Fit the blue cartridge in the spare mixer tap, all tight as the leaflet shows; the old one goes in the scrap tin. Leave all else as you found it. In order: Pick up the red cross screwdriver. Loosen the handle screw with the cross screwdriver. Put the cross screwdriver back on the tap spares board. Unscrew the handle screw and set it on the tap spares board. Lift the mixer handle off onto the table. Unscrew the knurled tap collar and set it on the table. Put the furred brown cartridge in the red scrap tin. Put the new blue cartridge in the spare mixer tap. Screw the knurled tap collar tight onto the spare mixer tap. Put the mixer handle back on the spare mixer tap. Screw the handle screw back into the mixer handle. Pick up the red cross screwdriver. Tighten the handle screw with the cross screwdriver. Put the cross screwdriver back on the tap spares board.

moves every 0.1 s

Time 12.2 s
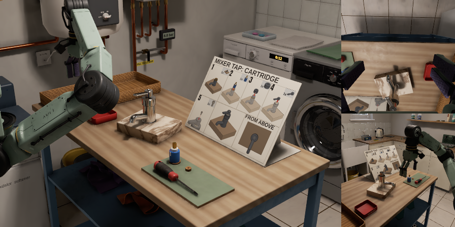C523 R425620605500600500436500577120e450602530

hold
R500497500
R500491500e500491500
R500483500e500482500
R500476500e500477500
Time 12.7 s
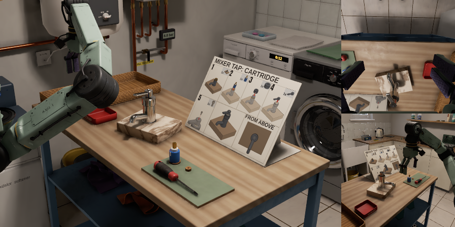C523 R425615605500600500436500577120e450599530

R500473500e499476501
R500475500e499477501
R500479500e500479500
R500481500e500480500
R500484500e501482499
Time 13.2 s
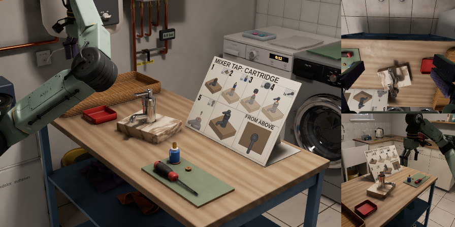C523 R425603605500600500436500577120e449587530

R500491500e502487499
hold
hold
hold
hold
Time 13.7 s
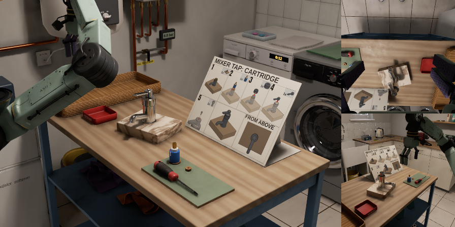C523 R425602605500600500437500577120e450584530

R507505495500505500496
R516512488500511500489
R526520480500517500500
R532524476500521500485
R536526474500523500500e500514461
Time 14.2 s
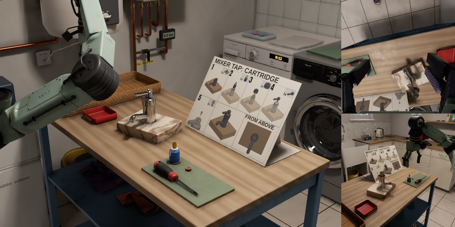C523 R437611597500600500460500592102e452588519

R536527474500523500492e497513462
R536528473500524500500
R536527473500524500489
R537527473500524500500
R536527474500523500489
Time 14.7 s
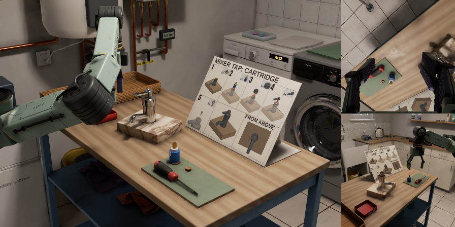C523 R456626582499600500503500600087e450596500

R536527473500524499500
R535527474500523499489
R536527473499524500500e492509478
R537528473500524500488
R536527474500523499500
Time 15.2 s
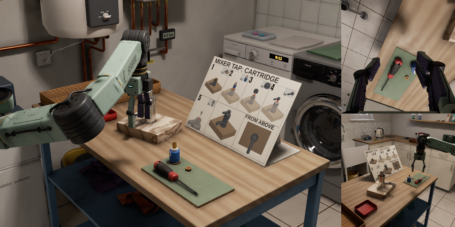C523 R475640568499600500545500589068e446603487

R535527474500523499488
R537527473500524499500
R535526474500523499493
R528521480500518499500
R520515485500513500500
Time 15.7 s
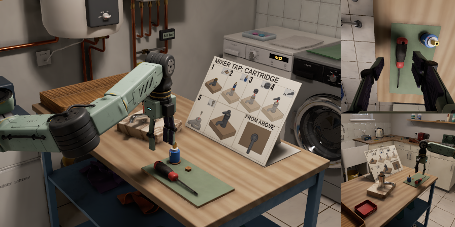C523 R492653556500600500575500566056e444609481

R511508493500507500500
R503502498
hold
R500499500499500499500
R500500500
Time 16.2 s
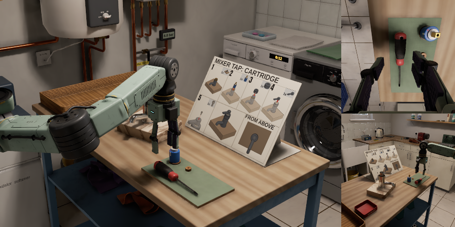C523 R494655554500600500578500562056e444610481

R500500500500500500500
R500501500500500500500
R501507501498500498500
R501516502495500496500
R502526503492500494500
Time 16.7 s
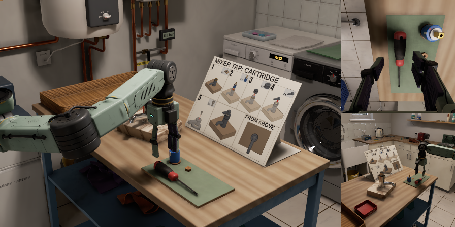C523 R495659555504600495578500562056e445610481

R503532503491501493500
R502532502493501494500
R501528501496500497500
R500524500
R500521500500500499500
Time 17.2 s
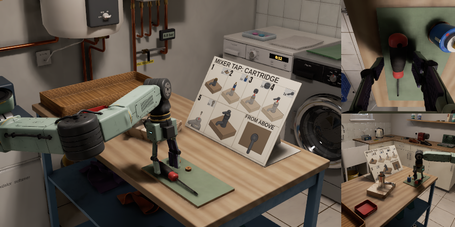C523 R495675555510599486579501562056e447613484

R500513500
hold
hold
R500500500500500500464
hold
hold
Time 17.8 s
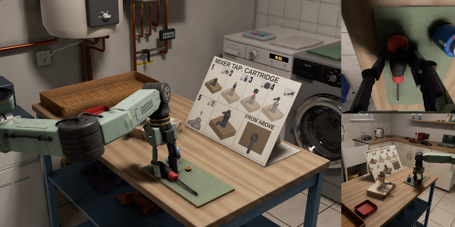C523 R495677556511598486579500562050e447615484

hold
hold
hold
hold
hold
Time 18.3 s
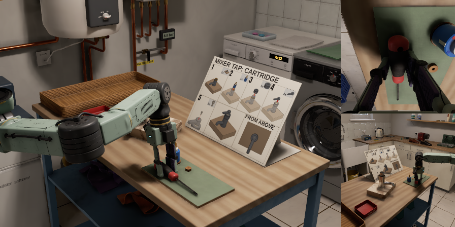C523 R495677556511598486579500562032e447615484

hold
hold
R500489500
R499477501501501501500
R497463506505508504500
R494456513510515507500
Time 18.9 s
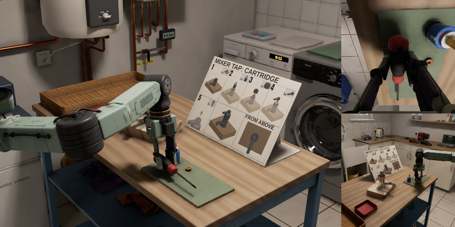C523 R495668557508599489582500558032e447611484

R492451520514520508500
R491451524516522508500
R490452527518522507500
R490453529520522506500
R490454532521521505500
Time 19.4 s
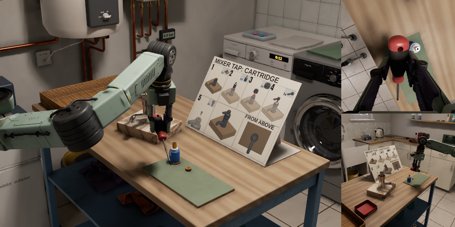C523 R490642570496598519598500522032e446607484

R491456533522520503500
R491457536523519501500
R491459536523518500500
R490462538522517498500
R490464541523517497500
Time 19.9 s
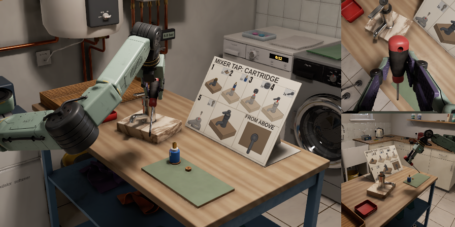C523 R485620588507583555599500488032e443606481

R491466543523518495500
R493468544522519494500
R493470546521520492500
R492473548519521491500e497474513
R492477550517523489500e510480528
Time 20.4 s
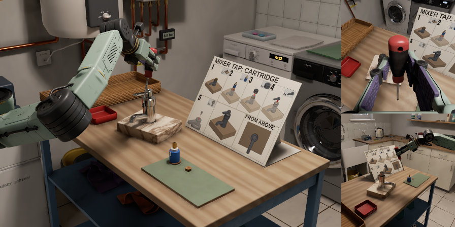C523 R481604612539555574588500453032e440597482

R492479553516524488500e524487547
R493481555515525487500e533493566
R494485553513525487500e535500581
R496496540509519490500e526507571
R497505526506513493500e517511550
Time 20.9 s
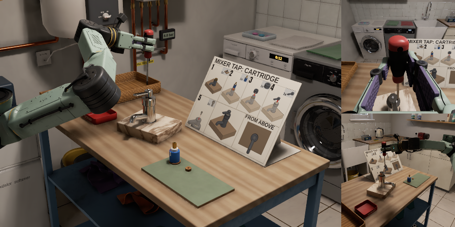C523 R477596638575528560562500422032e454595515

R499506511503506496500e509509525
R499503504
hold
hold
R498505501500501499500
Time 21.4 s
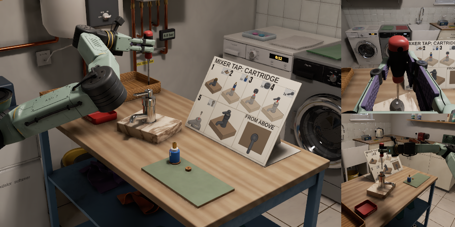C523 R477598641579524556558500418032e456597521

R497510502500502499500
R497511502
R499509501
R500507500
R500506500500499500500
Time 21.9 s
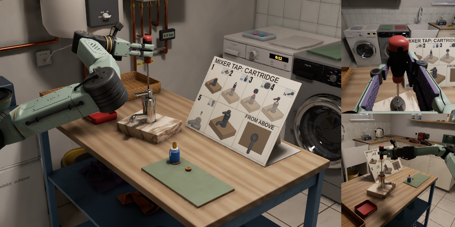C523 R476603641580523555556500417032e457598523

R500504500500494500500
R500503500499488500500
R502503500499480501500
R502503499499474501500
R502503498500471500500e494527455
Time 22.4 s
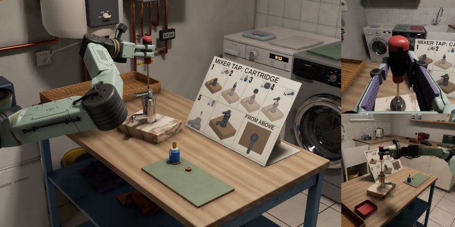C523 R477603641563523574576500436032e458608510

R502503498499471500500
R502503499499473500500
R502503499499476500500
R502503499499478500500
R503502500499479500500e507528502
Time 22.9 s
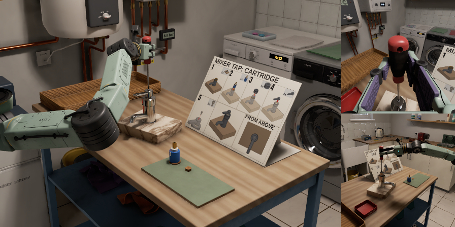C523 R477603641522523595597500478032e454613496

R503502500499480500500
R504502500500477499500
R503502500501473499500
R503502501501471499500
R503503501501471499500
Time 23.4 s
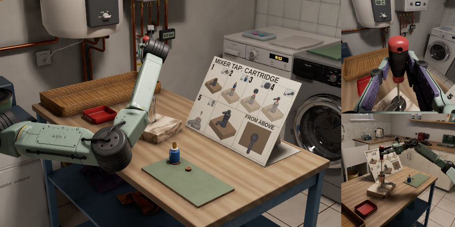C523 R478603640479524595598501521032e461636511

R502503501501474499500
R501502502501480499500
R500502502500488499500
hold
hold
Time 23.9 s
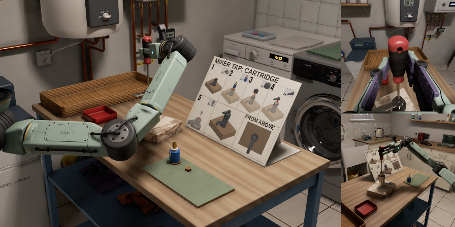C523 R479603641452523585587500549032e464637526

hold
R501501500
R501492501
R501483500
R500479494498500498500
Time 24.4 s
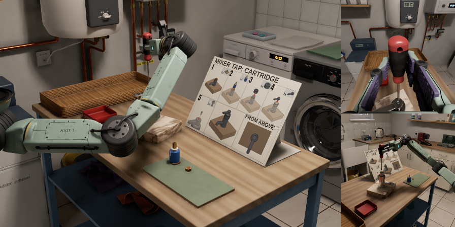C523 R479598641452524584587500550032e464634527

R500485486494500496500
R502499472488500493500
R503512460483500490500
R504521453480499488500
R505525452479499488500
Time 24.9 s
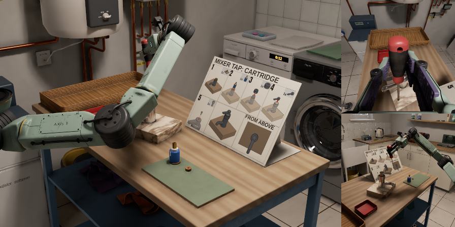C523 R480602622458553574587499550032e462623518

R507528453479500489500
R508529453479501489500
R509529453480501489500
R511531452480501490500
R512533453481502491500
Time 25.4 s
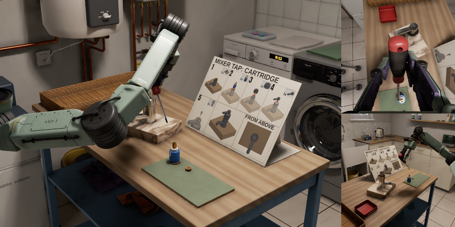C523 R485618597473582551588500548032e458615505

R512533456482502491500
R511535457482501490500e488486478
R511536459482499491500e485481478
R510539460482499491500e487486481
R509541463483498491500
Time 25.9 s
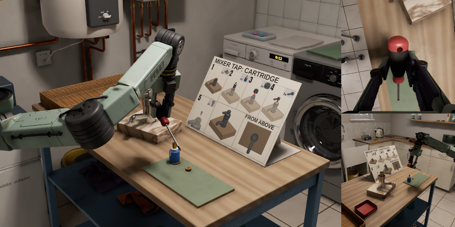C523 R491638575489597521588500547032e451609492

R508543466484496491500
R507544467484494491500
R506546470484493491500
R505547474485493491500
R504546478487493491500
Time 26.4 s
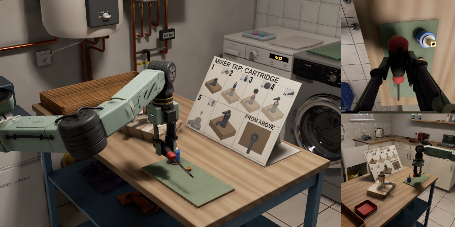C523 R494663559504600493582500557032e448612486

R503543482490493492500
R502537489494495495500
R501527496498499499518
R500514500500500500500
hold
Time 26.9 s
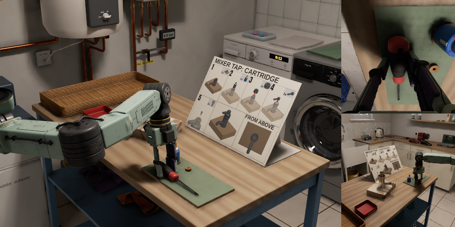C523 R495677555511599486579500562038e448617483

R500501501
hold
hold
hold
hold
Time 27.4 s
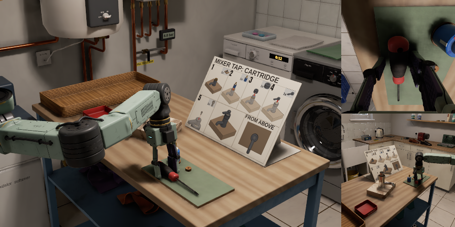C523 R495677555511599487579500562050e448617483

R500490501
R498479503500503500500
R492472514500516500500
R486472527501531501497
R483474538502541501500
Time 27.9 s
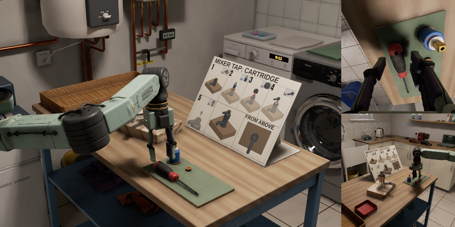C523 R491665563506599485594500535047e449611489

R483478544502546501496
R484479547503548500500
R486479549503549500500
R489479547503548499500
R490478546502548499497
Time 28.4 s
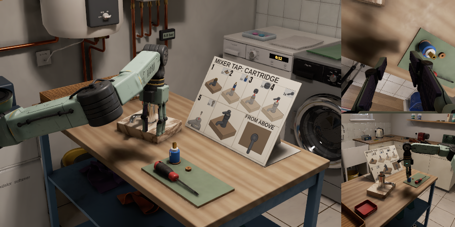C523 R484654588495599490587500450044e455602508

R491472542502548499500
R493466537502549498500
R494460530502548497500e496483521
R494459527502548497496e498488521
R494469535501549497500e501496526
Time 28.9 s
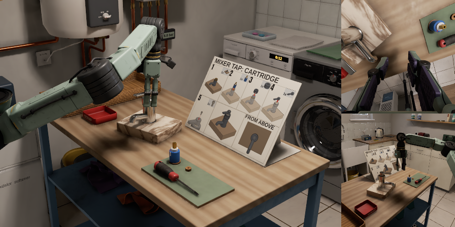C523 R480634606494600499516500401038e454592522

R493484544500549497500e501496535
R493496550500549498500e502501541
R494500551500548497497e499500544
R496501553499549497500
R498500553499547498500
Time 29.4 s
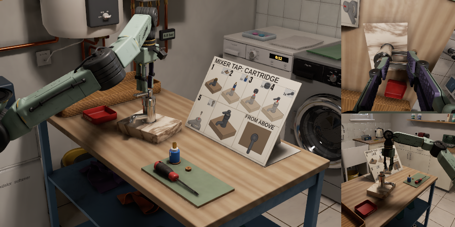C523 R477632633498600501433499426035e453591545

R500500543499539498500
R501501531499528498500
R501500516500516499500
hold
hold
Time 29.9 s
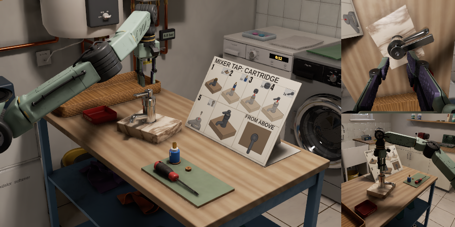C523 R477632644499600500411499454035e449591561

hold
R501505500500499499489
R501510500500500499481
R502512500500500500500
R502510500
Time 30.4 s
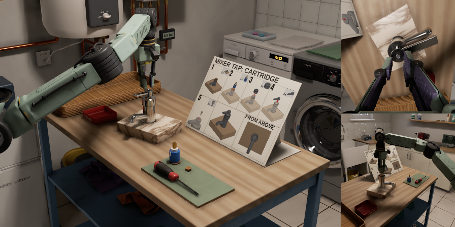C523 R477636644500600500412500453017e450592560

R501509500
R500507500
R500504500
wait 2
R500502500
R500501500500500500492
hold
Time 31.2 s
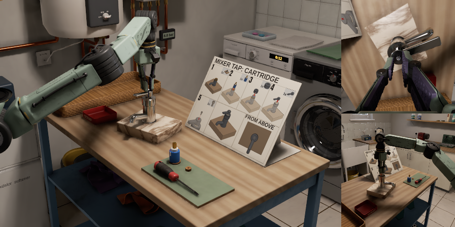C523 R477638644500600500412500453016e451593559

hold
R500501500500500500496
hold
hold
R500500500500498500497
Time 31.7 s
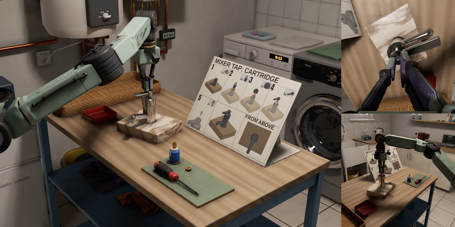C523 R477638644500600500412500453008e451593559

R500500500500486500500
R499500499500470500500
R499500498500455500500
R499500497500445500500
R499500497500440500500
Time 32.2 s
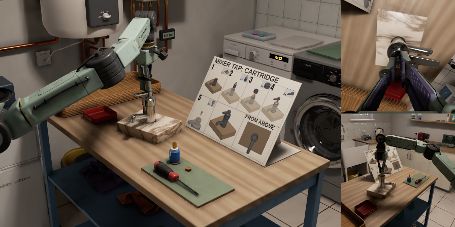C523 R476638643500600500464500407008e452595558

R500500497500441500500
R501501496500441500500
R501501496500440500500
R502501497500439500500
R503501497500440500500
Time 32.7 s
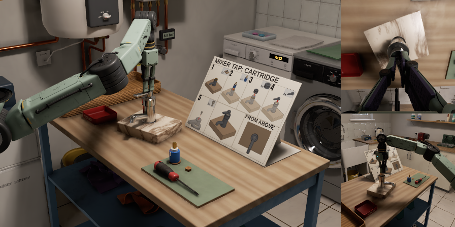C523 R477638641500600500567500425008e454599557

R503501498500440500500
R504501498500440500500
R504501499500440500500
R504501500500441500500
R504501501500441499500
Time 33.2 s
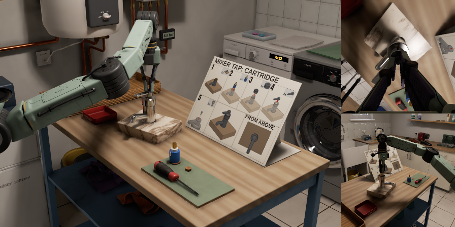C523 R479638641500600500597500526008e456602557

R504501501500439499500
R504501502500441500500
R503501503500440500500
R502501503500440500500
R502501503500439500500
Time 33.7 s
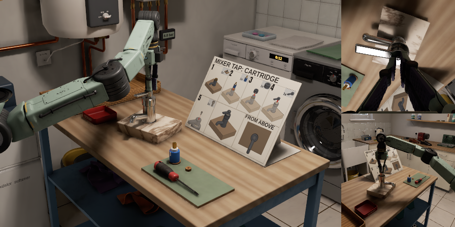C523 R480638642500600500522500598008e456605560

R501501503500441500500e498498503
R500501504500440500500
R499501503500439500500
R499501503500443500500
R499501502500454500500
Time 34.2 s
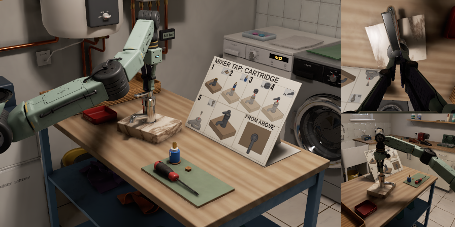C523 R479638644500600500426500567008e455605562

R499501501501470500508
R500501501501484500500
hold
hold
R500501500500503500500
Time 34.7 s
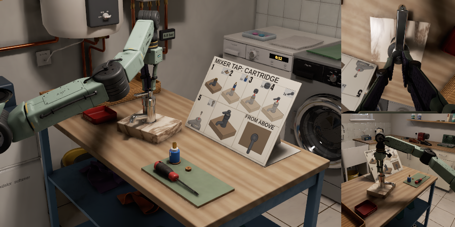C523 R479638644500600500414500551016e455606562

R500501500500515500500
R501500499500529500500
R501500498500544500500
R502500497500554500500
R501500497500558500500
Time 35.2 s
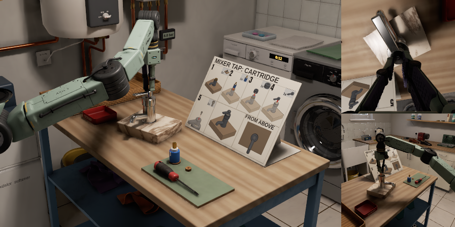C523 R480637643500600500466500594016e455605561

R501500497500558500500
R500500496500559500500
R499500496500557500500
R498500497500559501500
R498500497500560501500
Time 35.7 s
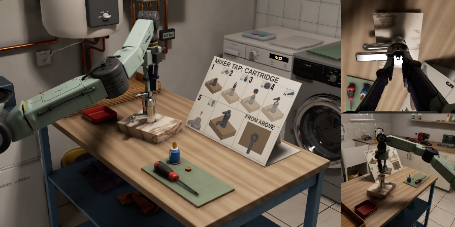C523 R479637641500600500566500575016e455602558

R498500498500558500500
R497500498500559500500
R496500499500558500500e497489496
R496500500500559500500
R497500501500558500500
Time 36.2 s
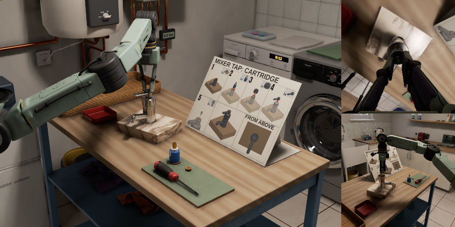C523 R478637641500600500597500477016e454597556

R497500501500558500500
R497500502500558500500
R497500502500558500500
R498500503500558500500
R499500504500559500500e498498504
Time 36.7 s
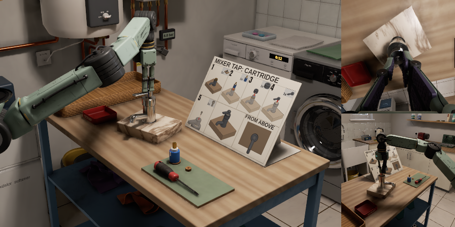C523 R476637642500600500527500404016e452593557

R500500504500559500500e500502504
R501501504500559500500
R502500503500558500500e498498503
R502500503500558500500e500503504
R502501503500559500500
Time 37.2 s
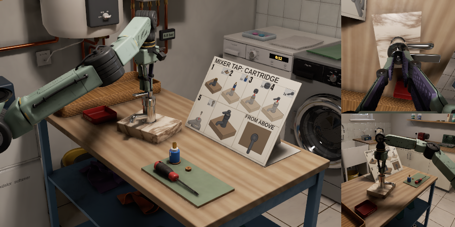C523 R477637644500600500429500430016e451593559

R502501502500558500500
R503501501500549500500
R503501500500537500491
R502501500500521500500
R500501500500508500500
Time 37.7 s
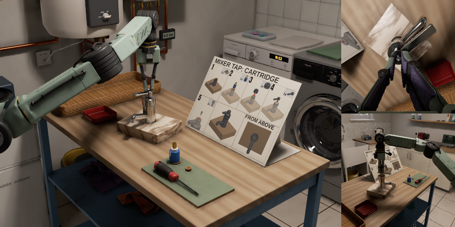C523 R478638644500600500401500490009e450591560

hold
hold
hold
R501500500500500500497
hold
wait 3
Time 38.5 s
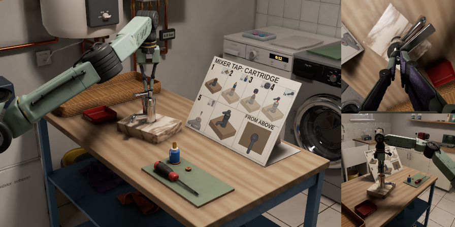C523 R478638644499600500400500491008e450591560

R499500500500485499500
R498500500500469499500
R498501499500455500500
R498501498500446501500
R498501498500442500500
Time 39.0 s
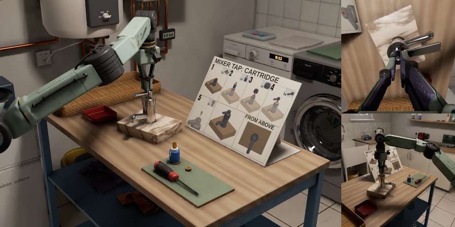C523 R477638644500600500423500436008e451593559

R498501497500441500500
R499501497500442500500
R500501496500441500500
R501501496500440500500
R501501497500441500500
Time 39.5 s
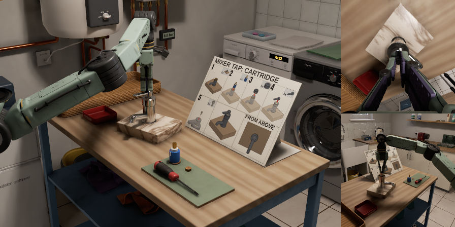C523 R476638642500600500520500402008e454597557

R502501497500440500500
R503501497500440500500
R503501498499440500500
R504501498500442500500
R504501499500441500500
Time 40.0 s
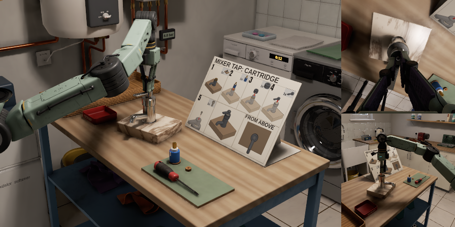C523 R478638641500600500596500473008e455601557

R504501500500441500500
R504501501500440500500
R504501501500441500500
R503501502500442499500
R503501503500441499500
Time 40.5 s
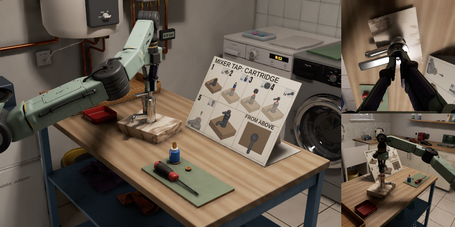C523 R479637641500600500569500572008e456604559

R502501503500441500500
R502501503500440500500
R501501504500440500500e498499503
R500501504500440500500e497496501
R499501503500441500500
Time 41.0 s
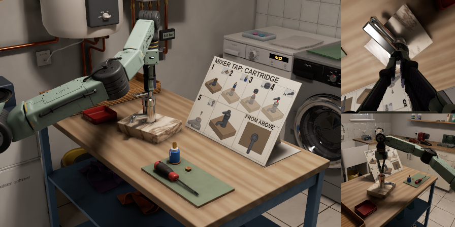C523 R480637643500600500469500595008e455604561

R499501503500444500500
R499501502500455500500
R499501501500470500508
R500501501500484500500
R500501500
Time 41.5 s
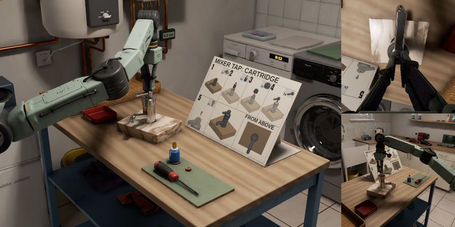C523 R479637644500600500415500553012e455605562

hold
R499501500500503500500
R500501500500514500500
R501500499500529500500
R502500498500544500500
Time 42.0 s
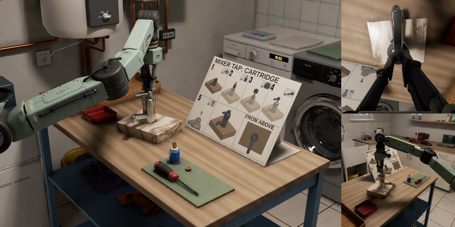C523 R479637644500600500427500568016e455605562

R502500497500554500500
R502500497500558500500
R501500497500559500500
R500500497500559500500
R499500496500559500500
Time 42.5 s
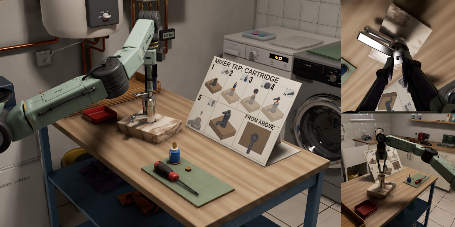C523 R480637642500600500522500598016e455602559

R498500497500557500500
R498500497500559500500
R498500498500558500500
R497500498500559500500
R496500499500558500500
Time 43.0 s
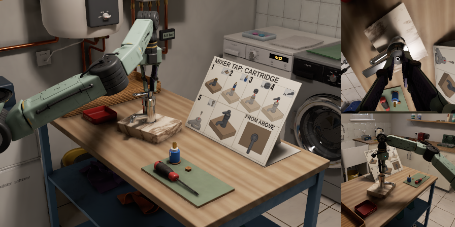C523 R479637641500600500596500529016e454599557

R496500500500559500500
R496500501500558500500
R497500501500558500500
R497500502500558500500
R498500502500559500500
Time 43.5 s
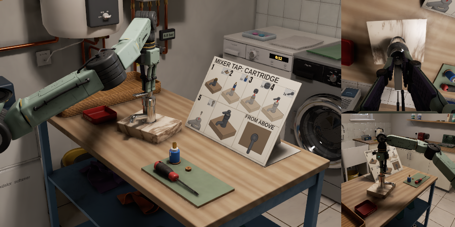C523 R477637641500600500571500429016e453595556

R498500503500558500500
R499500504500558500500e498499503
R500500504500558500500e500502504
R501501504500558500500
R502500503500558500500e498498503
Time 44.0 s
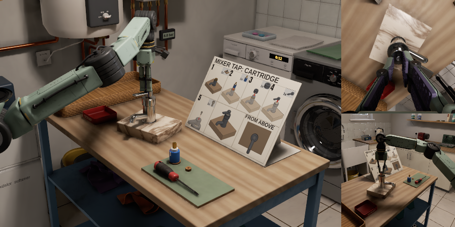C523 R477637643500600500473500404016e451593558

R502500503500560500500e499502503
R502501503500558500500
R502500502500556500500
R503500501500548500500
R503501500500539500491
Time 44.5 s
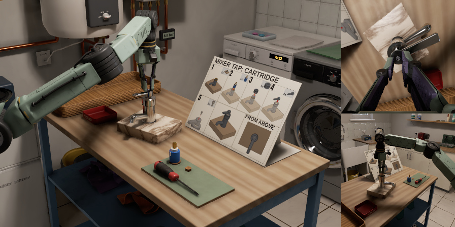C523 R478637644500600500404500473016e450592560

R501501500500521500500
R500501500500508500500
R500501500500501500500
hold
hold
R500501500500500500497
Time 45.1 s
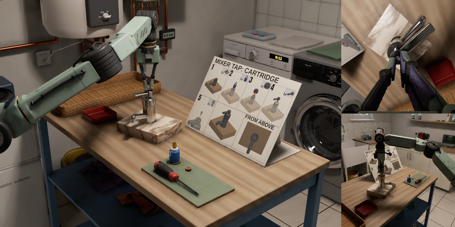C523 R478638644500600500400500492008e449591560

hold
hold
hold
hold
R500501500500485500500
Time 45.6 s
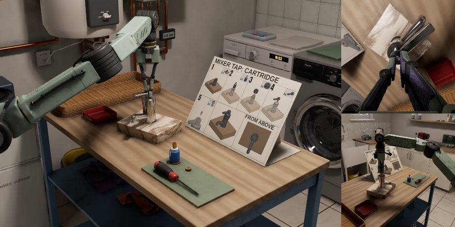C523 R478638644500600500400500491008e449591560

R499501500500469500500
R498501499500455500500
R498501498500445500500
R498501497500441500500
R498501497500440500500
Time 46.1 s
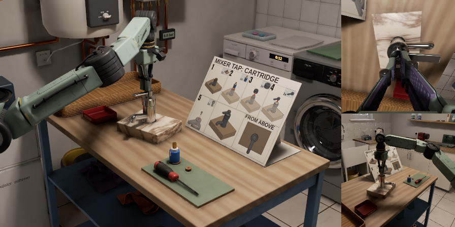C523 R477638643500600500447500415008e451594559

R499501497500440500500
R500501496500442500500
R501501496500442500500
R502501496500440500500
R502501497500439500500
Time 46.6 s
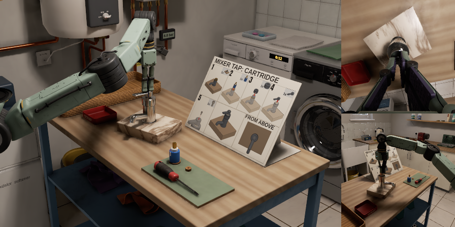C523 R477638642500600500550500413008e454598557

R503501497500440500500
R503501498500441500500
R504501498500442500500
R504501499500440500500
R504501500499440500500
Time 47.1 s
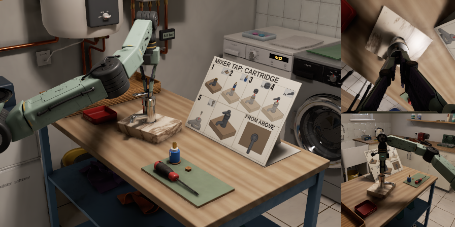C523 R478637641500600500600500503008e455602557

R504501501500440500500
R504501502500440500500
R503501502500441499500
R503501503500442499500
R502501503500441500500
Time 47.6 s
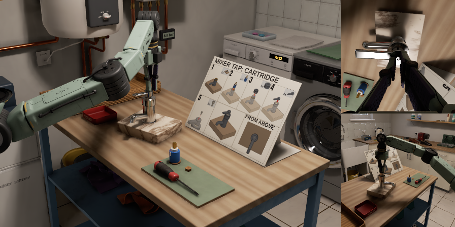C523 R480637642500600500544500590008e456604559

R502501503500440500500
R501501504500440500500
R500501504500440500500e498497504
R499501503500440500500e498496502
R499501503500443500500
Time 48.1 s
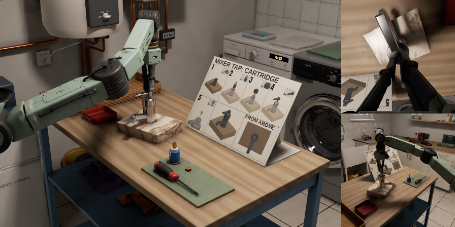C523 R480637644500600500441500581008e455604561

R499501502500454500500
R499501501500469500508
R500501500500485500500
R500501500
hold
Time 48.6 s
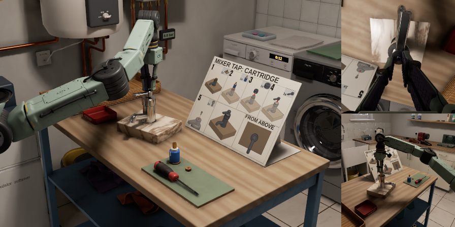C523 R479638644500600500415500552016e455605562

R499500501500502500500
R500500500500514500500
R501500499500529500500
R502500498500543500500
R502500497500553500500
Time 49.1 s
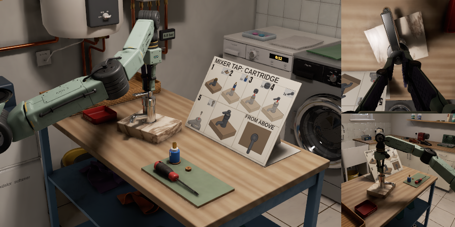C523 R480637643500600500449500586016e455604562

R502500497500558500500
R501500496500559499500
R500500496500559500500
R499500497500558500500
R499500497500558500500
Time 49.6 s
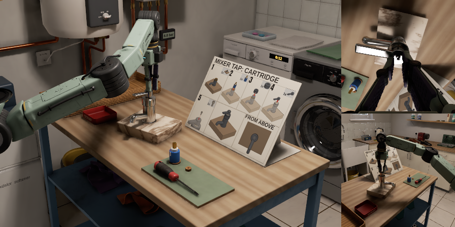C523 R480637642500600500551500586016e455602559

R498500497500558500500
R497500498500558500500
R497500499500559500500
R496500499500559500500
R496500500500559500500
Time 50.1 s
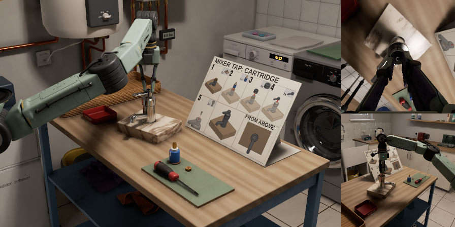C523 R478637641500600500600500497016e454598557

R497500501500558500500
R497500501500559500500
R497500502500557500500
R497500502500558500500
R498500503500559500500
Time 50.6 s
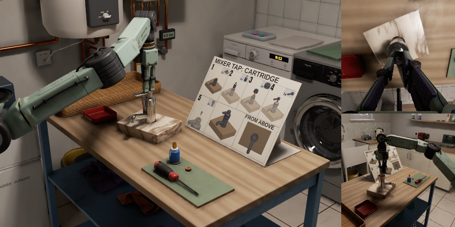C523 R477637642500600500545500411016e452594557

R499500504500559500500e498499501
R500500504500558500500e500502504
R501501503500558500500
R502500503500559500500e498498504
R502500503500559500500e499501503
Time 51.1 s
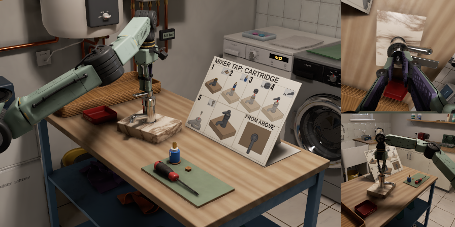C523 R477637643500600500443500418016e451593558

R502501503500558500500
R502500502500557500500
R503500501500548500500
R503501501500539500491
R502501500500522500500
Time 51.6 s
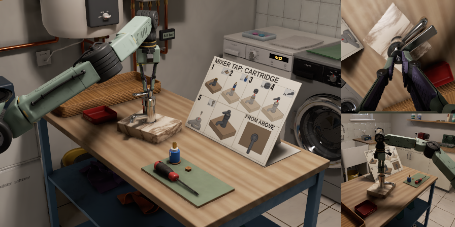C523 R478638644500600500401500490013e450591560

hold
R500500500500501500500
hold
hold
R500500500500500500497
hold
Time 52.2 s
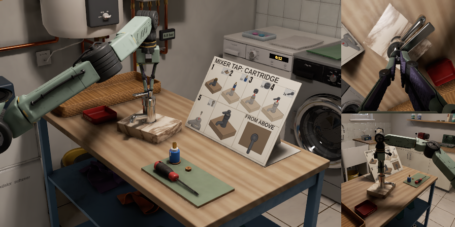C523 R478638644500600500400500493008e449591560

hold
hold
hold
R500500499500485500500
R499500499500469500500
R498500499500455500500
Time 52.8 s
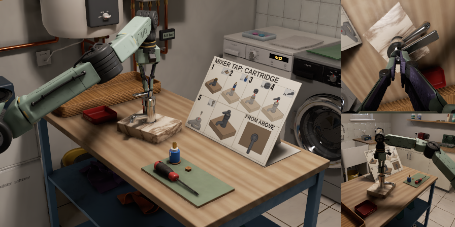C523 R477638644500600500407500463008e450591559

R498500498500446500500
R498500497500442500500
R498500497500440499500
R499500496500440500500
R500500496500441500500
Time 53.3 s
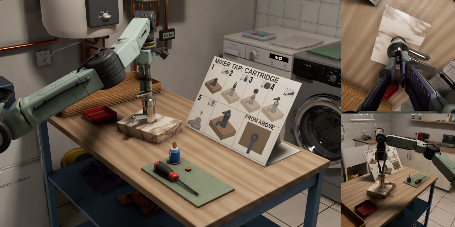C523 R476638643500600500487500401008e452595558

R501500496500440500500
R502500496500440500500
R503500497500440500500
R503500497500441500500
R504500498500442499500
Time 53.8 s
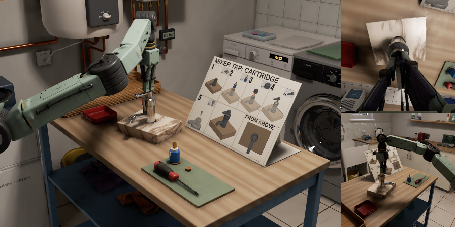C523 R477638641500600500581500442008e454599557

R504500499500440499500
R504500499500440500500
R504500500500441500500
R504500501500440500500
R504500502500441500500
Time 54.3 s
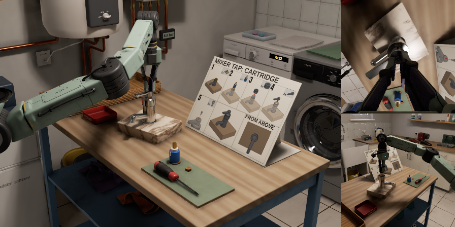C523 R479637641500600500589501545008e456603558

R503500502500440500500
R503500503501440500500
R502500503501440500500
R501500504500441499500
R500500504500441499500
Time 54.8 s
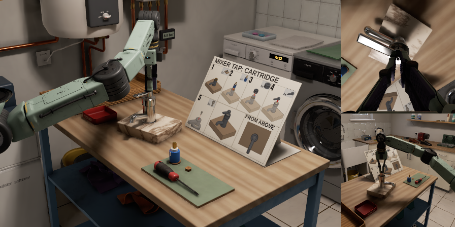C523 R480637643500600500501500600008e456605560

R500500504500441500500e497495502
R499500503500440500500
R498500503500443500500
R498500502500456500500
R499500501500471500508
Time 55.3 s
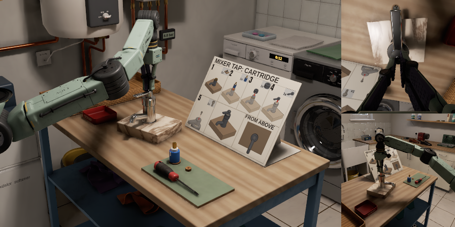C523 R479637644500600500420500559008e455605562

R500500500500485500500
R500500500
hold
R500500500500502500500
R500500500500514500500
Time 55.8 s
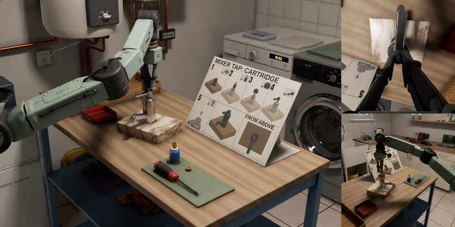C523 R479637644500600500417500555016e455605562

R501500499500529500500
R502500498500543500500
R502500497500553500500
R501500496500558500500
R501500496500558500500
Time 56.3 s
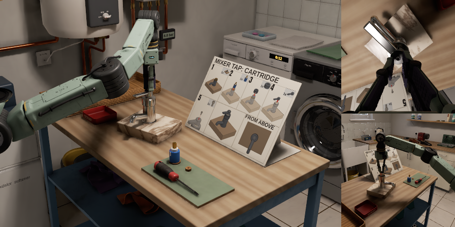C523 R480637643500600500489500599016e455603561

R500500497500559500500
R499500497500558500500
R498500497500558500500
R498501497501558500500
R498501498500558500500
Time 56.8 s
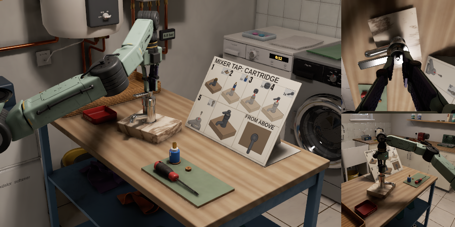C523 R479637641500600500582500557016e455600558

R497500498500558500500
R496500499500559500500
R497500500500558500500
R497500501500558500500
R497500501500559500500
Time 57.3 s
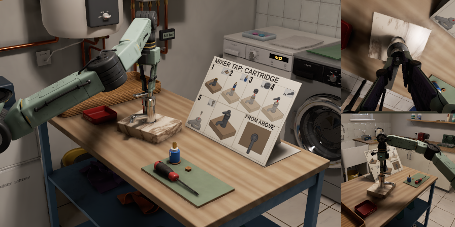C523 R477637641500600500589500455016e453596556

R497500502500558500500
R497500502500558500500
R498500503501558500500
R499500504501559500500e499499502
R500500504500559500500e500502504
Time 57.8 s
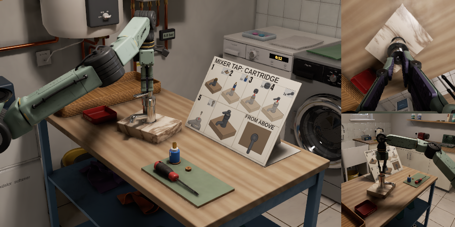C523 R476637642500600500503500400016e452593557

R500501504500558501500
R501500503500558500500e498498504
R503500502500559500500e499502504
R503500502500558500500
R503500502500556500500
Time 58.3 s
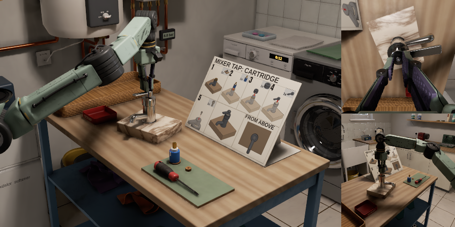C523 R477637644500600500414500449016e451593559

R502500502500549500500
R502500501500538500491
R502500500500521500500
R501500500500508500500
hold
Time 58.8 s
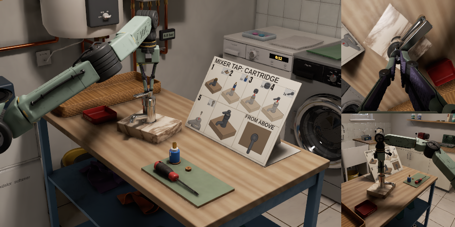C523 R478637644500600500400500493009e449591560

R500500500500500500497
hold
hold
hold
R500500500500485500500
R499500499500469500500
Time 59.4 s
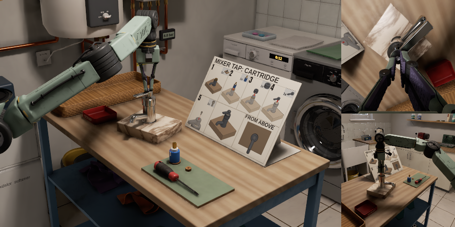C523 R478637644500600500401500484008e449591560

R498500499500455500500
R498500498500446500500
R498500497500443500500
R499500497500442500500
R499500497500441500500
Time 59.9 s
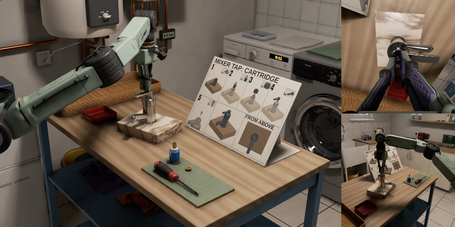C523 R476637643500600500456500410008e452594558

R500500496500441500500
R501500496500441500500
R502500496500441500500
R502501497500440500500
R503500497500440500500
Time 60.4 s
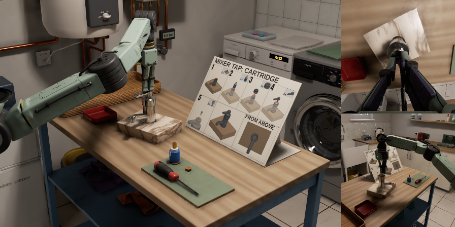C523 R477637641500600500558500419008e454598557

R503500498500440500500
R504500498500441500500
R504501499500441500500
R504501500500441500500
R504501501500441500500
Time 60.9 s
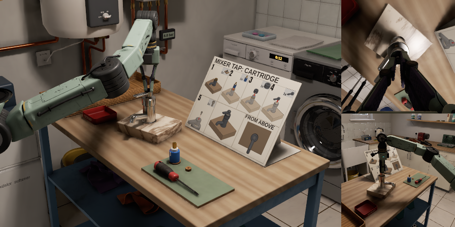C523 R478637641500600500599500514008e455602557

R504501502500440500500
R503501502500441500500
R503501503501441500500
R502501503500440500500
R501501503500442500500
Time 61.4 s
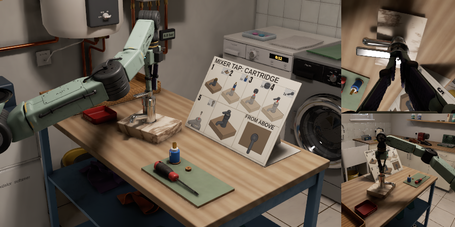C523 R480637642500600500534500594008e455605560

R500501504500440500500
R500501504500440500500e498496502
R499501503500440500500
R498501503500443500500
R498501502500454500500
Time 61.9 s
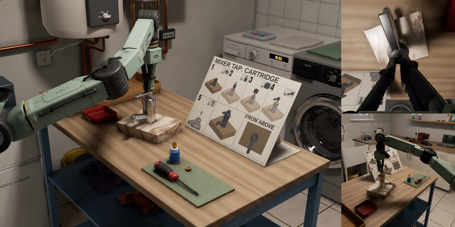C523 R479637644500600500433500574008e455604562

R499501501500470500508
R500501500500485500500
R500501500
hold
R499499500500502500500
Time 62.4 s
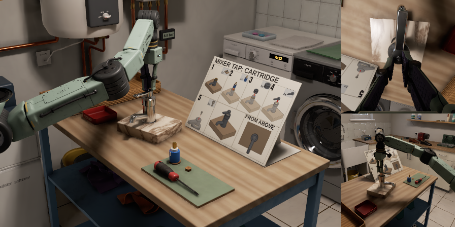C523 R479637644500600500415500553016e455605562

R500500500500514500500
R502500499500529500500
R502500498500544500500
R502500497500553500500
R501500497500558500500
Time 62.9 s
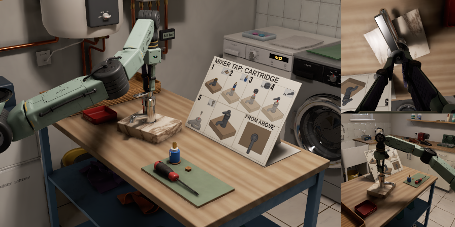C523 R480637643500600500458500591016e455604561

R501500496500559500500
R500500496500558500500
R499500496500559500500
R498500497500558500500
R498500497500558500500
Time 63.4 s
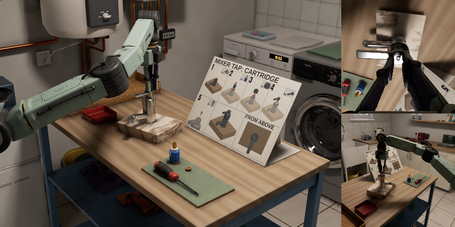C523 R480637641500600500559500581016e455601558

R498500498500559500500
R497500499500558500500
R496500500500558500500
R497500500500559500500
R496500500500559500500
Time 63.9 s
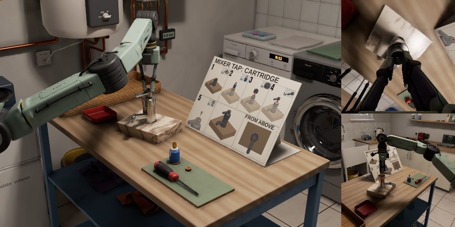C523 R478637641500600500599500486016e454598557

R497500501500559500500
R497500502500558500500
R497500503500559500500
R498499503500559500500
R499499504500558500500e497498503
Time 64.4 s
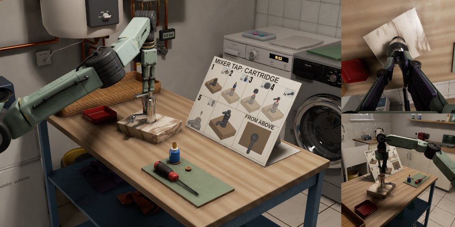C523 R477637642500600500535500406016e452593557

R500500503500548500500e500502503
R500501502500537500491
R500500501500521500500
R500499500500508500500
hold
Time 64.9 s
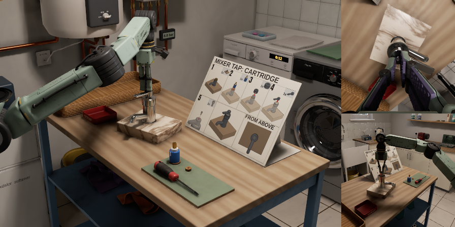C523 R476637643500600500479500402009e451593558

hold
R500500500500500500497
hold
hold
R500500499500485500500
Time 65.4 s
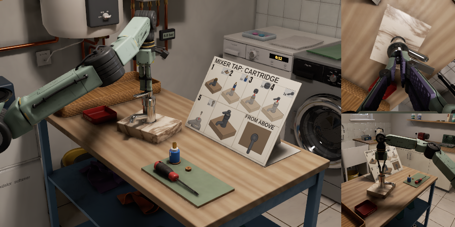C523 R476637643500600500479500402008e451593558

R500500498500469500500
R501500497500454500500
R501500497500445500500
R502500497500441500500
R503500497500440500500
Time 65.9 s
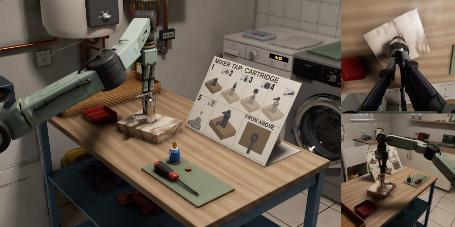C523 R477637641500600500559500419008e453596557

R503500498500441500500
R504500498500441500500
R504500499501439500500
R504500500501440500500
R504500501500439500500
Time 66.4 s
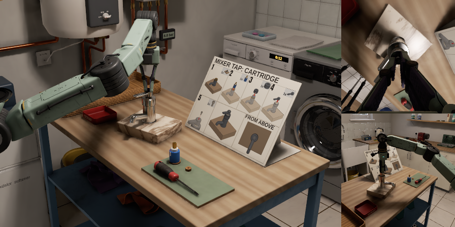C523 R478637641500600500599500515008e455601557

R504500501500440500500
R503500502500441500500
R503500503500439499500
R502500503500440499500
R501500503500440500500
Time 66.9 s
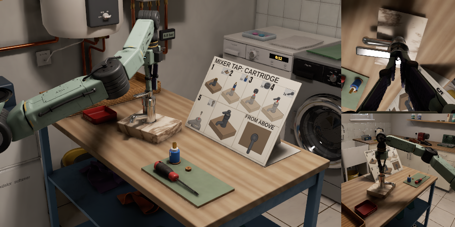C523 R480637642500600500532500595008e455603559

R500500504500440500500
R500500504500440500500
R499498503500439500500
R498497503500442500500
R498498502500455500500
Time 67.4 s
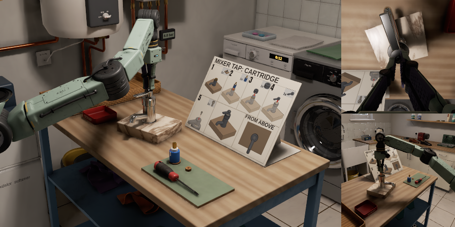C523 R480636644500600500431500573008e455605562

R498500502500469500500
R499500501500484500500
R500500500500494500500
R500500500
hold
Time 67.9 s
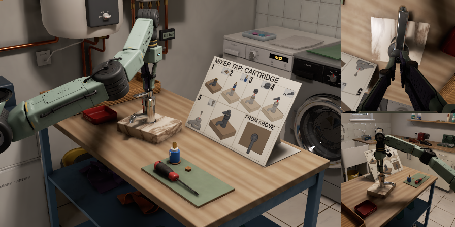C523 R479636644500600500413500549008e455605562

R500499500
R500490499
R502482496500501500500
R509484481500505500500
R517491465500510500500
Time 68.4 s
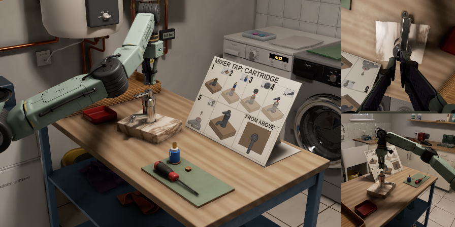C523 R482631639500600500416500554008e455603561

R523497455500513500500
R524500452500513500500
R524505452500513501500e506498457
R523509454500513501500e503496458
R523513453499513500500
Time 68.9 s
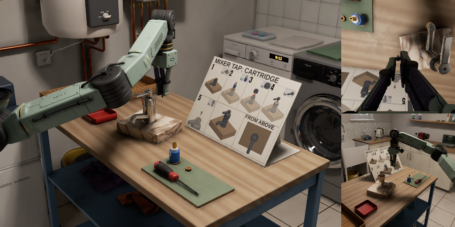C523 R494633614500600500431500572008e459602538

R522515455500513500500
R523518455500513500500
R522517456500513500500
R522518455499513500500
R521517455499513501500
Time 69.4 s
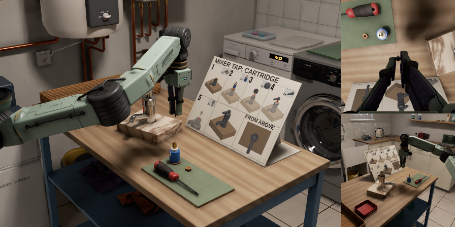C523 R506642590500600500450500587008e459606519

R522518454500513501500
R523518455500513500500
R523519455500513500500
R520518459499512500500
R516522467499509500500
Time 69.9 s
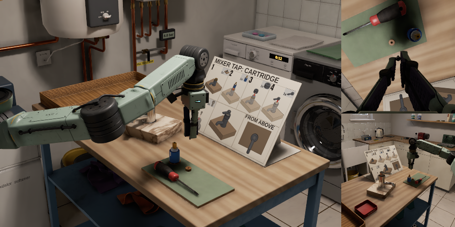C523 R517652567499600500471500596008e457612505

R510526479500506499500
R505530490
R502529497
R500525500
R500518501
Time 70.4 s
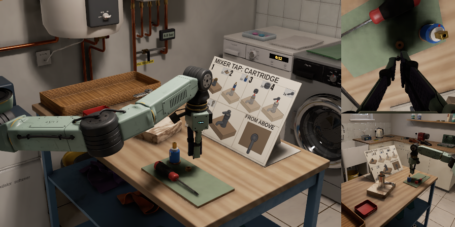C523 R519666563500600500475500597008e457619500

R500509500
hold
hold
hold
R493506500
R488512500
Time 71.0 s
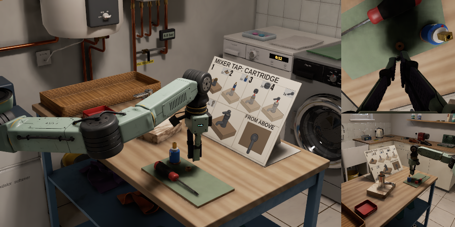C523 R518668563500600500474500597008e456620499

R489513500
R493510500
R497508500
R499507499
R500506499
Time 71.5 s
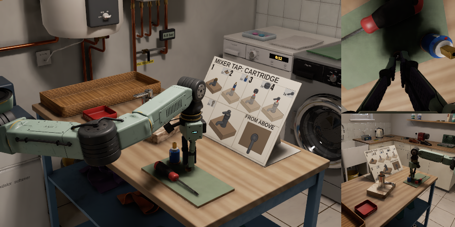C523 R515674563500600500474500597008e456623496

R500506500500500500508
hold
R500502500
R500500500
hold
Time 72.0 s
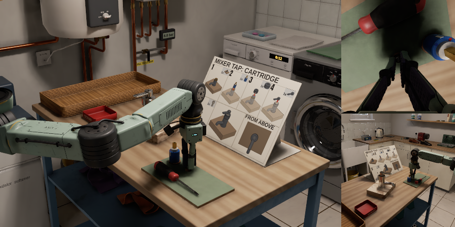C523 R515676563500600500474500597008e456624495

hold
hold
hold
hold
hold
R500489500
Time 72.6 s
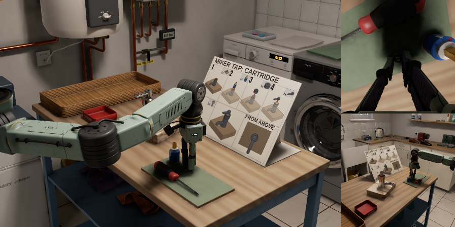C523 R515675563500600500474500597016e456624495

R500476500
R500461500
R499453502500500501503
R495455512500497501500
R489465525500494500506
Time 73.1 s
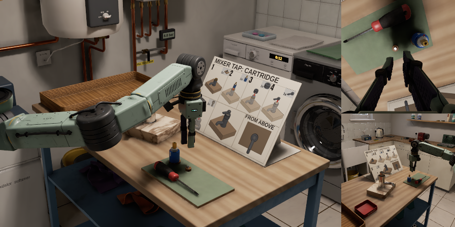C523 R513654567500600500472500596021e456614499

R484475536500491500500
R480479543499489500504
R479481546500488500500
R479481546500488500505
R479481545500488500500
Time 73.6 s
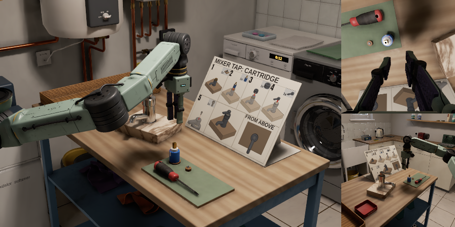C523 R503643589500600500453500588030e458608513

R478481547500488500505
R478481547500488500500
R479482546500488500505
R479484545501488500500
R479487547501488500505
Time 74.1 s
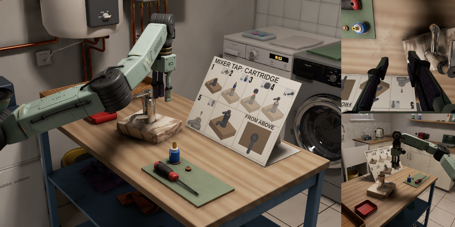C523 R491634614500600500434500576040e459602533

R479492547500489500500
R478496548500489500505
R477498549500488500500
R479500546501489500500
R484502535501491499500
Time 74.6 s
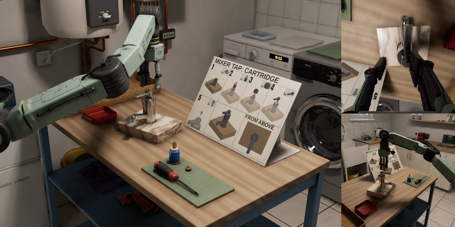C523 R480632639499600500420500561047e456601555

R490504522501494499500
R496503509
hold
hold
hold
R500507500500502500500
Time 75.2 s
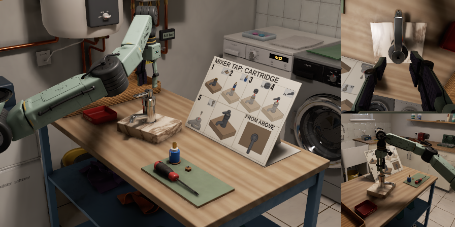C523 R478633642500600500418500558047e454601560

R501515500500504500500
R501519500500504500500
R500518500
R500511500
hold
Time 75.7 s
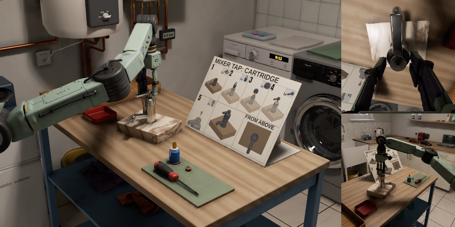C523 R478641642500600500421500562047e456605558

R500500500
R500500500500500500471
hold
hold
hold
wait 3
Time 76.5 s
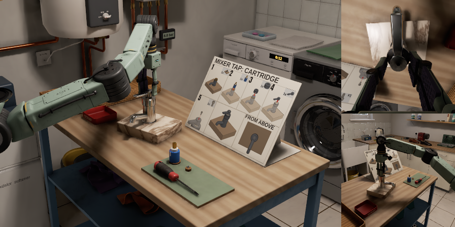C523 R478641642500600500421500562039e456605558

hold
hold
hold
hold
hold
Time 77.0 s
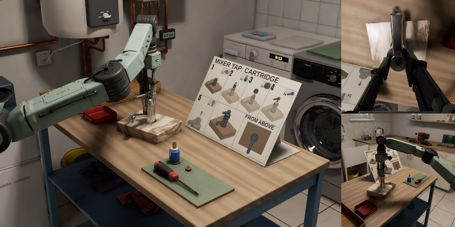C523 R478641642500600500421500561031e456605558

R500489500
R497480499
R484478493502499499500
R469485487503499498500
R459491482503499497500
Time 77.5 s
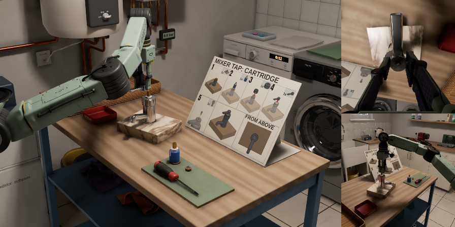C523 R472634640502600503421500561031e456601553

R454496481504499497500
R452500481504499498500
R452503481504499498500
R459511483504499498500
R467521487504499498500
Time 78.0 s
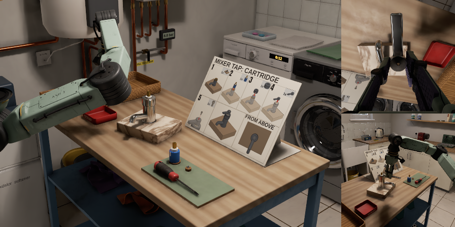C523 R448635630509599511420501559030e458600538

R478534491504500498500
R486544495504500498500
R491551496505499497500
R494550497505499497500
R495549498504499497500
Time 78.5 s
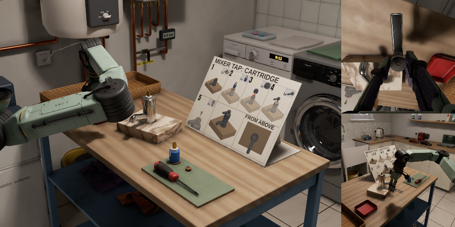C523 R441658627514597519419500559031e461610531

R496545499503499498500
R496539499
R498529499
R500519499
R500512500500500500515
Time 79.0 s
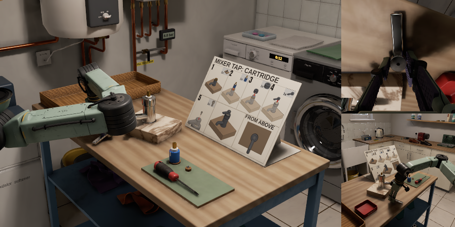C523 R439677627516596522419500558031e463619529

R500505500
hold
hold
hold
hold
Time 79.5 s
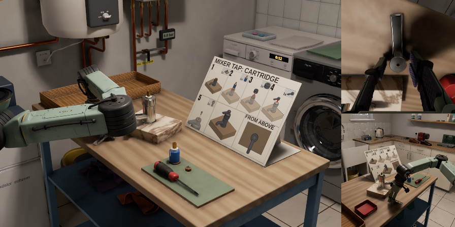C523 R439678627516596522419500558046e463619529

R500489500
R501477500500503500500
R502467500499515501503
R503461500499529502504
R503460501498541503500
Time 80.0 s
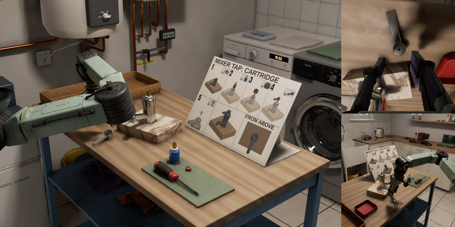C523 R440663627520597516439499579050e462611532

R504462501498549503500
R504463501498551504500
R504463501499552504505
R505465502500552504500
R508468503501552504504
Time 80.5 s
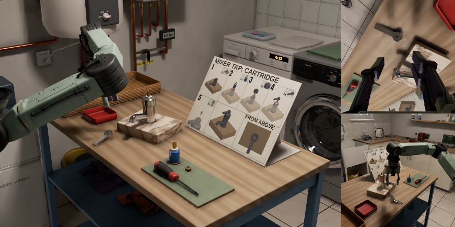C523 R443644627517598495527500596056e455595543

R512473505502551504500
R517479507502552503500
R522486509503551503500e499503512
R528491512503552502504e502509512
R532498513504552501500
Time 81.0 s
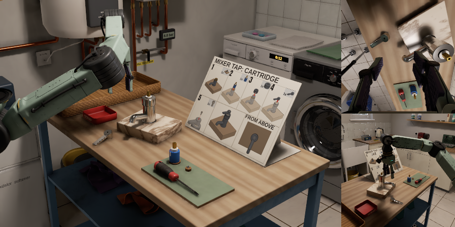C523 R454635632503599490594501534061e453591549

R533500514504552500503
R534500514504551500500
R535501515505551499500
R535501515504551497500
R533501514504548497503
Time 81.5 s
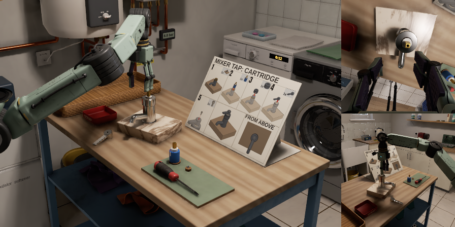C523 R472635640498600497582500443064e451591555

R525502511503537497500
R516504507502524498500
R508503504501512498500
hold
hold
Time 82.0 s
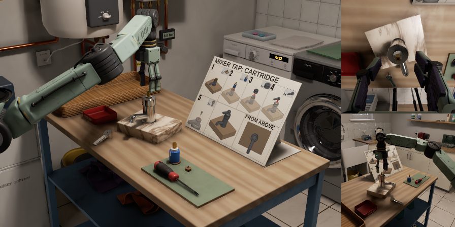C523 R478636642500600500561500420066e450591558

hold
R500510500
R500519500500499500497
R500523500e508514496
R500522500500500500496e510518496
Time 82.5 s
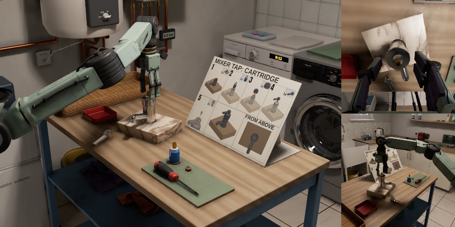C523 R478643642500600500561500421062e452594557

R499523501e509518498
R500521501e505511497
R500513500
R500504500
hold
R500500500500500500476
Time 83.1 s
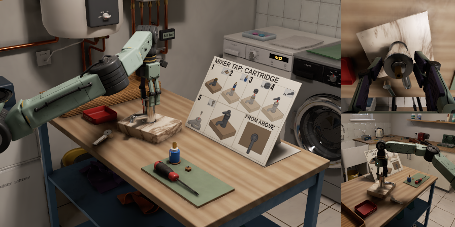C523 R478651643500600500561500421062e455600556

hold
hold
hold
hold
hold
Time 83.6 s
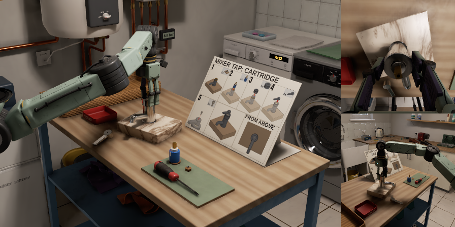C523 R478651643500600500561500421052e455600556

hold
hold
R500500500500487500500
R500500500500471500500
R500500500500458500500
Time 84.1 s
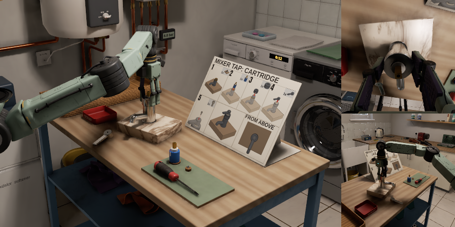C523 R478651643500600500581500441051e455600556

R500500500500449500500
R500500500500445500500
R500500500500444500500
R500500500500443500500
R500500500500444500500
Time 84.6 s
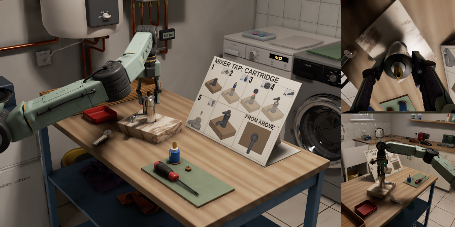C523 R478650643500600500593500536051e457604556

R500500500500443500500
R500500500500444500500
R500500500500444500500
R500500500500443500500
R500500500500443500500
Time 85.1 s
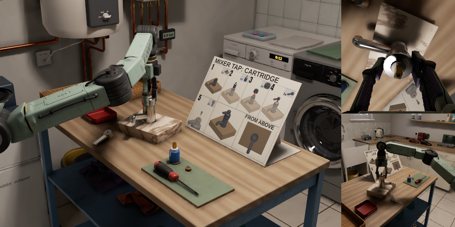C523 R478650642500600500517500599051e458608556

R501500500500444500500
R501500500500444500500
R501500500500444500500
R500500500500444500500
R500500500500445500500
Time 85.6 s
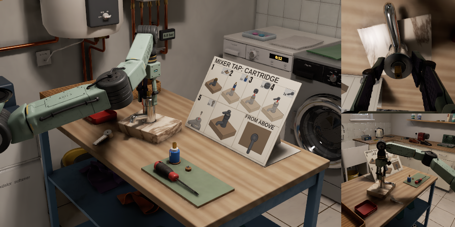C523 R478650642500600500424500565051e458610557

R500500500500458500500
R500500501500471500510
R500500501500485500508
R500500500
hold
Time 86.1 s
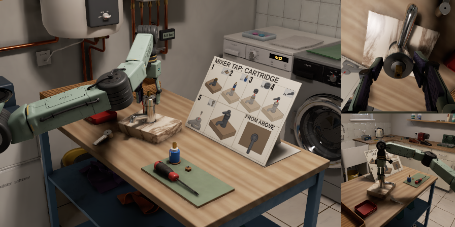C523 R478650643500600500406500534060e458611557

R500500500500503500500
R500500500500515500500
R500500500500529500500
R500500500500544500500
R500500500500555500500
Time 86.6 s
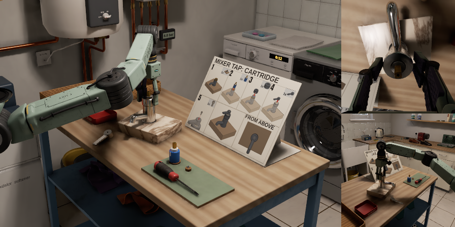C523 R478650643500600500434500575060e458610557

R500500500500558500500
R500500499500559500500
R500500500500560500500
R500500500500560500500
R500500500500560500500
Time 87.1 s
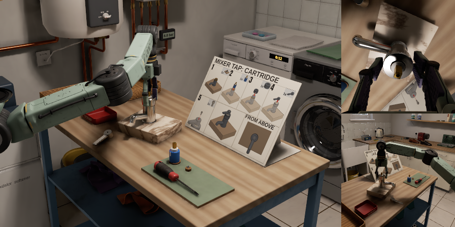C523 R478650643500600500536500593060e457608556

R499499500500559500500
R500500500500560500500
R500500500500559500500
R500500500500559500500
R500500500500560500500
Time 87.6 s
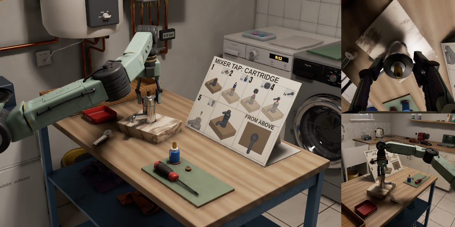C523 R478650642500600499599500511060e456604556

R500500501501560500500
R500500500501560500500
R500499500500561500500
R500500500500560500500
R500500501500560500500
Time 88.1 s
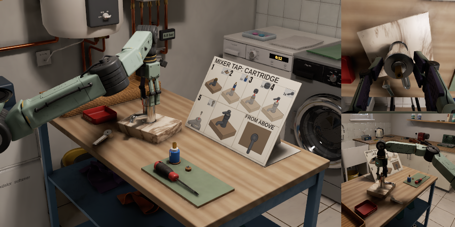C523 R478650643500600500555500417060e455600556

R501500499500559500500
R500499500500561500500e499498500
R500500500500560500500e501502500
R500501500500560500500
R500500500500559500500e500499500
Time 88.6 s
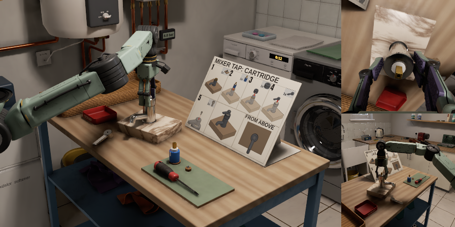C523 R478650643500600500451500413060e454598556

R500499500500561500500e501502500
R500500500500559500500
R501500500500551500500
R500500500500539500479
R500500500500522500500
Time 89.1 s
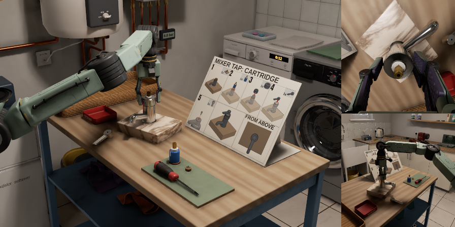C523 R478650643500600500401500483058e454596556

R500500500500508500500
hold
hold
hold
hold
hold
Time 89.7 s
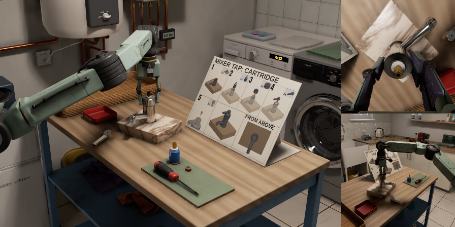C523 R478650643500600500401500486051e453596556

R500500500500485500500
R500500500500468500500
R500500500500453500500
R500500500500445500500
R500500500500440500500
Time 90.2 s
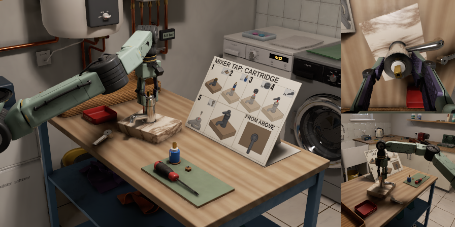C523 R478650643500600500428500431051e455599556

R500500500500440500500
R500500500500439500500
R500500500500440500500
R500500500500439500500
R500500500500440500500
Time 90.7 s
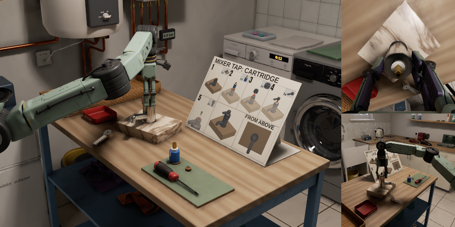C523 R478650643500600500528500404051e456603556

R500500500500439500500
R500500500500440500500
R500500500500439500500
R500500500500439500500
R500500500500439500500
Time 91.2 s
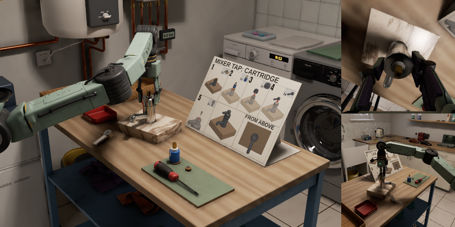C523 R478650642500600500599500483051e457607556

R500500500500439500500
R500500500500439500500
R500500500500439500500
R500500500500439500500
R500500500500439500500
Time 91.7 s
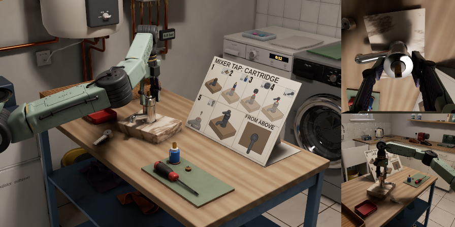C523 R478650642500600500559500581051e458609557

R500500500500438500500
R500500500500438500500e500500500
R500500500500439500500e499496500
R500500500500440500500
R500500500500439500500
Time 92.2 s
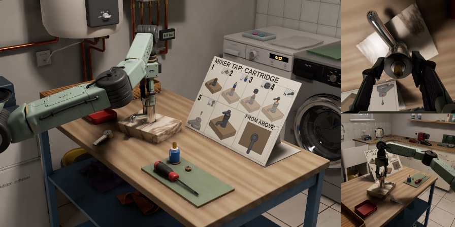C523 R478650643500600500453500588051e458610557

R500500500500442500500
R500500500500455500500
R500500500500469500510
R500500500500484500508
hold
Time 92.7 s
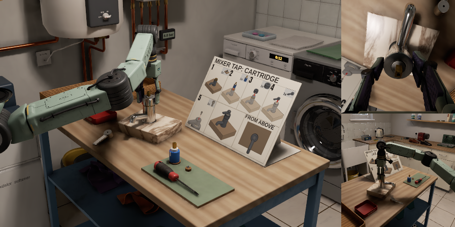C523 R478650643500600500407500536058e458611557

hold
R500500500500503500500
R500500500500515500500
R500500500500529500500
R500500500500544500500
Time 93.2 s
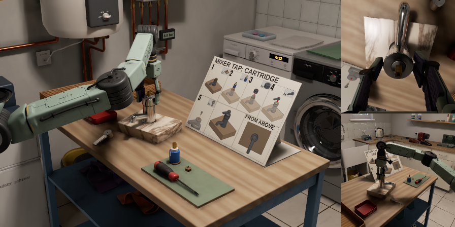C523 R478650643500600500416500554060e458611557

R500500500500555500500
R500500500500559500500
R500500499500559500500
R500500499500561500500
R500500500500559500500
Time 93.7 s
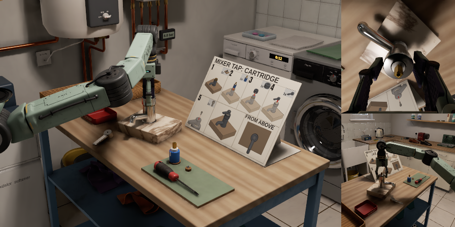C523 R478650642500600500505500600060e458608556

R500500501500560500500
R499499500500560500500
R499499500500560500500
R500500500500560500500
R500500501501559500500
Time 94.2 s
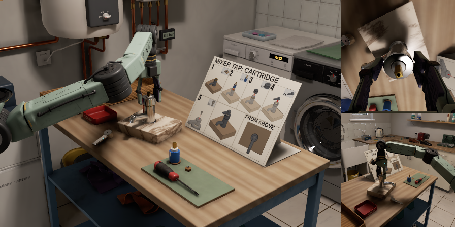C523 R478650643500600500591500541060e457605556

R500500500500560500500
R500500500500560500500
R500500500500560500500
R500500500500560500500
R500500500500560500500
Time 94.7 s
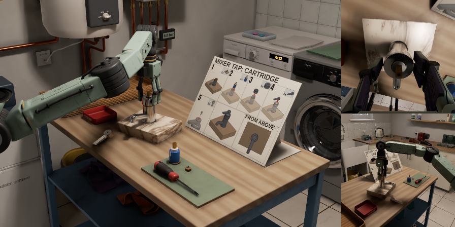C523 R478650643500600500578500437060e455601556

R500500501501559500500
R501500500500561500500
R501500499500560500500e499497500
R500499500500561500500
R500500500500559500500e499497500
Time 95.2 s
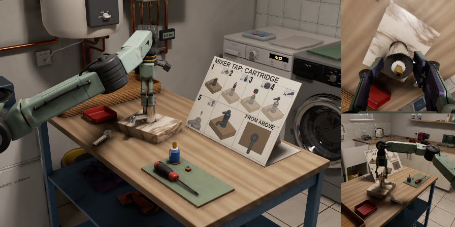C523 R478650643500600500479500402060e454598556

R500500500500559500500e501503500
R500501500500560500500
R500500500500558500500
R500499500500550500500e498494501
R500500500500539500478
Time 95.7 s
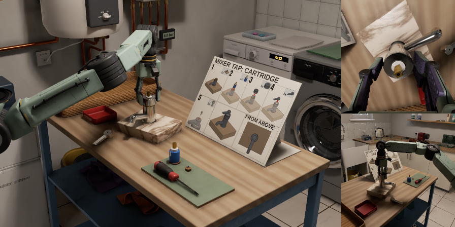C523 R478650643500600500405500467060e453596556

R500500500500523500500
hold
hold
hold
R500500500
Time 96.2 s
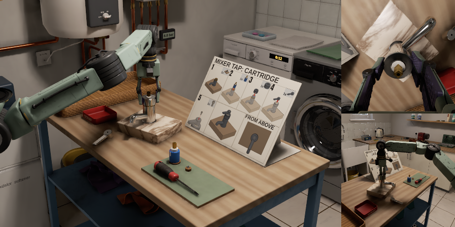C523 R478650643500600500401500487051e453596556

hold
hold
R500500500500486500500
R500500500500471500500
R500500500500458500500
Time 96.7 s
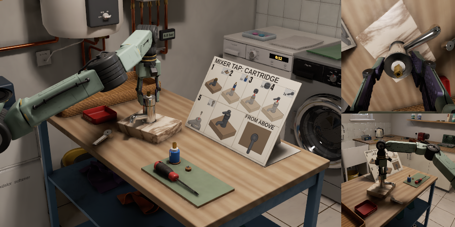C523 R478650643500600500408500460051e454596556

R500500500500449500500
R500500500500445500500
R500500500500444500500
R500500500500444500500
R500500500500443500500
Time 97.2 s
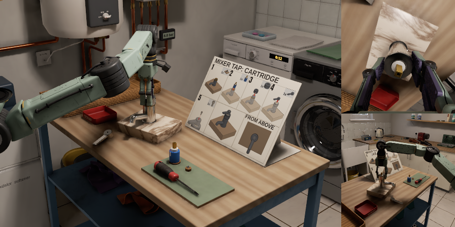C523 R478650643500600500485500401051e455601556

R500500500500443500500
R500500500500444500500
R500500500500444500500
R500500500500445500500
R500500500500443500500
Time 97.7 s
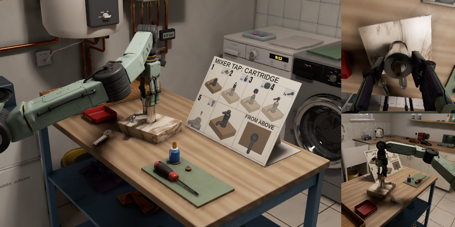C523 R478650642500600500577500436051e457605556

R500500500500444500500
R500500500500443500500
R500500500500443500500
R500500500500442500500
R500500500500442500500
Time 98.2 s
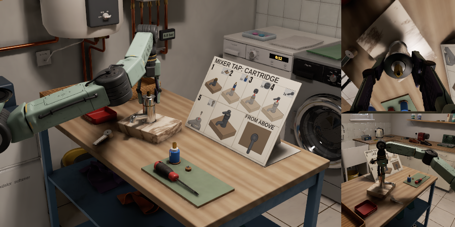C523 R478650642500600500594500534051e458608557

R500500500500444500500
R500500500500444500500
R500500500500444500500
R500500500500444500500
R500500500500444500500
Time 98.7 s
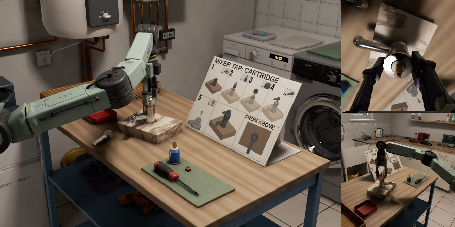C523 R478650642500600500520500598051e458610557

R500500500500444500500e499497499
R500500500500442500500
R500500500500443500500
R500500500500443500500
R500500500500445500500
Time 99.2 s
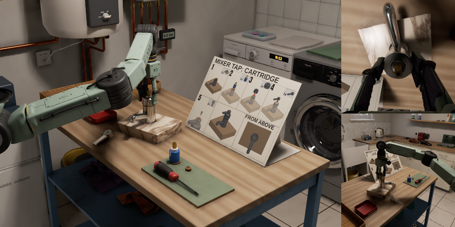C523 R478650643500600500425500567051e458610557

R500500500500458500500
R500500500500471500510
R500500500500485500509
hold
hold
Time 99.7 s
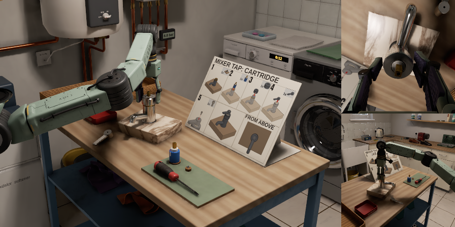C523 R478650643500600500407500536061e458611557

R500501500500502500500
R500501500500514500500
R500500500500528500500
R500499500500542500500
R500499500500552500500
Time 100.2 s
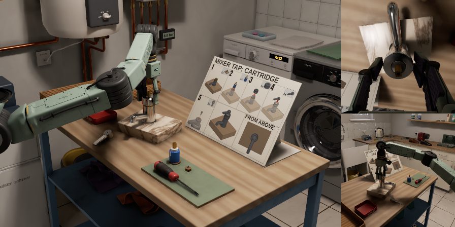C523 R478650643500600500433500574060e458611557

R500500500500555500500
R500500500500557500500
R500500500500557500500
R499500500501556500500
R499500500501557500500
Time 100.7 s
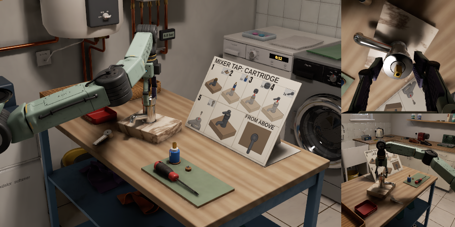C523 R478650643500600500531500595060e457608557

R500500499500557500500
R500500500500556500500
R500500500500557500500
R500500500500557500500
R500499500501557500500
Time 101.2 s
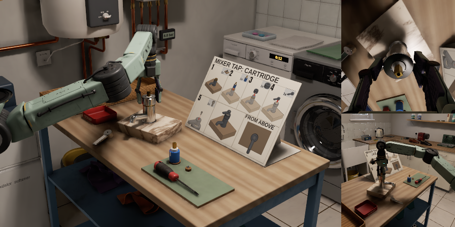C523 R478650643500600500598500522060e457605556

R500500500501556500500
R500500500500556501500
R500500501500557500500
R500500501500556500500
R500500500500557500500
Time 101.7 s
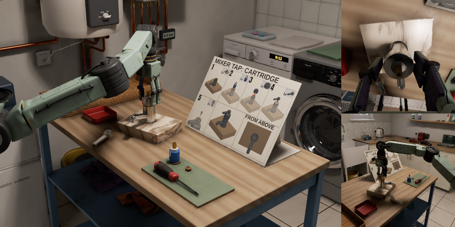C523 R478650643500600500568500427060e455601556

R500500500500556500500
R500500500500556500500
R500500500500557500500e499496500
R501499500500556500500
R501500500500557500500
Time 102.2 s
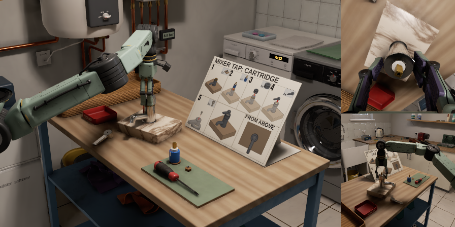C523 R478650643500600500473500404060e454598556

R500500500500557500500e500500499
R500500500500556500500e502505499
R500500499500547500500
R500500500500537500478
R500500500500521500500
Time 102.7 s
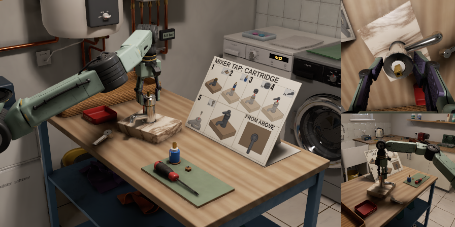C523 R478650643500600500410500457058e454597556

hold
hold
hold
hold
hold
hold
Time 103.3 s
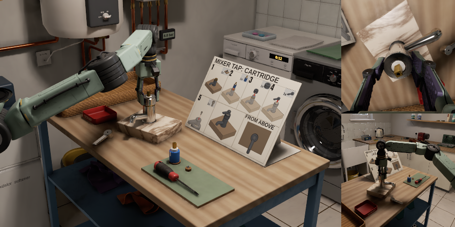C523 R478650643500600500409500459051e454597556

R500500500500485500500
R500500500500469500500
R500500500500455500500
R500500500500447500500
R500500500500442500500
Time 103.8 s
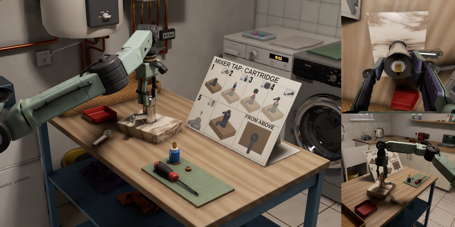C523 R478650643500600500448500414051e455599556

R500500500500441500500
R500500500500441500500
R500500500500441500500
R500500500500440500500
R500500500500439500500
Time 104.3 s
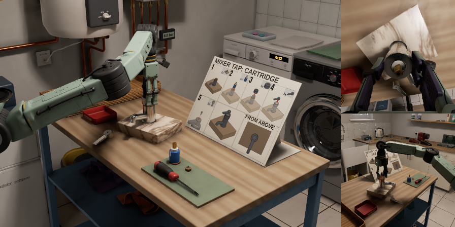C523 R478650643500600500552500414051e456604556

R500500500500441500500
R500500500500442500500
R500500500500442500500
R500500500500440500500
R500500500500441500500
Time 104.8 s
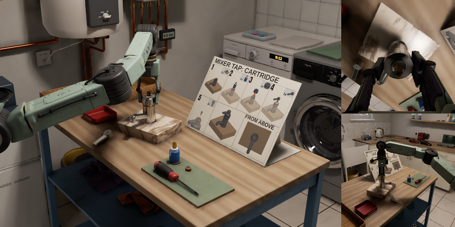C523 R478650642500600500600500505051e457607556

R500500500500440500500
R500500500500442500500
R500500500500441500500
R500500500500441500500
R500500500500440500500
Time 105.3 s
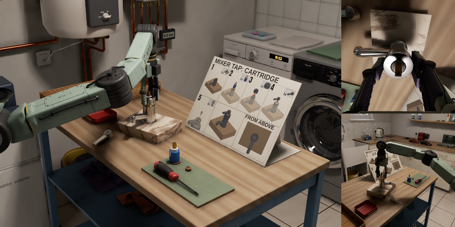C523 R478649642500600500543500590051e458610557

R500500500500439500500
R500500500500441500500e499496500
R500499500500441500500
R500498500500443500500
R500498500500456500500
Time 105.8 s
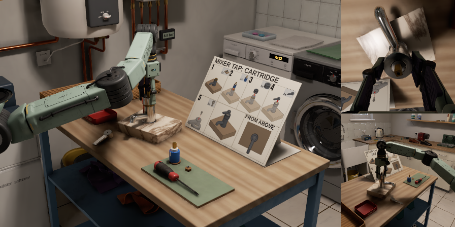C523 R478649642500600500440500580051e458610557

R500499500500470500500
R500499500500485500500
hold
hold
R500489500
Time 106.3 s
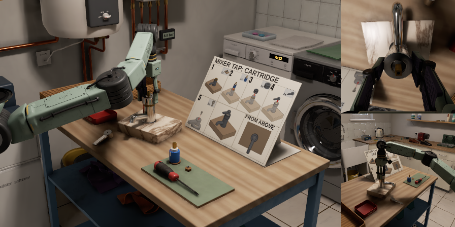C523 R478649642500600500420500560051e458610557

R500477500
R502466498500502500500
R507462494500506500500
R519472484500515500500
R531487475500524500500
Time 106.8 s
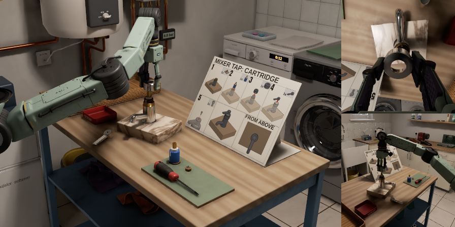C523 R482634640500600500427500568051e455602558

R537502470499530500500
R535510472499531500500
R530520476500532499500
R526530479500532499500
R520538483500531500500
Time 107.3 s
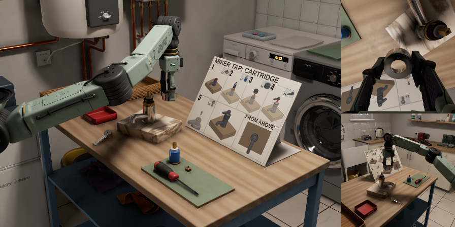C523 R499641626500600500476500597051e459606549

R517544485500531500500
R517548486500532500500
R516547488500531500500
R513544489500527500500
R510541491500521500500
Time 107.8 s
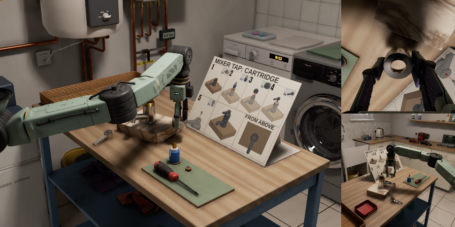C523 R508665619500600499531501595051e462617542

R506535495501512500500
R502529498
R501519500500501499500
R500512500500501499513
R500506500500500500500
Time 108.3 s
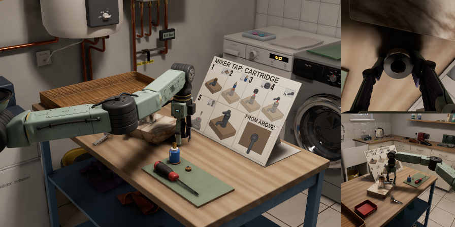C523 R509679618500600500542500591052e463623540

hold
hold
hold
hold
R500488500
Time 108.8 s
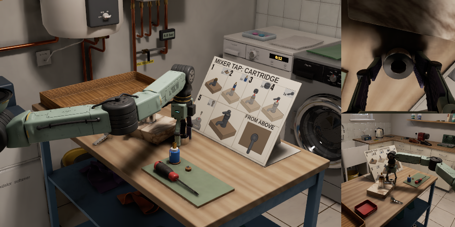C523 R509680617500600500541500591064e464624540

R499475500500499500500
R495460504500492500500
R491453508500482500496
R486449512500473500500
R482449514500466500494
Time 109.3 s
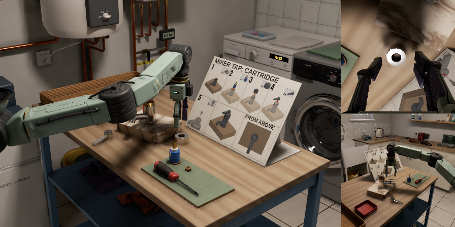C523 R506659620500600500519500598061e462614543

R480452516500464500500
R479456517499464500497
R475464520499464500500
R470473525500463500500
R464485530500462500500
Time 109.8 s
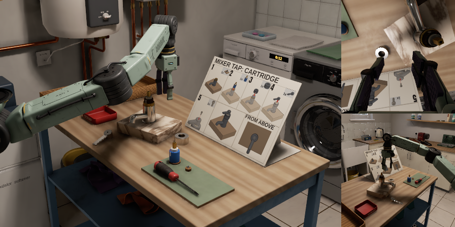C523 R493638630500600500453500588055e457604552

R462494532500464500497
R467499527500472500500
R476500519500480500500
R487500510500489501500
hold
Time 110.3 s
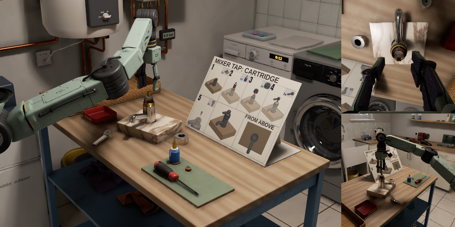C523 R478636642500600500419500558052e455603560

hold
R500500500500500500500
R500501500
R501508500
R501515499
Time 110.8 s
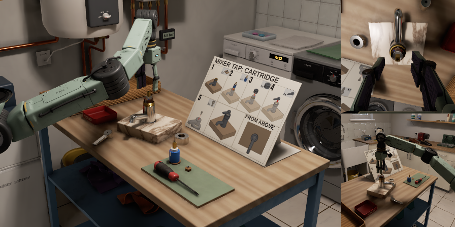C523 R478637643500600500418500558052e455604560

R501518500
R500519500
R500519500
R500518500
R500511500
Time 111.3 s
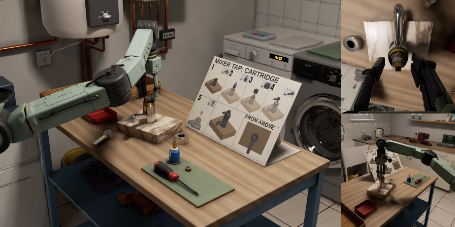C523 R478647643500600500418500558052e458609558

hold
hold
R500500500500500500468
R500500500
hold
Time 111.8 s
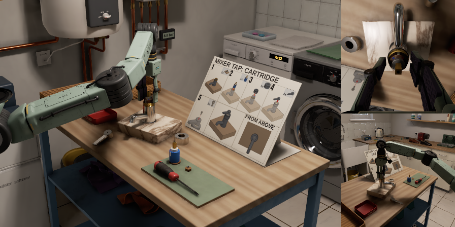C523 R478648642500600500418500558044e458610557

hold
hold
hold
hold
hold
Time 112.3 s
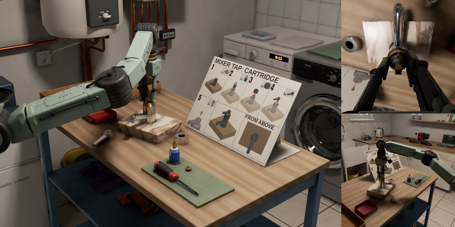C523 R478648642500600500418500558033e458609557

hold
hold
R500488500
R499476501
R493467503501499500500
R485467508501497499500
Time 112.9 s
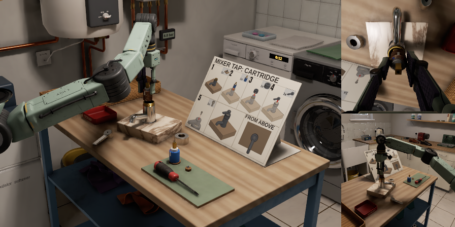C523 R476638643500600501418499557033e456605559

R471478516501493499500
R459492523502490498500
R454505526502489498500
R455511525503489499500
R457519524503489500500
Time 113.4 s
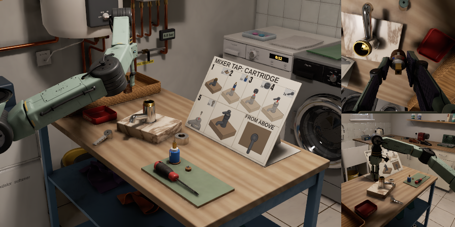C523 R455637655503600505409501541033e453603566

R460526523503490500500
R460530522503489500500
R460532522503489499500
R461532522503489499500
R462532521503489500500
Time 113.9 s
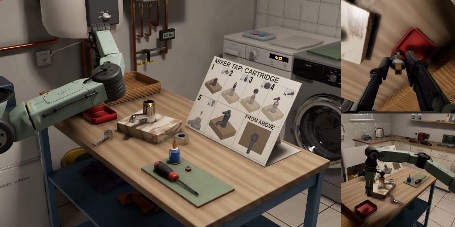C523 R433654667503599510402500522033e452611574

R468526517503491500500
R477518512502494500500
R488509506
hold
hold
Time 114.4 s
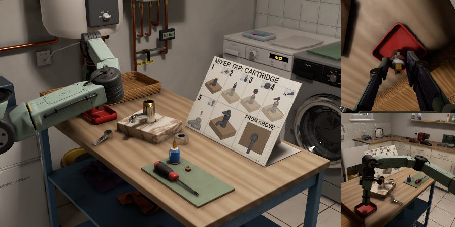C523 R425661672502599512401500515033e450615579

hold
hold
R500509501500499500500
R500519501
R499522501
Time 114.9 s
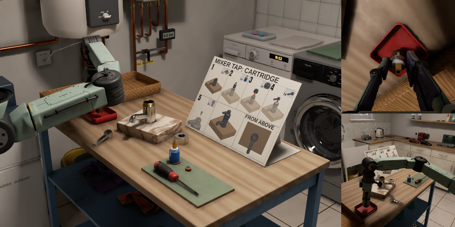C523 R425666672502599512401500514033e450617579

R499519501
R500515500
R500510500500500500517
R500505500
hold
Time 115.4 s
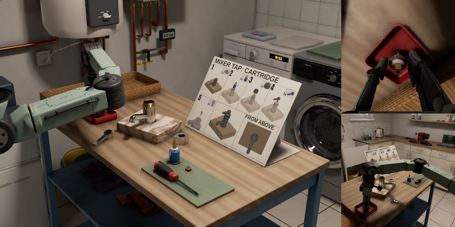C523 R425671672502599512401500514044e451620579

hold
hold
hold
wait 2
R500489500
R501476499
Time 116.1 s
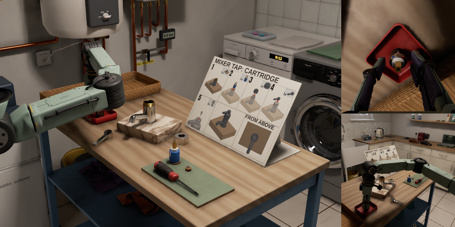C523 R425668672502599512401500514050e451620579

R505465493500501500500
R511462486500503500500
R521466474499506500500
R528474465498509501500
R532478461498510501500
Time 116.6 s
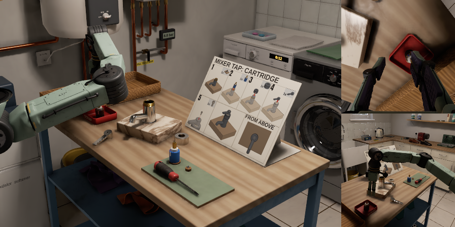C523 R435652660502599511403500524050e454611570

R532479460498509500500
R533481460498509500500
R533483459498510501500
R534489459498510501500
R534493458498509501500
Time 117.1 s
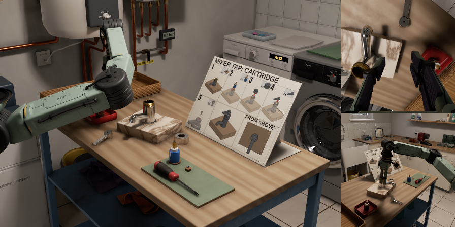C523 R452643638503600508408500540050e459607549

R535497457498509501500
R534499457498510501500
R534500457498510501500
R535501457498509500500
R534503457498509500500e497497465
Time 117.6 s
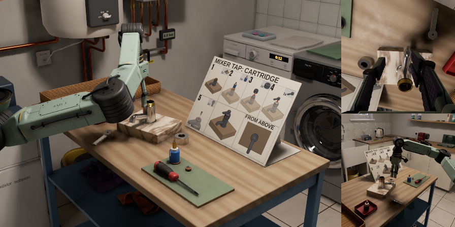C523 R471643615503600505417500555050e461608528

R534505457498510501500
R533508458498509501500
R534513459498509501500
R534516459498510501500
R533517460499510501500e492497472
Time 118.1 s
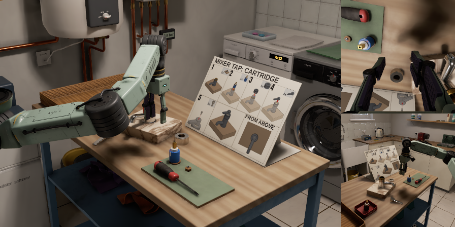C523 R489649593501600502428499569050e459611511

R532518459499509501500e491495474
R531517460498509500500
R525515468499507500500
R520511476499506500500
R510505488
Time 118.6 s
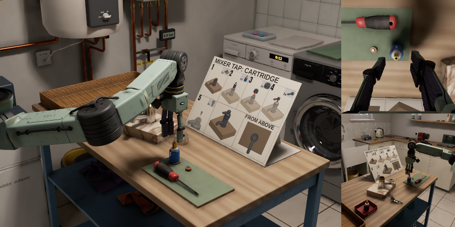C523 R502656576500600500438500578050e456612501

hold
R500500500
hold
R500501500
R500508501
R499515501
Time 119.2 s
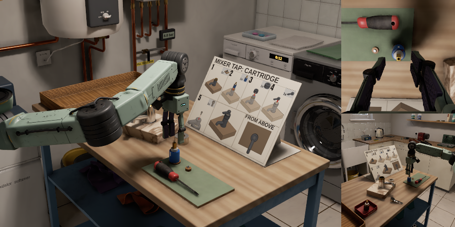C523 R502658576500600500438500578050e456612501

R499519501
R500519500
R500520500
R500518500
R500512500
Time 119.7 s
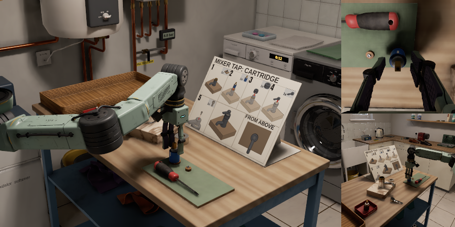C523 R502668576500600500438500578050e456617499

R500504500
hold
R500499500500500500470
hold
hold
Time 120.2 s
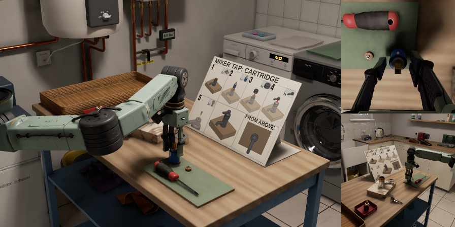C523 R502669576500600500438500578043e456618499

hold
hold
hold
hold
hold
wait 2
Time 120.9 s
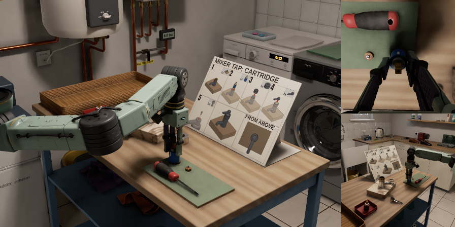C523 R502669576500600500438500578033e456618499

R499491504
R496481510500499500500
R491472523500497500500
R487468535500495500500
R485467543500494500500
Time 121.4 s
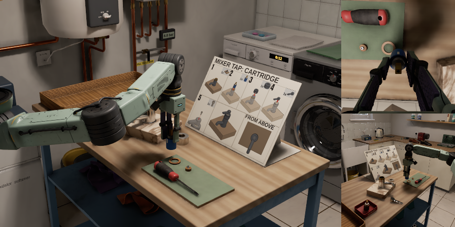C523 R499658586500600500435500576033e458612507

R485468543500494500500
R484467544500494500500
R484468543500494500500
R484472544500494500500
R484476545500494500500
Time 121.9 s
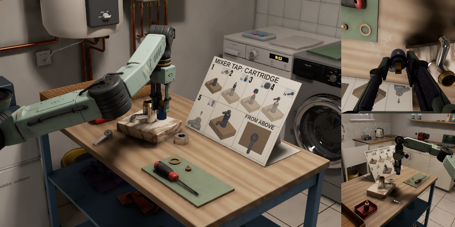C523 R490642609500600499427500568033e459604528

R483484547500495499500
R482490550501495499500
R481496552501494500500
R482499550500494500500
R485501541500496499500
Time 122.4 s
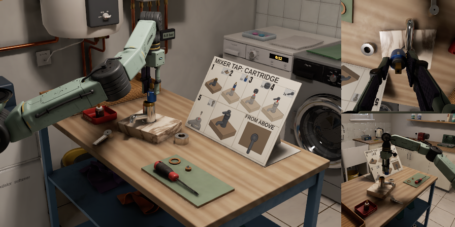C523 R481637635499600499420500560033e456601553

R490502527501497499500
R496502513
hold
R500500500
hold
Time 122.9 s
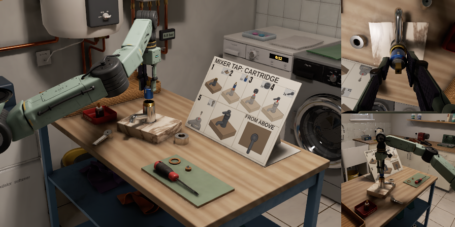C523 R478637642500600500418500558033e455601559

hold
R500504500
R500508500
R500512500
R501513500
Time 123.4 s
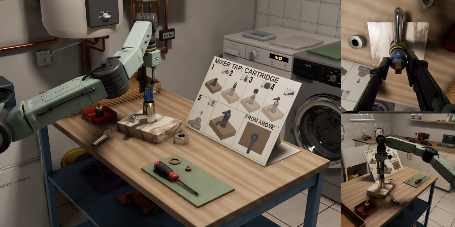C523 R478640643500600500418500558033e455603558

R500513500
R500513500
R500512500
R500510500
R500508500
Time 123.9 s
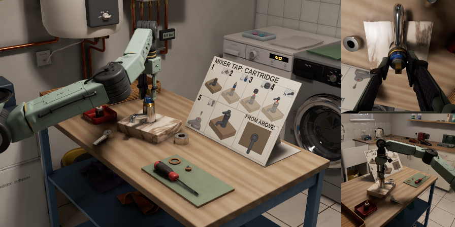C523 R478647643500600500418500558033e457606557

R500506500
hold
R500502500
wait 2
R500503500500500500517
hold
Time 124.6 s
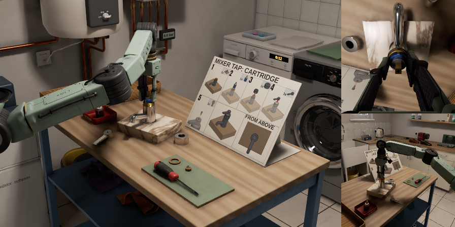C523 R478648643500600500418500558033e457607557

hold
R500500500
hold
hold
hold
hold
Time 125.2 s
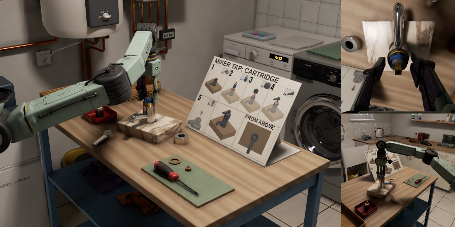C523 R478649642500600500418500558050e457607557

R500489500
R501478499
R504470496500504500500
R510469492500509500504
R522479483500518500500
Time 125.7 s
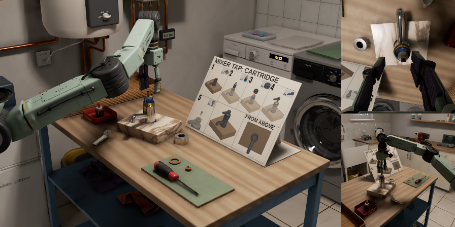C523 R481636640500600500424500565053e455602558

R532493474500527500506
R536505471499531500500
R534512472500532500503
R528522477500532500500
R525531480500533500504
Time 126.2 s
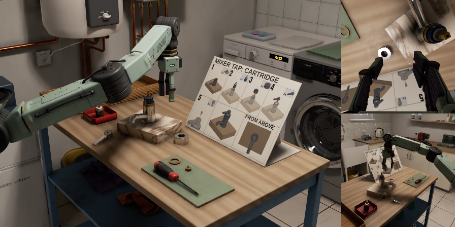C523 R498642626500600500472500596061e457602549

R521539484500533500500
R517543486500532500504
R516545487500532500500
R516545487500532500500
R513536490500526500500
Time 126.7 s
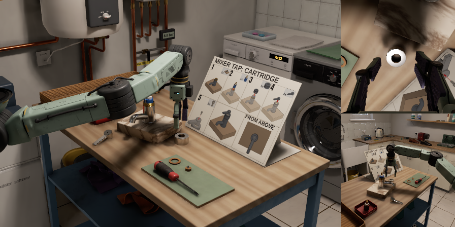C523 R507665619499600500530500595067e461612542

R510525492500518499500
R505513496500510499500
R501504499
hold
hold
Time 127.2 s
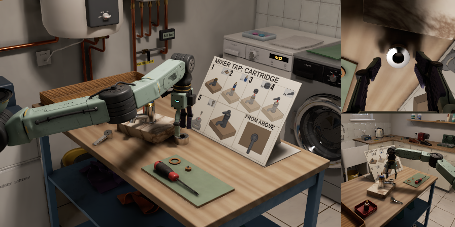C523 R509670618500600500542500591067e462615541

R500508500
R499517500
R499523500
R500521500
R500513500
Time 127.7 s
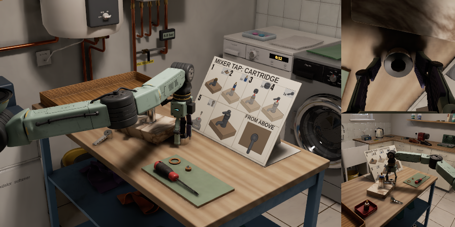C523 R509679618500600500542500591067e463619540

hold
R500500500
R500500500500500500471
hold
hold
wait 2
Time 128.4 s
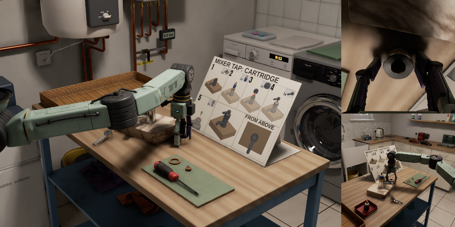C523 R509679618500600500542500591066e463620540

hold
hold
hold
hold
hold
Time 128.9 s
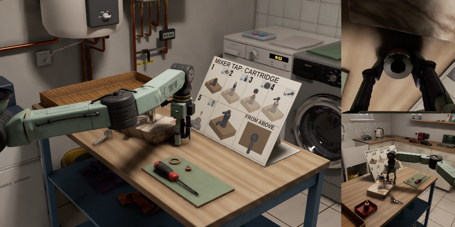C523 R509679618500600500542500591052e463620540

hold
hold
R499490501500497500500
R497478502500492500500
R493465506500483500500
R489457509500474500500
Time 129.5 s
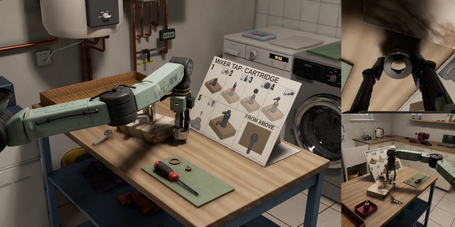C523 R508671619500600500530500595051e462616541

R487452511500469500500
R487452511500468500500
R488453510500469500500
R487454511500469500500
R484459513499469500500
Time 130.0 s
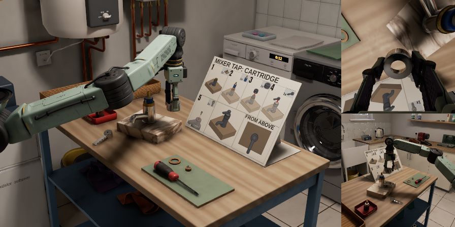C523 R501646624500600501473500596051e459605546

R480464516499469500500
R475476520500470500500
R470484525500469500500
R465493528500468500500
R464498529500470500500
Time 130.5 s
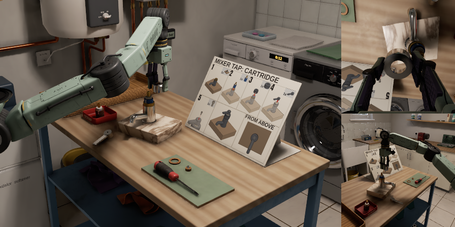C523 R486634636500600500425500566051e455600556

R473503522500478500500
R484505514500487501500
R493504506500494501500
hold
hold
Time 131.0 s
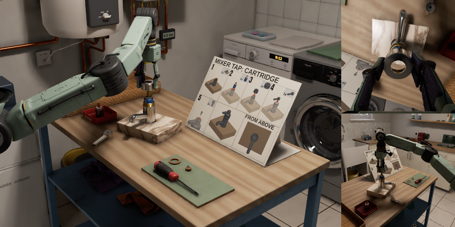C523 R478635643500600500411500546051e454601560

hold
R500508499
R500517499
R501521499
R501519499
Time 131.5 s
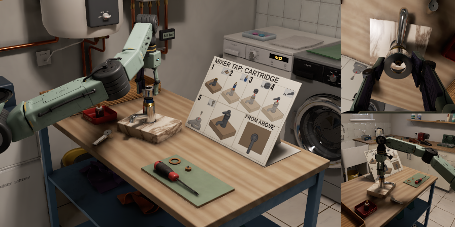C523 R478642642500600500411500547051e456604558

R500515499
R500512500
R500511500
R500510500
R500509500
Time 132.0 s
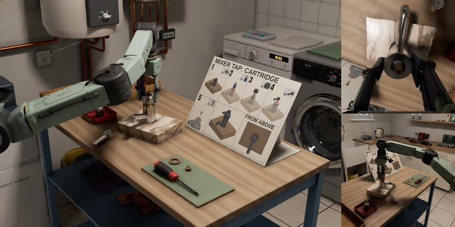C523 R478648642500600500411500547051e457607557

R500507500
R500504500
hold
hold
R500501499500515500500
R500501500500531500500e499495499
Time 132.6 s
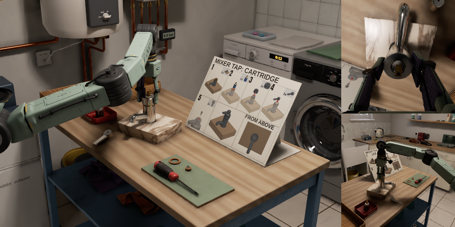C523 R478649642500600500415500553051e458608556

R500501500500545500500
R500501500500555500500
R500501499500559500500
R500501499500559500500
R500501500500560500500
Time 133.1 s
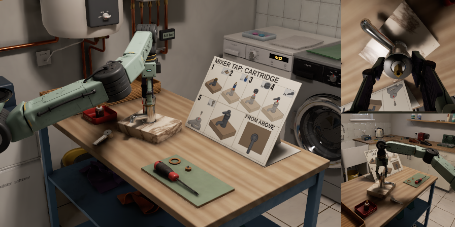C523 R478649642500600500496500600051e457604556

R500501500500560500500
R500501500500560500500
R500501499500561500500e496489498
R500501499500560500500
R500501499500560500500
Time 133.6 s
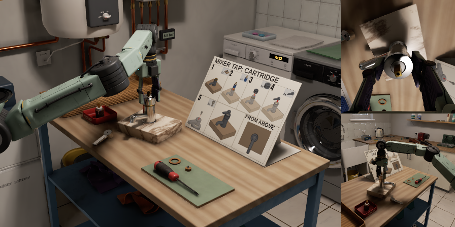C523 R478649643500600500587500549051e455600556

R500501499500560500500
R500501499500561500500e500498500
R500501499499559500500
R500501499499560500500
R500501499500561500500e502503501
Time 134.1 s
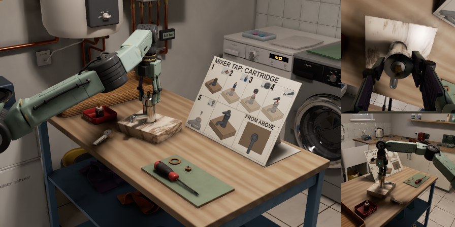C523 R478650643500600500583500445051e454597556

R500501499500560500500
R500501499500559501500
R500501499500559501500e501503500
R500501499500560501500
R500501499500559500500e501501500
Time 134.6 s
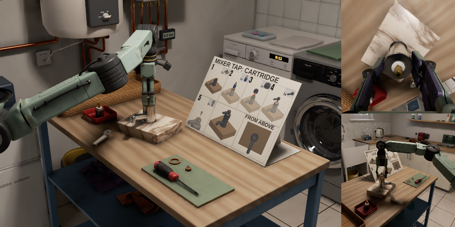C523 R478650643500600500488500401051e454598556

R500501499500559500500e502503499
R500501499500560500500
R500501499500560500500
R500501499500557500500
R500501500500546500500
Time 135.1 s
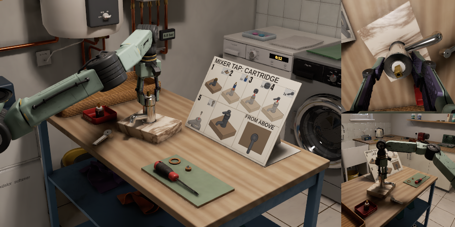C523 R478650642500600500407500463051e453596556

R500501500500532500510
R500501500500516500508
hold
hold
R500499500500497500500
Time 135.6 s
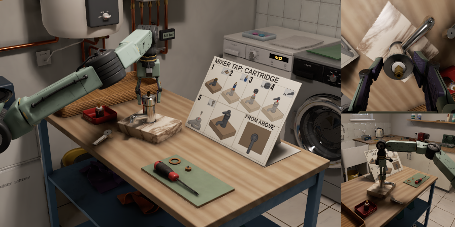C523 R478650642500600500400500491060e453594556

R500500500500485500500
R500500501500471500500
R500500501500456500500
R500500500500447500500
R500500500500441500500
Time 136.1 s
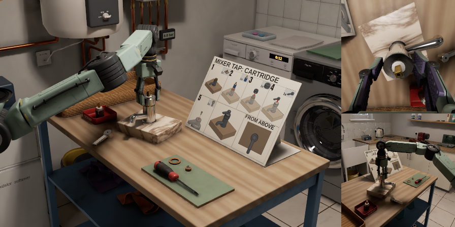C523 R478650643500600500423500436060e454597556

R500500500500441500500
R500501500500440500500
R500501500500441500500
R500500500500441500500
R499500500500440500500
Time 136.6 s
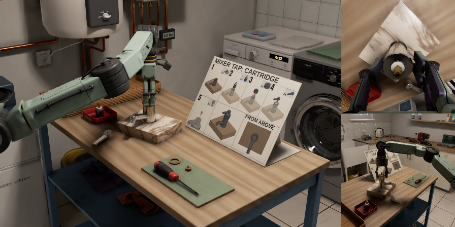C523 R478650642500600500521500402060e456602556

R500500500500442500500
R500500500500442500500
R500500500500442500500
R499500500500441500500
R500500500500441500500
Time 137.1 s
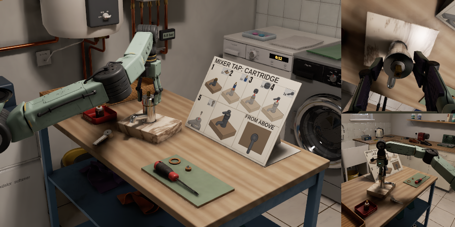C523 R478650642500600500596500472060e457606556

R500500500500440500500
R500501499500441500500
R500501499500441500500
R500500500500440500500
R500500500500440500500
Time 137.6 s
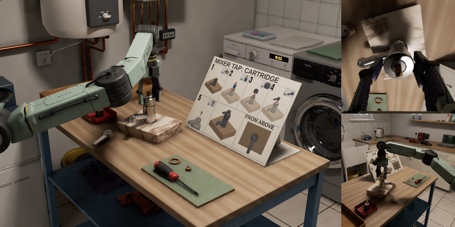C523 R478650642500600500569500573060e458609556

R500500500500441500500
R500500500500441500500
R500500500500440500500
R500500500500441500500e499496500
R500500500500441500500
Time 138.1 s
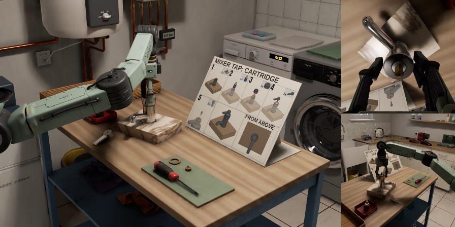C523 R478650642500600500467500595060e458610557

R501499500500443500500
R500500500500450500500
R500501501500462500478
R500500500500479500500
R500500500500492500500
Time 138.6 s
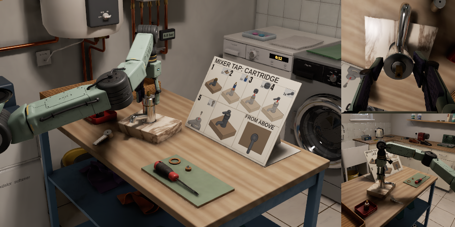C523 R478650642500600500411500545056e458611557

hold
hold
hold
hold
hold
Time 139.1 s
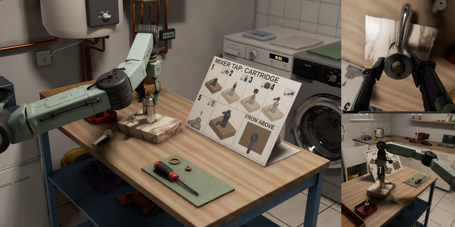C523 R478650642500600500410500544051e458611557

R500500500500515500500
R500499500500531500500
R500499500500545500500
R501499500500554500500
R501499500500559500500
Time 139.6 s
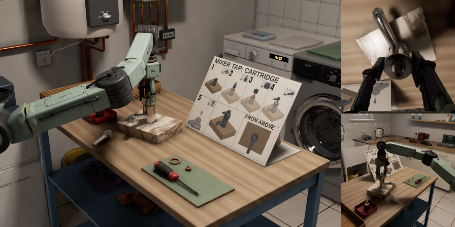C523 R478650642500600500460500592051e458610557

R501499500500561500500
R501499500500561500500
R501499499499560500500
R501499499499561500500
R501499499499560500500
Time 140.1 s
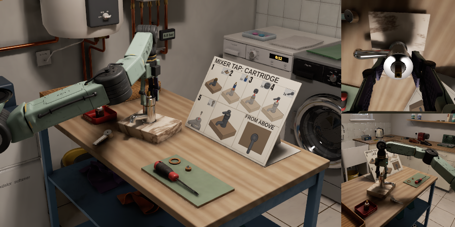C523 R478650643500600501565500576051e457606556

R501499499499560500500
R500499499499559500500
R500499499499560500500
R500499499499561500500
R500499499500560500500
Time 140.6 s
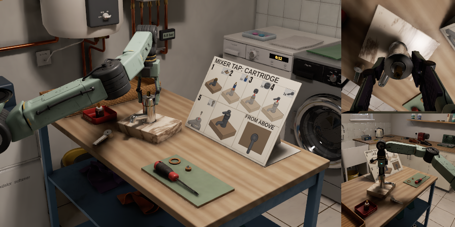C523 R478650643500600500597500477051e456603556

R500499499500561501500
R500499499500560501500
R500499499500559501500
R500499499500560501500
R500499499500561501500e499498500
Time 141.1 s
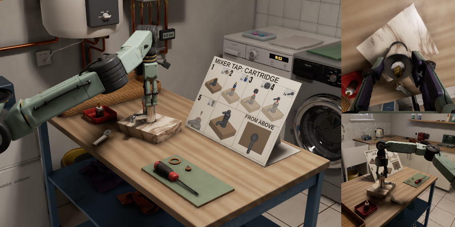C523 R478650643500600500523500403051e454598556

R499499499500560501500
R499499499500561501500e500499499
R499499499500561500500e502503499
R499499500500559500500
R500499500500561500500
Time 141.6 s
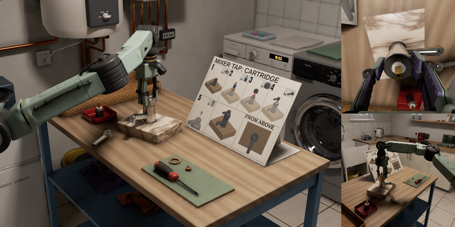C523 R478650642500600500423500436051e454598556

R500499500500558500500
R500499500500545500500
R500499500500532500510
R500499500500516500509
hold
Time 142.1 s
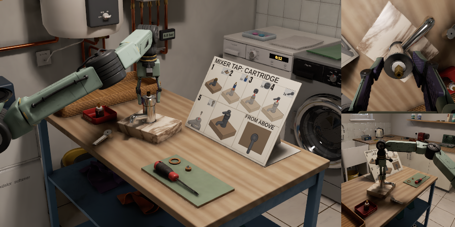C523 R478650642500600500400500491060e453595556

hold
R500500500500497500500
R500500500500485500500
R500500500500471500500
R500501500500456500500
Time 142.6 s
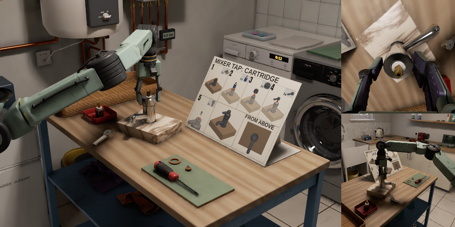C523 R478650642500600500407500463060e453596556

R500501500500446500500
R500500500500441500500
R500500500500442500500
R500500500500441500500
R499500500500440500500
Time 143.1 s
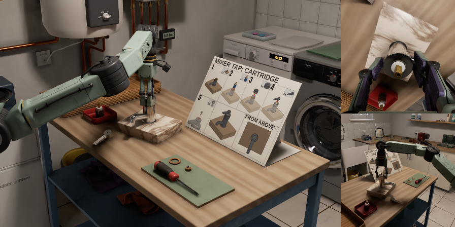C523 R478650642500600500489500401060e455600556

R500500500500440500500
R500500500500441500500
R500501500500441500500
R500500500500442500500
R500500500500441500500
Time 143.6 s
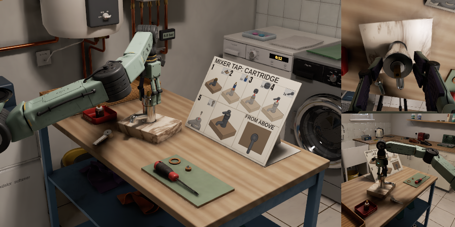C523 R478650642500600500583500444060e457604556

R499500500500441500500
R500500500500441500500
R500500500500440500500
R500501500500442500500
R500500500500440500500
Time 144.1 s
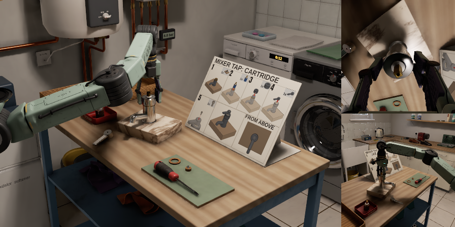C523 R478650642500600500589500546060e458608556

R500499500500440500500
R500500500500440500500
R500501500500441500500
R500500500500440500500
R500500500500441500500
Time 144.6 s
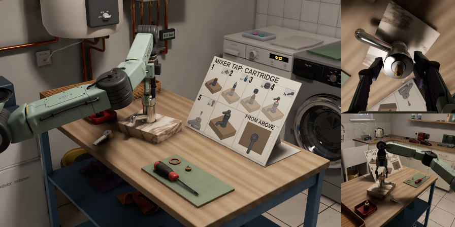C523 R478650642500600500499500600060e458610557

R500500500500441500500e499496501
R500500500500441500500
R501499500500442499500
R500500500500449500500
R500500500500461500478
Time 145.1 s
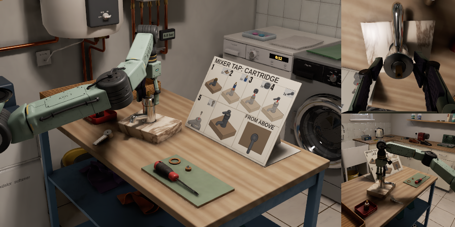C523 R478650642500600500416500554060e458610557

R500500500500478500500
R500500500500492500500
hold
hold
hold
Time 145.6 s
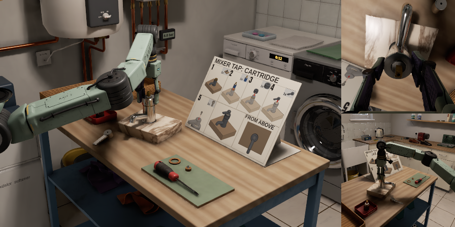C523 R478650642500600500410500543052e458611557

hold
hold
R500501500500515500500
R500501500500531500500
R500501500500546500500
R500501500500555500500
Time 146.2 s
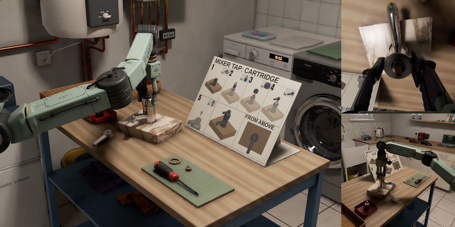C523 R478650642500600500434500575051e458610557

R501501500500558500500
R501501500500560500500
R501501499500561500500
R500501499500561500500
R500501499500561500500
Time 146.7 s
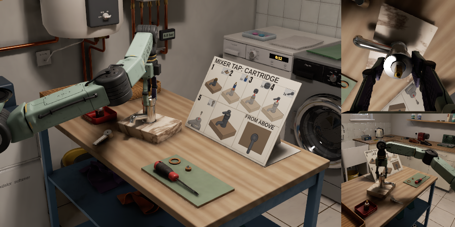C523 R478650642500600500536500593051e458607556

R500501499499560500500
R500501499499560500500
R500501499500561500500
R500501499500560500500
R500501499499561500500
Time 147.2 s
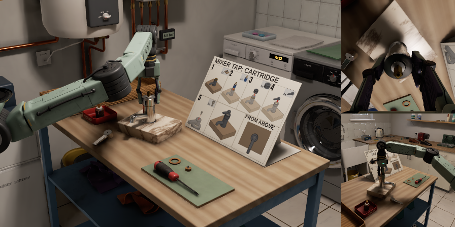C523 R478650643500600501600500509051e456604556

R500501499499560501500
R500501499500560501500
R500501499500561501500
R500501499500561501500
R500501499500560501500
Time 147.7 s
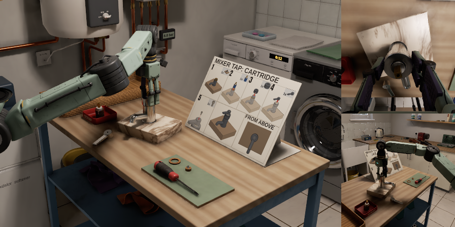C523 R478650643500600500553500415051e455599556

R500501499500560501500e499498500
R500501499500560500500
R500501499500560500500e500499499
R500501499500561500500e502503499
R500501500500560500500
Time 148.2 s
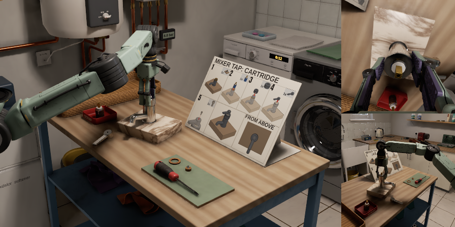C523 R478650642500600500449500414051e454598556

R500501500500561500500
R500501500500559500500
R500501500500547500500
R500500500500531500510
R500500500500516500508
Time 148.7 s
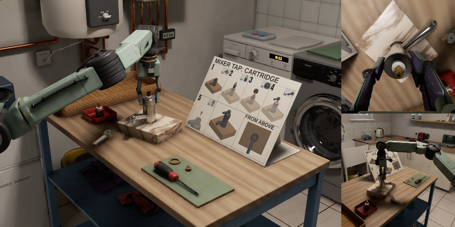C523 R478650642500600500401500487052e453595556

hold
R500500500
R500500500500497500500
R500500500500486500500
R500500500500472500500
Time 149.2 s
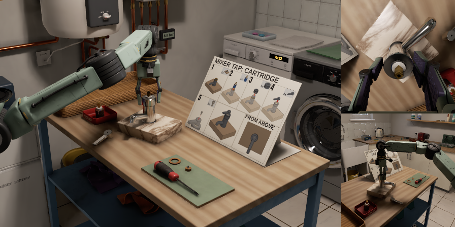C523 R478650642500600500402500483060e453595556

R500500500500458500500
R500500500500447500500
R500500500500442500500
R500500500500443500500
R500501500500443500500
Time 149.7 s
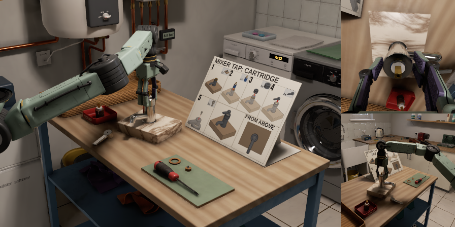C523 R478650642500600500455500411060e455599556

R500500500500443500500
R499500500500442500500
R499500500500442500500
R500501500500443500500
R500501500500443500500
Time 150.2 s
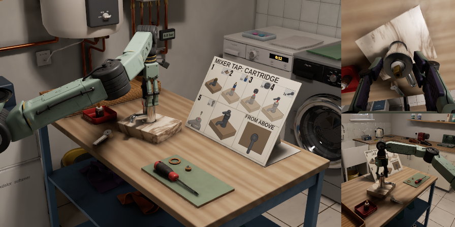C523 R478650642500600500554500416060e456603556

R500500500500442500500
R500500500500442500500
R500500500500443500500
R500500500500445500500
R500500500500452500500
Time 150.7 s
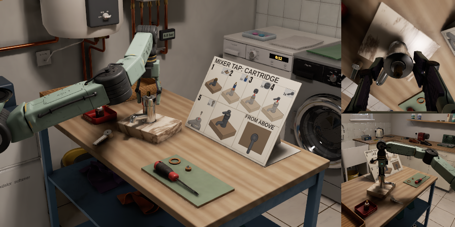C523 R478650642500600500600500505060e457607556

R500500500500463500478
R500500500500479500500
hold
hold
hold
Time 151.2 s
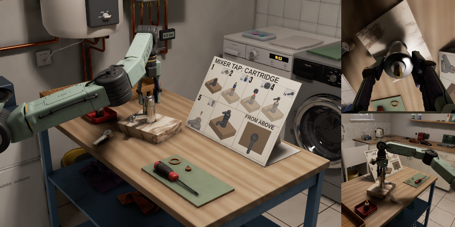C523 R478650642500600500592500540052e458608556

hold
hold
hold
R500500500500514500500
R500500500500530500500
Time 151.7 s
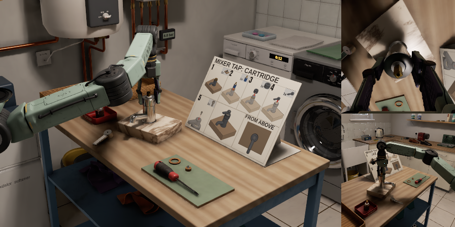C523 R478650642500600500596500526051e458608556

R500500500500544500500
R500500500500551500500
R500500500500556500500
R500500500500558500500
R500500500500557500500e499497501
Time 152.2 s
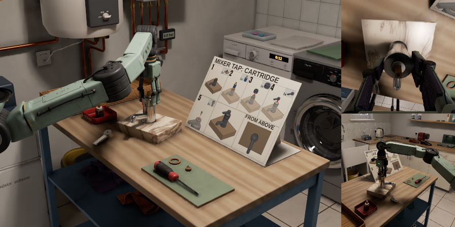C523 R478650642500600500576500435051e457604556

R500500500500558500500
R501500500500557500500
R501500500500557500500
R501500500500558500500
R501500500500556500500
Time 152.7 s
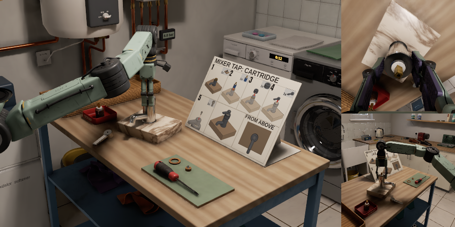C523 R478650643500600500483500402052e456602556

R501500499500545500500
R499500500500530500500
R500500500500517500500
hold
hold
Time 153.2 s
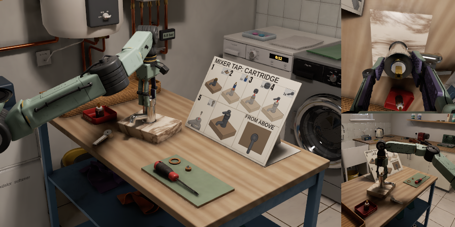C523 R478651643500600500448500414051e455600556

R500500499500501500510
R500500499500501500509
hold
hold
hold
hold
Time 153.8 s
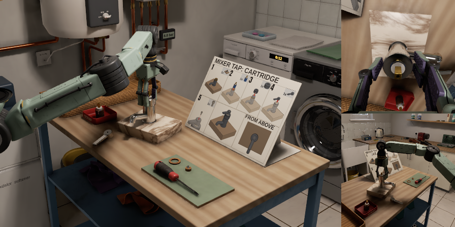C523 R478651642500600500447500415061e455600556

R500488501
R499475500500499500500
R496465499500494500500
R493463497500487501497
R485475494501471502500
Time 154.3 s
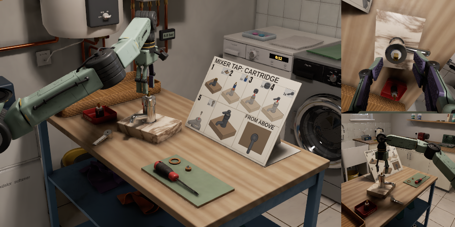C523 R476636642499600500461500408058e452594557

R477491490501456503500
R474500488500449504500
R473501487499447504500
R472500487499446504500
R473500488498447504500
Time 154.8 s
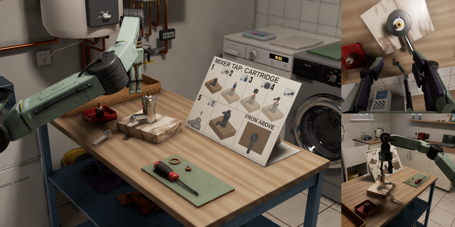C523 R462635635494600497551500414058e455596550

R473500488497447503497
R473500487496445503500
R474501487496446502500
R475503488496446502500e499497500
R477507490496446501500e499497500
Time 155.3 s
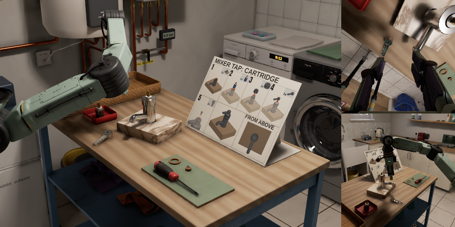C523 R448636628500599486600499495055e456598550

R481510491496446500500e500500500
R484515493496445499500e500498497
R488518494496446499497e501500495
R492522496496447498500
R494526498497446498496
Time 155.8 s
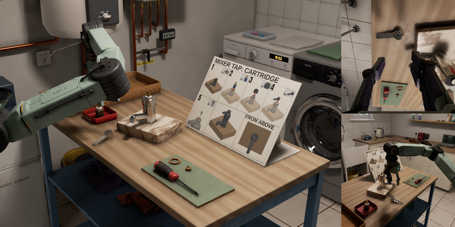C523 R441646625518598488557500582051e457599548

R496527499498447497500e505508486
R496528499499447497500e505506480
R496529499500447496500e508516478
R496530499500446496500e510525475
R496530499501446497500
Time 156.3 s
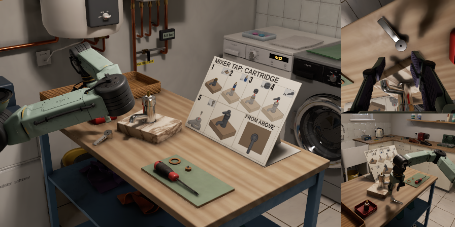C523 R439661625527596510463500593051e461608538

R495528499502449498497
R496523499502457498497
R497517499502468498500
R498508500501483499500
R499503500
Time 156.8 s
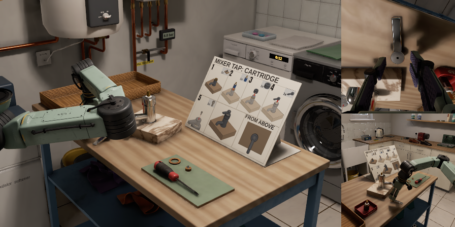C523 R437670625519595526418500558048e463620526

hold
R500500500500500500500
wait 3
R503507502500498500500
R505514504500496500500
R505518505500496500500
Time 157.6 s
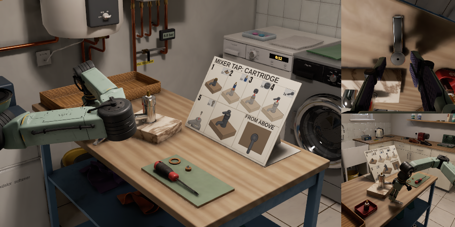C523 R438673625518595527417500555048e463621526

R504517505500498500500
R502511503
hold
R500500500
R500500500500500500471
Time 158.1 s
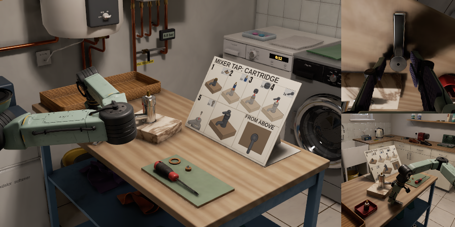C523 R440678627517595527416500554048e464624527

hold
hold
hold
hold
hold
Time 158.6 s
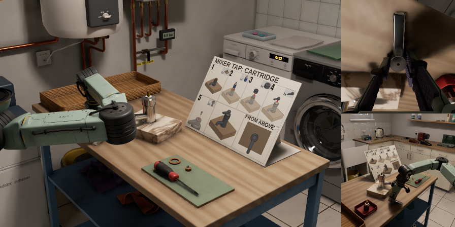C523 R440678627517595527416500554031e464624527

hold
hold
R500488500
R501475501499500501500
R503460501497501502500
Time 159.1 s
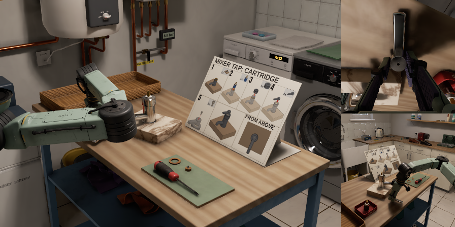C523 R440673627517595527416500554030e463621527

R504449501495501503500e497476511
R505444502494501504500
R506444502494501504500
R508447504494501504500
R512453505494501503500
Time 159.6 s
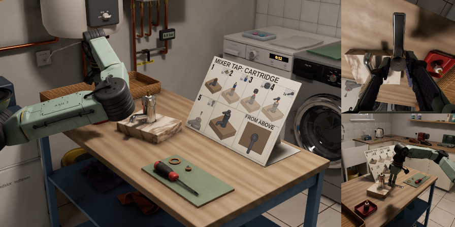C523 R443645628510598517417499555030e461607534

R522465509494501503500
R532477513495501503500
R542490517495501503500
R548497520495501503500
R551500521495501503500
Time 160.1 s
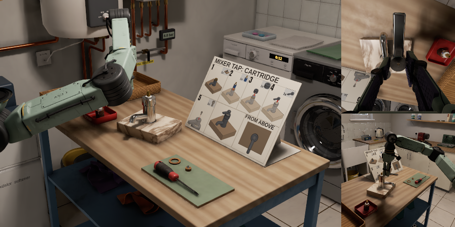C523 R461633635503600506418499557030e458602546

R551501520495501502500
R540503516496501501500
R525505510498501500500
R512504505
R504502501500500499500
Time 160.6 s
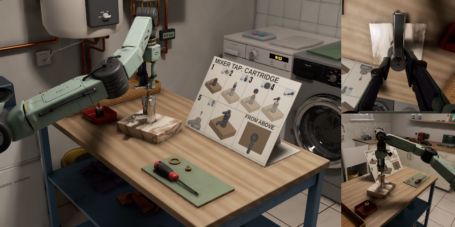C523 R478635642499600500418500558030e455603560

hold
hold
R500503500500499500500
R501507500500498500500
R501509500
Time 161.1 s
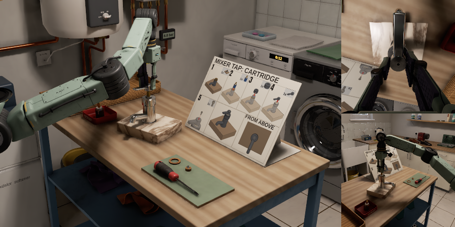C523 R478636642500600500417500556030e455604560

R500508500
R499507501
R500509500
R500509500
R500507500
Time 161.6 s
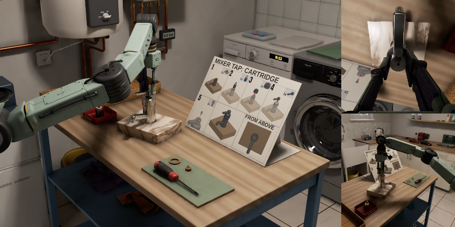C523 R478641643500600500417500556030e456606559

R500504500
hold
hold
R500502499500499500513
hold
hold
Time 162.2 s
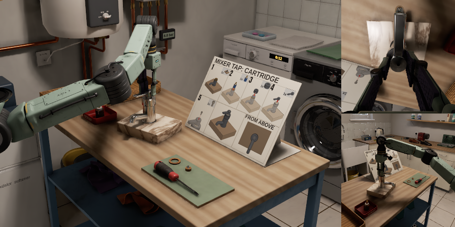C523 R478642642500600500417500555034e457607558

hold
hold
hold
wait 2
R500488500
R501478498500501500500
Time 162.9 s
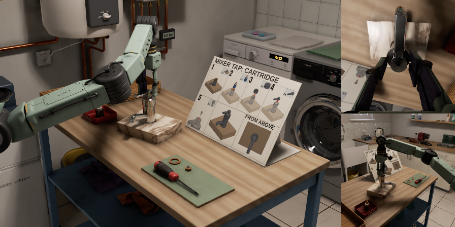C523 R478641642500600500417500556044e456606559

R506476486500504500500
R513483473500507500500
R520490460500510500500
R521497454500511501497
R522504452499511501500
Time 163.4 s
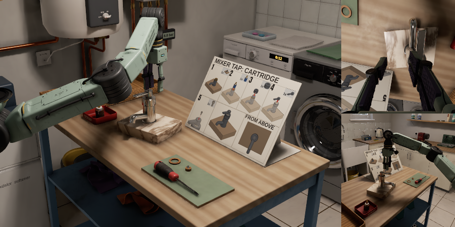C523 R485633627500600501425500566044e458602546

R522508452499512501496
R522514453500512500500
R521518453500512500500e502506459
R520521456499512500500e499506462
R520523457499512500500e498508464
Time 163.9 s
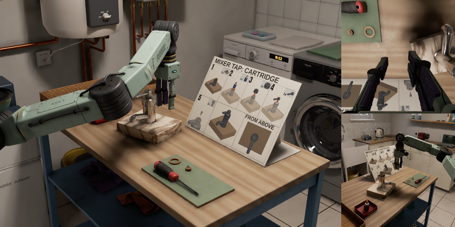C523 R497640603500600500441500581040e460606524

R521524455500512500500
R521523456500512500496
R520523455500512501500
R520524455500512500496
R521524455500512500500
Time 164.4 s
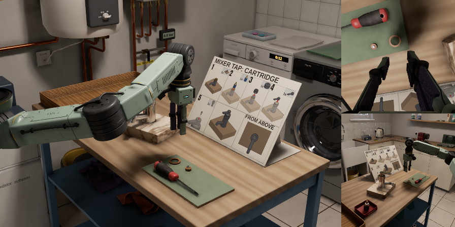C523 R508653579500600501461500592035e458612506

R519524458499511500500
R516526466499509500500
R511526477500506500500
R506524488
R502519496
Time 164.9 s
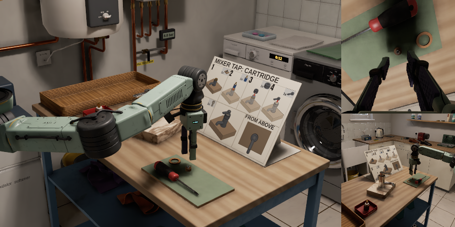C523 R515666563500600500474500597035e455619497

R500509501
hold
hold
hold
R499506500500500500489
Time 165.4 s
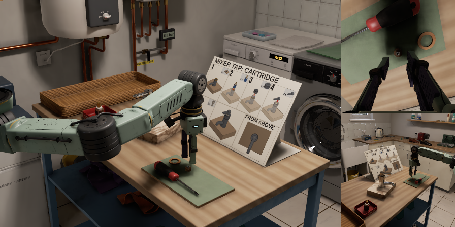C523 R515669564500600500474500596035e456620497

R499511500500500500481
R500513500
R500512500
R500509500
R500507500
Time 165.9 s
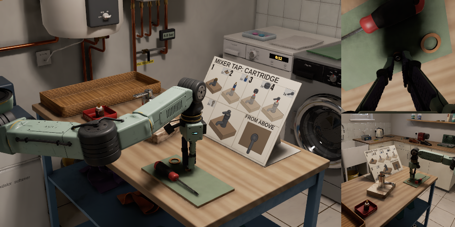C523 R515675564500600500474500596016e456623496

R500504500
hold
hold
R500500500500500500491
hold
hold
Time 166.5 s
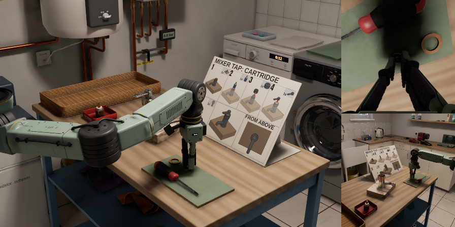C523 R515675564500600500474500596009e456624496

hold
hold
hold
R500500499500500500497
hold
R500500500
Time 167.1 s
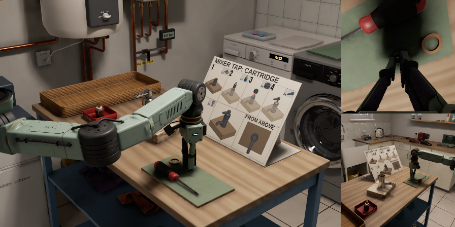C523 R515675563500600500474500596008e456624496

hold
hold
hold
hold
R499491502
R497481507
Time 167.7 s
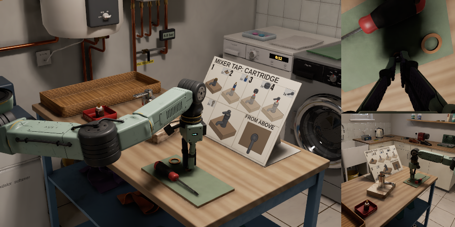C523 R515674564500600500474500596008e456623496

R491473521500501500500
R486471535
R483471542
R483471541
R483470542500501500500
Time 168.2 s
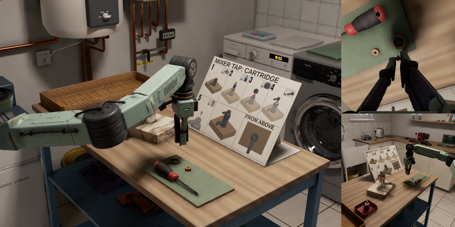C523 R508660580500600500475500597008e458615506

R483470542
R483471541
R483471541500501500500
R483471542
R483472542
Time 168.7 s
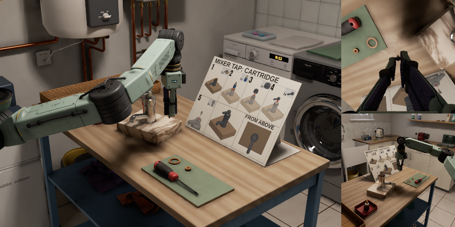C523 R499644602500600500476500597008e460606524

R483473542
R483475542501501500500
R482481545
R481487546500501500500
R481494547
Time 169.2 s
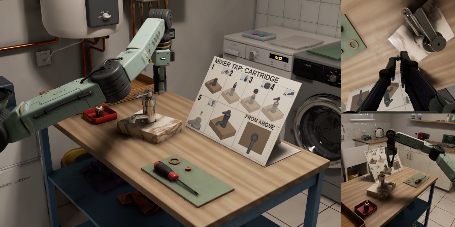C523 R489632626499600500478500597008e457600546

R481498547
R484499540
R488500528
R494500514501501499500
R498500505
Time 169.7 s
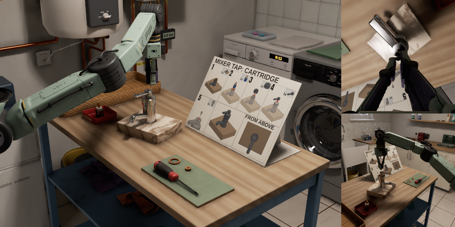C523 R482632643500600500478500598008e452599563

hold
hold
R498503499
R496506499
R495507499
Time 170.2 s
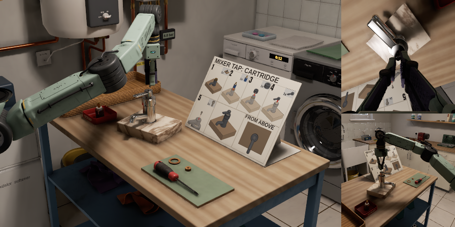C523 R481633643500600500479500598008e453600562

R496507499
R497504499
hold
R500500500
hold
hold
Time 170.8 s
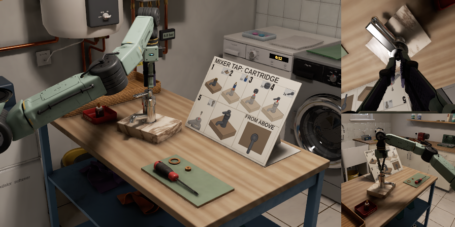C523 R480635643500600500479500598008e454600560

R500502501
R500503501
R500504500
R500504500
R500506500
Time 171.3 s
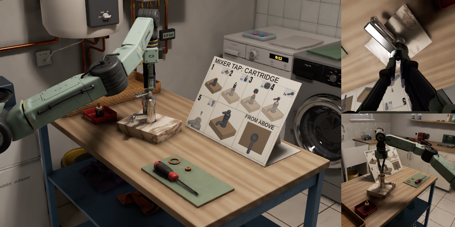C523 R480636643500600500479500598008e454601560

R500505500
R500503501
hold
hold
R501501500500514500500
R501500499500530500500
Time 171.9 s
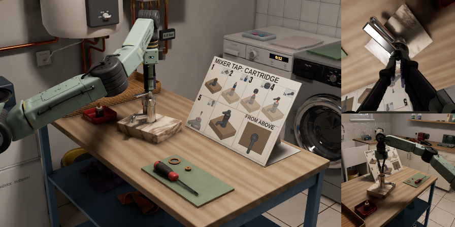C523 R480637643500600500485500599008e454601560

R501500498500546500500
R500500498500555500500
R499500498500560500500
R499500498500561500500
R498500499500562500500
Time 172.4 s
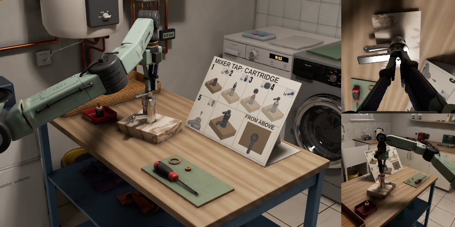C523 R479637641500600500572500569008e454599558

R498500499500561500500
R497500500500560499500
R497500501500560499500
R498500502500560500500
R498500503500561500500
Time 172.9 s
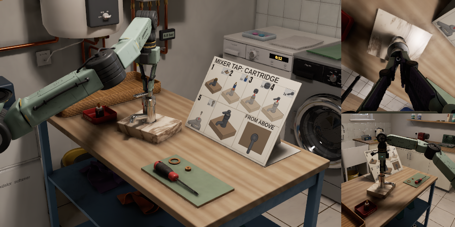C523 R478637641500600500595500467008e452594556

R498500503500561500500e498496501
R499500504500561499500
R499500504500560499500e498497502
R500500504500561499500e499501503
R501500504501559500500e500502502
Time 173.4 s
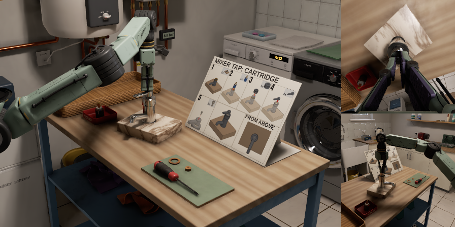C523 R476637642500600499513499401008e451593558

R502500504501560500500e498498502
R502500504500561499500e498499504
R503500504500560499500e500502505
R504500503500560500500e499500504
R504500503501558500500
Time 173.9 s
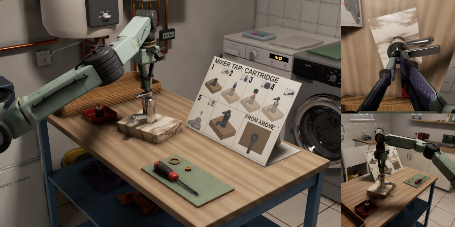C523 R477637644499600500418499443008e451593560

R504500502500545499500
R503500501500532499508
R502500501500516500500
hold
hold
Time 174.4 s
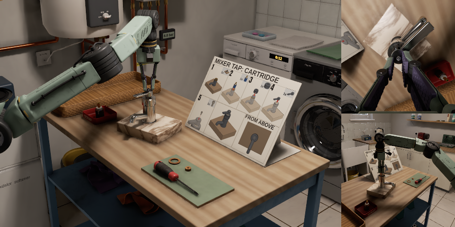C523 R478637644499600500401499488016e450591560

R500500500501498499500
R499500500501486499500
R499500499500471500500
R498500498499457500500
R497500498500447500500
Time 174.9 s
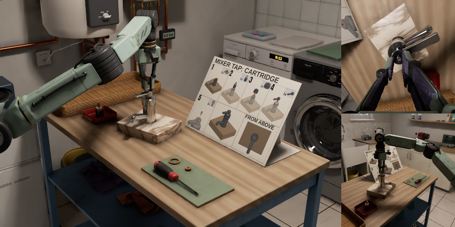C523 R478637644500600500412500452016e451592560

R497500498500442500500
R498500498500441500500
R499500497500442500500
R499501496500441500500
R500500496500441500500
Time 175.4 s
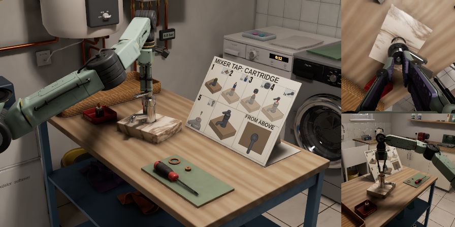C523 R477637643500600500499500400016e453596558

R501500497500441500500
R502500498500441500500
R502500498500441500500
R502501498500442500500
R503500498500442500500
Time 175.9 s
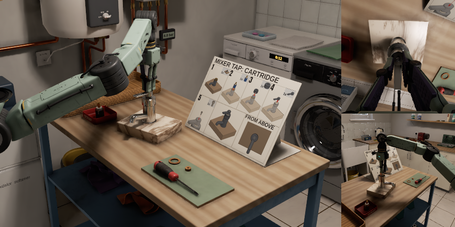C523 R478637641500600500588500452016e455600557

R503500499500442500500
R503500500500441500500
R503500501500442499500
R503500501500441500500
R503500502500441500500
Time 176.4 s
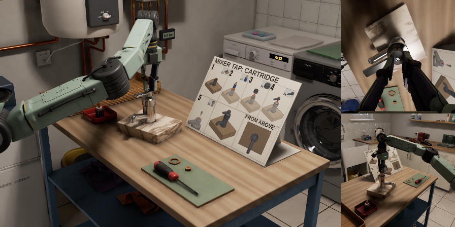C523 R479637641500600500584500554016e456603558

R503501503500442500500
R502500503500442499500
R501500503500441500500
R500500503500442500500
R500500503500441500500e498497503
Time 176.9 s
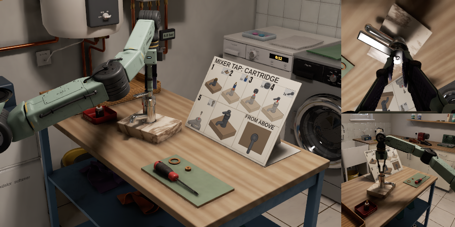C523 R480637643500600500494500600016e455605561

R499500503500441500500
R498500503500444499500
R498500503500450500500
R499500502500461500491
R499500501500478500500
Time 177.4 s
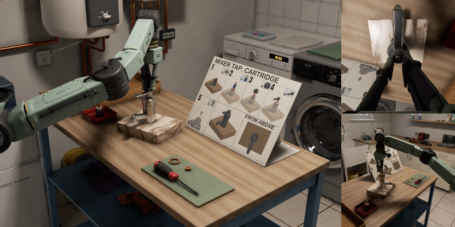C523 R479637644500600500416500554016e455605562

hold
R500500500500499500500
R500500499500500500497
hold
hold
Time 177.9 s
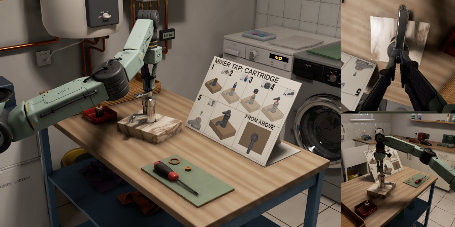C523 R479637644500600500413500549008e455605562

hold
R501500499500515500500
R501500498500531500500
R501500497500545500500
R501500496499554500500
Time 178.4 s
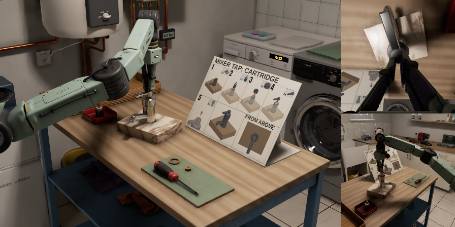C523 R480637644500600500446500584008e455605561

R501500496499558500500
R500500496500559500500
R499500496500560500500
R498500496500560500500
R498500497500560500500
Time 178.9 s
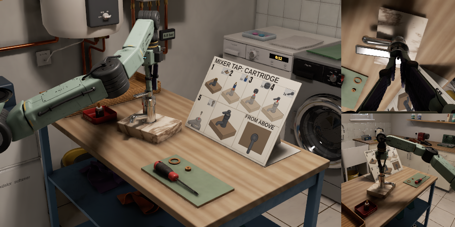C523 R480637641500600500549500587008e455602559

R497500498500558501500
R497500499500559501500
R497500500500559500500
R496500500500559500500
R497500501500559500500e496489497
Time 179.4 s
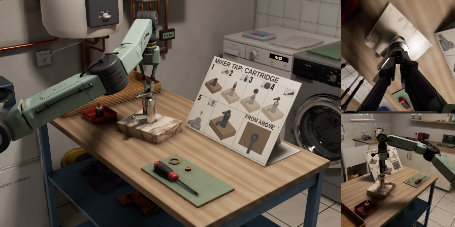C523 R478637640500600500600500497008e454599557

R497500502500559500500
R498500503500559499500
R498500504500559499500
R499500504501559500500
R500500504501560500500
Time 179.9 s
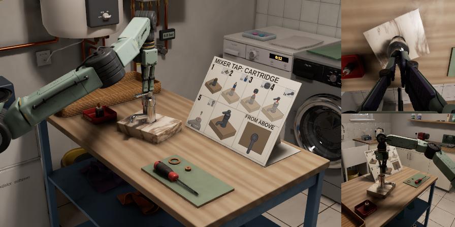C523 R476637642499600500544500410008e452594556

R501500504500559499500e499501504
R502500504500559499500
R502500504500560499500
R503500503500559500500e498499502
R504500503500560500500e500502503
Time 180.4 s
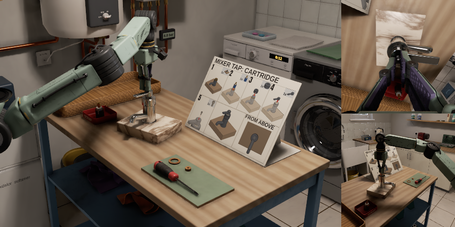C523 R476637644499600500441499419008e451593559

R504500502500559499500e499499503
R504500501500556499500
R504500500500544500500
R503500499500531500508
R502500499500516499500
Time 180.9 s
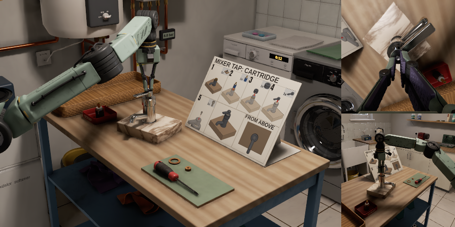C523 R478637645500600501401500486008e450591560

hold
hold
hold
hold
R500500500500497500500
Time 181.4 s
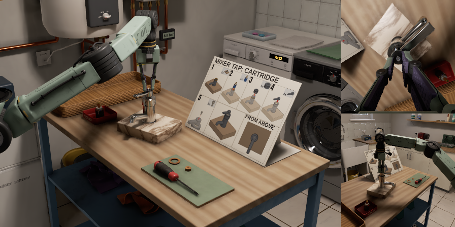C523 R478637644500600500401500487016e450591559

R499500500500485500500
R499500499500471500500
R498500499499457500500
R497500499499447500500
R497501498500442500500
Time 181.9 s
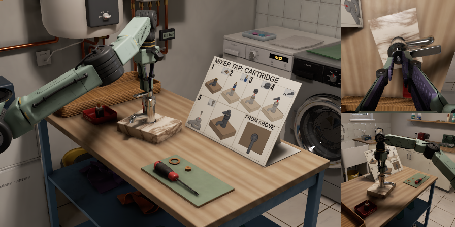C523 R477637644500600500431500427016e451593559

R498500497500441500500
R499500497500441500500
R499501497500441500500
R500500496500441500500
R501500496500441500500
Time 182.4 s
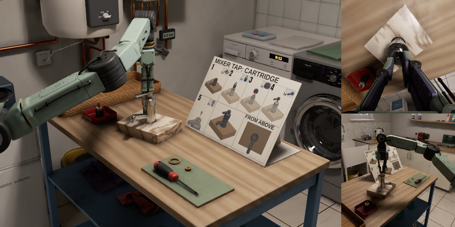C523 R477637642500600500531500405016e454597557

R502500498500442500500
R502500498500441500500
R502501498499442500500
R503500498500441500500
R503500499500442500500
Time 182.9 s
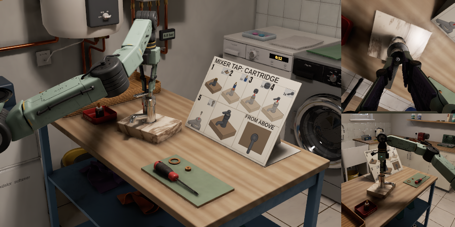C523 R478637641500600500598500482016e455601557

R503500500500441500500
R503500501500441500500
R503500502500442500500
R503501502500442500500
R502501502500441500500
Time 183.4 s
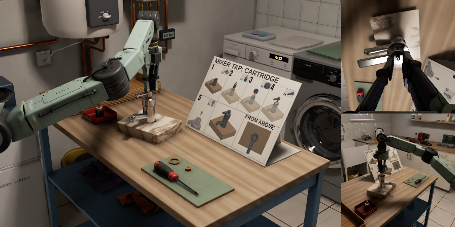C523 R480637641499600500563500578017e456604559

R502500503500442499500
R501500504500440499500
R500500504500442500500
R500500503500442500500e498496503
R499500502500442500500
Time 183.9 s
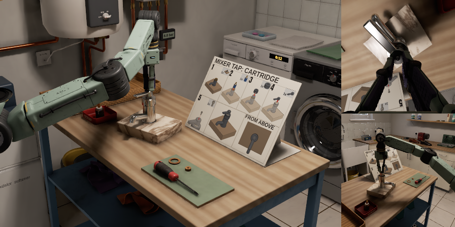C523 R480637643500600500462500593016e455605561

R498500502500442500500
R498500503500450500500
R499500502500462500491
R499500501500478500500
hold
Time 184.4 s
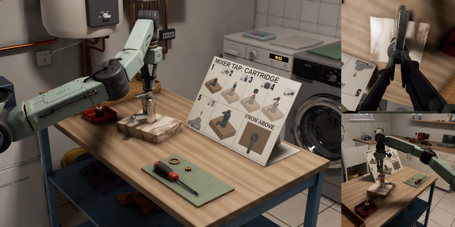C523 R479637644500600500412500548009e455605562

hold
R500500500500500500497
hold
hold
hold
R501500499500515500500
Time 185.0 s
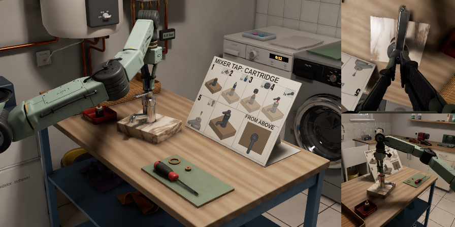C523 R479637644500600500412500548008e455605562

R502500499500531500500
R502500498500546500500
R502500497500554500500
R501500497500559500500
R501500496499560500500
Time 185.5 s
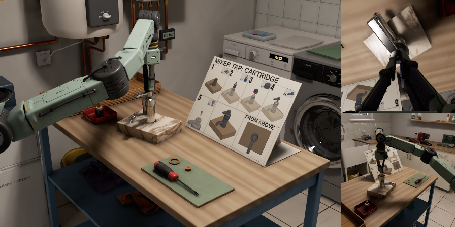C523 R480637643500600501476499597008e455604560

R500500497499559500500
R499500497500560500500
R498500497500559500500
R498500497500560500500
R498500498500559500500
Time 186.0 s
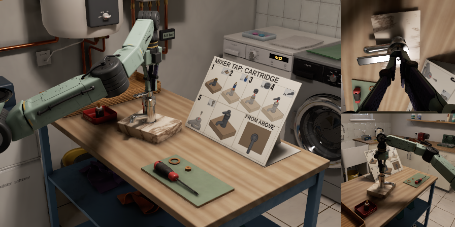C523 R479637641500600500574500567008e455601558

R497500499500560500500
R497500500500560500500
R497500500500560500500
R497500501500560500500
R497500502500560500500
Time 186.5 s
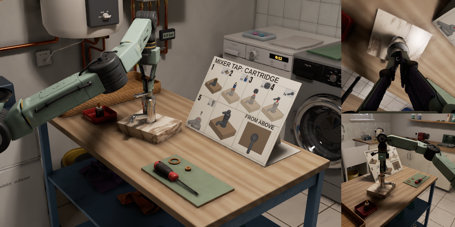C523 R477637641500600500594500466008e454597556

R498500503500560500500
R498500503500560500500
R499500504500560500500
R500500504500561500500e497497504
R501500504500560500500e498499504
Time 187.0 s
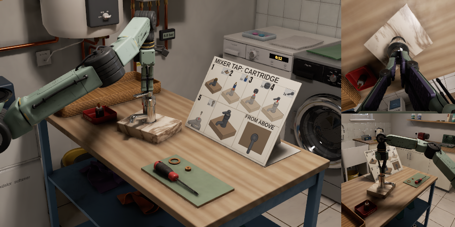C523 R476637642500600500514500401008e452593557

R502500504500560500500
R502500503500559499500e499500503
R503500503500560499500
R503500502500560500500
R504500502500557500500
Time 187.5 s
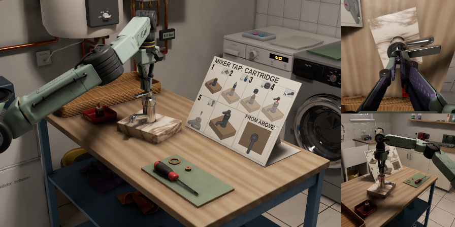C523 R477637644500600500418500443008e450592559

R503500501500544500500
R502500500500530499508
R502500500500515499500
R501500500500505500500
R500501500
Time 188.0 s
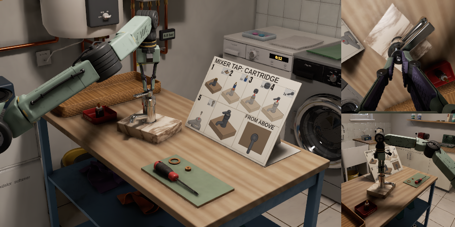C523 R478637644500600500401500488016e449590560

R499501500500497500500
R499501500500485500500
R498500500500471500500
R498500499500457500500
R497500498500448500500
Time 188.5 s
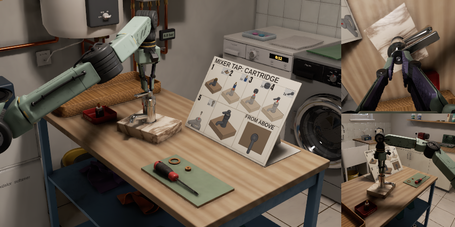C523 R477637644500600500413500451016e450592559

R498500497500442500500
R498500497500442500500
R498500497500441500500
R499500497500441500500
R501501497500441500500
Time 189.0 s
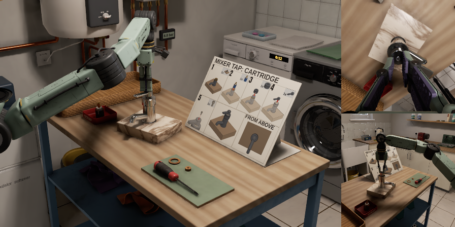C523 R476637643500600500499500400016e453596557

R501500497500441500500
R501500497500442500500
R502501497500441500500
R503500498500441500500
R503500499500441500500
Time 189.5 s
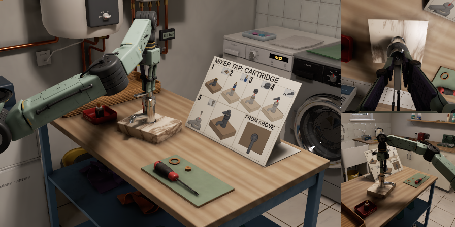C523 R478637641500600500588500452016e455600557

R503500500500442500500
R503501500500441500500
R503500501500441500500
R503500502500442499500
R503500502500442499500
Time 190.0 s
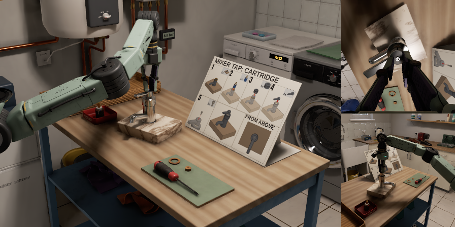C523 R479637641500600500584500554016e456603558

R502500502500441500500
R502501502500442500500
R501501503500441500500
R500500504500442500500
R499500504500442500500e498497504
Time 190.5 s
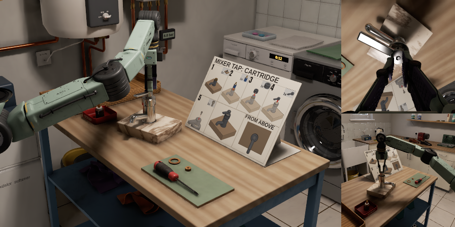C523 R480637643500600500492500600016e456605561

R499500503500442499500e498496502
R498500502500444499500
R498501502500452500500
R499501502500461500491
R499500501500479500500
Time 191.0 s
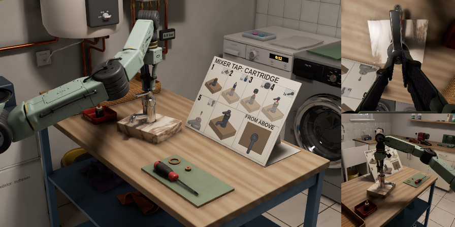C523 R479637644500600500416500554015e455605562

R500500500500492500500
hold
hold
R500500500500500500497
hold
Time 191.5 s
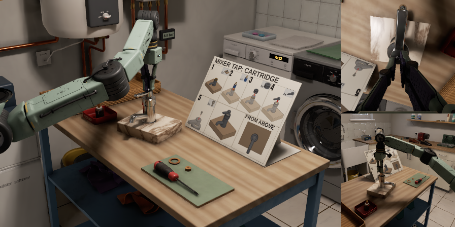C523 R479638644500600500412500548008e455605562

hold
hold
R501500499500515500500
R502500498500531500500
R502500498499545500500
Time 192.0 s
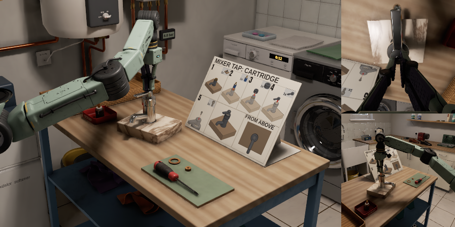C523 R479638644500600501425500566008e455605561

R502500497499553500500
R501500497500559500500
R501500496500559500500
R500500496500559500500
R499500497500559500500
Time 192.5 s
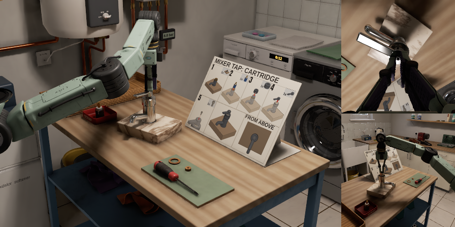C523 R480638642500600500518500598008e455603559

R498500497500559500500
R498500498500560500500
R497500498500561500500
R497500499500559500500
R497500500500559500500
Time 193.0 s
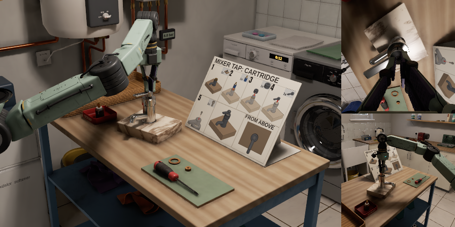C523 R479638641500600500596500530008e455599557

R497500501500559500500
R497500501500559500500
R497500502500560500500
R498500503500559500500
R499500503500560500500
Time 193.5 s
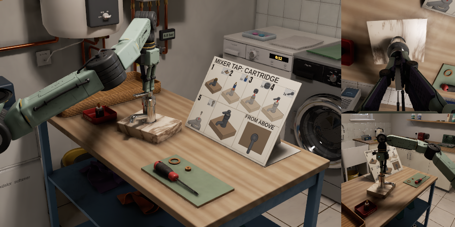C523 R477638641500600500571500429008e453595556

R499500504500559500500
R500500504500559500500e499499503
R501500504500559500500e499500503
R502500504500559500500e497497503
R502500503500559499500e499500503
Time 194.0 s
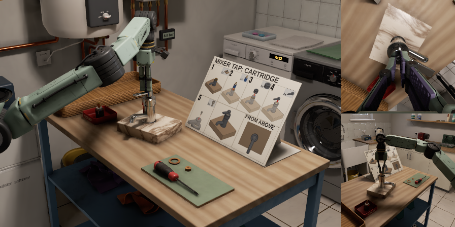C523 R476638643499600500471500404008e451593558

R503500503500560499500
R504500502500560500500
R504500502500558500500
R503500501500545499500
R502500500500531499508e499499501
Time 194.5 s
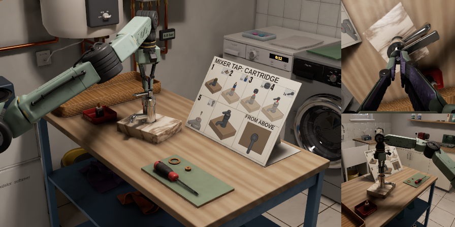C523 R478638644500600500404500473008e450591560

R502500500500516500500
hold
hold
R500501500500497500500
R499500500500486500500
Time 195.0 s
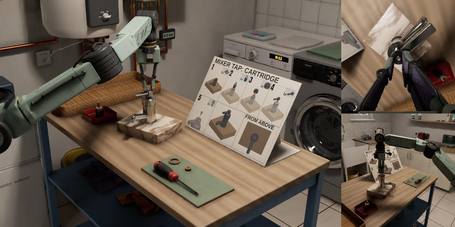C523 R478638644500600500401500486016e450591560

R498500499500471500500
R497500499500457500500
R497500498500447500500
R498500498500442500500
R498500497500441500500
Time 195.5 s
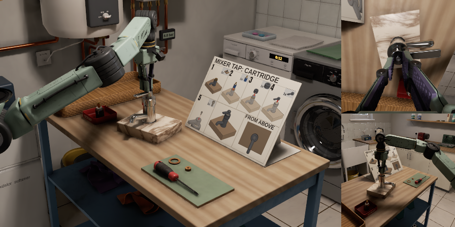C523 R477637643500600500440500420016e452594559

R499501497500440500500
R499501497500442500500
R500500497500443500500
R501500497500443500500
R502500497500441500500
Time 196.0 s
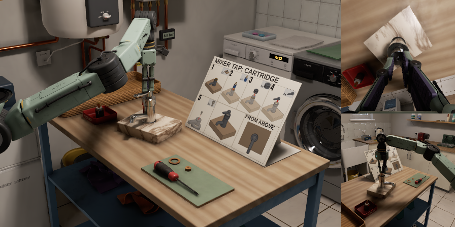C523 R477637642500600500541500409016e454598557

R502500497500440500500
R502501498500442500500
R503500499500441500500
R503500500500441500500
R503500500500443500500
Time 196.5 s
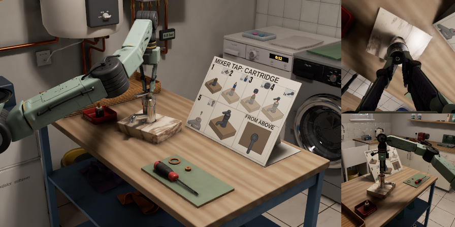C523 R478637641500600500600500494016e455602557

R503501501500442500500
R503500501500441500500
R503500502500441500500
R502500502500442500500
R502501503500442500500
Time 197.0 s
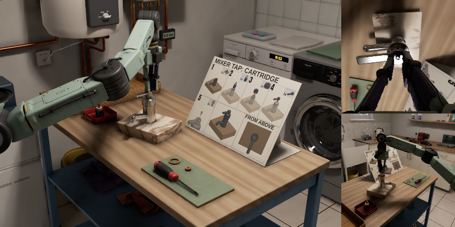C523 R480637642500600500553500585016e456604559

R501501504500442500500
R500500504500441500500
R499500503500440499500e498495502
R499500503500442499500
R498500502500443500500
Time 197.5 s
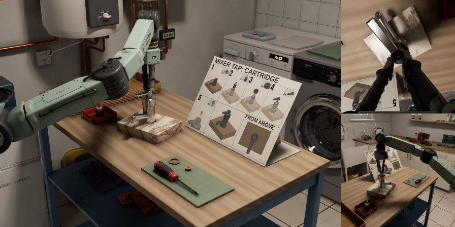C523 R480637643500600500452500587016e455604561

R498501502500451500500
R499501501500462500491
R499501501500479500500
R500501501500492500500
hold
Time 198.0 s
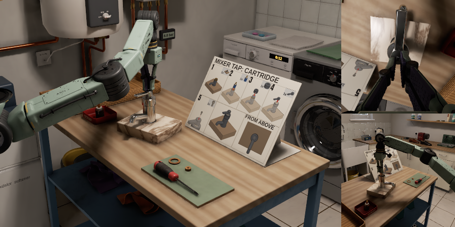C523 R479638644500600500412500548009e455605562

hold
hold
R500500500500500500497
hold
hold
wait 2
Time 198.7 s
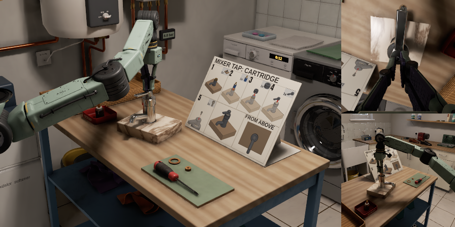C523 R479638644500600500412500547008e455605562

R501500499500515500500
R502500499500531500500
R502500498500545500500
R502500497500554500500
R502500497500559500500
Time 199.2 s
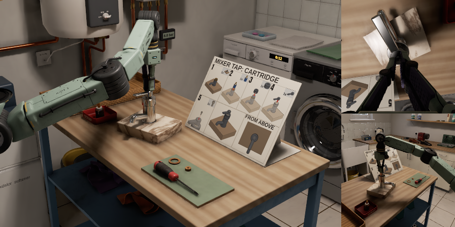C523 R480638643500600500464500593008e455604561

R501500497500560500500
R500500497500560500500
R499500497500560500500
R499500497500560500500
R498500497500560500500
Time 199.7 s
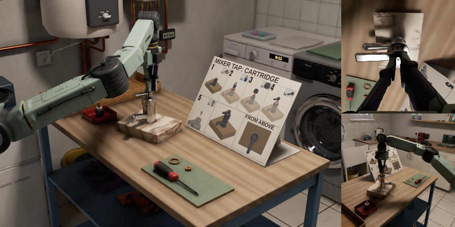C523 R479638641500600500566500575008e455602558

R498500498500560500500
R497500499500559500500
R497500500500558500500
R497500500500559500500
R497500501500560500500
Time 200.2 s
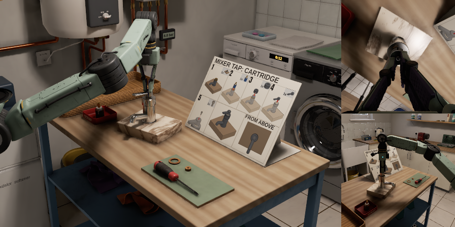C523 R478638641500600500597500476008e454598556

R498500502500559500500
R498500503500559500500
R498500503500559500500
R499500503500560500500
R500500504500560500500e498497503
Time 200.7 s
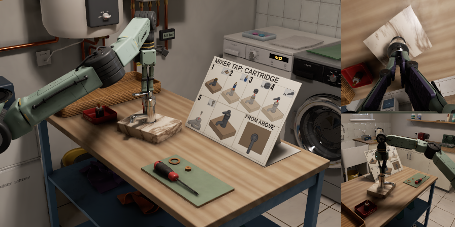C523 R476638642500600500523500403008e452594557

R501500504500558500500e499500504
R501500504500559500500
R502500503500560499500e498499503
R503500503500559499500
R503500502500559500500e498499503
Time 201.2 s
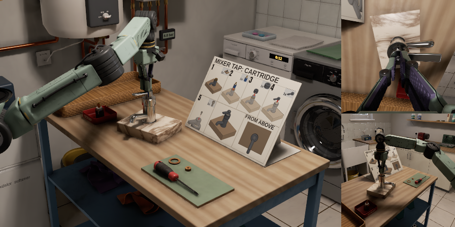C523 R477638644500600500425500434008e451593559

R503500502500556500500
R503500501500544500500
R502500500500531500508
R502500500500516500500
hold
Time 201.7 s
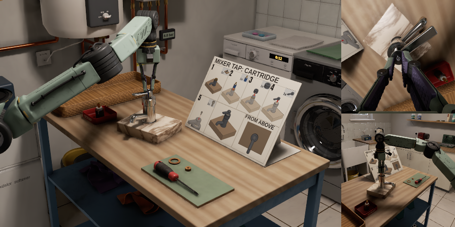C523 R478638644499600500401499487016e450591560

hold
R500501500500498499500
R499500500500486500500
R498500500500472500500
R498500499500458500500
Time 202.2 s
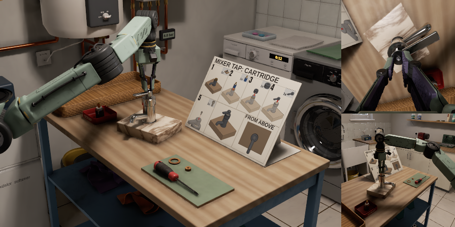C523 R478637644500600500408500461016e450592560

R497500498500450500500
R497500498500444500500
R498500498500445500500
R499500497500444500500
R499500497500445500500
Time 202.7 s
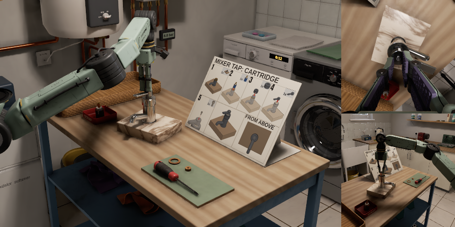C523 R477637643500600500484500401016e452595558

R500500497500444500500
R501500497500444500500
R501501497500444500500
R501501497500445500500
R502500498500444500500
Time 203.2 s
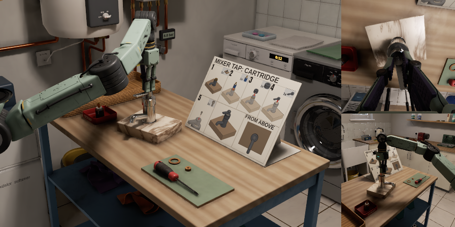C523 R477637641500600500576500435016e454599557

R503500498499444500500
R503500499500444500500
R503500500500444500500
R504500500500443500500
R503501501500444500500
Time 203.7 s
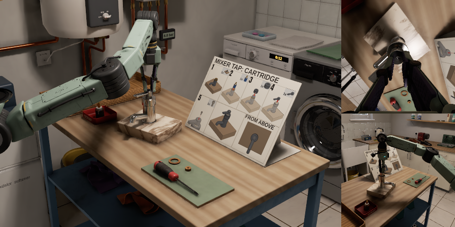C523 R479637641500600500595500532016e455602558

R502500502500444500500
R502500502500446500500
R502501502500453500500
R502502501500464500491
R501501501500479499500
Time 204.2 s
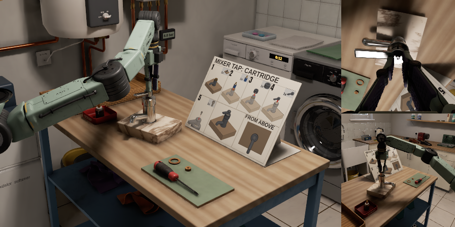C523 R480638642500600500541500591016e456605559

hold
R499501501500499500500
hold
hold
hold
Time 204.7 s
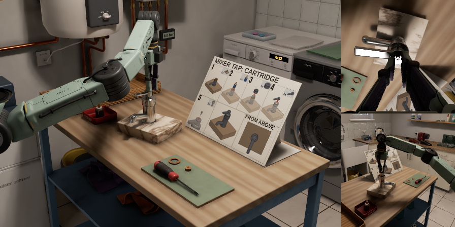C523 R480638642500600500539500592009e456605559

hold
hold
hold
R500500500500500500497
hold
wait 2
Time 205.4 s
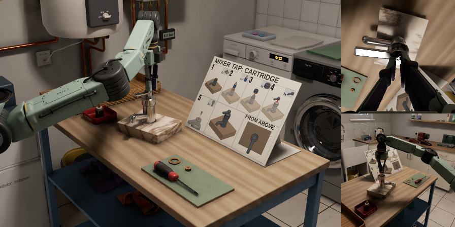C523 R480638642500600500539500592008e456605559

hold
R500500499500514500500
R500500499500529500500
R499500498500543500500
R498500498500551500500
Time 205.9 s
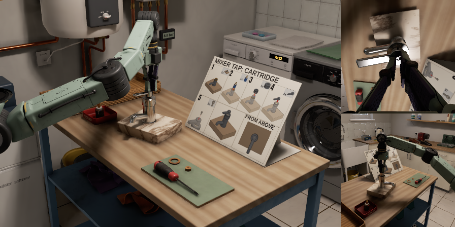C523 R479638641500600500576500565008e456604558

R498500498500555500500
R497500499500556500500
R497500500500556500500
R497500501500556500500
R497500501500555500500
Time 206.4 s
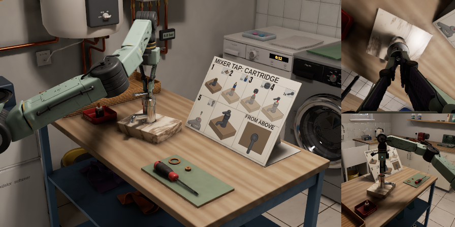C523 R478638641500600500595500469008e455601557

R498500502500555500500
R498500502500555500500
R498500503500557500500
R499500503500556500500e498496502
R500500503500557500500
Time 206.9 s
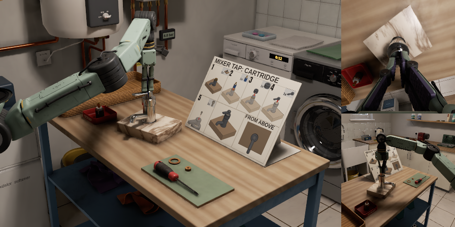C523 R476638642500600500523500403008e454598557

R500500503500555500500
R501500503500555500500
R502500503500556500500
R502500503500556500500
R503500502500556499500
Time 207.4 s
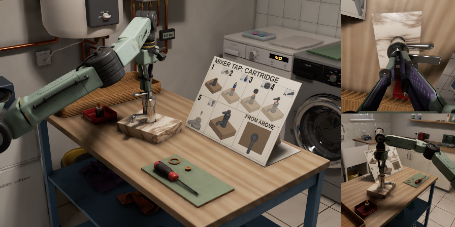C523 R477638644499600500430500429008e452594559

R503500502500554499500
R503500501500543500500
R502500501500529500500
R501500500500514500500
hold
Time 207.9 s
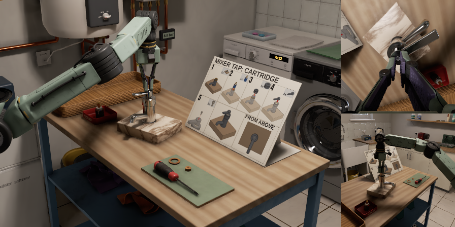C523 R478638644500600500403500477008e450592559

hold
R501500500500500500508
hold
hold
hold
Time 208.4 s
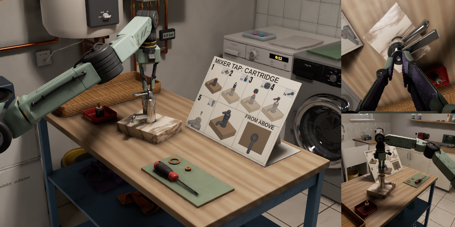C523 R478638644500600500403500477016e450592559

hold
hold
R499490500
R500480497500497500503
R503478485500483500500
R506483470500468500506
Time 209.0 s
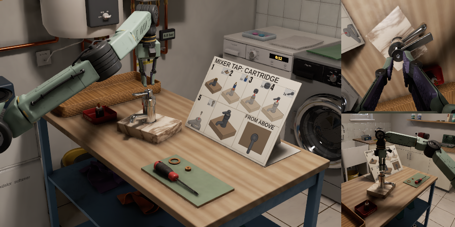C523 R478631642500600500405500467019e449589558

R508492460500457500500
R509498455500451500506
R509501453500448500500
R509502452499447500506
R509505453499447500500
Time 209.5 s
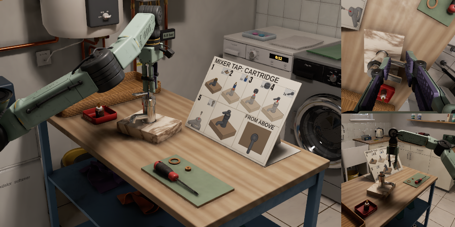C523 R483629618501600500464501407031e454590535

R509509454499447501505
R509514454499447501500e507523459
R508517457500448500505
R508520457500447500500
R508520457499447500506
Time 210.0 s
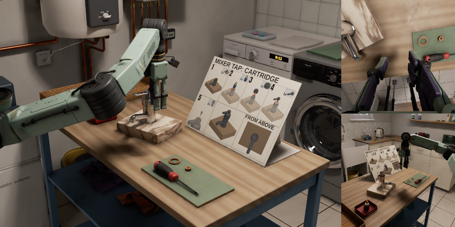C523 R487637595501600501557500418041e456601513

R508520457499448500500e493512463
R508521457499448501506e489507463
R508521455499447501500e486504464
R509520457500447500505e487508467
R509520456500446500500e484506466
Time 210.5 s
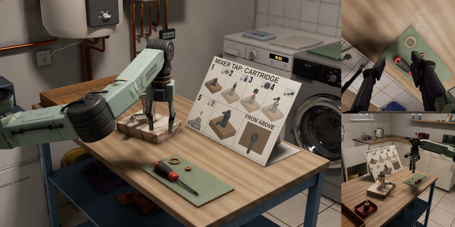C523 R492648572500600500600500499053e451607493

R508519458500448500503e486510470
R506516466499459500500
R504512476499470500500e491508483
R502506487500483500500e494499492
hold
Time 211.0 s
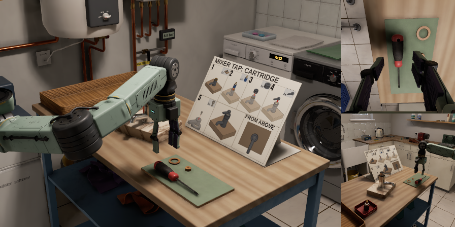C523 R495655556500600500579500561056e445611482

hold
hold
R501507500497500498500
R501516499495500496500
R500526499492499494500
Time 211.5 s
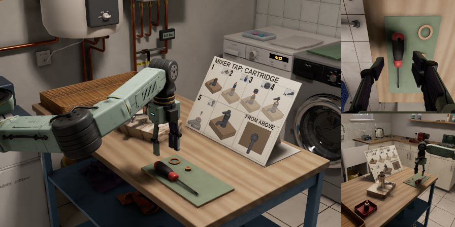C523 R495658556503600497579500562056e445611482

R500531499491499493500
R500530500493499494500
R500527500496499496500
R501524500
R501521500
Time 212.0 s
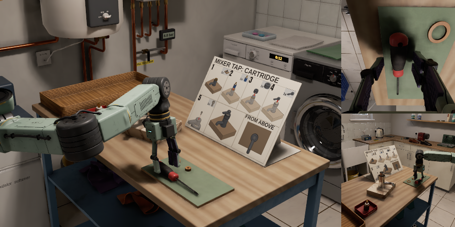C523 R495673555511598487577500563056e447614483

R500512500
hold
hold
R500500500500500500464
hold
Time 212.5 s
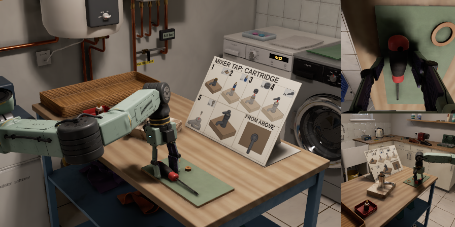C523 R495676555511598487577500563055e447615483

hold
hold
hold
hold
hold
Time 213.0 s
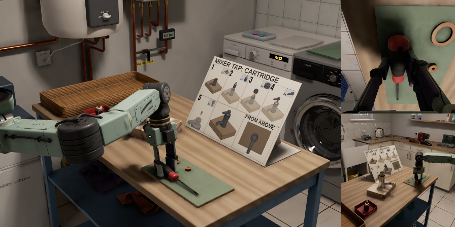C523 R495676555511598487577500563032e447615483

hold
hold
hold
R500490500
R500479502501500501500
R498470511504501504500
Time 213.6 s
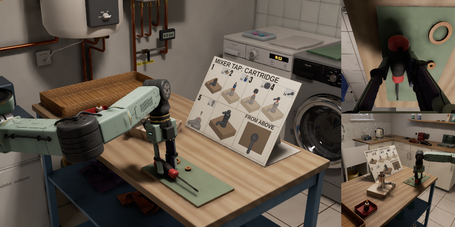C523 R495672556511599487577500563032e447613483

R496466522508502507500
R494463530511502509500
R493461534514502510500
R493461536514501511500
R493462537515501511500
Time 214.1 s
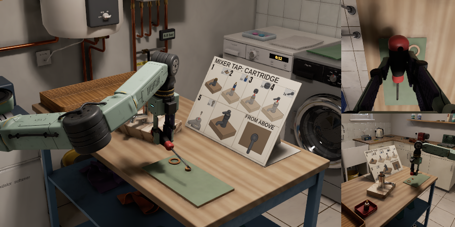C523 R492653571494600508579500561032e451611491

R493463537515502511500
R493463538516503512500
R493463539516502512500
R493464540516502511500
R492464540517502511500
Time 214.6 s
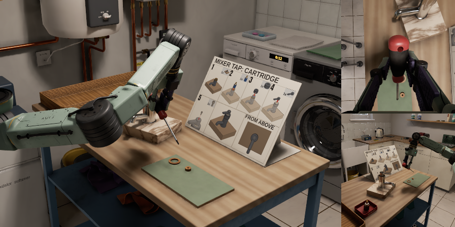C523 R488633591474590535581500558032e456612501

R492464540518502511500
R492465541518502512500
R493465542518503512500
R493465542518503512500
R492466542518502511500
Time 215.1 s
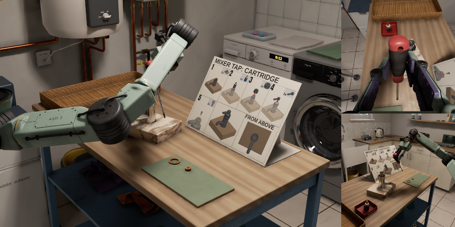C523 R484614613459567562584500555032e460616513

R492467543519502511500
R492469542519503511500
R493469543520503512500
R493473541519503511500
R494487531514502508500
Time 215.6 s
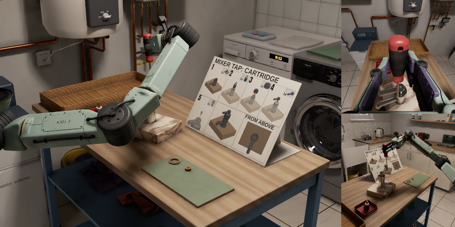C523 R480598636452533581586500551032e463624524

R496500519509501505500
R499504509505501503500
hold
hold
hold
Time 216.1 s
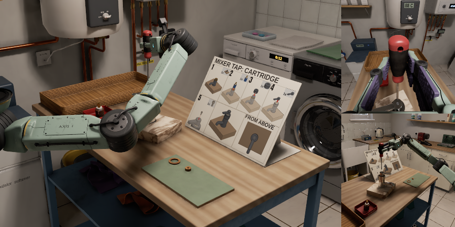C523 R479598641451524584586500550032e464630526

hold
Re500506503
Re501514510
hold
hold
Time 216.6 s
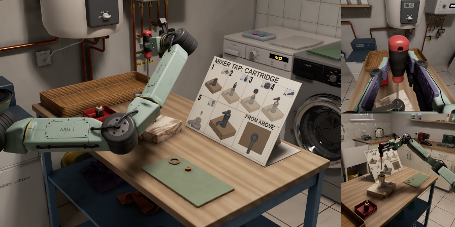C523 R479598641451524584586500550032e464633529

R500504499500499500500
R499509498501497499500
R500512499501497500500e500526520
R500510500500498500500
R500509501
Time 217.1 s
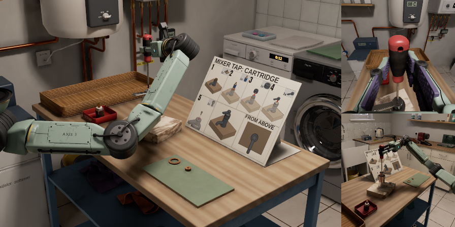C523 R479602641448523582585499553032e464640534

R500506500
R500503499500504500500
R499503500499509500500
R499502500499516500500
R499502500499522500500
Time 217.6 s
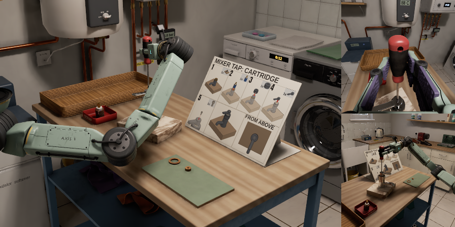C523 R479603641460523588591499542032e463644527

R499502499499526500500
R499502499499527500500
R499502499499526500500
R499502500499527500500
R499503500498527500500
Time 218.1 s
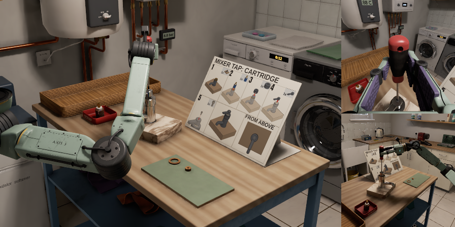C523 R478603640505523597600499495032e460639507

R498503500498527500500e495462482
R498503500498527500500
R499503501499527500500
R500503501499528501500
R500503501499527501500
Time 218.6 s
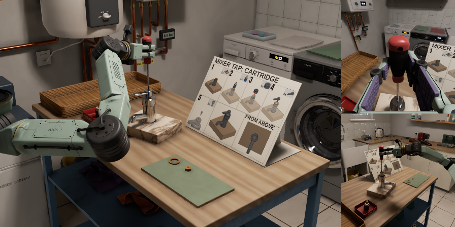C523 R477603641550523584586499449032e460624507

R500503501499527501500
R500503501499528501500
R500503502499529501500
R500503501499529500500
R501503501500525500500
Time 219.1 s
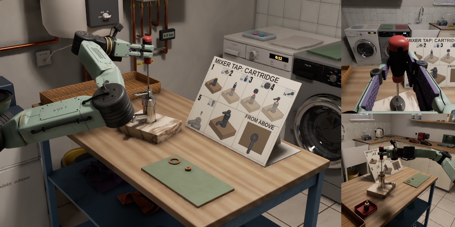C523 R476603641582523552553499416032e461609529

R501503500500520501500
R501502500500512501500
R501502499500506500500
hold
hold
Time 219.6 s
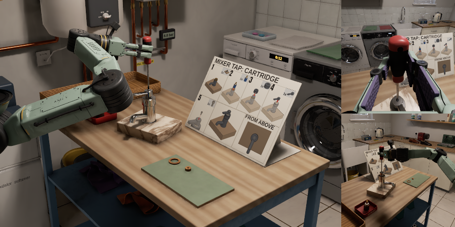C523 R476603642590523537538499408032e459605539

R501492500
R502483499499502501500
R502476494499500501500
R502473485500496501500
R507497471495489508500
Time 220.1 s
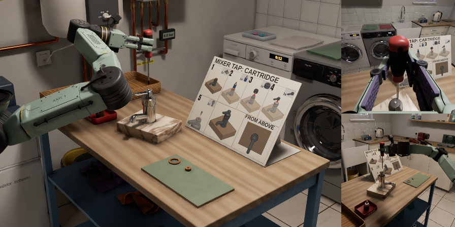C523 R477595639589526538540499408032e459603536

R515516461493482513500
R515523454491478515500
R512524452490477515500
R511527454488477514500
R511531455487475513500
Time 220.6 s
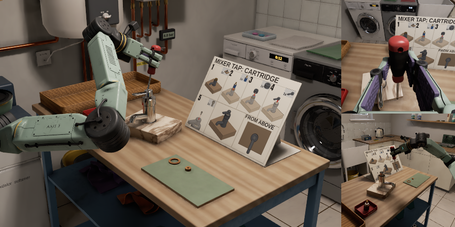C523 R484606616560554559571499429032e459622504

R509532458486475512500
R507534458485474511500
R506536459484474509500e494524486
R506538460483474508500
R505540463482474506500
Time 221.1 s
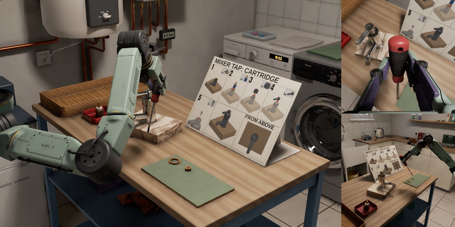C523 R488624594521577560595499468032e455636493

R504540464481474505500e496499492
R504539466481475503500
R505539466480476501500e491467485
R505538467480477499500e489458484
R506536466480479497500e490462489
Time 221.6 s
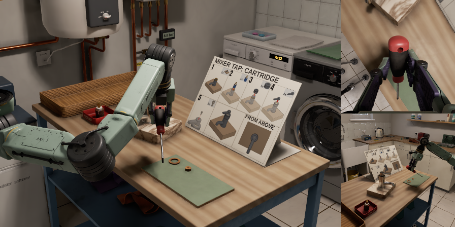C523 R491644576496594533599500513032e451626486

R506535470481479496500e494471497
R507535470480479494500e494476497
R506534471481480492500e496486498
R506535473482480491500e497494497
R506533478484482491500
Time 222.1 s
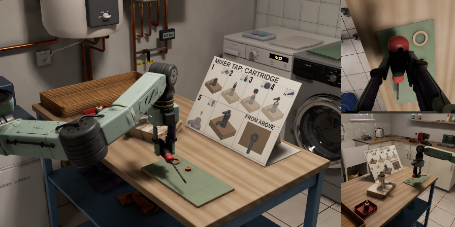C523 R494663560502600498587500549032e448617484

R505532481486485492500
R502529489492491495500
R501524496497497498518
R500514500
hold
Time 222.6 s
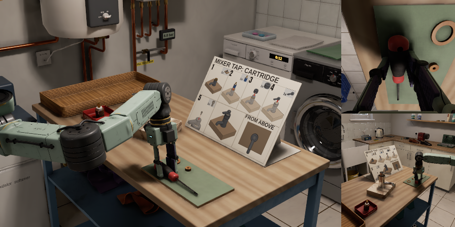C523 R495677555510598486579501561037e448620483

hold
hold
hold
hold
hold
R500492500
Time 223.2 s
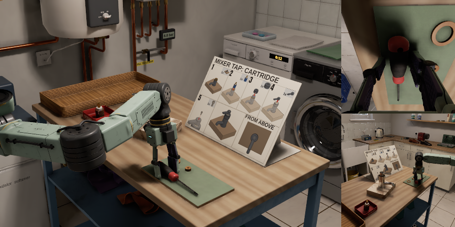C523 R495677555510598486579501561050e448620483

R500482500501500500505
R497469499502500501500
R494460499504500503517e493480497
R490451499506500505500e490477495
R487449498508500506517
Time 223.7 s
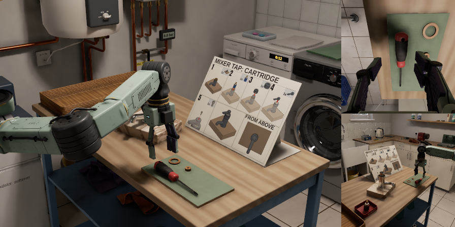C523 R492657555506600493579500561070e445611482

R488457498507500506500
R491469499505499505500
R495484500503500503500
hold
hold
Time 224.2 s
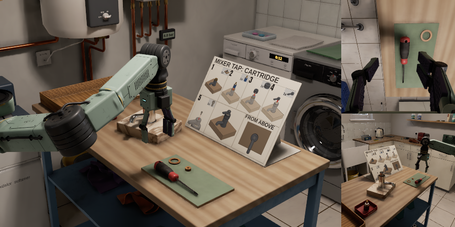C523 R489645555500600500579500561075e442608480

hold
hold
hold
hold
hold
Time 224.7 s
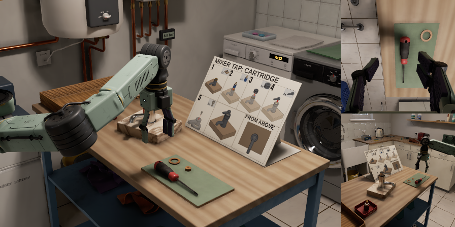C523 R489646555500600500579500561076e443608480

hold
hold
hold
hold
hold
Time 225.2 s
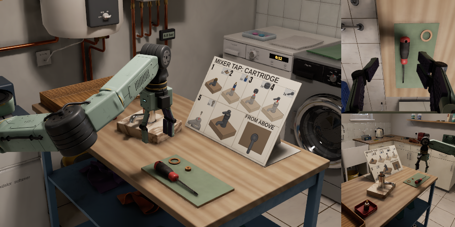C523 R489646555500600500579500561076e443608480

done
